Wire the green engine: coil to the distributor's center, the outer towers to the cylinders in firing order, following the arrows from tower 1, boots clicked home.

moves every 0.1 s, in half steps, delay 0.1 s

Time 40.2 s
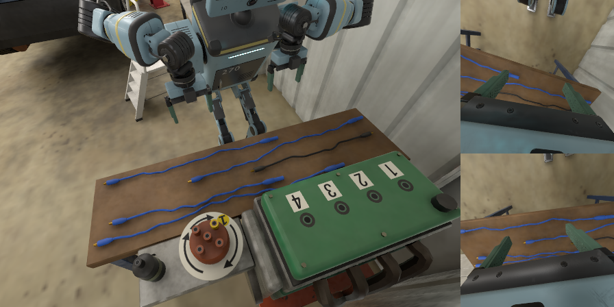C552 R465617382500600500591500540110e400557423 L546619419501600501592499539110e610576461

hold
R500496500 L500496500
R500486500e501486504 L500486500e500508494
R499472502e502470507 L499472502e499506489
R500460500e502460507 L499462502e497496490
R500452500498500499500e502456507 L500452500498500499500e496486494
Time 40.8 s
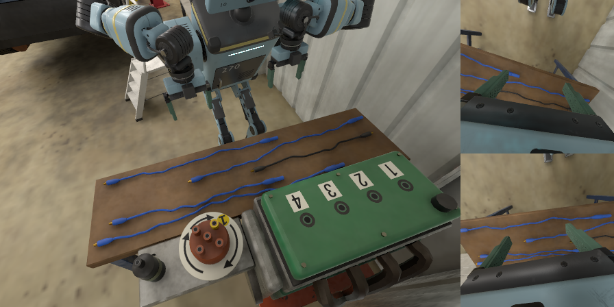C552 R465613382500600500591500540110e400554424 L546615420501600500592499539110e610576459

R500450500e502454507 L501450498e493480496
R500452500e504454506 L500452500e494474498
R500456500e504456506 L500458500e494472498
R500462500e502458505 L500462500e496472501
R500462500e502458505 L500460500e496472501
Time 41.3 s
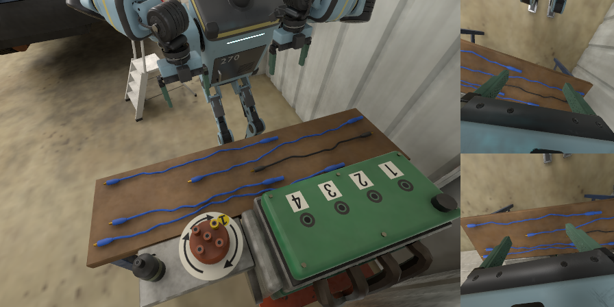C552 R465601382501600499591500540110e401542425 L546603420501600500592499539110e609570458

R500458500e502458505 L500458500e496472501
R500460500e501458504 L500462500e496470501
R500458500e502456505 L500460500e495468502
R500458500e502456505 L500458500e495468502
R500458500e502456505 L500458500e493468502
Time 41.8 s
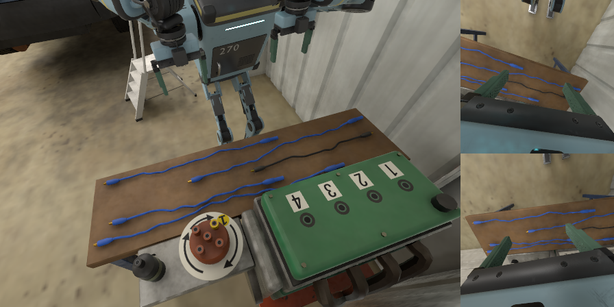C552 R465589382501600499591500540110e401530427 L546591420501600500592499539110e607562459

R500460500e502456505 L500460500e495470502
R500464500e502456505 L500464500e494472504
R500466500e503456503 L500466500e492474504
R500472500e504456501 L500472500e494478506
R501486498e505466498 L503486499502500501500e495490502
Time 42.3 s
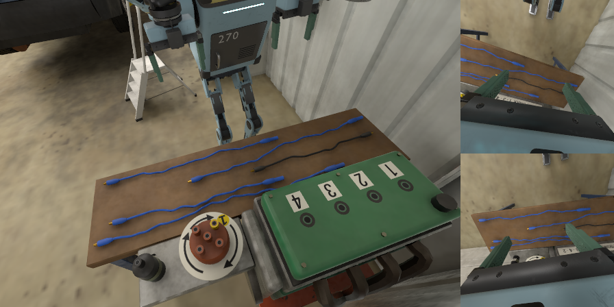C552 R465578382501600499592500540110e402518428 L546580420501600500592499539110e605554460

R501500498502500501500 L503500499e496506499
Le498514495
hold
hold
hold
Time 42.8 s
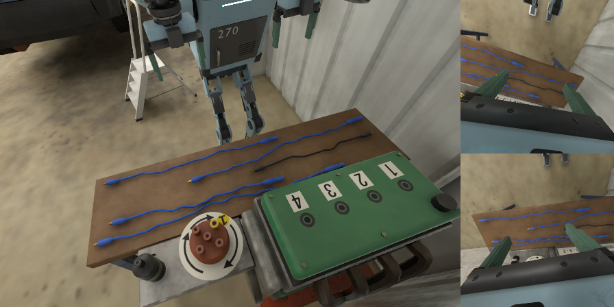C552 R465578382500600501591499540110e403514427 L546580419500600501592499539110e605554460

B501500500
B509500497
R501500498 B523499492
B538498486
B550497482
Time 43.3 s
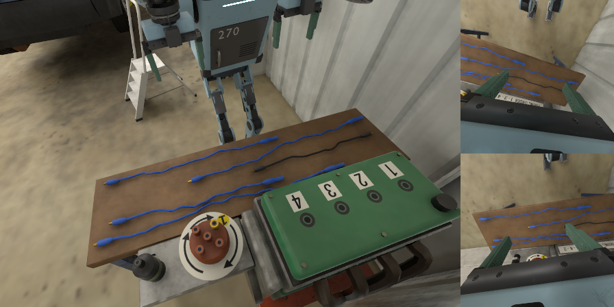C552 R465577378501600500592500539110e404514424 L546579414501600500593499538110e606554455

B557497480
B559497480
B556497481
B548498483
B536499487
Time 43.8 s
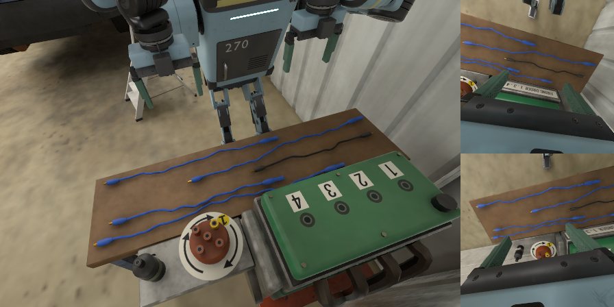C552 R465578350500600501595499532110e407514403 L549580381500600501595499531110e611554419

B521499492
B507499497
hold
hold
hold
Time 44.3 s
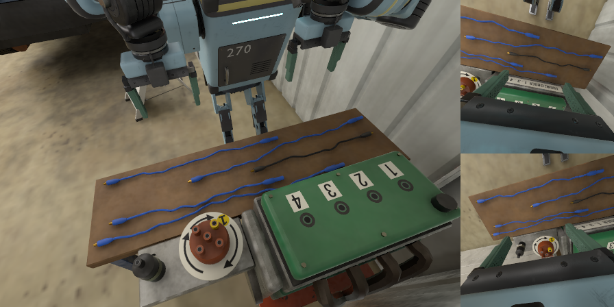C552 R464578344500600500595499530110e408514396 L549579373501600500596499529110e612554406

L502502494
hold
hold
hold
hold
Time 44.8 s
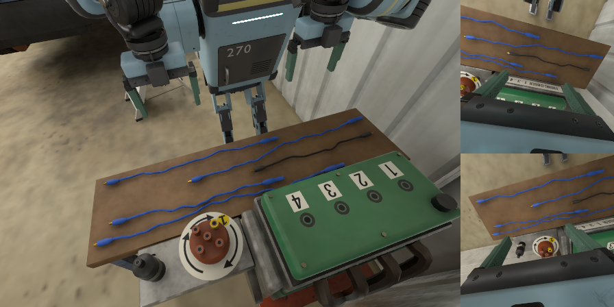C552 R464578344500600500595499530110e408514396 L549580373500600500596499529110e612554406

hold
hold
R497500501
R492502499
R485504499500502500500
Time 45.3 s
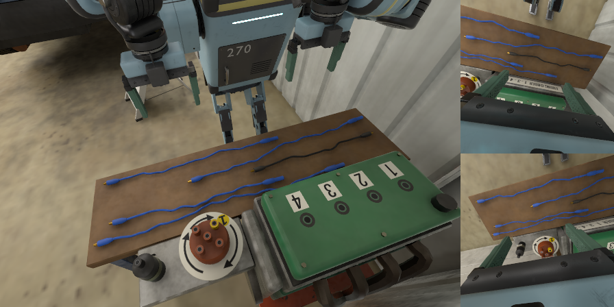C552 R464578344500600500595499530110e408514396 L549580373500600500596499529110e612554406

R479506499499504497500
R475508500e480506514
R468510500499502496500e480504516
R464512500499504496500e475510519
R461518502499504496500e468516519
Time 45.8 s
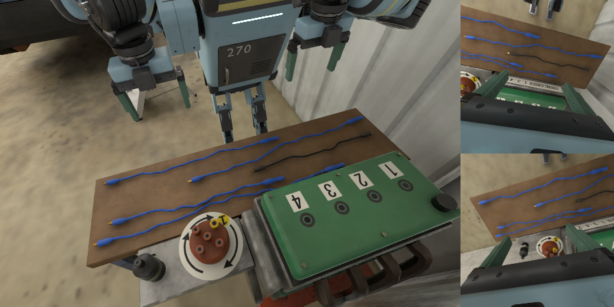C552 R457580344503600500596497528110e403516399 L549579373500600500596499529110e612554406

R456524504499504496500e466520520
R456524506500504494500e462522525
R454530510501504492500e460528524
R456534510499502491500e459532528
R458538513499500489500e459536528
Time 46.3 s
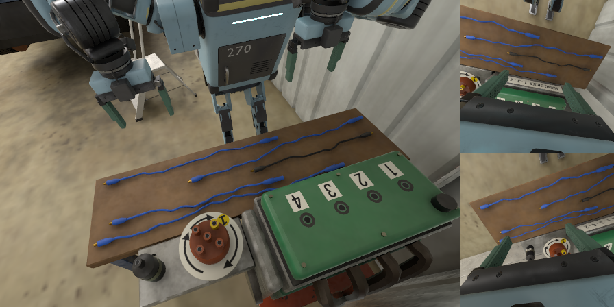C552 R446587345509600499597491524110e393522405 L549580373500600500596499529110e612554406

R461542514501498490500e459542526
R465540516499496491500e461544527
R469544517499494489500e461550527
R476544515498492489500e464554524
R487548514498490489500
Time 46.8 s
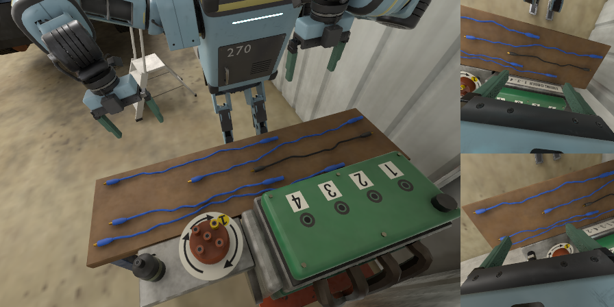C552 R436598349520598499594481528110e382534412 L549580373500600500596499529110e612554406

R497550516498486489500e474560514
R507554517498484489500e475568511
R514558520499484489500e483570501
R522560522503482491500e487570495
R530564525508480490500e495576484
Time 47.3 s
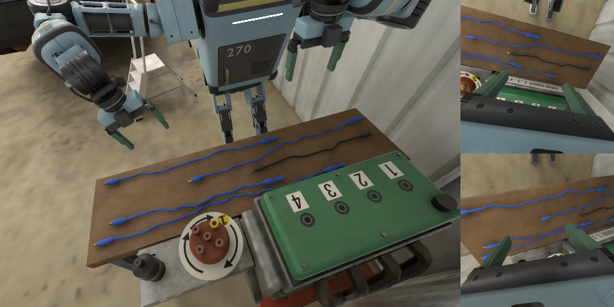C552 R437613354531595501587472540110e375551416 L549580373500600500596499529110e612554406

R537564527511480493500e500576477
R544564532512478496500
R550562534514474496500
R554558533513470498500e521562457
R559552531511468499500e530552449
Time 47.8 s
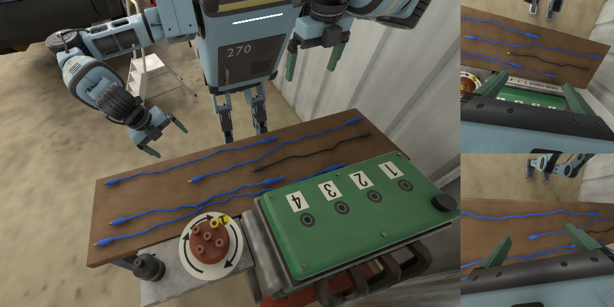C552 R449630362534592518575462554110e376571409 L549580373500600500596499529110e612554406

R565546533508462503500e536550443
R564542535507462504500e543544441
R557536532504462508500e545532442
R552528528501460509500e550522439
R546526526501458511500e555516438
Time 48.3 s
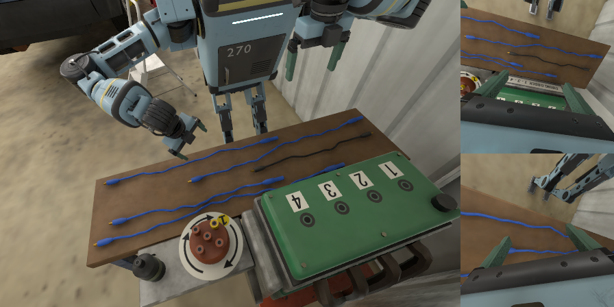C552 R465641371521592533554461575110e386583394 L549580373501600500596499529110e612554406

R540520520497458514500e556506441
R532518517496460518500e558496442
R523514512494460519500e559488444
R516510508491460520500e557482450
R508506501491462520500e558474454
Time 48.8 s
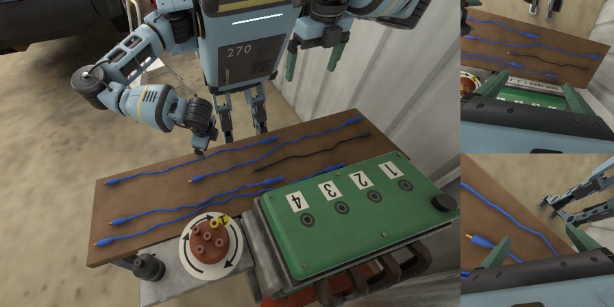C552 R474646376494594533526470592110e401584378 L549580373501600500596499529110e612554406

R502502494490464522500e557468458
R497500490488466523500e555466462
R493496485487468525500e554464466
R487492481487470525500e552462471
R486488478485472525500e548458476
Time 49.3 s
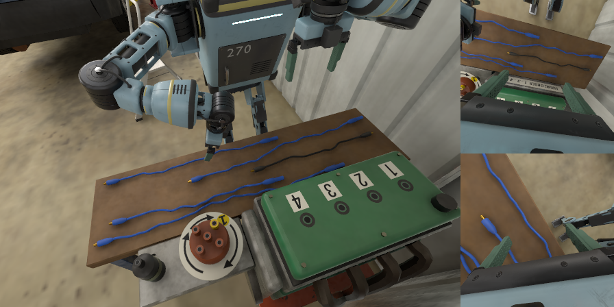C552 R473646374467593518502482598110e417575367 L549580373501600500596499529110e612554406

R485486476486476523500e544458481
R484484473486478523500e541460485
R483482471486480523500e538462488
R482480473487482521500e535464491
R483480475489486520500e530468493
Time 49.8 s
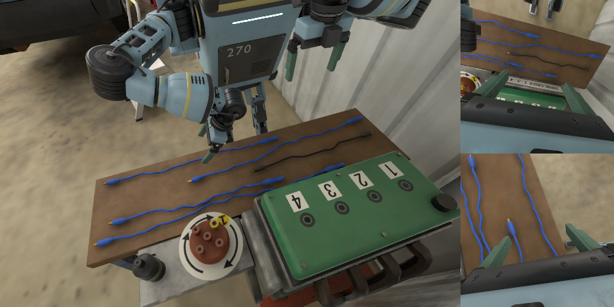C552 R468642366445583494480494598110e428564362 L549580373501600500596499529110e612554406

R484482478490488518500e529472495
R489482477491490514500e524472498
R489484482492490512500e520478498
R491486484492492510500e515482499
R493490489495496509500e509488499
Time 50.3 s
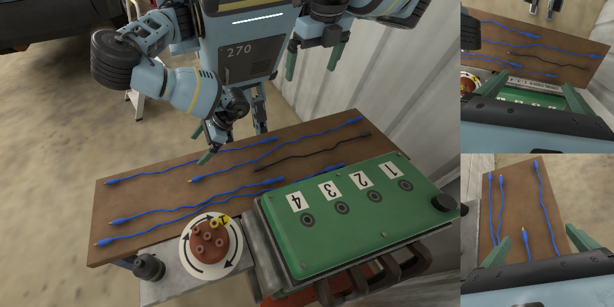C552 R465638361435573481470499596110e435557361 L549580373500600500596499529110e612554406

R496490492496498505500e508490501
hold
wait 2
R500500500
hold
R504500499500500500477 L504502501500502500490
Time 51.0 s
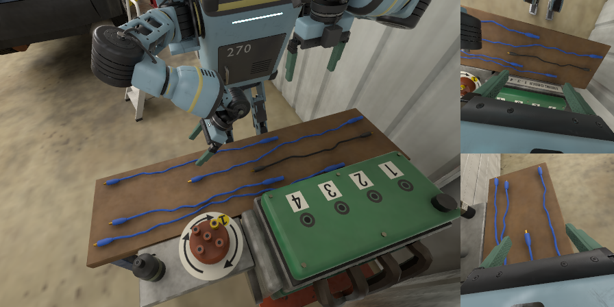C552 R464636359433571478469500595110e437555361 L549580373500600500596499529110e612554406

R516502501 L511508506503506499500e511498506
R536506506500500500460 L521516512508512496486e516492510
R560510510500500500473 L535524521511520493500e529482520
R577510509500498500468 L546530526513526494490e535476527
R587512511 L553534531515530493500e536478529
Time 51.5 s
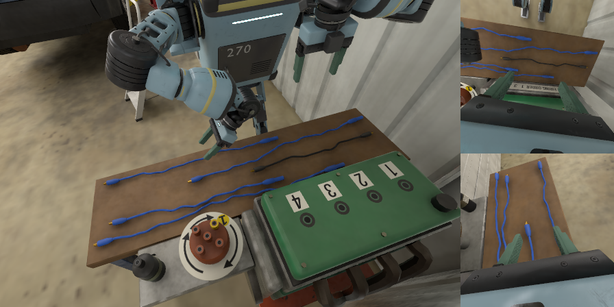C552 R473638360433571478469500595056e444557360 L555584376505600506598494517083e615552409

R590514508 L555536531518532491490e533480528
R590514501 L555536530518532491500e532478530
R588516496 L554536529516532491490e528478529
R587516487500500500500 L554534529516532491500e523476527
R586518483 L555536530518530491491e519474525
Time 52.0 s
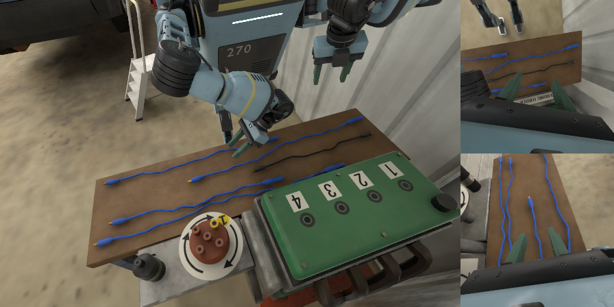C552 R498641361433571478468500595044e467562360 L570594384516597519598486486060e624546417

R581520479 L555536530515530493500e518472527
R570520482 L555536530515532493493e514472526
R551512486 L554534527516532491500e510476520
R530508491 L555538523518530491500e510492514
R515504494 L556538517516532491500e509500510
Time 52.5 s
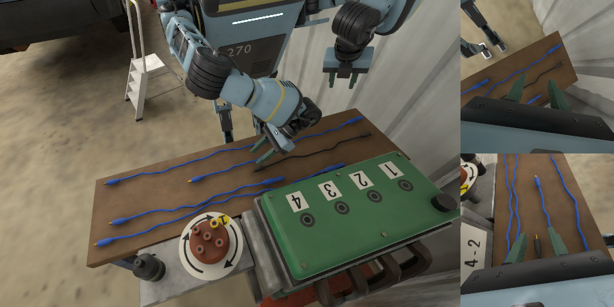C552 R516646357432570478469500595044e485569365 L585603392530592527588484456044e629540423

L560544510516532491500e506502506
L561542502516532491500e504506501
R497500501 L560546497516530491500
L560546493516530491500
L561554494518532491500
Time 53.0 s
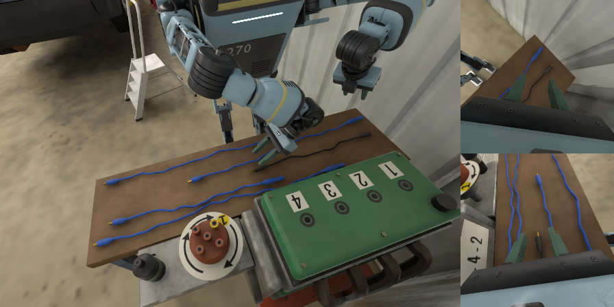C552 R517646356433571478468500595044e486570366 L601615394546584529570486430044e631541425

L562556492516532491500
L565564490513530492500
L565572490513528492500
L565576490513528492500
L562574492513526492500
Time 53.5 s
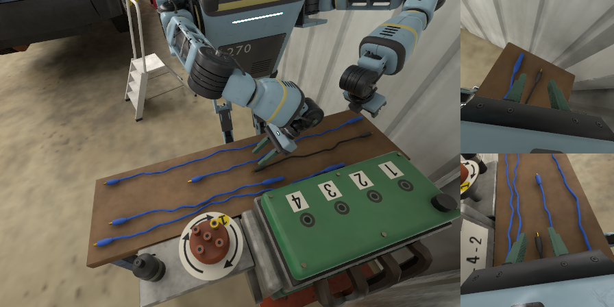C552 R517646356433571478468500595044e486570366 L619633391560576527547494412044e634551424

L555566493511524493500
L540548495508518494500
L522528497505510498500
L509512499
hold
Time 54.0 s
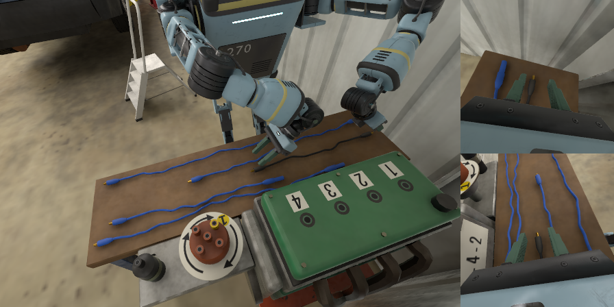C552 R517646356433571478468500595044e486570366 L630646390567571523532500405044e634560423

hold
R500502500500500500488 L498502499500500500488
R501514498 L501514503500502500500
R502530494500498500488 L502530505500504500484
R503542492 L506542508
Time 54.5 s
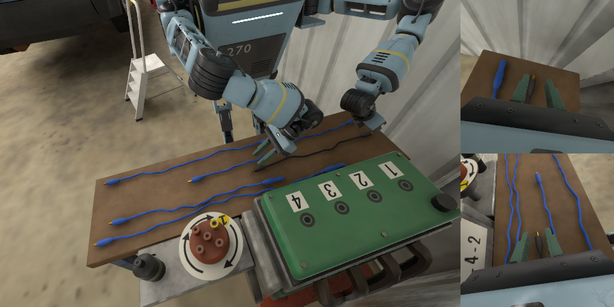C552 R517648356433571478468500595026e486571366 L630648390567571522531500405026e634561423

R504548493 L506546506500502500500
R501544496 L502544505500502500500
R501536498 L501536503
R500522500 L500522500
R500512500 L500510500
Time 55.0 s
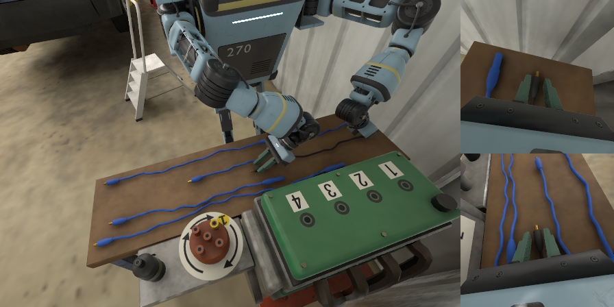C552 R518658355433571477468500595026e489579368 L631658392568571521529500404025e634568422

R500506500 L500504500
R500506500 L500506500
R500504500
R500504500 L500504500
R500504500
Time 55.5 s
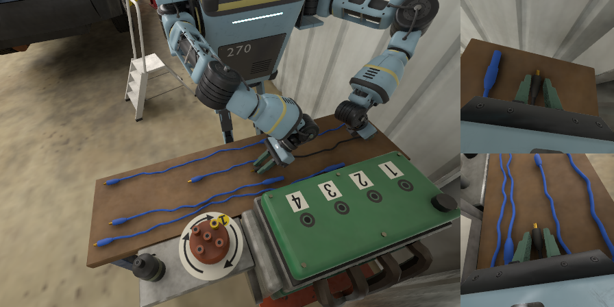C552 R518661355433571477468500595026e489580368 L631660392568571521529500404025e633569422

hold
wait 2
R500502500 L500502500
R500504500 L500504500
L500506500
R500506500 L500506500
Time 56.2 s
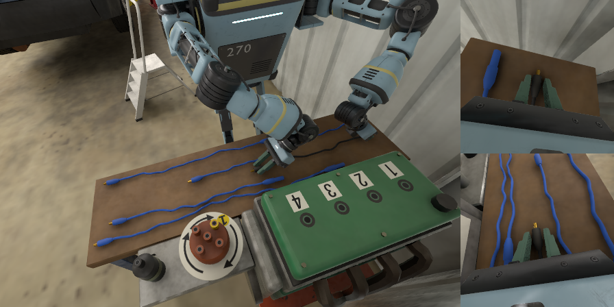C552 R518661355433570477468500595026e489581368 L631661392568571521529500404025e633570421

L500504500
L500506500
hold
hold
R500506500501498498474 L500506500499500502474
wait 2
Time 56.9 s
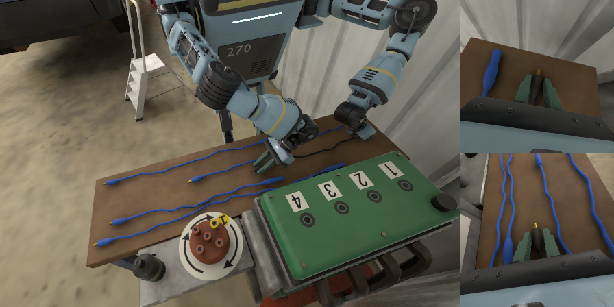C552 R517661356433571477467499594018e489581369 L631661392568570521529501404018e633570421

hold
hold
hold
R499496496499500497500 L501496498497500501500
R498484499499502496500 L498484499497498503500e518498517
R496468501498506489500 L490466499493494508500e526494528
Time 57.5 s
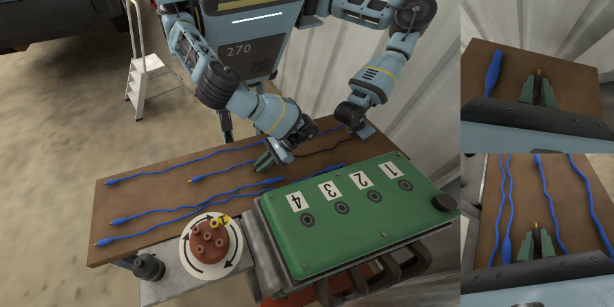C552 R517661356433571477467500594015e489581368 L631661392567571521529500404015e633570422

R489458501498508482500 L480454495487492513500e529484533
R483452494496512475500 L470446490480488516500e522472529
R477460492495516471500 L460452486478484520500e519472525
R476460490494518468500 L455452483478484522500e519474525
R476460490494518468500 L453454482477484524500e516478522
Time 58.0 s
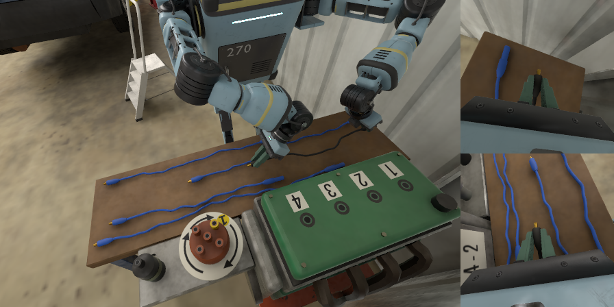C552 R514650354445581480476508597015e475570362 L624650390556581516538491408015e640565429

R476458490494516468500 L453454482475484523500
R476458490495516466500 L453452482475482523500
R476460490495518466500 L453452482475482523500
R476460490494518468500 L453452482475484523500
R475460487492518468500 L451452481475484523500
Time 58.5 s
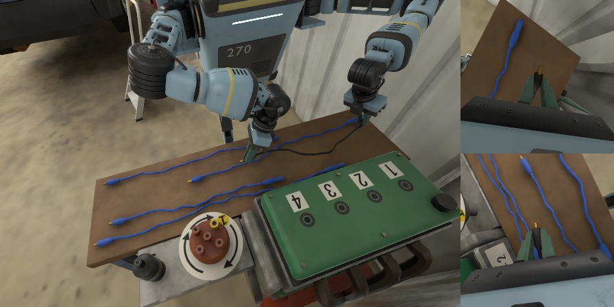C552 R507639352470594482497518598015e451562359 L612637385535593503556482419015e644560435

R473460487492518468500 L450454481475484523500
R467466486495516466500e406488521 L441462476478484522500e499488502
R460474482495516466500e402494528 L434468471478484522500e492492491
R454480480495518466500 L426474468475484523500e492498487
R452482479494518468500 L422478469475484523500e489502482
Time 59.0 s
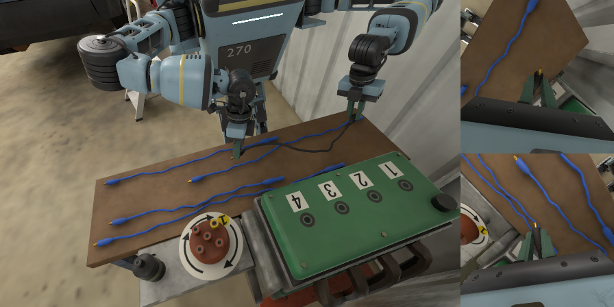C552 R499629348496598478520522596015e426558364 L596625379516598485571478433015e645557437

R452482479492516468500 L422480469475482523500e488502479
R453480478492516468500 L422478469475482523500
R450482479494518468500 L422478467475484523500
R448482478495518466500 L422478467475484523500
R448480478493516466500 L422476467475484523500
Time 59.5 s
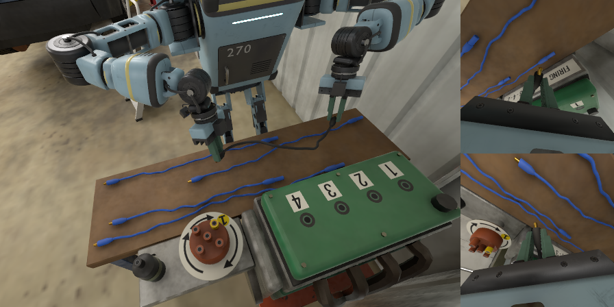C552 R488624342519594472539519590015e400562377 L577620371501594466584481449015e641558431

R449478476492516468500 L421476467475484523500e469506462
R448478478492518468500 L420474468475484523500
R448480478493518466500 L422476469475484523500
R450480479494516468500 L426476468476484521500
R455480478495514471500 L432476470478484520500
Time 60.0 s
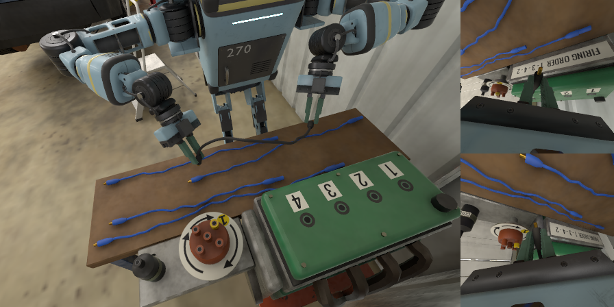C552 R472618336543581460560508580015e382567397 L553613362487581443594492468015e632561421

R465484484495512477500 L448482478484488516500e468512470
R476490490496508486500 L467490485488492511500e477506481
R489494496498504493500 L486496493
hold
hold
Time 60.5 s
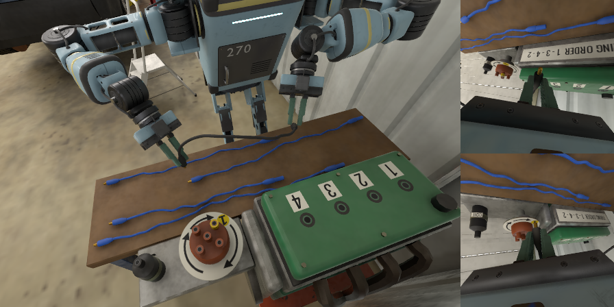C552 R464614332553570452568500574015e377568408 L541608357484570431597500478015e625564414

hold
hold
B501497500
B502493500
R499502497 B503488500
B505483500
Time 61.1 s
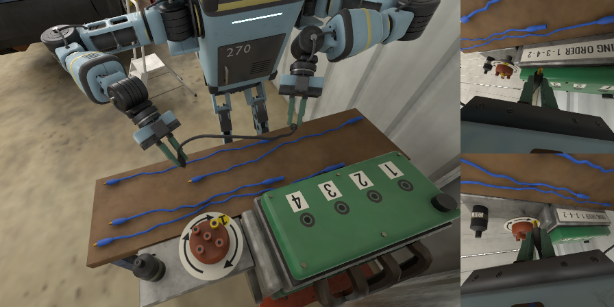C552 R463614332552570452568500574015e375568407 L541609356484570431597500478015e624564413

B506479500
B507475500
B509471500
B510468500
B510466500
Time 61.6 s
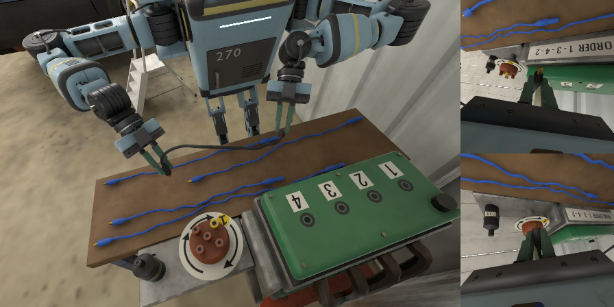C552 R453614325552570452568500574015e365568400 L530609349484570431597500478015e613564406

B510465500
B511464500
B511463501
B511463501
B511464500
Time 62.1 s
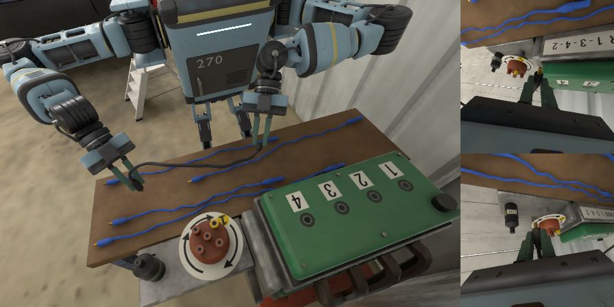C552 R436614313553570452568499574015e348568389 L513609338484571431597500478015e597564395

B510466500
B509468500
B508471500
B508475500
B507479500
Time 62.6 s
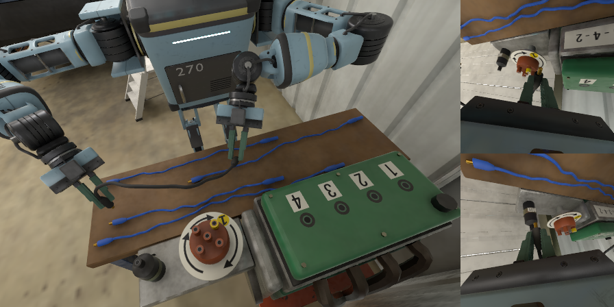C552 R420615303553570452568499574015e333568379 L497609327484571431597500478015e581564385

B505482500
B504487500
L499498502 B502492500
hold
hold
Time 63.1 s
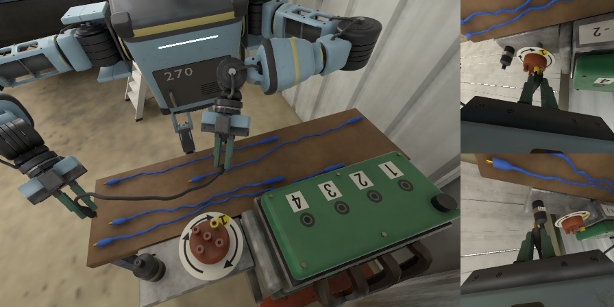C552 R412615297553570452568499574015e325568374 L489609322484571431597500478015e573564380

hold
hold
hold
hold
hold
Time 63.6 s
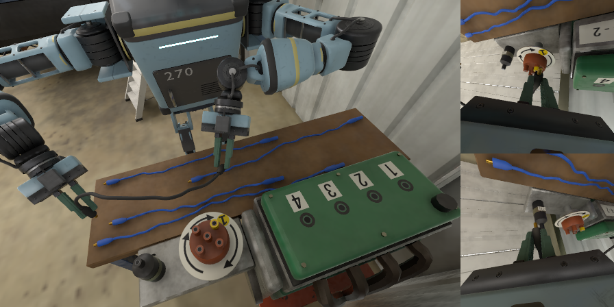C552 R413615298553570452568499574015e325568374 L490609322484571431597500478015e573564380

hold
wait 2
R510500491 L496500486
R522498478 L491500470
R538498462 L486500447
R553498450 L483502427
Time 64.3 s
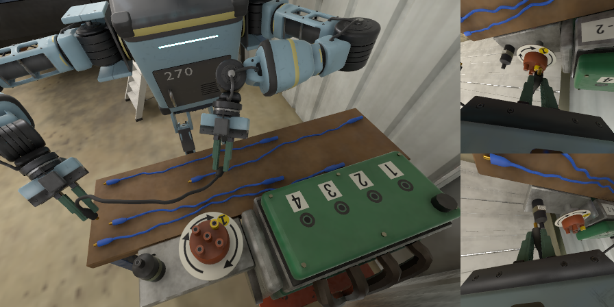C552 R415614296553570452568499574015e327568370 L489609319484571431598500478015e572564379

R559500444 L479502419e458500473
R559502444499502502500 L479502419e455498472
R554502447 L480502423e456502474
R550502452 L484506429e457506477
R546502457498500499500 L486504436
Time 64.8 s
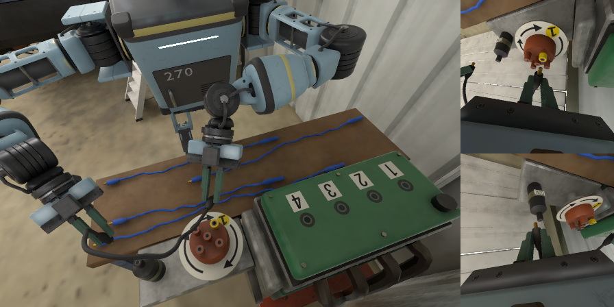C552 R430615281552571452568500573015e339567352 L484610298485571431598500478015e561565371

R540506463 L488508443500500500500
R531504472 L490504456
R521502482 L493502472
R510504491 L498504489
R503508499 L499508497
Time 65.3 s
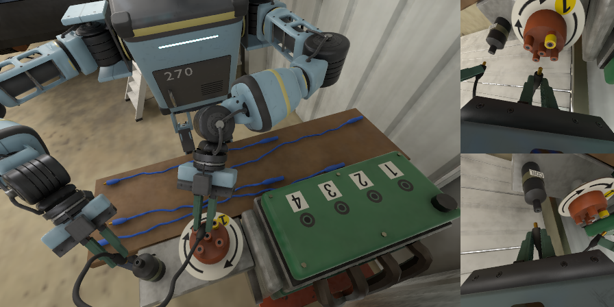C552 R439616272552571452568500573015e348567343 L480611285485571431598500478015e552566367

R500506500 L500508500
R500504500
R500502500
hold
hold
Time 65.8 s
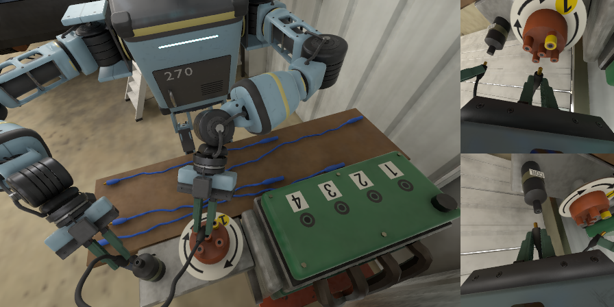C552 R440617272552571452568500573015e349568343 L480612284485571431598500478015e552567367

R489500509501498504500 L502500513503502499500
R474500521502496507500 L505500529503506497500
R457500538504492514500e469486528 L509498554504512495500e535486514
R444500553504490518500e462484536 L515500575507516492500e547480522
R443504561505488523500 L520502585510518491500e552482526
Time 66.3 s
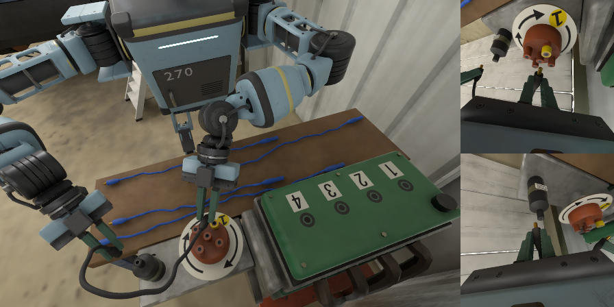C552 R433617278548575455565504576015e345566346 L482612293482573434596498472015e556566369

R449510563508486526500 L521508586511520491500e550486528
R463518559509486530500 L525520581512522489500e549492529
R479520554507486530500 L530524574512524489500e545494530
R490528554506484532500 L533532570514526490500e544498532
R495528553508484532500 L534532569514526490500e541498533
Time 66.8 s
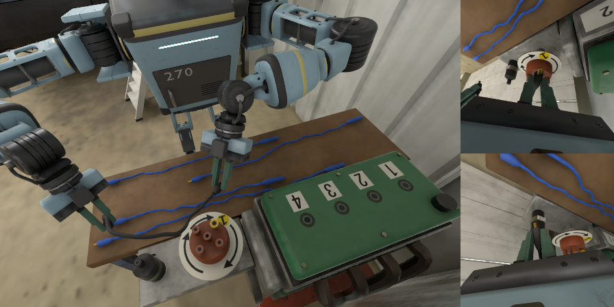C552 R423621294533588465552514584015e339565353 L489617315478581446588493453015e569563377

R495526551508484532500 L534534569513524487500
R495528551509484530500 L534536569513524487500
R495530551509484530500 L535536565513526487500
R498528550508484532500 L537536564512526489500
R502530545506484532500 L544542557512526489500
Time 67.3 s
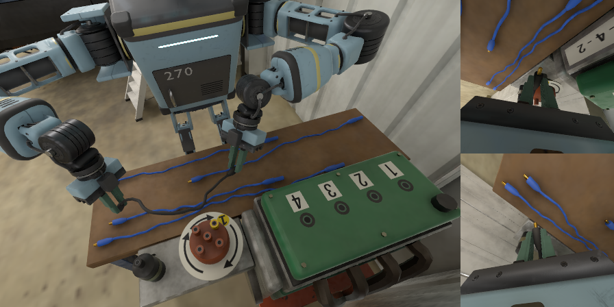C552 R421629308510596475533521592015e343563348 L498626333476589461573491432015e580563386

R505534542506484532500 L550548553515526488500e531504534
R509538537508484532500e555496457 L554552546515526488500e526504530
R511538536508484532500 L556552540513526487500e524508529
R512536534506484532500 L558556541513526487500e520512528
R512536534507484530500 L558554541513526487500
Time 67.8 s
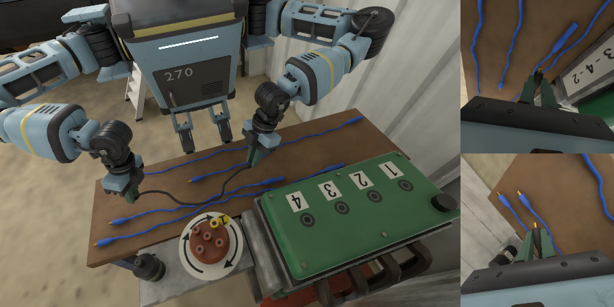C552 R423639319484597480512522597015e356563337 L512639346478595478554493416015e588565395

R511538531507486530500 L555556538513526487500
R508538526507486530500 L548556533513524487500
R505534516507486528500 L538554524510520489500
R499530508507488523500 L526550515509516492500
R499524504505490516500 L516542508506510496500
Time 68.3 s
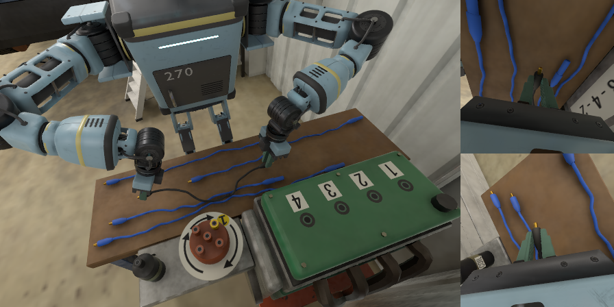C552 R425649325460590483493516598015e375567329 L525654355485599493534499406015e592570400

R497520501502494511500 L508532503503506497500
R500512500 L504518501
R500506500 L500510500500502500511
L500504500
L500502500
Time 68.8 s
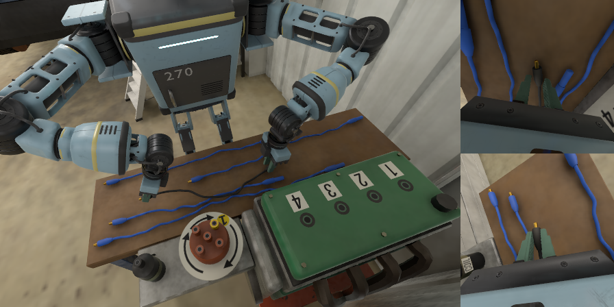C552 R424652326455587483489514598015e381570327 L527660356487599496529500404026e591573399

hold
L500498500500498500505
L502492501502498494500e495486490
L502486501504500489500
L502480501507500479500
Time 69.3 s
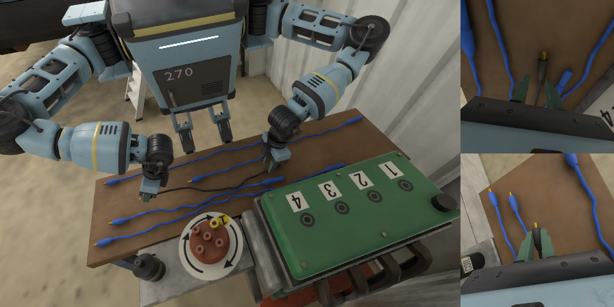C552 R425652326455587483489514598015e380570327 L527659356490599497530500405031e591572399

L502476501510500472504
L501480503511500468500
L501484503510500463503
L500488500510500463500
L498488499512500464500
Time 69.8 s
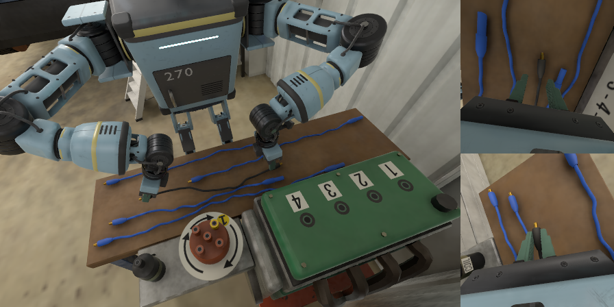C552 R424652326455587483489514598015e380570327 L528654356518598505530500404038e582567387

L499488502512500464500
L500486500512500464505e432488451
L500486500512500464500
L498486499512500464500
L499488502512500466500
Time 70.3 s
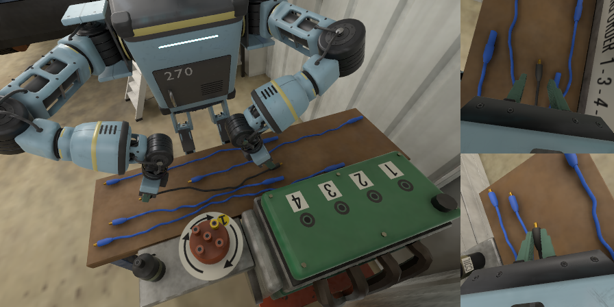C552 R424652326455588483489514598015e380570327 L528650356550585516530500404043e564564374

L497486501508500469500
L498490499508500475500
L498494499506500483500
L500496500
hold
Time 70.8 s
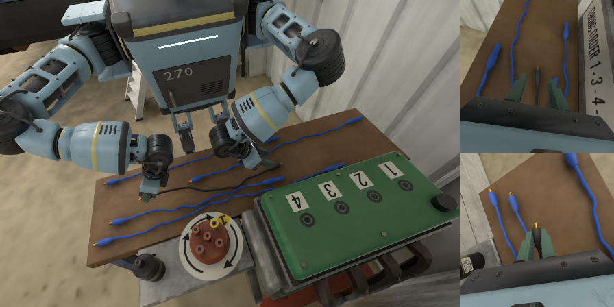C552 R424652326455588483489514598015e380570327 L527648356568571521530500404043e551566367

hold
hold
L512514502500494500492
L526526505500486500483
L536536506500482500500
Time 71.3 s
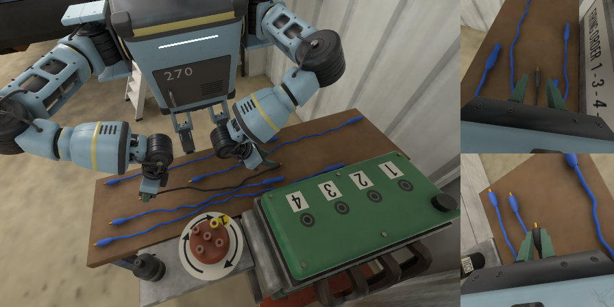C552 R424652326455588483489514598015e380570327 L529649356567571523533500405029e551566367

L539538505500482500500
L528538505500486500500e511520506
L516536503500492500500
L506532500
L502528501
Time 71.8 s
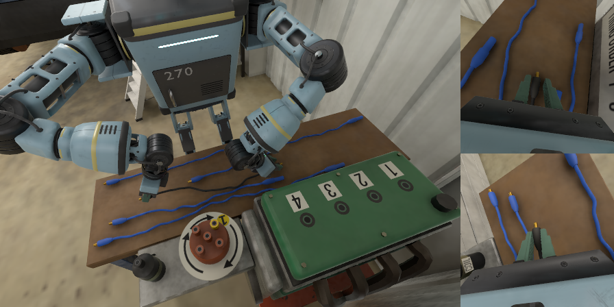C552 R424652326455588483489514598015e380570327 L536659358564570531544500410026e556572369

L498516499
hold
L500506500499500502474
hold
L500506500
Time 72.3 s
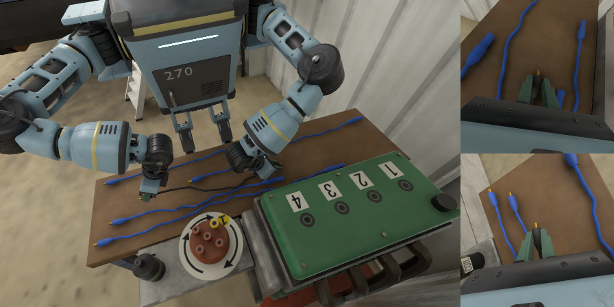C552 R424652326455588483489514598015e381570327 L536661358564570531544500410016e555575369

hold
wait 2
L500494500
R499500497501500498500 L499480497497498503500
R498492493498502493500 L494460494492494506500
R498482487498506489500 L487450489486492510500
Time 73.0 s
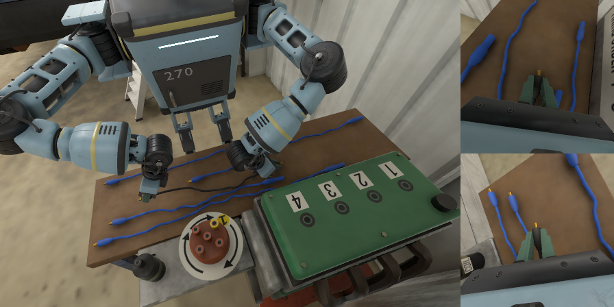C552 R424652325456588483489514598015e380570327 L536659357562572531545499411015e556573369

R498470480496510482500 L481448483480490516500e531452515
R501462473494512475500 L474448476476486519500e530452517
R500458470493514472500 L473448474474484521500e530458519
R500458468495516471500 L471450473471486522500
R500456468495514471500 L471450473471486522500
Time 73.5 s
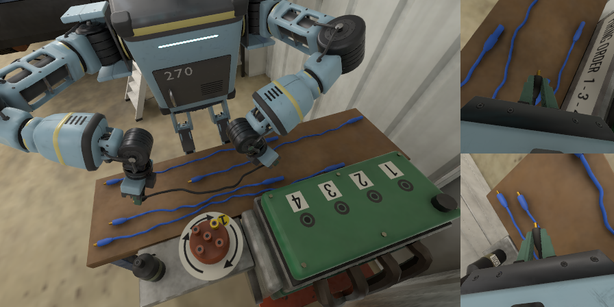C552 R424643319473594482503520598015e368565331 L530645352546586520556489418015e563562373

R499456466493514472500 L472450471473484523500
R498456468493514472500 L470450471473484523500
R501454466493514470500 L470450471474486521500
R501458466493514470500 L469452468472486520500
R499462466493516472500 L464456464471484522500
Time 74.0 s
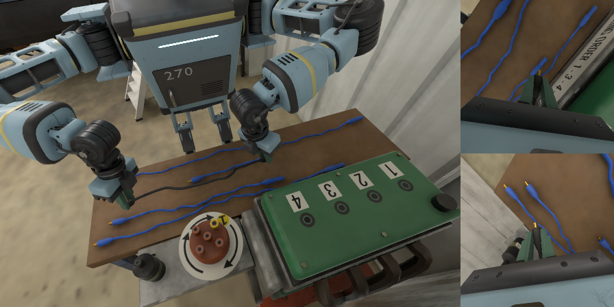C552 R424632310494598479520522596015e354562339 L523632345528596504568483429015e571554379

R498470468493514472500 L458462456473484523500e502486505
R500474468493514472500e468498527 L454468450473486523500e494488498
R500480470495514473500e473498524 L449472446471486522500
R500480470495514473500 L447472446471486522500
R500482468493514472500 L447472444471484522500
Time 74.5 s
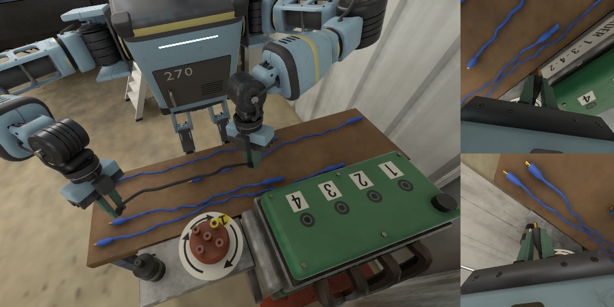C552 R424623301518594472540519589015e345562347 L509622331507597478582482446015e572551380

R498482468493514472500 L447476444471484522500
R498480468493514472500 L445472443471486522500
R500480470495514473500 L447472444471486522500
R500480470495514473500 L447470444471486522500
R500480468493514472500 L449474445474486521500e478506484
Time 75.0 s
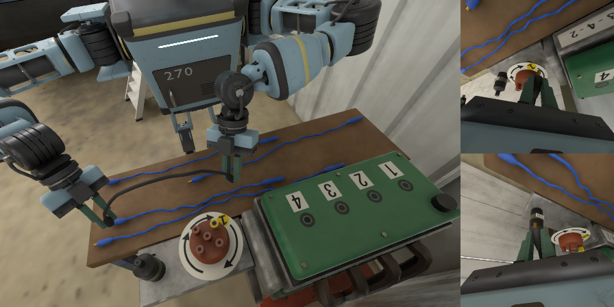C552 R424618292537585463556512582015e339564353 L495614316493588454592488463015e567553377

R508482465494512475500 L454476442475486519500
R519488462495510477500 L462482438477488518500
R534496455495508484500 L471492431483490513500
R547502450496506488500 L478500427488494511500
R553504450497504490500e542498457 L482504428489496509500
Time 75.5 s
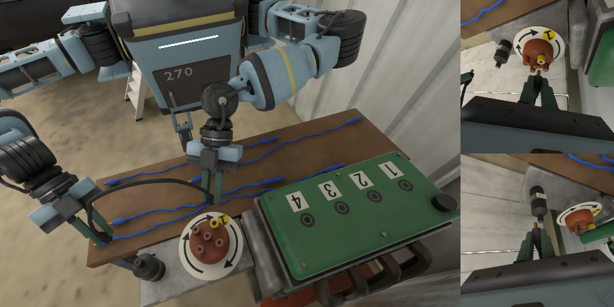C552 R429615282549574455565503576015e339566352 L484610299486576436597497475015e559557371

R550506454499504491500e546498457 L487504432489496507500
R539502465498504493500 L490504450492496504500
R524506479 L492504468497498503500
R512504489 L497504484
R503508497 L499508496
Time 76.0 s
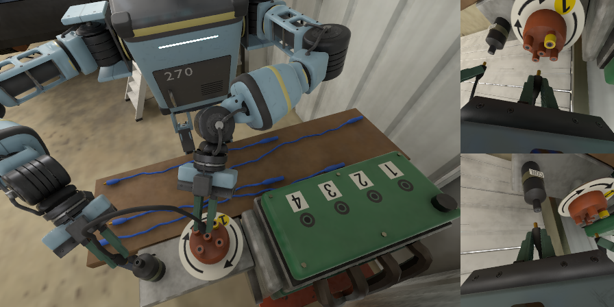C552 R440616272552571452568500574015e348566343 L481611285484571431598500478015e552562368

R500508500 L500508500
L499504502
L499502502
hold
hold
hold
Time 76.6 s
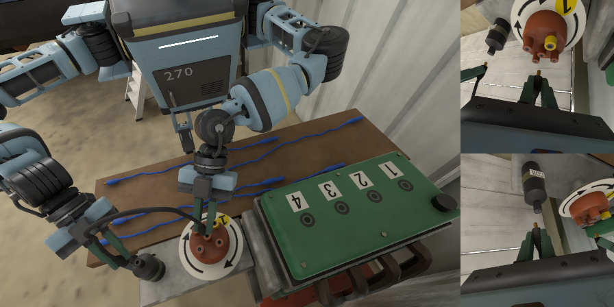C552 R440617272552571452568500574015e349567343 L480612285484571431597500478015e551563367

R501506503 L501514503e500500500
R504512506 L501528504
R506516508 L500532506
R506516506 L502532507
R504514506 L501528504
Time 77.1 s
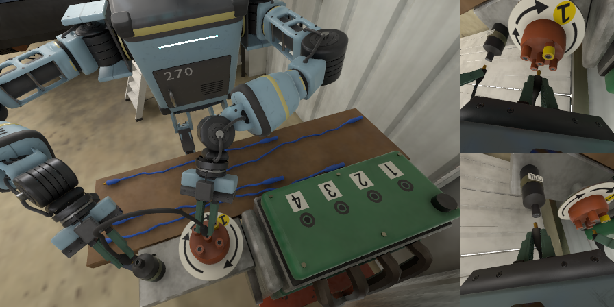C552 R441620273552571452568500574015e349568343 L481618286484571431597500478015e552565367

R504514506 L499526502
R503518503 L499524497
R502524501 L501526496
R501526498 L501524496
R503526499
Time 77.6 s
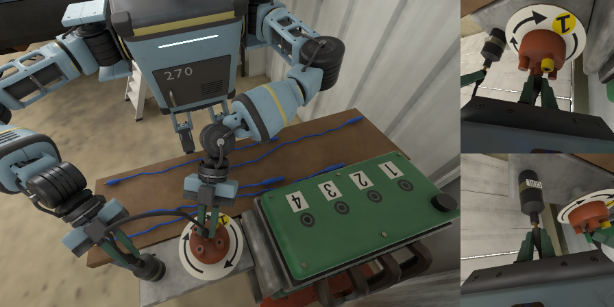C552 R442624274552570452568500574015e350570342 L480623286484570431597500477015e552569367

R501526498
R500520500504500501500
R500512500
hold
R500514500 L501514498
R500524500507500504500 L503524499507498498500
R497536501510500508500 L503534499511498498500e489504496
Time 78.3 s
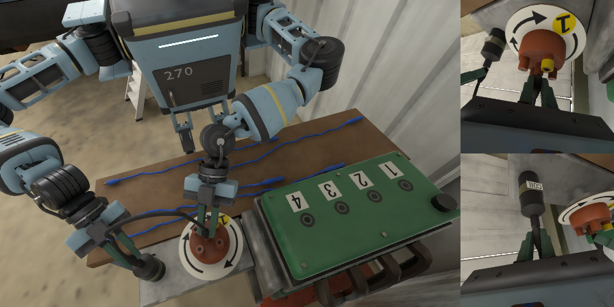C552 R442626274553570451568500574015e350571342 L480623286484570431597500477015e552569367

R497546501509500510500 L503542499511500498500e489506496
R497550501 L504548501510500497500
R497548501 L504550501
R497544501 L504546499
R497526501505500504500 L503528499507500498500
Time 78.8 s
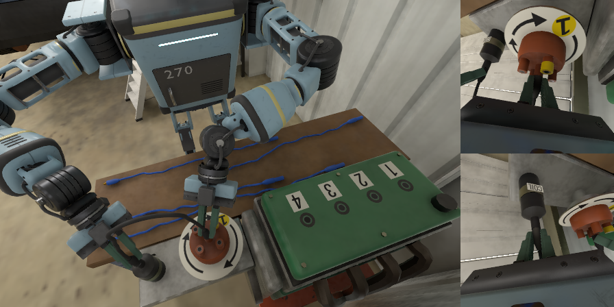C552 R442627274552571452568501573015e351571341 L480624286484570431598500478015e550569367

R499506502502500501500e495494502 L503508499503500499500
R499502502502500501500 L503504499502500501500
L503502499
hold
hold
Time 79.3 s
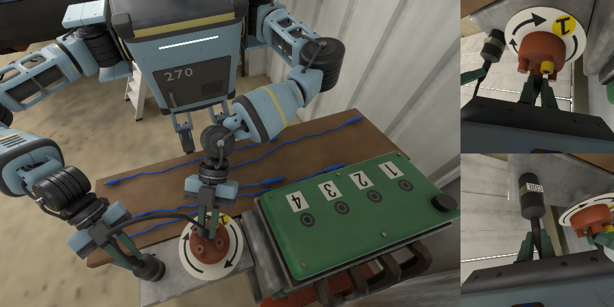C552 R442627274552570452568500573015e350571342 L480624286484570431597500477015e552570367

R499502502502500501510 L501502498501498498510
R499502502502500501507 L501502498500498500507
L500502500500500500500
R500500500500500500500
R494496504 L502496507
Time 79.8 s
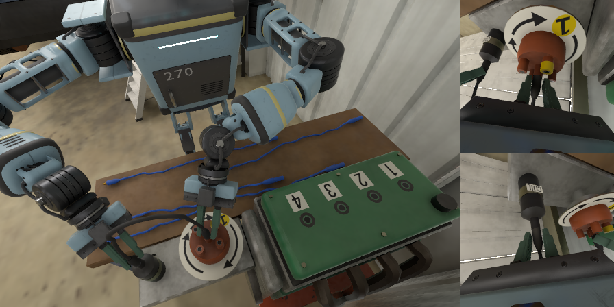C552 R442627274552571452568500573022e350571342 L481624286484571431598500478022e551569367

R485490514 L504488520499500502500
R469478528498502499503 L509476541497500501503
R455466544500500500500 L514466564500502500500e544472519
R448464552501498504503 L519464574503504497506e543462521
R451474551503494510500 L520474572510506491500
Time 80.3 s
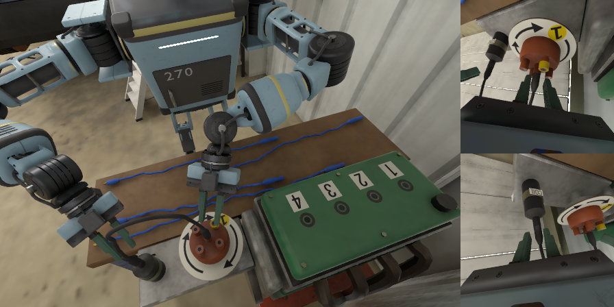C552 R436622279552570451568500573025e343569348 L483619294484570431597500477025e558566370

R460488543506490519503 L520490564515510486503
R469502536508486526500 L522504554521514482500
R474512531509484530503 L526514547525516477503
R477516530510484533500 L524514546525518475500
R477514530510484533503 L522514546525518477503
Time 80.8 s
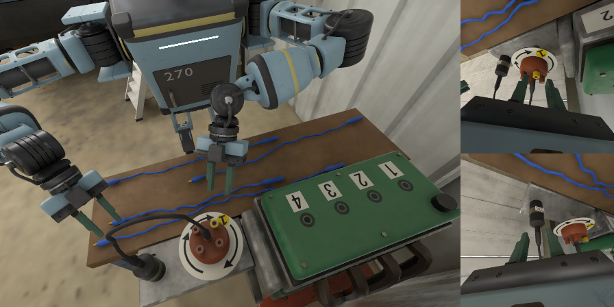C552 R425619291542581459560509580034e337566354 L489617311488581443594491467034e564557374

R477514530510484533500e513484487 L524514546525518477500e497474503
R477514530509484535503 L527514545525518477503
R475512530509486535500 L525514544525518477500
R474514531510486533503 L525514544525516475503
R475510530508484532500 L525510544525516475500
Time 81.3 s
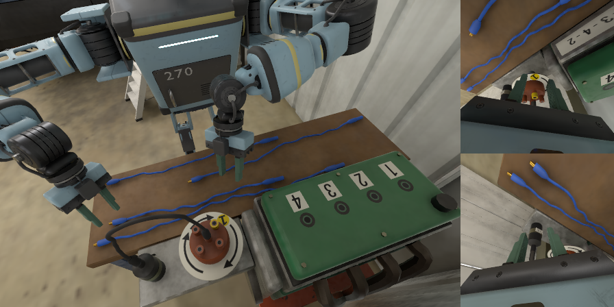C552 R418623299519594471543518588040e340563351 L496620323500593464583480448040e564551375

R476510528508484532500 L527512545525518477500
R477512524510484533500 L528516541525518477500
R479516518510484533500 L529518533525516477500
R481520513508484532500 L528520522525516475500e477496488
R483522507508484532500 L530524517525518475500e477498488
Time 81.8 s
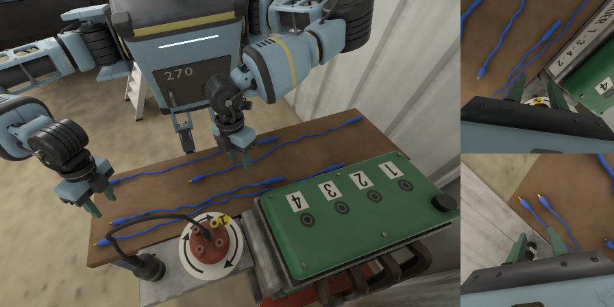C552 R412626306493598480523521595043e345562346 L503624334517597485569477431043e562549374

R484522503510484533500 L531524515525518477500
R485520501509484535500 L533526514525516477500
R485522501507486534500e542494470 L534526512523516476500
R483522501508486532500 L532528511523518476500
R483526501508484532500 L534532512525518477500
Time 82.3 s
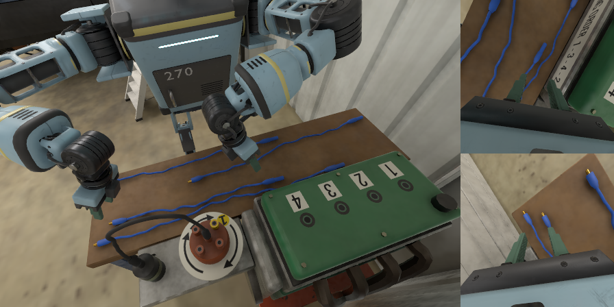C552 R408632307466593485502517598043e355561339 L512630338538592503551481416043e555551370

R483534501510484533500 L538538513525516475500
R483540501510484533500 L542546514524516474500
R483544501508484532500 L542552514523518476500e475530487
R483542501507484530500 L542550512522516478500e478528490
R487536500506488525500 L537542510518512483500
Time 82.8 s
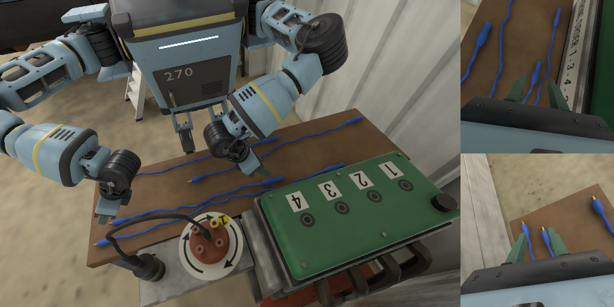C552 R403642307442580485483507598043e367564332 L523641342559579514533492406043e549559367

R491526501504492518500 L525530508513510487500
R494516500502494511500 L513518505507506492500
L504506501503502497500
hold
hold
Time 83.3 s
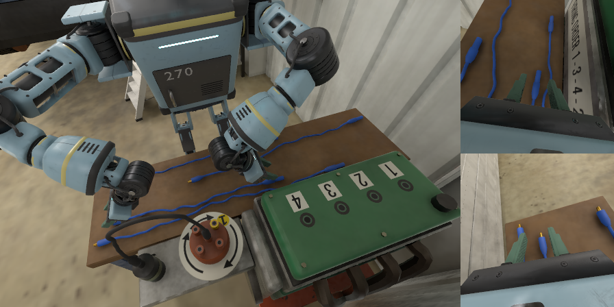C552 R400648307431571483475500597043e373568329 L529648343568571518526500403043e546564365

hold
R503520503500500500486 L501520496500502500486
R504540506500498500483 L503542492500502500483
R504552506 L504552493500502500500
R503548503498498499500 L502548494500502500500
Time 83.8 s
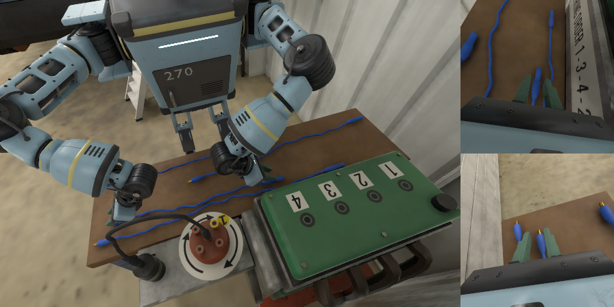C552 R401653308432571482475500597026e375571329 L529654343569571518525500403026e545567365

R501542503 L501542496
R499532502e511514498 L501532498
R500518500 L500518500
L500506500
R501506498501500498474 L500506500499500502474
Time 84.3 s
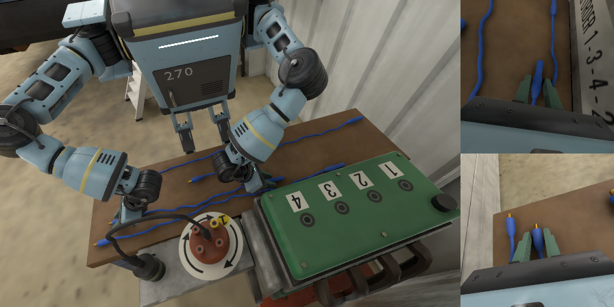C552 R401661309431570481474501597026e378576328 L529661342569570517524500403026e543574365

hold
R501506496
hold
hold
hold
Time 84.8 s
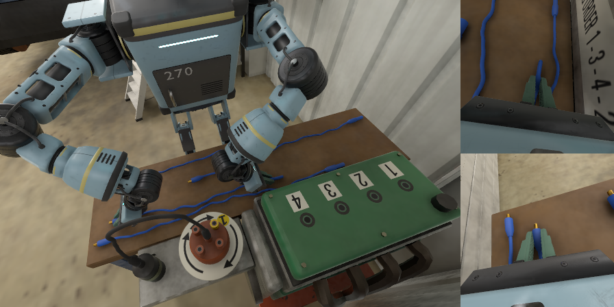C552 R401661309431570482474500597015e378576328 L529661343569571517524501403009e543574365

R501496503 L499496504
R498484512499502496500 L495484513497498501500e508478501
R496468524498504493500 L491468526494496504500e518464504
R497458533498504489500 L487456538490492509500e531458508
R504458537498506480500 L488450542485488514500
R510458537498510474500 L489450538482484517500
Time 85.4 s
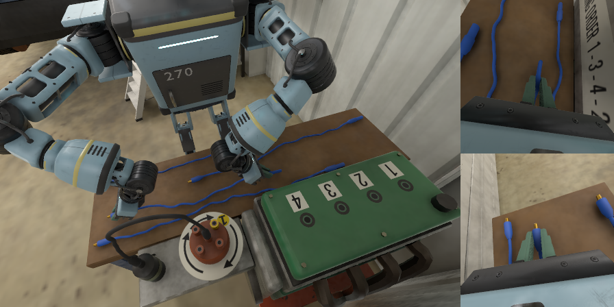C552 R401655314435574482476503597015e372572330 L527656348565574516527497404009e547568366

R513458536498512470500 L488448536478482520500
R515458537498512470500 L488446536478482522500
R517458537498512470500 L488446536476482521500
R517456537496512467500 L488446536475480523500
R518456534496512467500 L488446534475480523500e553460542
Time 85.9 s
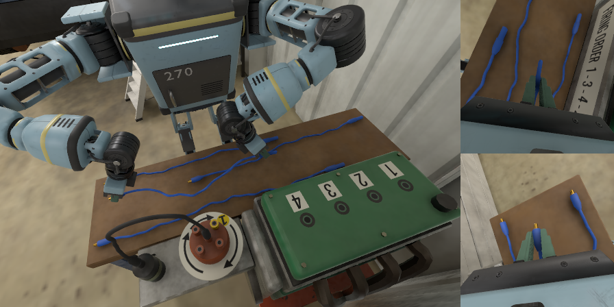C552 R404644324456588486488510599015e357566337 L524641358548587508543484411009e562556373

R519456530496512467500e448482539 L489446532476482521500e551460543
R523456520496512467500e457482538 L492446531476482521500e548466546
R529454508496512467500e463484534 L493444521475482523500
R537464491498510468500 L501454504477482524500
R546466471496510467500 L509458480476480521500
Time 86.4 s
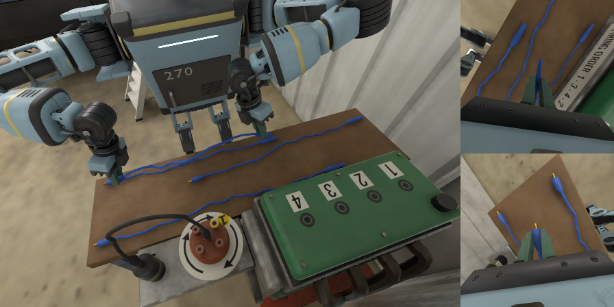C552 R410631330483598485503515599015e344562347 L521626366528596493563476426009e576546386

R558470454496512467500 L519464450476480521500
R566474444496512467500 L528470431475482523500
R569478441496512467500 L533472421475482523500e538506549
R571478440496512467500 L532472418473482523500
R569476439495512466500e518496483 L532470418474482521500
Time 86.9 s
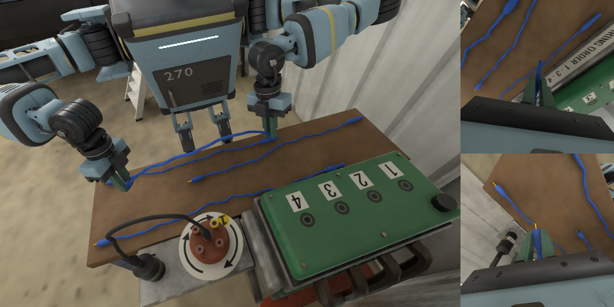C552 R426623318512598483519515597015e345561347 L527617353510596474580477444009e589546400

R569474439495512466500e525496481 L532470420474480521500
R569474439494510468500e524502481 L533472421473480523500
R569476439495510466500e525504481 L534470419473482523500
R568478439496512467500 L534472419475482523500
R568472437495512466500 L532466418473482523500
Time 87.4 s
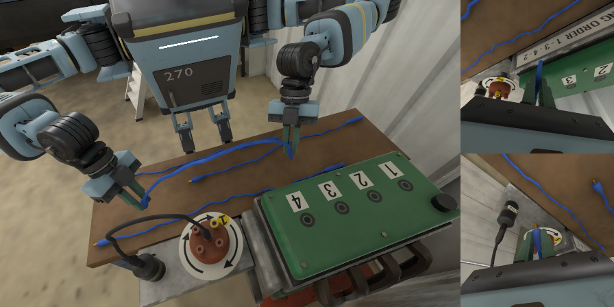C552 R445617302538589477533510594015e351562341 L535610331498588453592484465009e594550407

R568482443495510471500 L527480422476482519500
R569484447496510475500 L520482422480484516500
R569492454496508480500 L506490420485488514500
R567500458497506484500 L497498421487492513500e478510459
R565504463498504487500e551508473 L492502425489494509500e476510460
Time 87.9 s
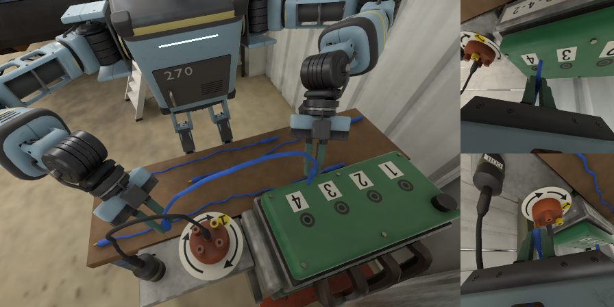C552 R464612287557576470544503590015e362565334 L541604309492576436598495481009e593555405

R562506468499504489500e550506477 L492504432489494507500e474510459
R548502476499504491500e539506484 L492502449492496506500
R530504485498502495500 L495504466497496503500
R513506492499500497500 L497506484499498502500
R503508499 L498506495
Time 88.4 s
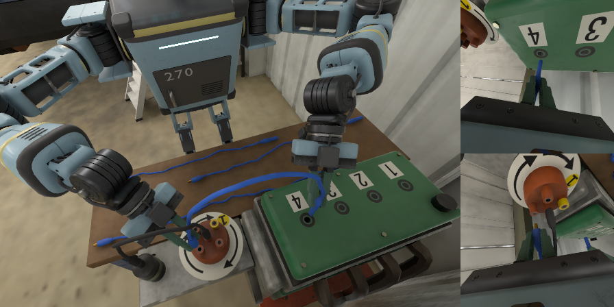C552 R478613279562571467547500588015e373567329 L539605293490571430599500486009e588557395

R499508502 L499508502
R500506500
L500502500
hold
hold
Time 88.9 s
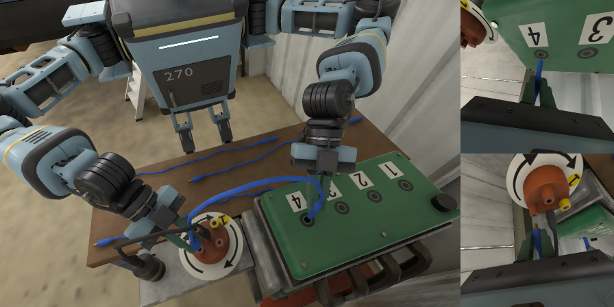C552 R478614279563570467547500588015e374568329 L539606292490571430599500487011e587558395

hold
R499512504 L499510502
R497524503 L497520501
R497530501 L497526501
R498526499 L498524499
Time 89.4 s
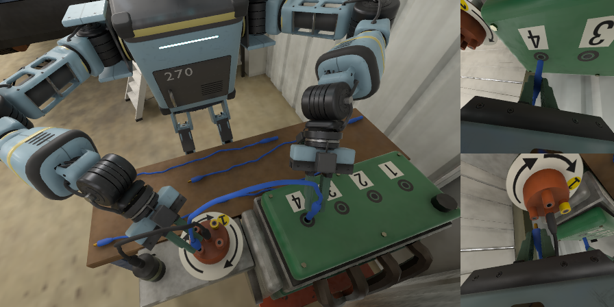C552 R478617279563571467547500588015e374569329 L539608293490571430599500486015e587559394

R502524501 L501524498
R503524499 L501524496
hold
R500512500 L501504498500500500500
hold
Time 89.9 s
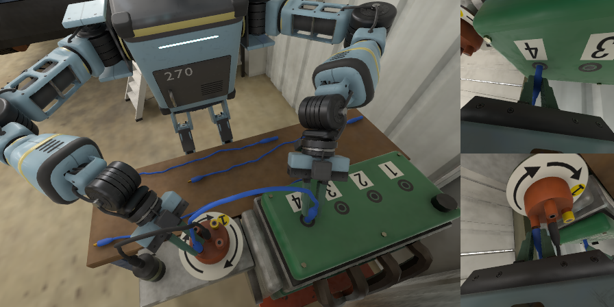C552 R478621279563570467547500588015e374572329 L539614292490571430599500486015e587562394

hold
R500522500504500506500 L500514500502500501500
R498534499505500510500 L500528500504500499500
R497544501505500510500 L500540500506500500500
R497550501506500508500 L503550499511500499500e491508489
R496546501506500508500 L502550501513500500500
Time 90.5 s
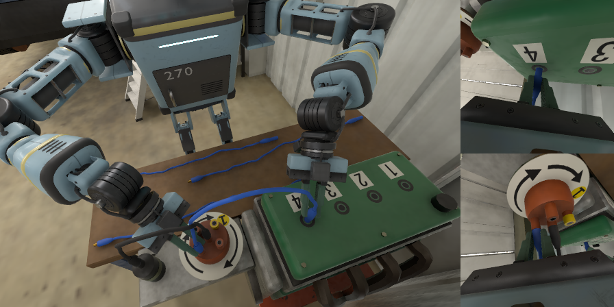C552 R478623279562571467547501588015e375572329 L539616292491570430599500486015e587563393

R497542501506500508500 L502564501515500499500
R498524499504500506500 L502574501
R500504500502500501500e496494501 L504578501
R500500500 L504562501
L504556501
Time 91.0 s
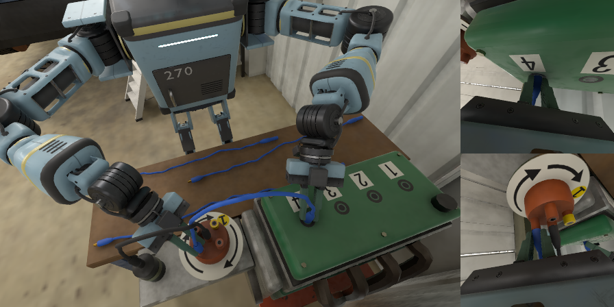C552 R478623279563570466547501588015e375572329 L539619292490571431599500486015e586564393

R500500500502498501500 L502530501506498500500
L502506501499498502500
L500500500
L501500498500500500500
hold
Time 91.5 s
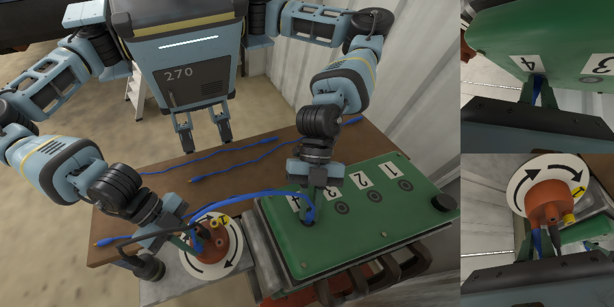C552 R478623279563570467547500589015e374572329 L539619292490571430599500486015e587565393

hold
R500500500500500500510 L500500500500500500510
R500500500500500500507 L500500500500500500507
L500500500
hold
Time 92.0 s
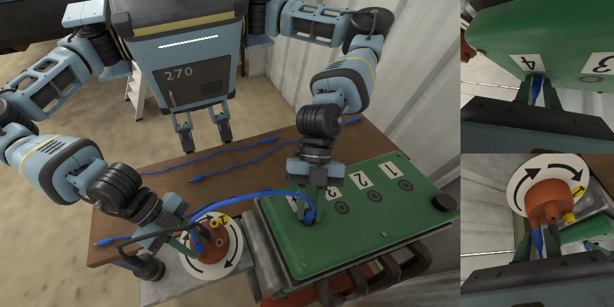C552 R478622279563570467547500588025e374572329 L539619292490571430599500486025e587565393

R494498504 L501498509
R482490511 L502494524
R461478521500500500503 L505484546500500500503e524486534
R440466532 L508474568e534480550
R429464539501498504503 L505474578504504495504
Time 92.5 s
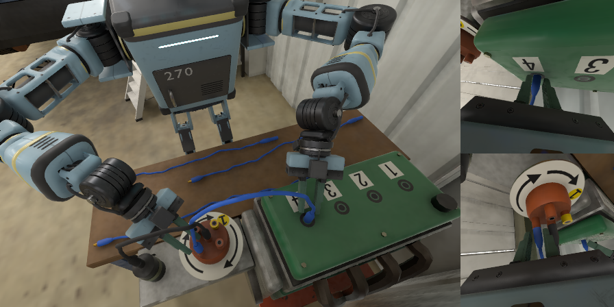C552 R474620281563570467547500589025e369571331 L539617297490571430599500486024e590563397

R425474540502496513500 L501484577510508491500
R428488537503492522504e455472527 L494496566517512487503
R431506536505488529500e469474521 L489508556524516481500
R433514536505486535503 L485514550527518477503
R433516536504486537500 L484516547527518477500
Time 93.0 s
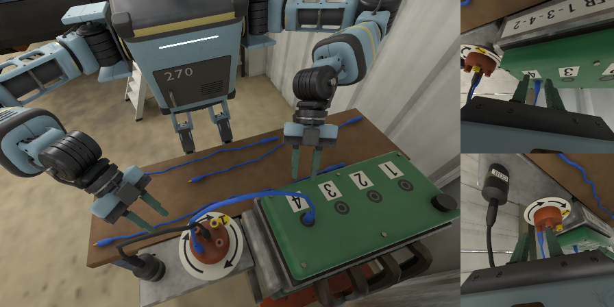C552 R455614292554579471541506591032e355564339 L539613316493579439597492478031e595557406

R433518534504486537503 L486518548527518477503
R433514534505486535500 L488514549527518477500
R433514534504488537504 L486512548526518479503
R431514534504488537500 L486512548526518479500e479476476
R432512532504486537500e491486508 L488514549527518477503
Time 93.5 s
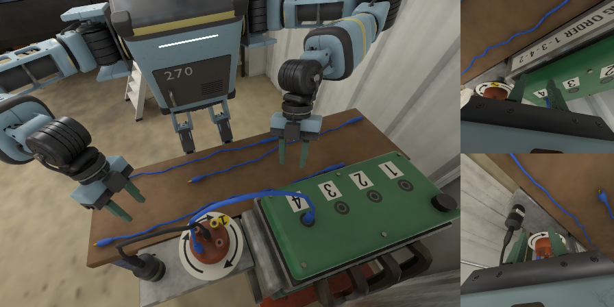C552 R437618301527594479526514596042e350561342 L535617329502592460589480458040e591552402

R432512532504486537500e494486506 L488512549527518477500
R437514531504488537500e496486505 L488512547527518477500
R437518529505488535500e499492504 L491514545527518477500
R438522525505486535500e502496501 L490518541526518479500
R440530526506486538500e504506495 L491528537526516479500
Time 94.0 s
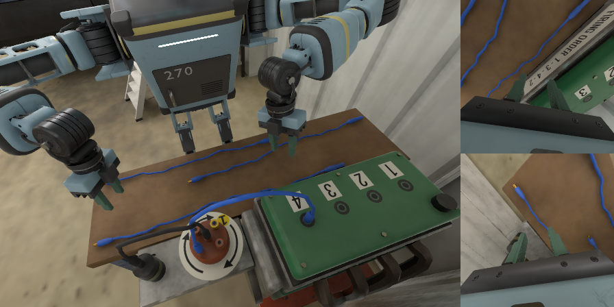C552 R419622309497598483508517598042e348558344 L533620342517597481575475438043e585546395

R444526523504486537500 L493526533527518477500
R445526524504488537500 L495526534527518477500
R444528523502488537500 L493526532527518477500
R439534524502486537500 L493528532526518479500
R434542526505486535500 L495530534524518479500
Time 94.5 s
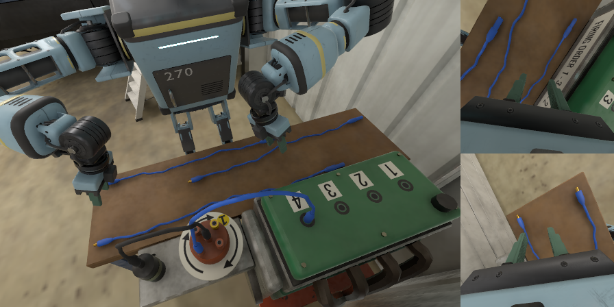C552 R403629316465592484490513599042e349560343 L531627352535594501558479421043e575547385

R429550529505488535500 L494534536525518477500
R426554530503488535500e500522500 L491544537527518477500
R426556530503488535500e501522498 L488552540526518479500
R438546525503488528500 L490556541524516479500
R458532517502492520500 L491556539524516479500
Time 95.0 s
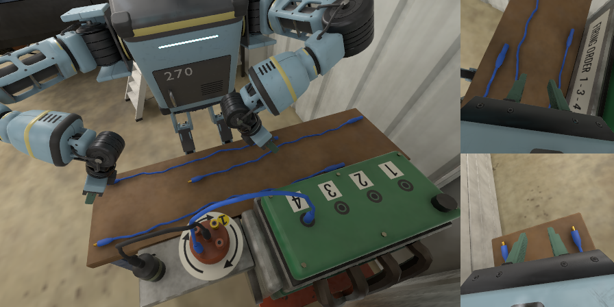C552 R383643324439577481475504597042e349565343 L529637362555582514539489409043e563553374

R475518511501496511500 L491546533520514484500e448538472
R490508503501498504500 L493532525515510488500
L497518514506506494500
R502500501 L498508506503502497500
hold
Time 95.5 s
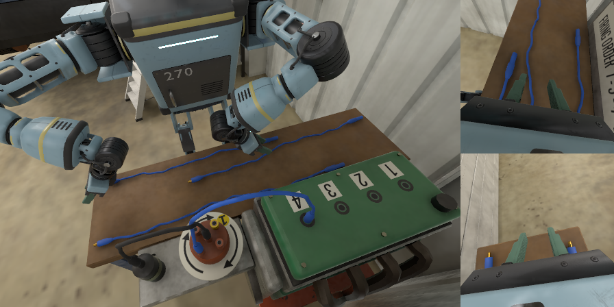C552 R377647326433571479471500596042e349568343 L527648370568571519528499404043e552562367

L500500500
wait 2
B499501500
B491505500
R500500500 B478513500
B467520500
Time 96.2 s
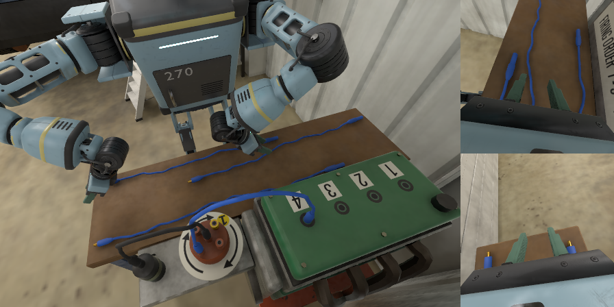C552 R378648327433571479471500596042e349568345 L527648370568570520528500404043e552563369

B462522500
B467519500
B479512500
hold
hold
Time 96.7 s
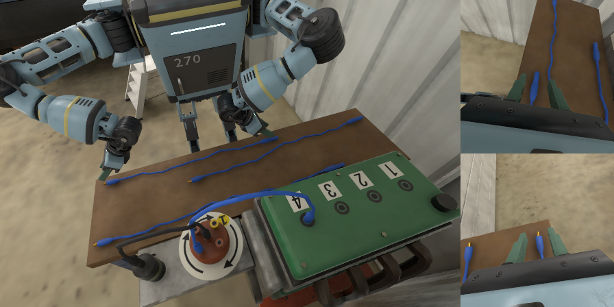C552 R382647348433571479471501596042e353568363 L532648391568571519528499404043e556563387

hold
hold
hold
hold
hold
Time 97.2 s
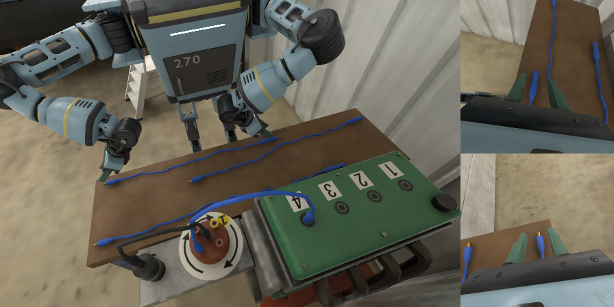C552 R382647346433571479471500596042e353568363 L532648390568571520528499404043e556563387

R501522498500500500487 L498520499500500500485
R501542498500500500484 L498540499500502500482
R501550498 L498552499
R503550499 L496550499
R500544500 L498542499
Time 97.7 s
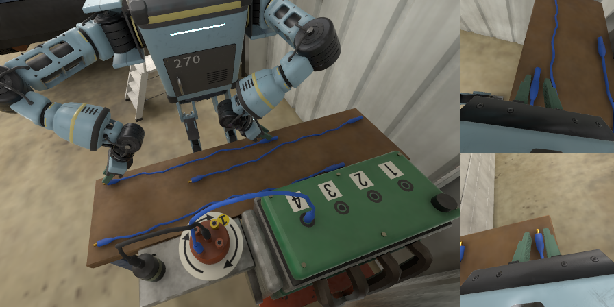C552 R382655346433571479471500596026e356572361 L531655389568570519527500404025e554568386

R500532500500500500500 L500532500
R500516500 L500518500
hold
R500506500501500498474 L500506500501500503475
hold
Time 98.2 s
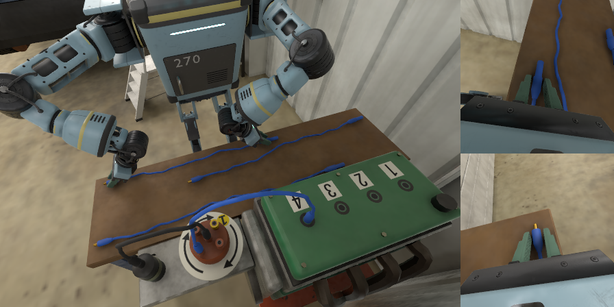C552 R382661346432570479471500596026e358575360 L531661389569570519527499404025e553573386

hold
R502506494
hold
hold
R501494496499502497500 L501494498
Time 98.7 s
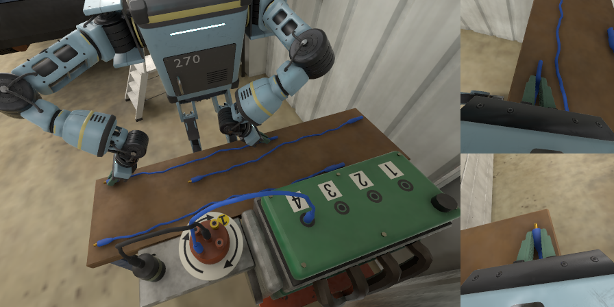C552 R382661347432570480471499596015e358575360 L531661390568571520527501404009e553573386

R503480499497504497500 L501480498497498503500
R506464502494508494500e487478508 L501464498494494506500
R514458503489514490500 L503456499491492508500
R525460502484520486500 L504454495486490510500e533452514
R532464500482522485500 L507458492483488513500
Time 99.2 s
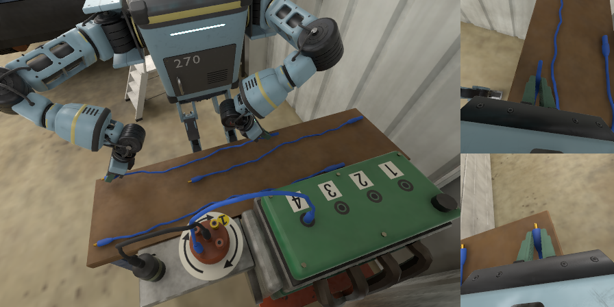C552 R384654346435573481480508598015e356572361 L531654389564575518531497405009e557568387

R537466498481524483500 L510460491482488515500
R539468498479526480500 L510462491482486517500
R540468499479526480500 L510462491482486517500
R539468498479524482500 L510462491482486515500
R539468497479524482500 L510460491482488515500
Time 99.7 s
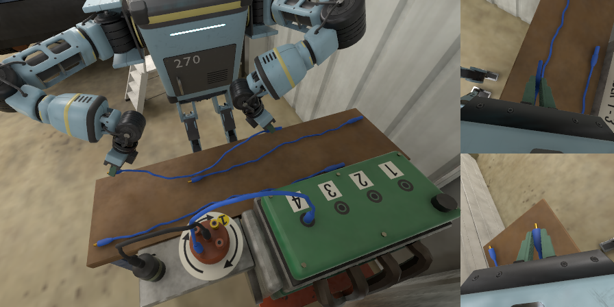C552 R394644346443580480506527596015e355569362 L534643387550586511544486411009e570557395

R539468497479524482500 L510460491482488515500
R539468498481524481500 L510460491482486517500
R539468498481524481500e508484494 L510460491482486517500e540472543
R539466497479524482500 L508460490482488515500
R539466497479524482500 L508460488482488515500
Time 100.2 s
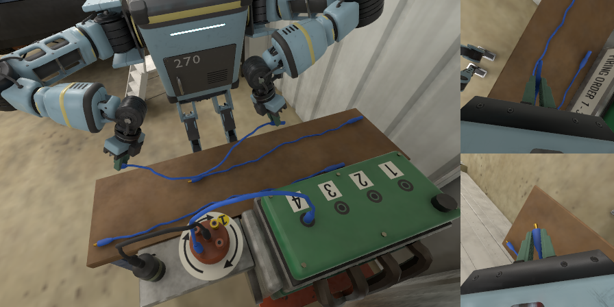C552 R405635345453585477533542585015e357567360 L536632384536593501557479421009e582549406

R539468497479524480500 L510462489482486517500
R541470497479526480500 L512462489482486517500
R546474497479526482500 L513466487482488515500
R554476497479524482500e537480477 L515472486482488515500
R561482495481524483500e550470473 L518478485482486515500
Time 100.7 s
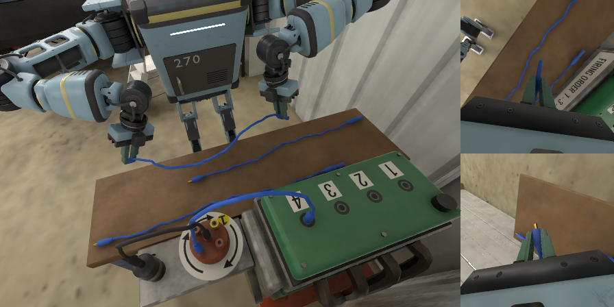C552 R416627345461587470559549565015e361564357 L539622381522597489570476432009e592546419

R565484495479524480500e553476474 L520482484480486514500
R566484493479524480500e561472476 L521484482480488516500
R565486495479524480500e560474478 L520484484482488517500
R567484495479524480500e560484480 L521482482482486517500
R567486495479524482500e568484481 L521484482482486515500
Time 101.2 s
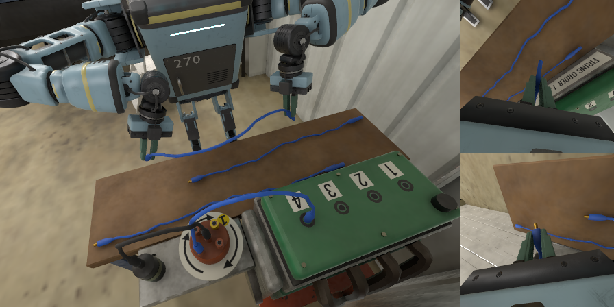C552 R434623343468587461579547539015e376557350 L544617376510596474581477446009e601548432

R565486495479524482500e568474485 L521482482480486514500
R565486495479524480500e569478490 L520482484480488514500
R567484495479524480500e568468494 L520482484482488517500
R565486495479526480500e573472497 L522484484482488517500
R568482494479526480500 L523478482480486514500
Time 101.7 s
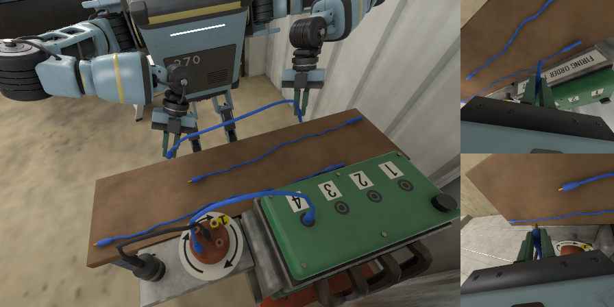C552 R452619342473583451592537511015e395551346 L550612371500591458590482461009e606552445

R567486495479524482500e570482501 L523482482482486515500
R565484495479524482500e574476506 L523482482482488517500
R567482495479524480500e571480509 L523480482482488517500
R567482495479524480500e575472517 L523478482482486515500e505510535
R565482495479524482500e575472521 L523478482480486514500e503506535
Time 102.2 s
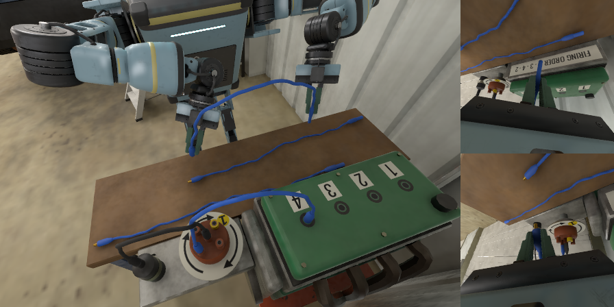C552 R470615341474578442597519482015e414545347 L556607366493582443596491475009e609558457

R565482495479522482500e569488520 L523480482480488514500
R558490497482520483500e559508514 L522486486485488514500
R543490498486516487500e542502512 L517486489488490511500
R528492499491510490500e528500510 L509490492491494508500
R513496498e511500504 L503496497
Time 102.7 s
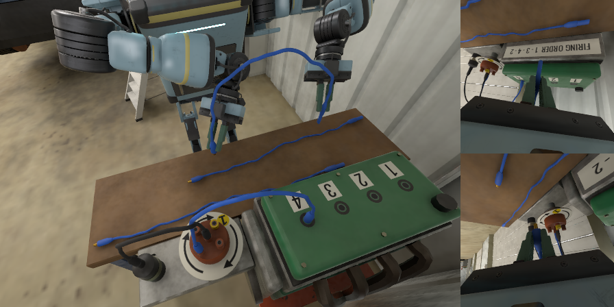C552 R485611340473571435593501463015e431542352 L561603362491572431599499486009e609559464

Re502500501
R500498500500500500500
L500500500
hold
hold
B501500500
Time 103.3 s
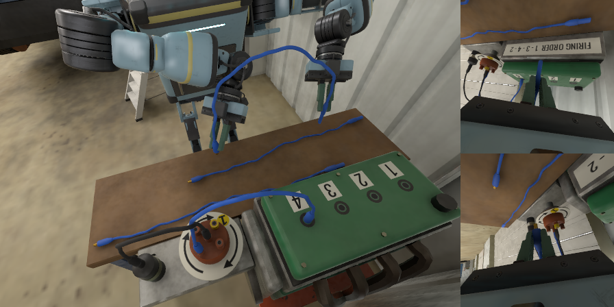C552 R486611340473571435592500462015e433542353 L562602362491571430599500486009e609560465

B510500500
R501500498500502500500 B524500500
B537500500
B540500500
B533500500
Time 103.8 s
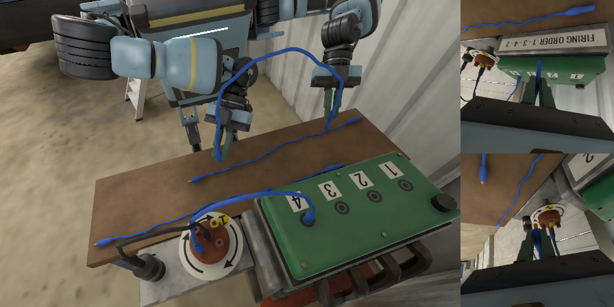C552 R489611329473571435592500461015e436542344 L565602352491571430599500487009e612560457

R498498506 B517500500
hold
hold
hold
hold
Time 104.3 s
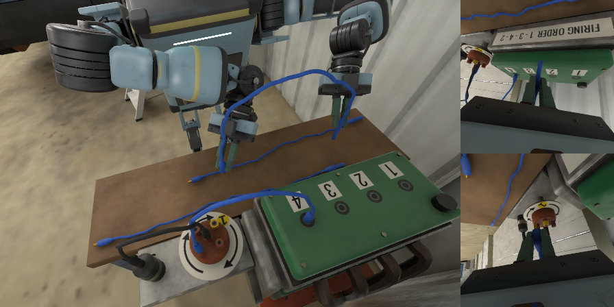C552 R491610323473571435592500461015e438542336 L567602346491571430599500487009e615560448

hold
hold
hold
hold
hold
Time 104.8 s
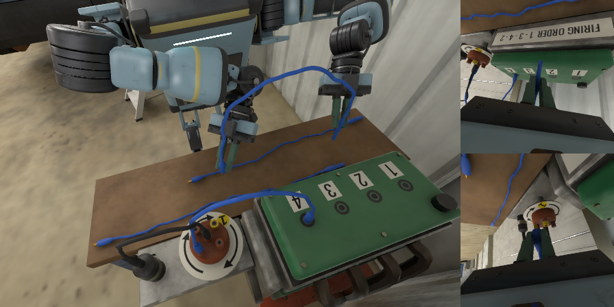C552 R491611323473571435592500461015e438542336 L567602346491571430599500487009e615560448

hold
hold
hold
R503500486 L498500487
R507500467 L496500469
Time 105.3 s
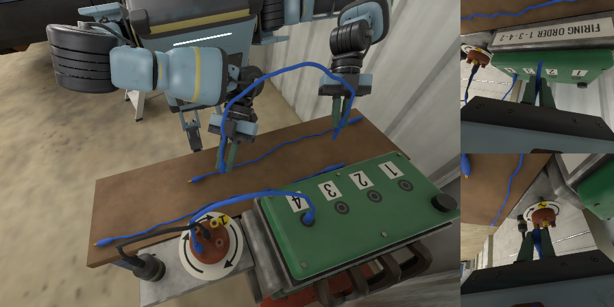C552 R491611322473571435592500461015e438542336 L567602345491571430599500487009e615560448

R512502441 L493500447
R515502420 L491500427
R512502409e497508497 L489502416
R508502410 L488502411
R499502417 L487500415
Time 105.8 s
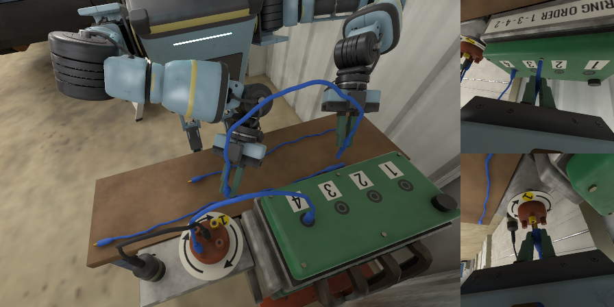C552 R495611303472571435592500461015e438545335 L564603328490571430599500486009e613556432

R485506425 L487502420e475486426
R478506433 L490502425e474490434
R478506442 L491504434e475494443
R481504456 L494504439e475496449
R488502473 L493504445
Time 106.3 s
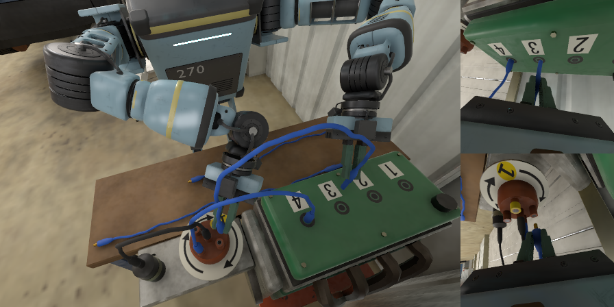C552 R490613285473571435592500461015e434548333 L561604307491571430599500486009e606554413

R494504487 L493502458
R497512497 L496506473
R502506501 L500504487
R501504503 L501508498
hold
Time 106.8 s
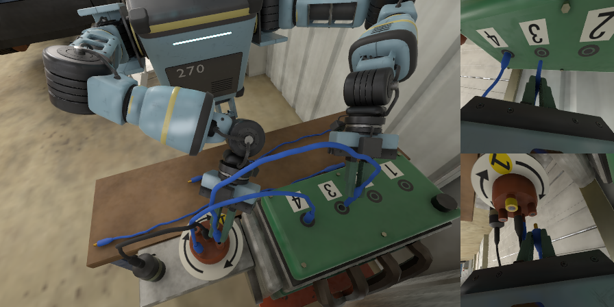C552 R489614282473571435592500461015e433550332 L560606299491571430599500487009e602554405

R500500500 L499504502
hold
hold
hold
hold
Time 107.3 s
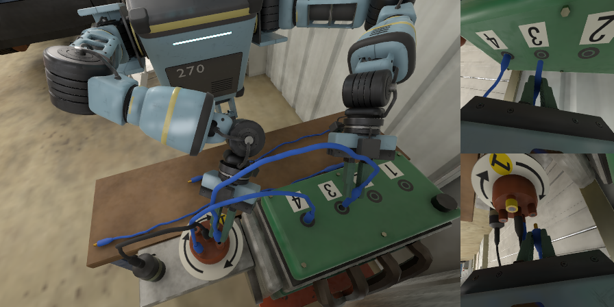C552 R489615282473571435592500461015e433550332 L560606299491571430599500486013e602555405

R499514502 L500508500
R497528503 L499518502
R497532501 L499524502
R500528500 L500524500
R500526500 L501524498
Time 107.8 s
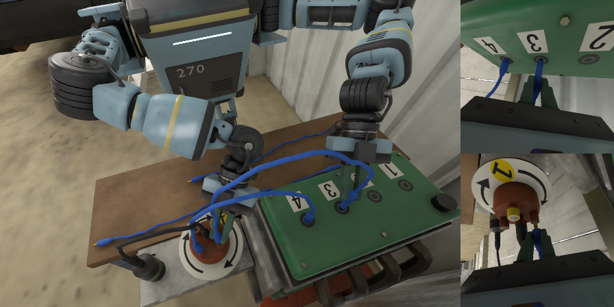C552 R489620283473571435592500461015e433552332 L560610299491571430599500486015e602556405

R499524497e506508500 L499524496
R498524499
R498524499
L501502498
R500510500
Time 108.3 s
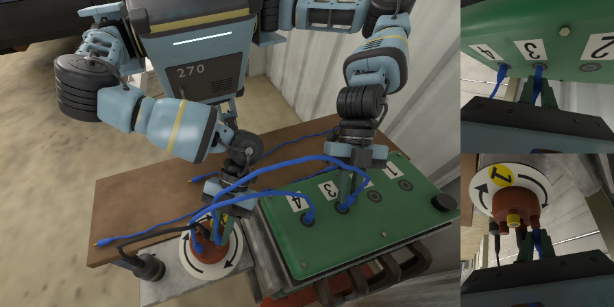C552 R489622282472570434592499461015e434554332 L560614299491571430599500486015e602558404

hold
hold
R500522500507500498500 L501514498502500501500
R499534502511500498500 L500526500504500501500e498502495
R501544503511498498500 L500538500506500500500
R501546504 L500544500511500499500
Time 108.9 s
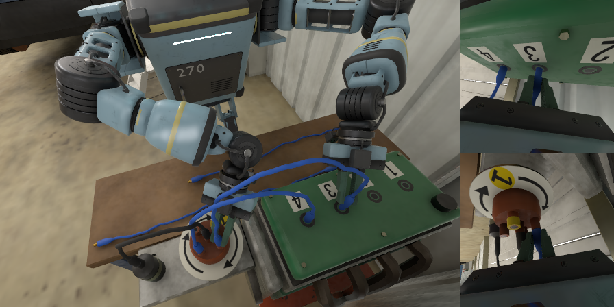C552 R489624282473572436592499461015e434555331 L560616299490571430599500486015e601559403

R501546504 L502550501513500498500
R501544503 L502562501515500499500
R501524503506500500500 L502568501
R500506500502500501500 L502562501
R502500501501500503500 L502558501
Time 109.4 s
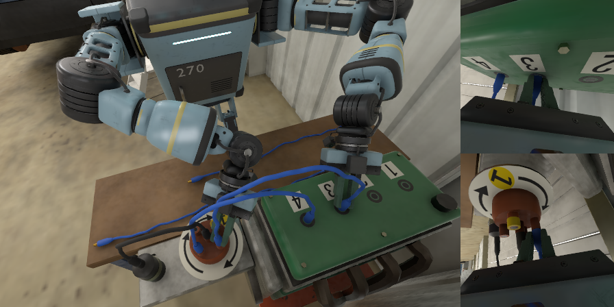C552 R489624282473570434592499461015e434556331 L560619299491572431599499486015e601561402

R502500501 L504554501
L502530501506500500500
L502506501499500502500
L500500500499500502500e501494503
Re501492503 L501498498
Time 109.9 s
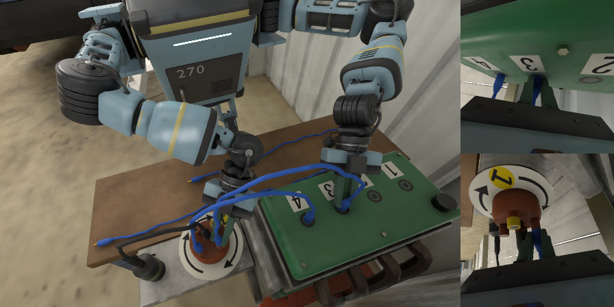C552 R489624282472570435592500461015e434555331 L560619299490571430599500486015e602562403

L499498497
hold
L500500500
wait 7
R500500500500500500510 L500500500500500500510
R500500500500500500507 L500500500500500500507
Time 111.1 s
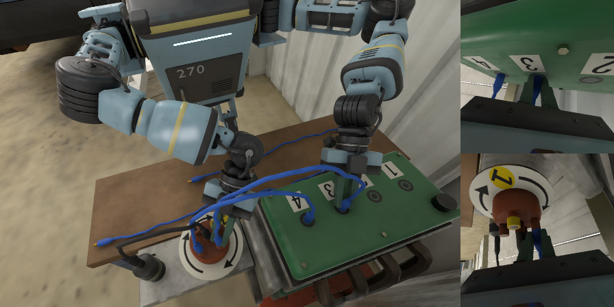C552 R489624282472571435592500461015e434554332 L560619299490571430599500486015e601560403

hold
R499504502
hold
R503498510 L501498511
R509488522 L502492524500500500503
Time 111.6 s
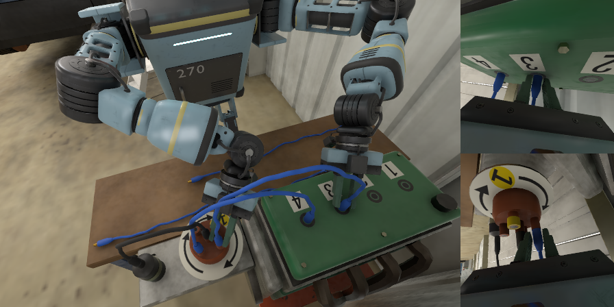C552 R489623282472571435592500461022e434554332 L560619299490571430599500486022e601560403

R517474542499500502503 L507480547
R525462562499500502505 L512472570500502500503
R525464570503496503500 L516474582505504498500
R517472563508490507500e509472510 L522482584511506491503e526480566
R502488549514484513500 L529496577517512487500e519478557
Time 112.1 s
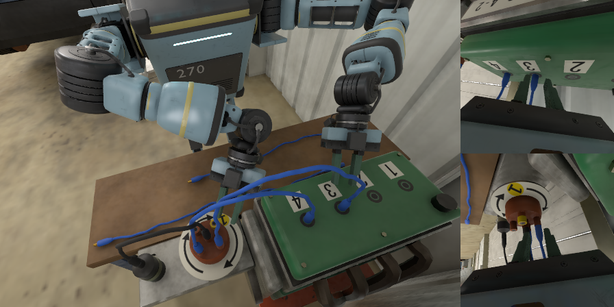C552 R494616295472570435593502462027e437550333 L563614313490572431599500485028e608558415

R491500537518478517504 L535508571523516482503
R485508531521476520500 L540516569528516480500
R484508528521476520500 L540514569529516478504
R482508528521474520500 L542514569529518478500
R482508528521474520505 L542514569528518480500
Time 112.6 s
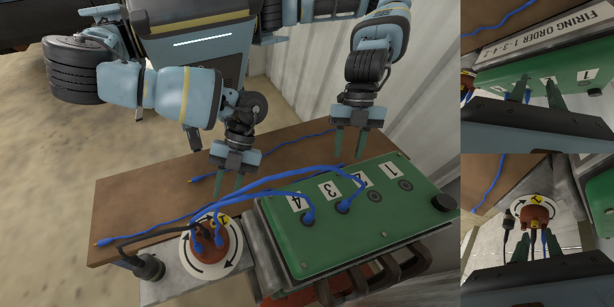C552 R492615306473576441596521483031e434546333 L572615333495586448595488471038e612555428

R482510528520474522500 L542514569528516480500
R482510528520476522500 L542514569529516478506
R482508528521476520500e492492499 L542514567527518477500e505494523
R481508530523474520504 L542512567526518479500e502494526
R480508529521474520500 L542512567526516479500
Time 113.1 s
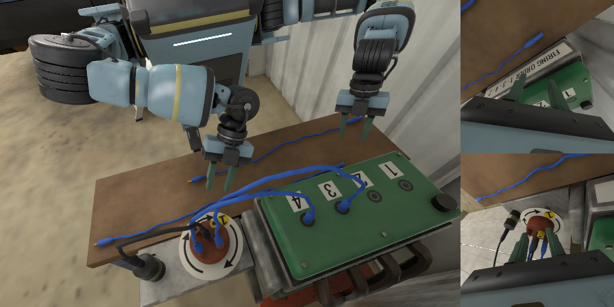C552 R487618313472581449591539512036e431544333 L584618352506596472585480452044e613554436

R481508530521476520500 L541516567529516478500
R481510530521476520500 L540522562529516478500
R482508528521474520504 L539524560526516479500
R482508528520474522500 L539526560526516479500
R481508530520474522500 L538526557529516478500
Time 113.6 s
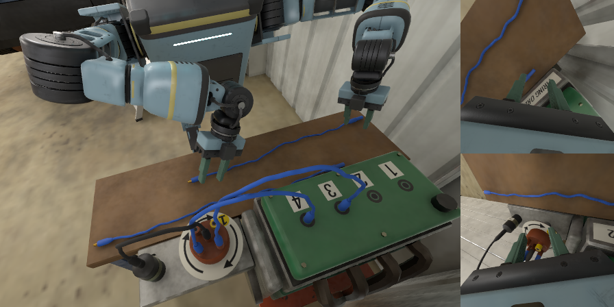C552 R482620321468585458576550542044e428544332 L595623369523597493572479434044e614556442

R482510528521474520500 L538528555529516478500
R481512523521476520500 L538528557526518479500
R482514521521476520500 L539530560526518479500e502528520
R485516520521474520500 L542536563526516479500e502534520
R485518518521474520500 L546546569526516479500e501534528
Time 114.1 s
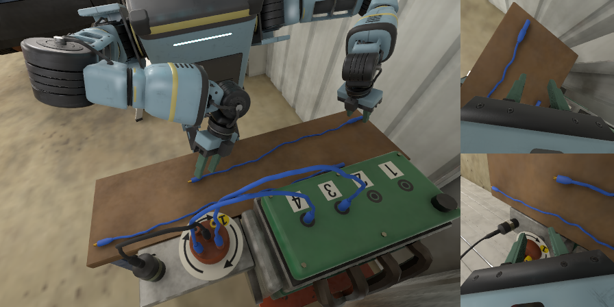C552 R477622328461585466553551568044e428546332 L605630385542590512556485418044e615561446

R485518518520474522500 L549552572526516479500e501532534
R485520520520474522500 L549554574526516479500e499530534
R485520520521476520500 L547552573524514481500e497528533
R485516518521476520500 L539542560518512485500e497520528
R485518518521474520500 L528530541512508489500e496516518
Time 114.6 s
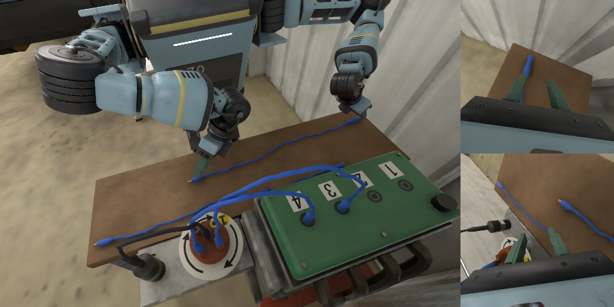C552 R473627333453583471524544587044e431549332 L618644404560576524541496409044e615569455

R483522518519474519500 L516516522509504492500e499510508
R483524519519474519500 L506506508503502497500
R481530523520474522500
R481534525520474522500
R479538525521476520500e518524502
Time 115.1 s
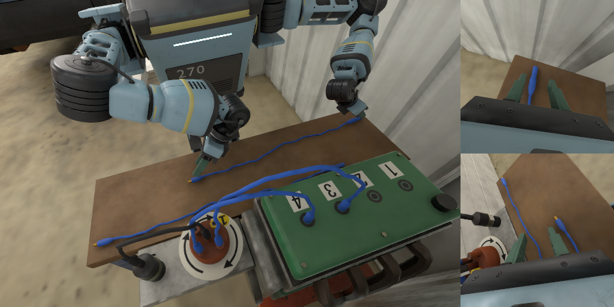C552 R468634339444579473494528596044e434554331 L622648410565571526537500407044e614571458

R479540525521476520500
R479540525519476519500
R479538525519476519500
R483530519516480516500
R489522513511486510500
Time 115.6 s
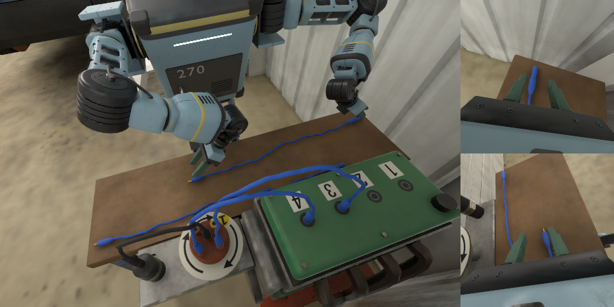C552 R462644346436572474468507595044e439562332 L622648410565571526537500407044e614571458

R496512507507492504500
hold
hold
R498504499500500500485 L500502500500500500485
R497522497 L505520504
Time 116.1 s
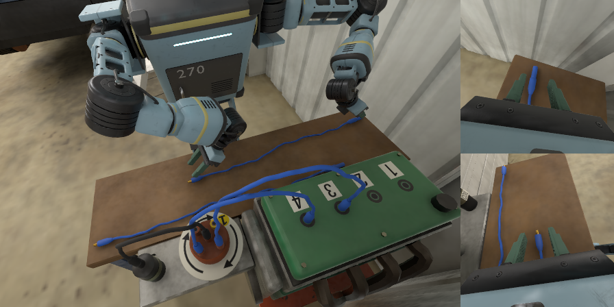C552 R461647348435571473461499592044e440565332 L622648410565571526537500407044e614571458

R496540494498500499485 L509538510501500498485
R496550492 L509548510
R498550495 L506550506
R499544497 L503544503
R501534498500498500500e511518506 L501532503
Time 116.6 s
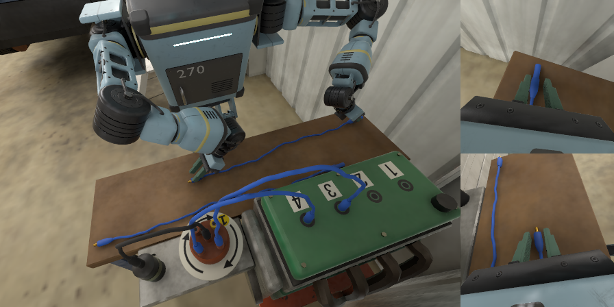C552 R460657346435570473461500592026e441572333 L624657412566570526537500407026e615573454

R500518500 L499518502
R500506500
R500506500501500498474 L500506500499500502474
hold
L502506494
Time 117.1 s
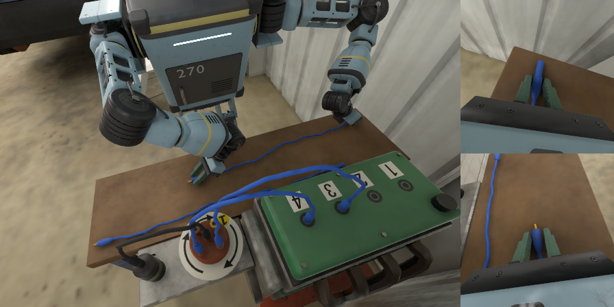C552 R460661346434570472461500592026e442574334 L624661413566570527537501407017e615574452

hold
hold
hold
hold
hold
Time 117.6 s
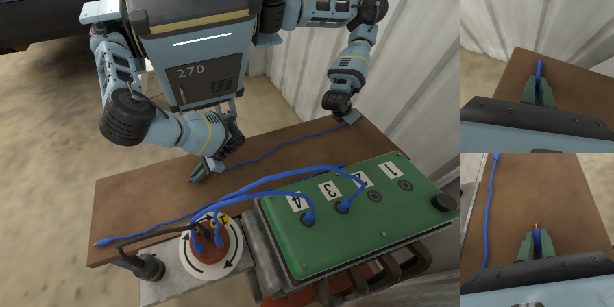C552 R459661347434570472461499592015e442574334 L624661413566570527538501407009e615574452

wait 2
R501494498 L501494496
R499480502498502495500 L499480497497498503500
R496462507497506490500 L494460498494494506500
R494454511497510484500 L487450495488490511500
R495454509497514478500 L481446487480488514500
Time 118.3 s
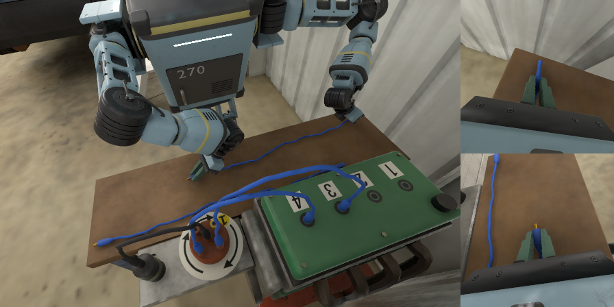C552 R459657347436572473463502593015e440571332 L624657412563573526539499408009e614573456

R496456505495516471500 L477446480477486518500
R494458504494516468500 L474448476475484519500
R494458504494518468500 L472448476475484519500
R494458504496518469500e434460494 L474448476475484519500
R495458502495518466500e431462498 L474448476474484521500
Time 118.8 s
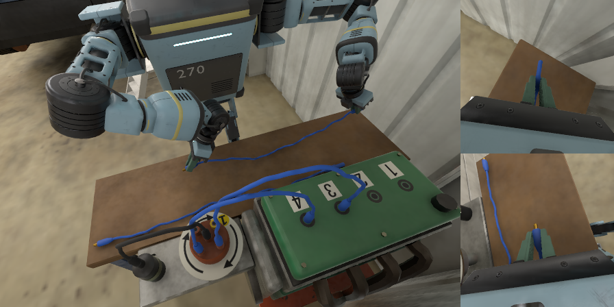C552 R458645349454586477479515597015e424560329 L617643407548586517552487416009e613570468

R495458502495518466500e428466501 L473446474474484521500
R495460502496518469500 L473448474474484521500
R497456497494516468500 L474446470474484521500
R498460495495516466500 L474450466474484521500
R498462480495518466500 L470454452474484521500
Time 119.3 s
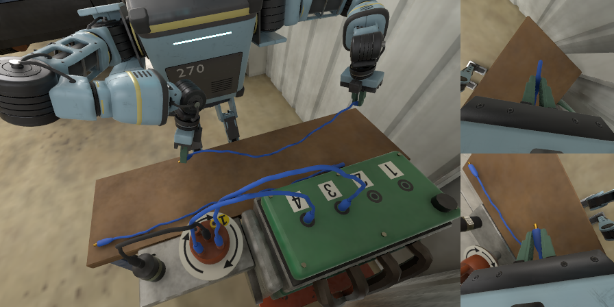C552 R457633350478595478501523597015e405551329 L610628400529596500568480429009e610569475

R500468464494518468500 L470460435474484521500
R503474448494518468500 L468468415475484519500
R503478442495518466500 L468472402475484519500
R502478437495518466500 L468474396474484521500
R503476436492516468500 L467472398474484521500
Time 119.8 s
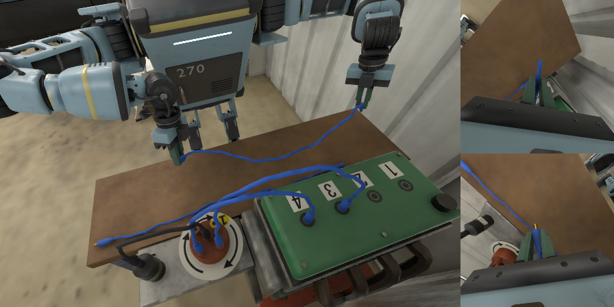C552 R457624339504597475525524594015e383551334 L602618381512597480581479446009e613567467

R503476436492516468500e438514527 L469472399472484520500
R503476436495518466500e446512528 L469472399472484520500
R503476436495518466500 L469470399472484520500
R503474436492518468500 L469468399472484520500
R500478437494518468500 L469472399474484521500e500486445
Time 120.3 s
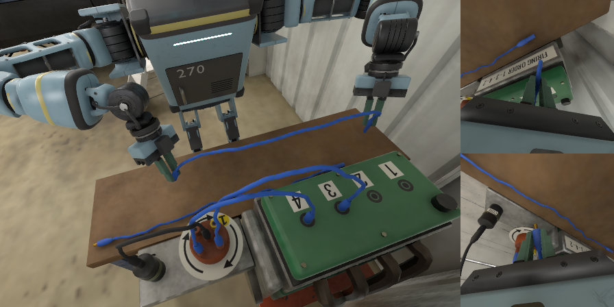C552 R458618323526591467545519588015e367555341 L594611356500592460591483462009e615563450

R503476436494516468500 L471472399475484519500
R511480438493514470500 L474476404475486517500
R523486440494514475500 L479484408478488514500
R538494443496512480500e523504482 L485492415483490511500
R548500447497508484500 L489502420489492509500
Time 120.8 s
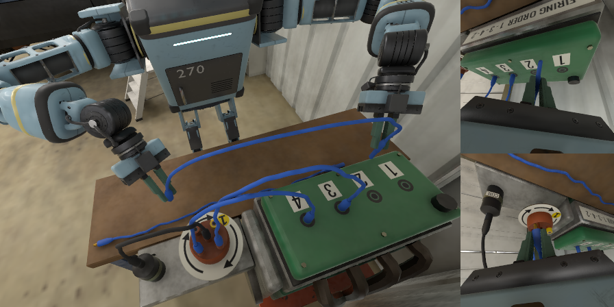C552 R460612305545578456563507578015e361560345 L585604326492578438598494480009e614561434

R551504450496506486500 L492506425489494507500
R549506455498506489500 L491506434491494508500
R537504466498504493500 L493502451492496506500e488500462
R525502477498502495500 L496502469495498502500
R512506489 L499504485
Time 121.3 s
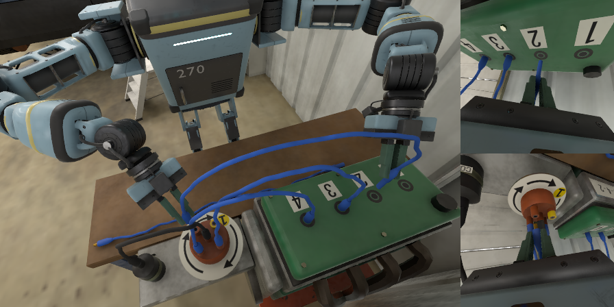C552 R473613292551571452568501574015e371562338 L582605307490572431599500486009e610562420

R503508499 L499510496
R498506499
R500504500 L499504502
hold
L500502500
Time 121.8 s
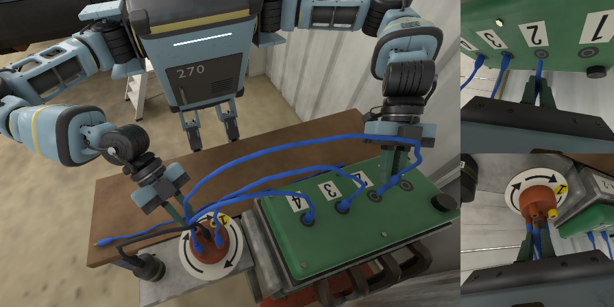C552 R475615290552570451568501573015e372563337 L582606305490571430599500486011e609563418

hold
hold
hold
hold
hold
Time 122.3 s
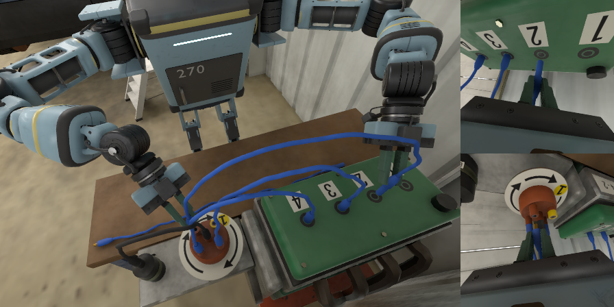C552 R475615290552570451568501573015e373563337 L582606305490571430599500486014e609563418

hold
R499512502 L499508502
R499524502 L499518504
R499528502 L499526502
R500524500e503506499 L500526500
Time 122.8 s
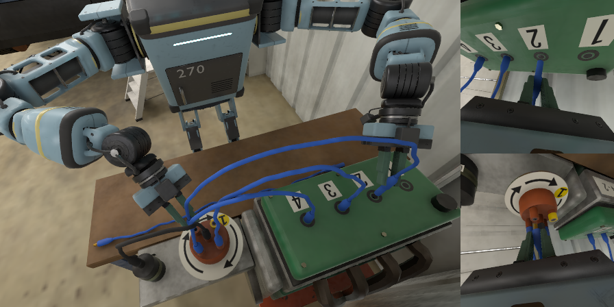C552 R474617291552571452568501573015e373565337 L582608306490571430599500486015e609563418

R503524499 L501524498
R503524499 L501522498
R501520498 L501516498
hold
hold
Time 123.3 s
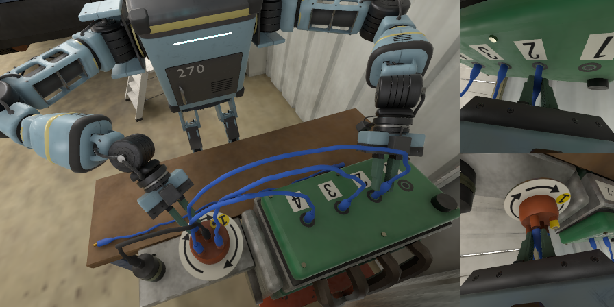C552 R475621291552570451568501573015e373566336 L582614306490571430599500486015e609566418

R498524499505500504500 L501516498502498501500
R498536499508500507500 L501528498504498499500
R498546499509500510500 L502538501507500498500
R498552499 L503548499511500499500
R496548501 L502550501513500500500
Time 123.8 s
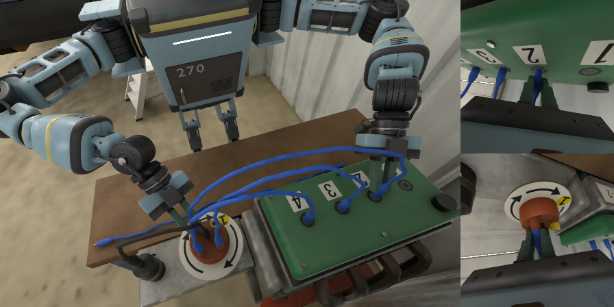C552 R475623291551571452568501574015e374567336 L581616306491571430599499486015e609567417

R497544501 L504562501515500499500
R498526499505502504500 L504574501
R500506500502502501500 L504578501e494512485
R500502500 L504560501
L504554501
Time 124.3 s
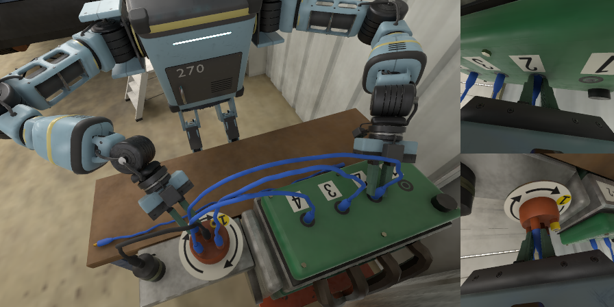C552 R475623291552570451568500573015e373568336 L581619306490571430599500486015e609568416

R502500501 L504530501506498500500
L502506501500498500500
L502500501
L501498498499500502500
hold
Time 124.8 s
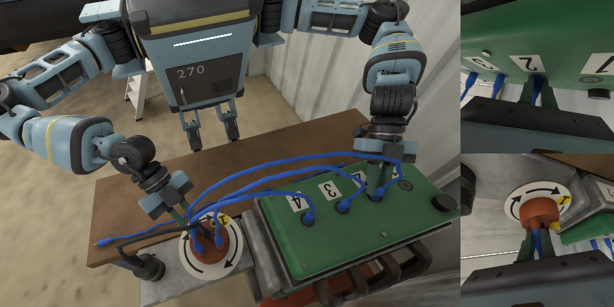C552 R475623290552570451568500573015e373568336 L581619306491571430599500486015e609568417

hold
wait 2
R500500500500500500510 L500498500498500499510
R500500500500500500507 L500498500498500499507
hold
L500504500
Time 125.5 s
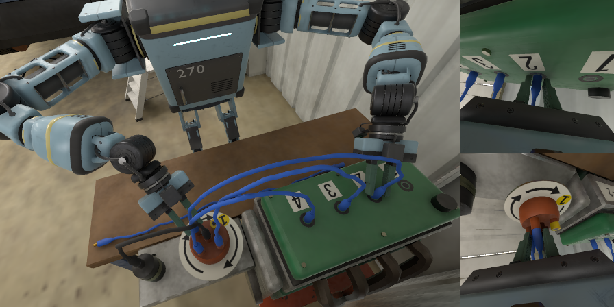C552 R475622290552571451568500573025e373567336 L582619305491571430599499486024e609567417

R497502501 L501504503
R488496511 L501498515
R478484522500500500503 L502490530502498501503
R460470537e456480525 L507478555
R448464548502500501503 L507472572503502499503
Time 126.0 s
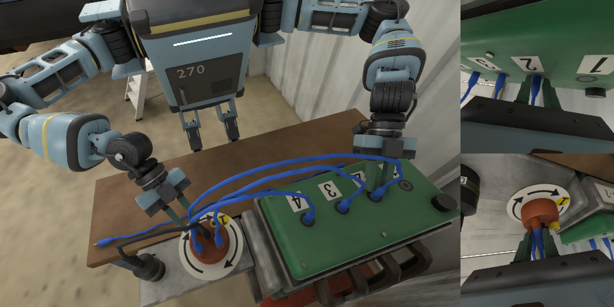C552 R472621293551571451568500573025e370567338 L582618309491571430599500487025e610567420

R441468550504496508500 L505478578506506494500e516484565
R441478541503492516503 L501484570510510491500
R442496527507488523500 L497500558518514485500
R446512515509486530503 L493514551524516481505
R449514512508482532500 L491514545524518479500
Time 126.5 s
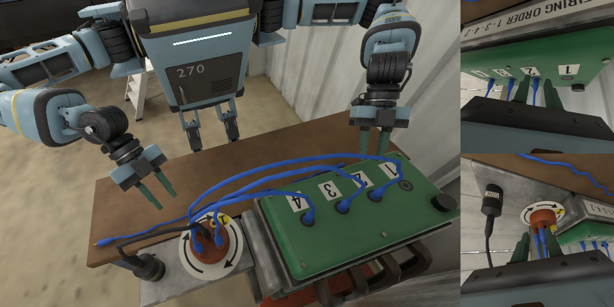C552 R457614304546577456564505576031e358561347 L583613327492577436598494480028e614564435

R449514512508482532503 L491514545524518479503
R447512512509484535500 L491512545524518479500
R447512512509484535503 L491512545524518479503
R447514514508482532500 L491514545524518479500
R447512512508482532503 L491514545524518479503
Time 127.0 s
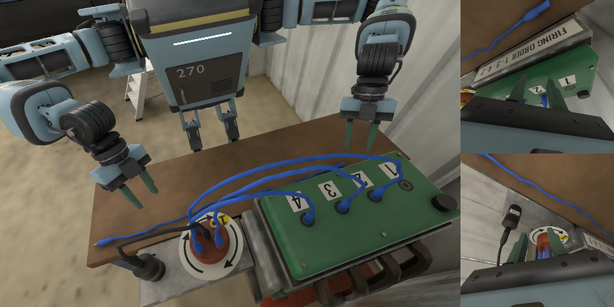C552 R444617307528590467549516585040e356557349 L581616339499588453591482463039e614562434

R447510512507484534500e503484497 L493510546524518479500e497484490
R448510510507484534500 L495510547524518479500
R449512508507484534500 L495512545524518479500
R450516504509484535500 L495512540524518479500
R455520495509484535500 L496514530524518479500
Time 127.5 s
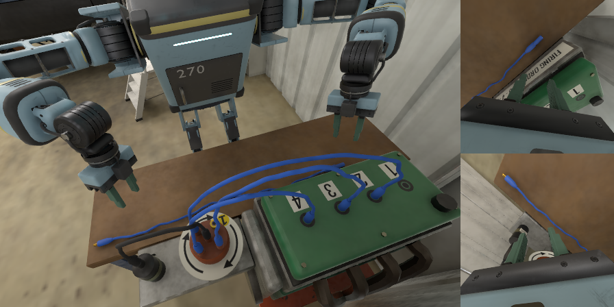C552 R429621310501597476526522594043e356555349 L579619353513596475577475442042e613559432

R458522488508484532500 L502518520524518479500
R462524483508482532500 L506524508524516479500
R462526481507484534500 L508526501522516478500
R463526479507484534500e533492477 L508526496522518480500
R463526479508484532500 L510526495524518481500
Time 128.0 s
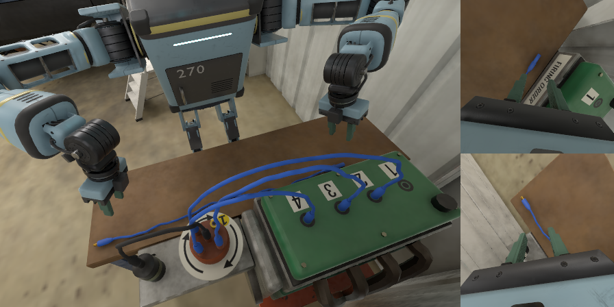C552 R417627307474595482504520598043e362555344 L580624357530595493561475425042e610558422

R462528476506482532500 L510524495524518479500
R457538477507482534500 L510528495524518479500
R455542472507482534500 L509530492522518478500
R453550471508484532500e524538481 L511538493522518478500
R451552471506484532500 L511548491522518478500e471514448
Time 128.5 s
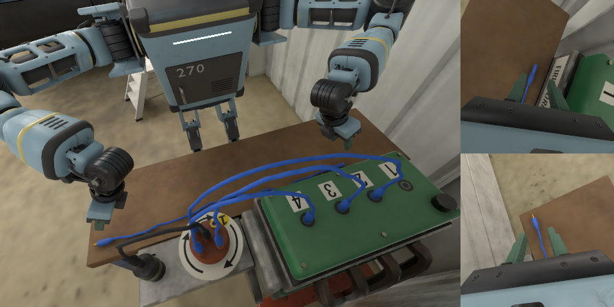C552 R406636300449584482483510598043e371556339 L582631356548588506542483411042e604559408

R455548472505486529500 L511552491524518479500
R468532476503488522500e516532491 L511548487522518480500
R479526487504492514500e503536497 L510550491521516482500
R489512494502496507500 L507536492513512486500
R496502499 L504522495510508491500
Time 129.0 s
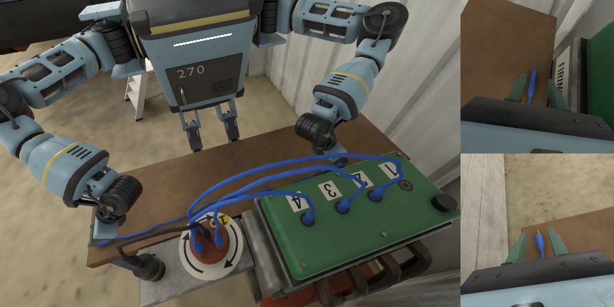C552 R396647294433571479470500595043e375566336 L586645353565574514525497403042e596565395

L503512499
hold
hold
hold
R499520497500500500486 L497522503500494500487
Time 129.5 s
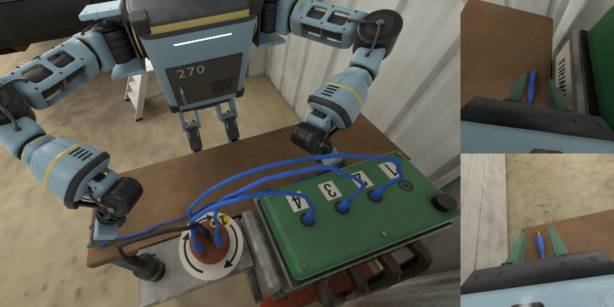C552 R395647293433571479470500595043e375567335 L586648352569571515521500402042e593567392

R499542496500498500483 L496542505500490500484
R499552496 L496552505500490500500
R501550496 L497548501500492500500
R500544500498500499500 L497544501500494500500
R500532500e501532503 L498534499
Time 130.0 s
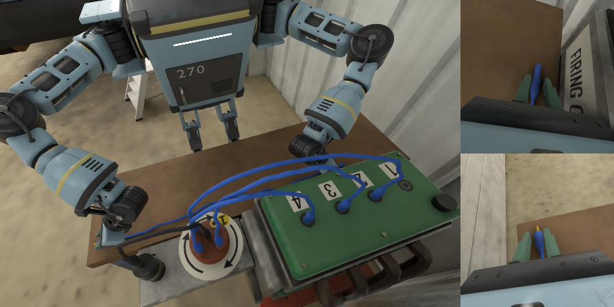C552 R395659293433571478469500595026e378572334 L585659353568571520528500404026e591574390

R500518500e494524506 L500518500
hold
hold
hold
R500504500500500500474 L500506500500500500474
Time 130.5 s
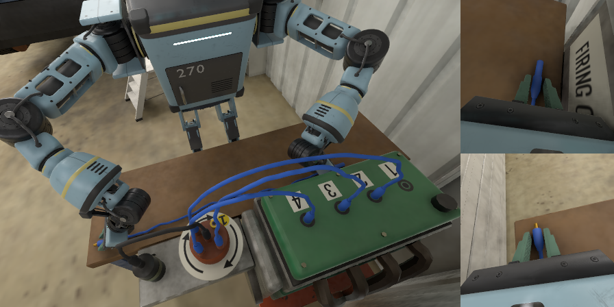C552 R395661293433571478469501595026e378576335 L585661353568571521529500404026e589576389

hold
hold
hold
hold
R501504496501498498500 L502506494497502501500
hold
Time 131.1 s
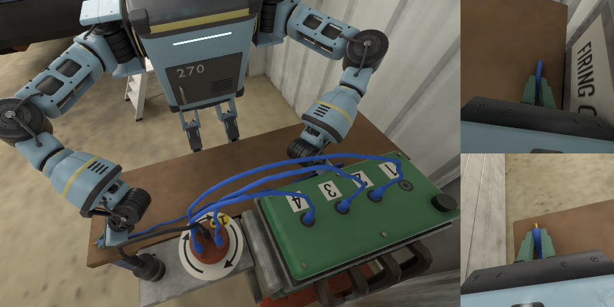C552 R395661293432570478469500595015e378577335 L585661354568570521530501404009e589577388

hold
R498496506499500497500 L499498504
R497488516499502497500 L497488516497500501500
R494474530498506495500 L492472531497496503500e519476517
R494464542496508492500 L489462538494494506500e526468524
R500462549492512487500 L488458542489492509500
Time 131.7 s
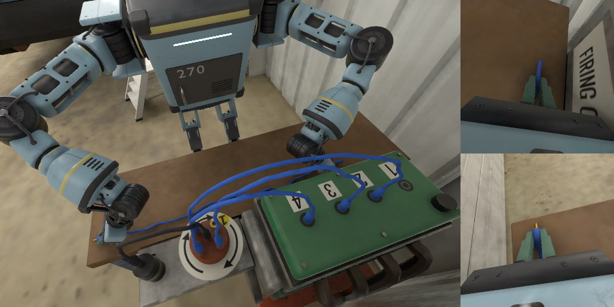C552 R395659296434572478471502596015e374575336 L584659357567571521530499405009e592574391

R510462550489516482500 L490458543485488514500
R519462551489518477500 L493454540482486517500
R524464553488520475500 L493454540479486518500
R524464553486522472500 L491454539479484518500
R525462551486522472500 L493454540479484518500
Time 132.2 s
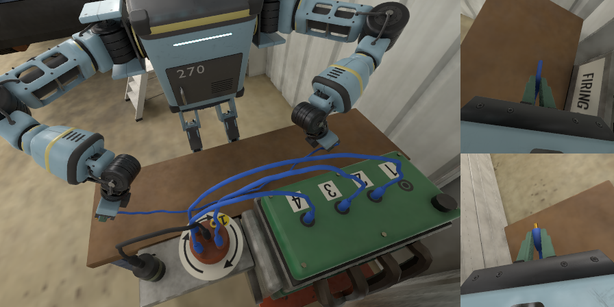C552 R397649309443580480484514598015e362570343 L582648367557581516539490409009e603566406

R525462551488522473500 L493454540478484520500
R527464551488522473500e469486528 L493452540478484520500
R529462546486522472500e472486526 L495452534479484518500
R530462536486520472500e477488524 L495452526477484518500
R533464522486520474500 L499454516479486518500
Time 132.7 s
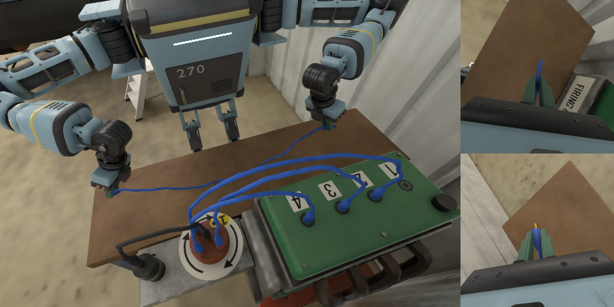C552 R405637324463590478512528595015e353567351 L579634379538593504557480420009e612562428

R542460508486522474500 L503452503478486520500
R552466501486522472500 L513458487478484520500
R561470494486522472500 L518462472476484519500
R570474492486520472500 L525468458476484519500
R579478491486520472500 L531474445476484519500
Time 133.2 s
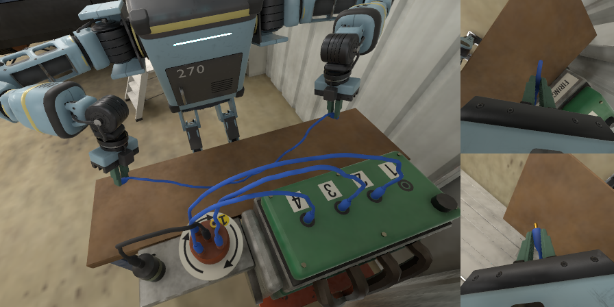C552 R417628326481594472539534586015e352565352 L581622378521597488571476434009e615562447

R583480492486522472500e542492464 L533476440477484518500
R583480492486522472500e544492464 L533476440477486518500
R581480492484520471500e547494467 L535476440476486519500
R583480492484520471500 L535474440476484519500
R584480491486522472500 L533476441476484519500
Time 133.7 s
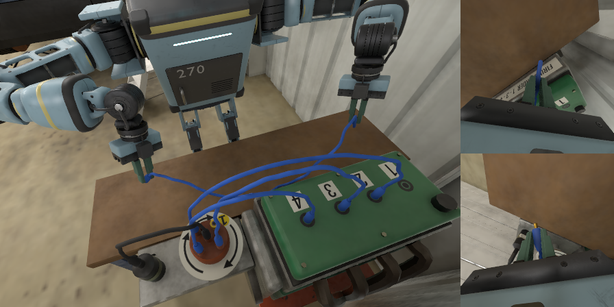C552 R439622324498592461563531571015e363563343 L590615362507595470584478451009e615562451

R584480484486522472500 L533474440476484519500
R586478479484522473500 L535474440477484518500
R586476477484520473500 L535472440477486518500
R584478476486520472500e566502474 L535474440476486519500e499494489
R584478472486520472500e567502478 L533474440476484519500e501492485
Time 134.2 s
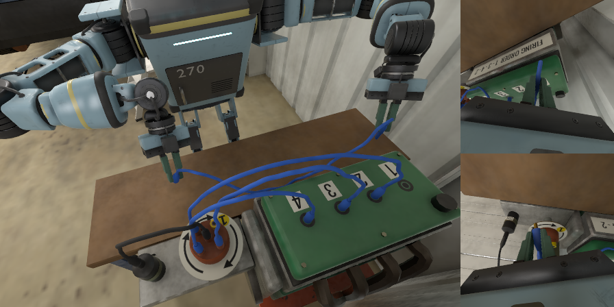C552 R462616320511585448583521552015e380564333 L599608346497587451593485468009e615563449

R576482465486520474500e559506482 L528478438480486516500
R562488456488516479500 L518484434482488515500
R545498443491512484500 L507494430485490512500
R531500434493510485500 L497498427487492508500
R523504432494508487500 L490504429489494507500
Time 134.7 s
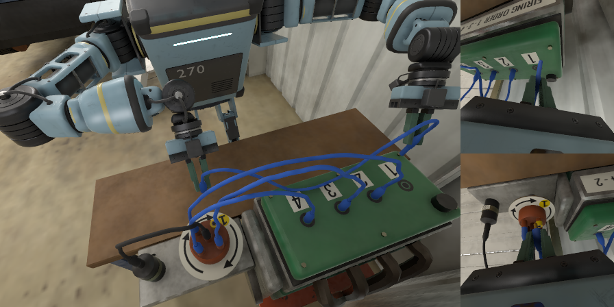C552 R481612309519575437593507536015e394566329 L605604328491576436598496481009e614561441

R519504437493506489500e511508498 L491506434491494508500e488494447
R514504452494506492500e509502499 L494504449494494504500
R508502469 L496500467495496502500
R505506487 L496504486
R503508497 L499510497
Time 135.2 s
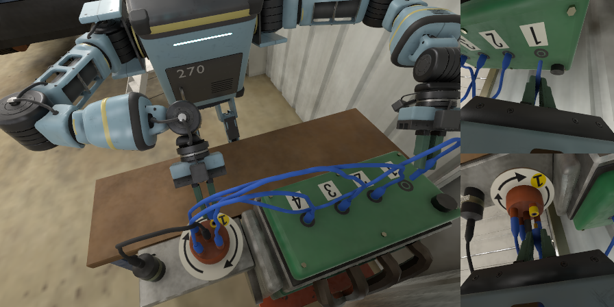C552 R485613294521571433596500530015e397569329 L603605313491571430599500486009e612560429

R500506500 L500508500
R500504500
hold
hold
hold
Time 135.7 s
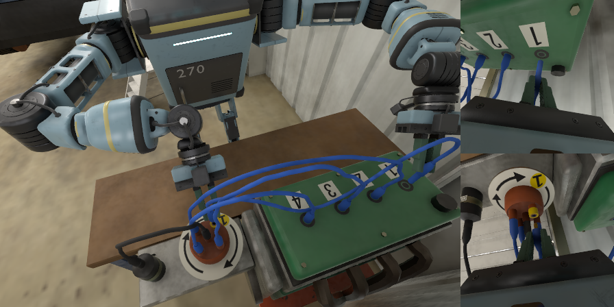C552 R486615294521571433595500530015e397570329 L603606312491570430599500486011e612561428

hold
hold
hold
R497510501 L500512500
R497522503 L500522500
R499528502 L500528500
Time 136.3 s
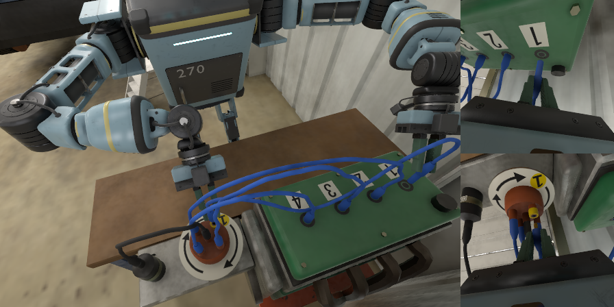C552 R486615294521571433595500530015e397570329 L603607312491570430599500486015e612561428

R500526500 L500526500
R501524498 L501524498
R501522498 L499522497
R501522498 L499516497
hold
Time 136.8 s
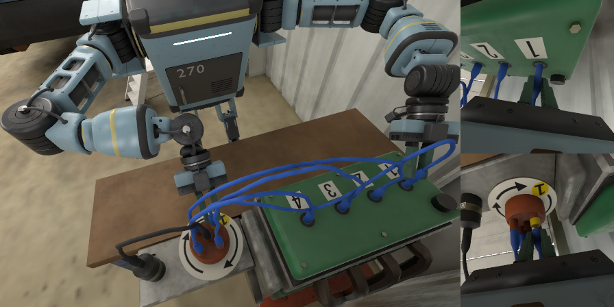C552 R486621294521570432595500530015e397574329 L603613312490570430599500486015e612564427

R501512498502500501500
hold
hold
hold
hold
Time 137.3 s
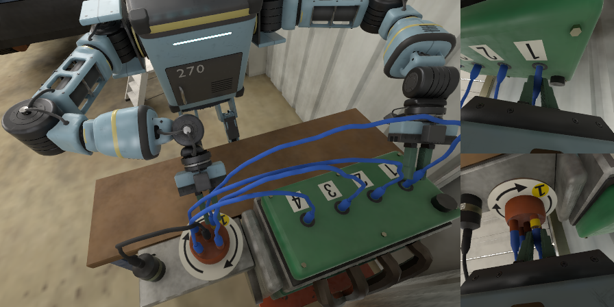C552 R486621294521570432596500530015e397574329 L603614312491570429599499486015e612564427

hold
hold
R498524499508500503500 L501516498504500501500
R498536499511500504500 L501528498
R497546501511500504500 L500540500506500500500
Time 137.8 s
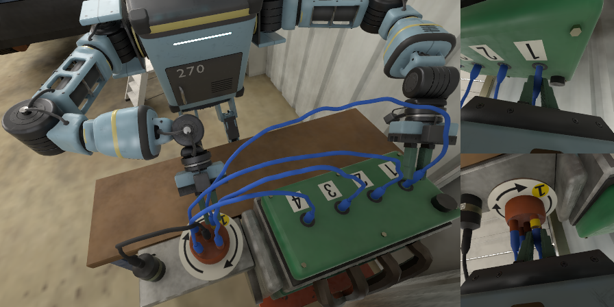C552 R486621294521570432596500530015e397574329 L603614312490570430599500486015e612564427

R497552501e504512499 L500546500511500499500
R497548501509500503500 L502552501513500498500
R497544501 L502564501515500499500
R500524500505500504500 L504574501
R500506500501500503500 L504572501
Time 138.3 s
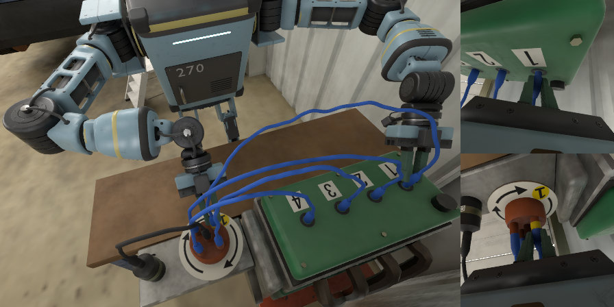C552 R486623294521570432596499530015e398574329 L603617312491571430599499487015e612565425

R500500500502500501500 L503562503513500500500
L503556503
L502532501506500500500
L502508501500500500500e501494504
L500502500497500501500
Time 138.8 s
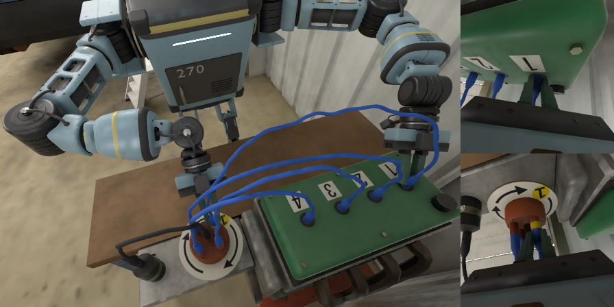C552 R486623294522570432595499530015e397575329 L603620312491571430599500487015e612566426

hold
hold
hold
hold
L500500500
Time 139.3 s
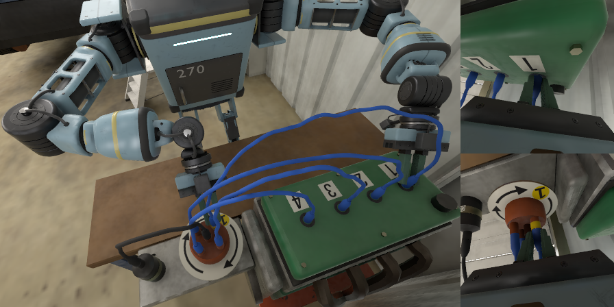C552 R486623294521571433596499530015e397574329 L603619312491571430599500487015e612565427

R500500500
hold
R500500500500500500510 L500500500500500500510
R500500500498500499507 L500500500500500500507
hold
L500504500
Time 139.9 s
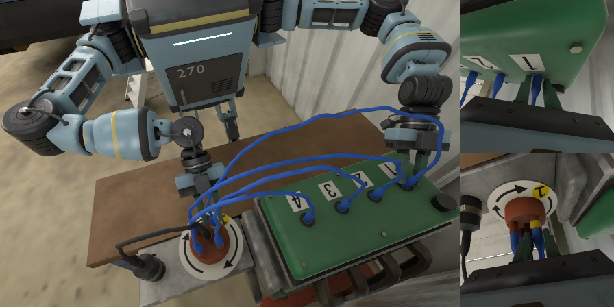C552 R486622294521570432596499530024e397574329 L603619312491571430599500487024e612565427

R497498508 L501500509
R493490521 L503494522
R488478542500500500504 L505482546500500500505
R482464566e485482501 L508470570
R477456581501500498510e487476502 L511464586502500501508
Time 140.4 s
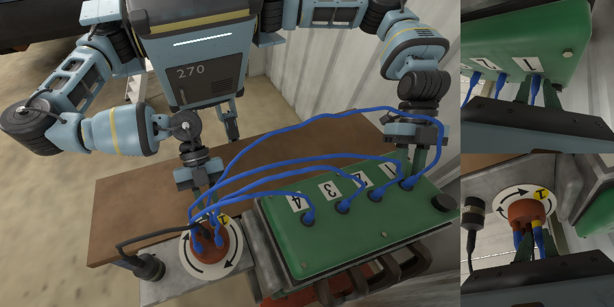C552 R484620298521570432596500530026e396573329 L604617317491571430599500487027e613565432

R473456590e489476501 L513462593
R473460592500502500504e498480499 L512466595500500500505
R471462590e507482498 L511466592
R476470576e510484497 L510472577
R484482554 L507484555
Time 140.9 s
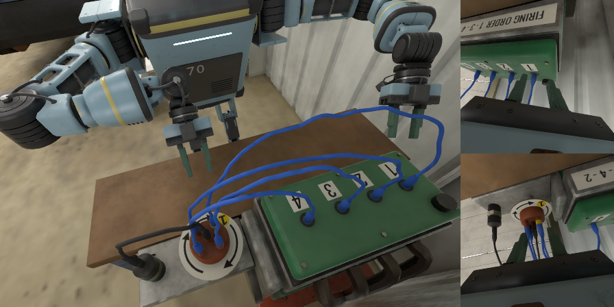C552 R477608322522570432596499529040e394567329 L607607342491571430599500487040e614565458

R492488529 L503488528
R498498512 L501498511
hold
R500502500
hold
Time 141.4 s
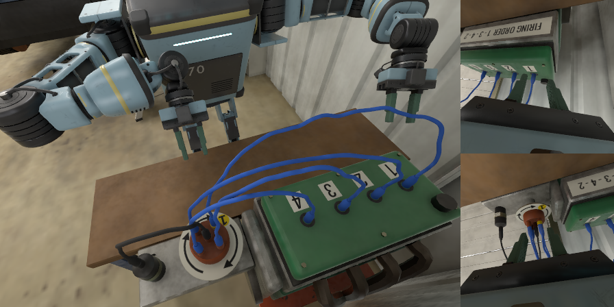C552 R474605330521570432596499529040e396566329 L608604350491571430599500487040e613567465

hold
hold
hold
hold
hold
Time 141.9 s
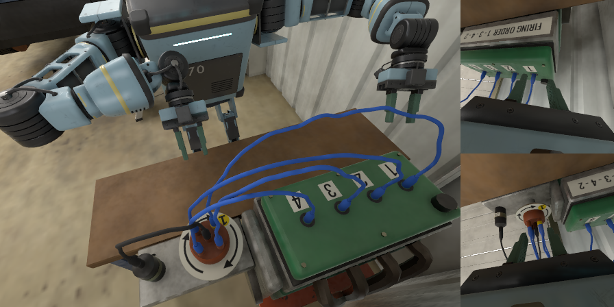C552 R474605330521570432596499529040e396566329 L608604349491571430599500487040e613567465

hold
hold
hold
hold
hold
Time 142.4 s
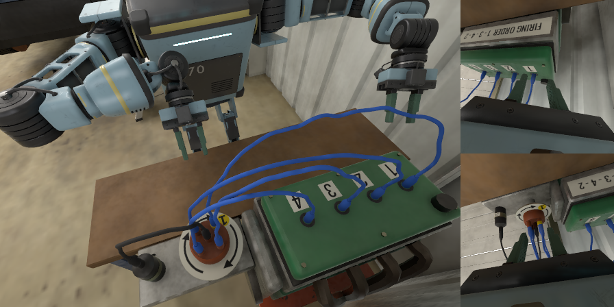C552 R474605330521570432596499529040e396566329 L608604349491571430599500487040e613567465

done
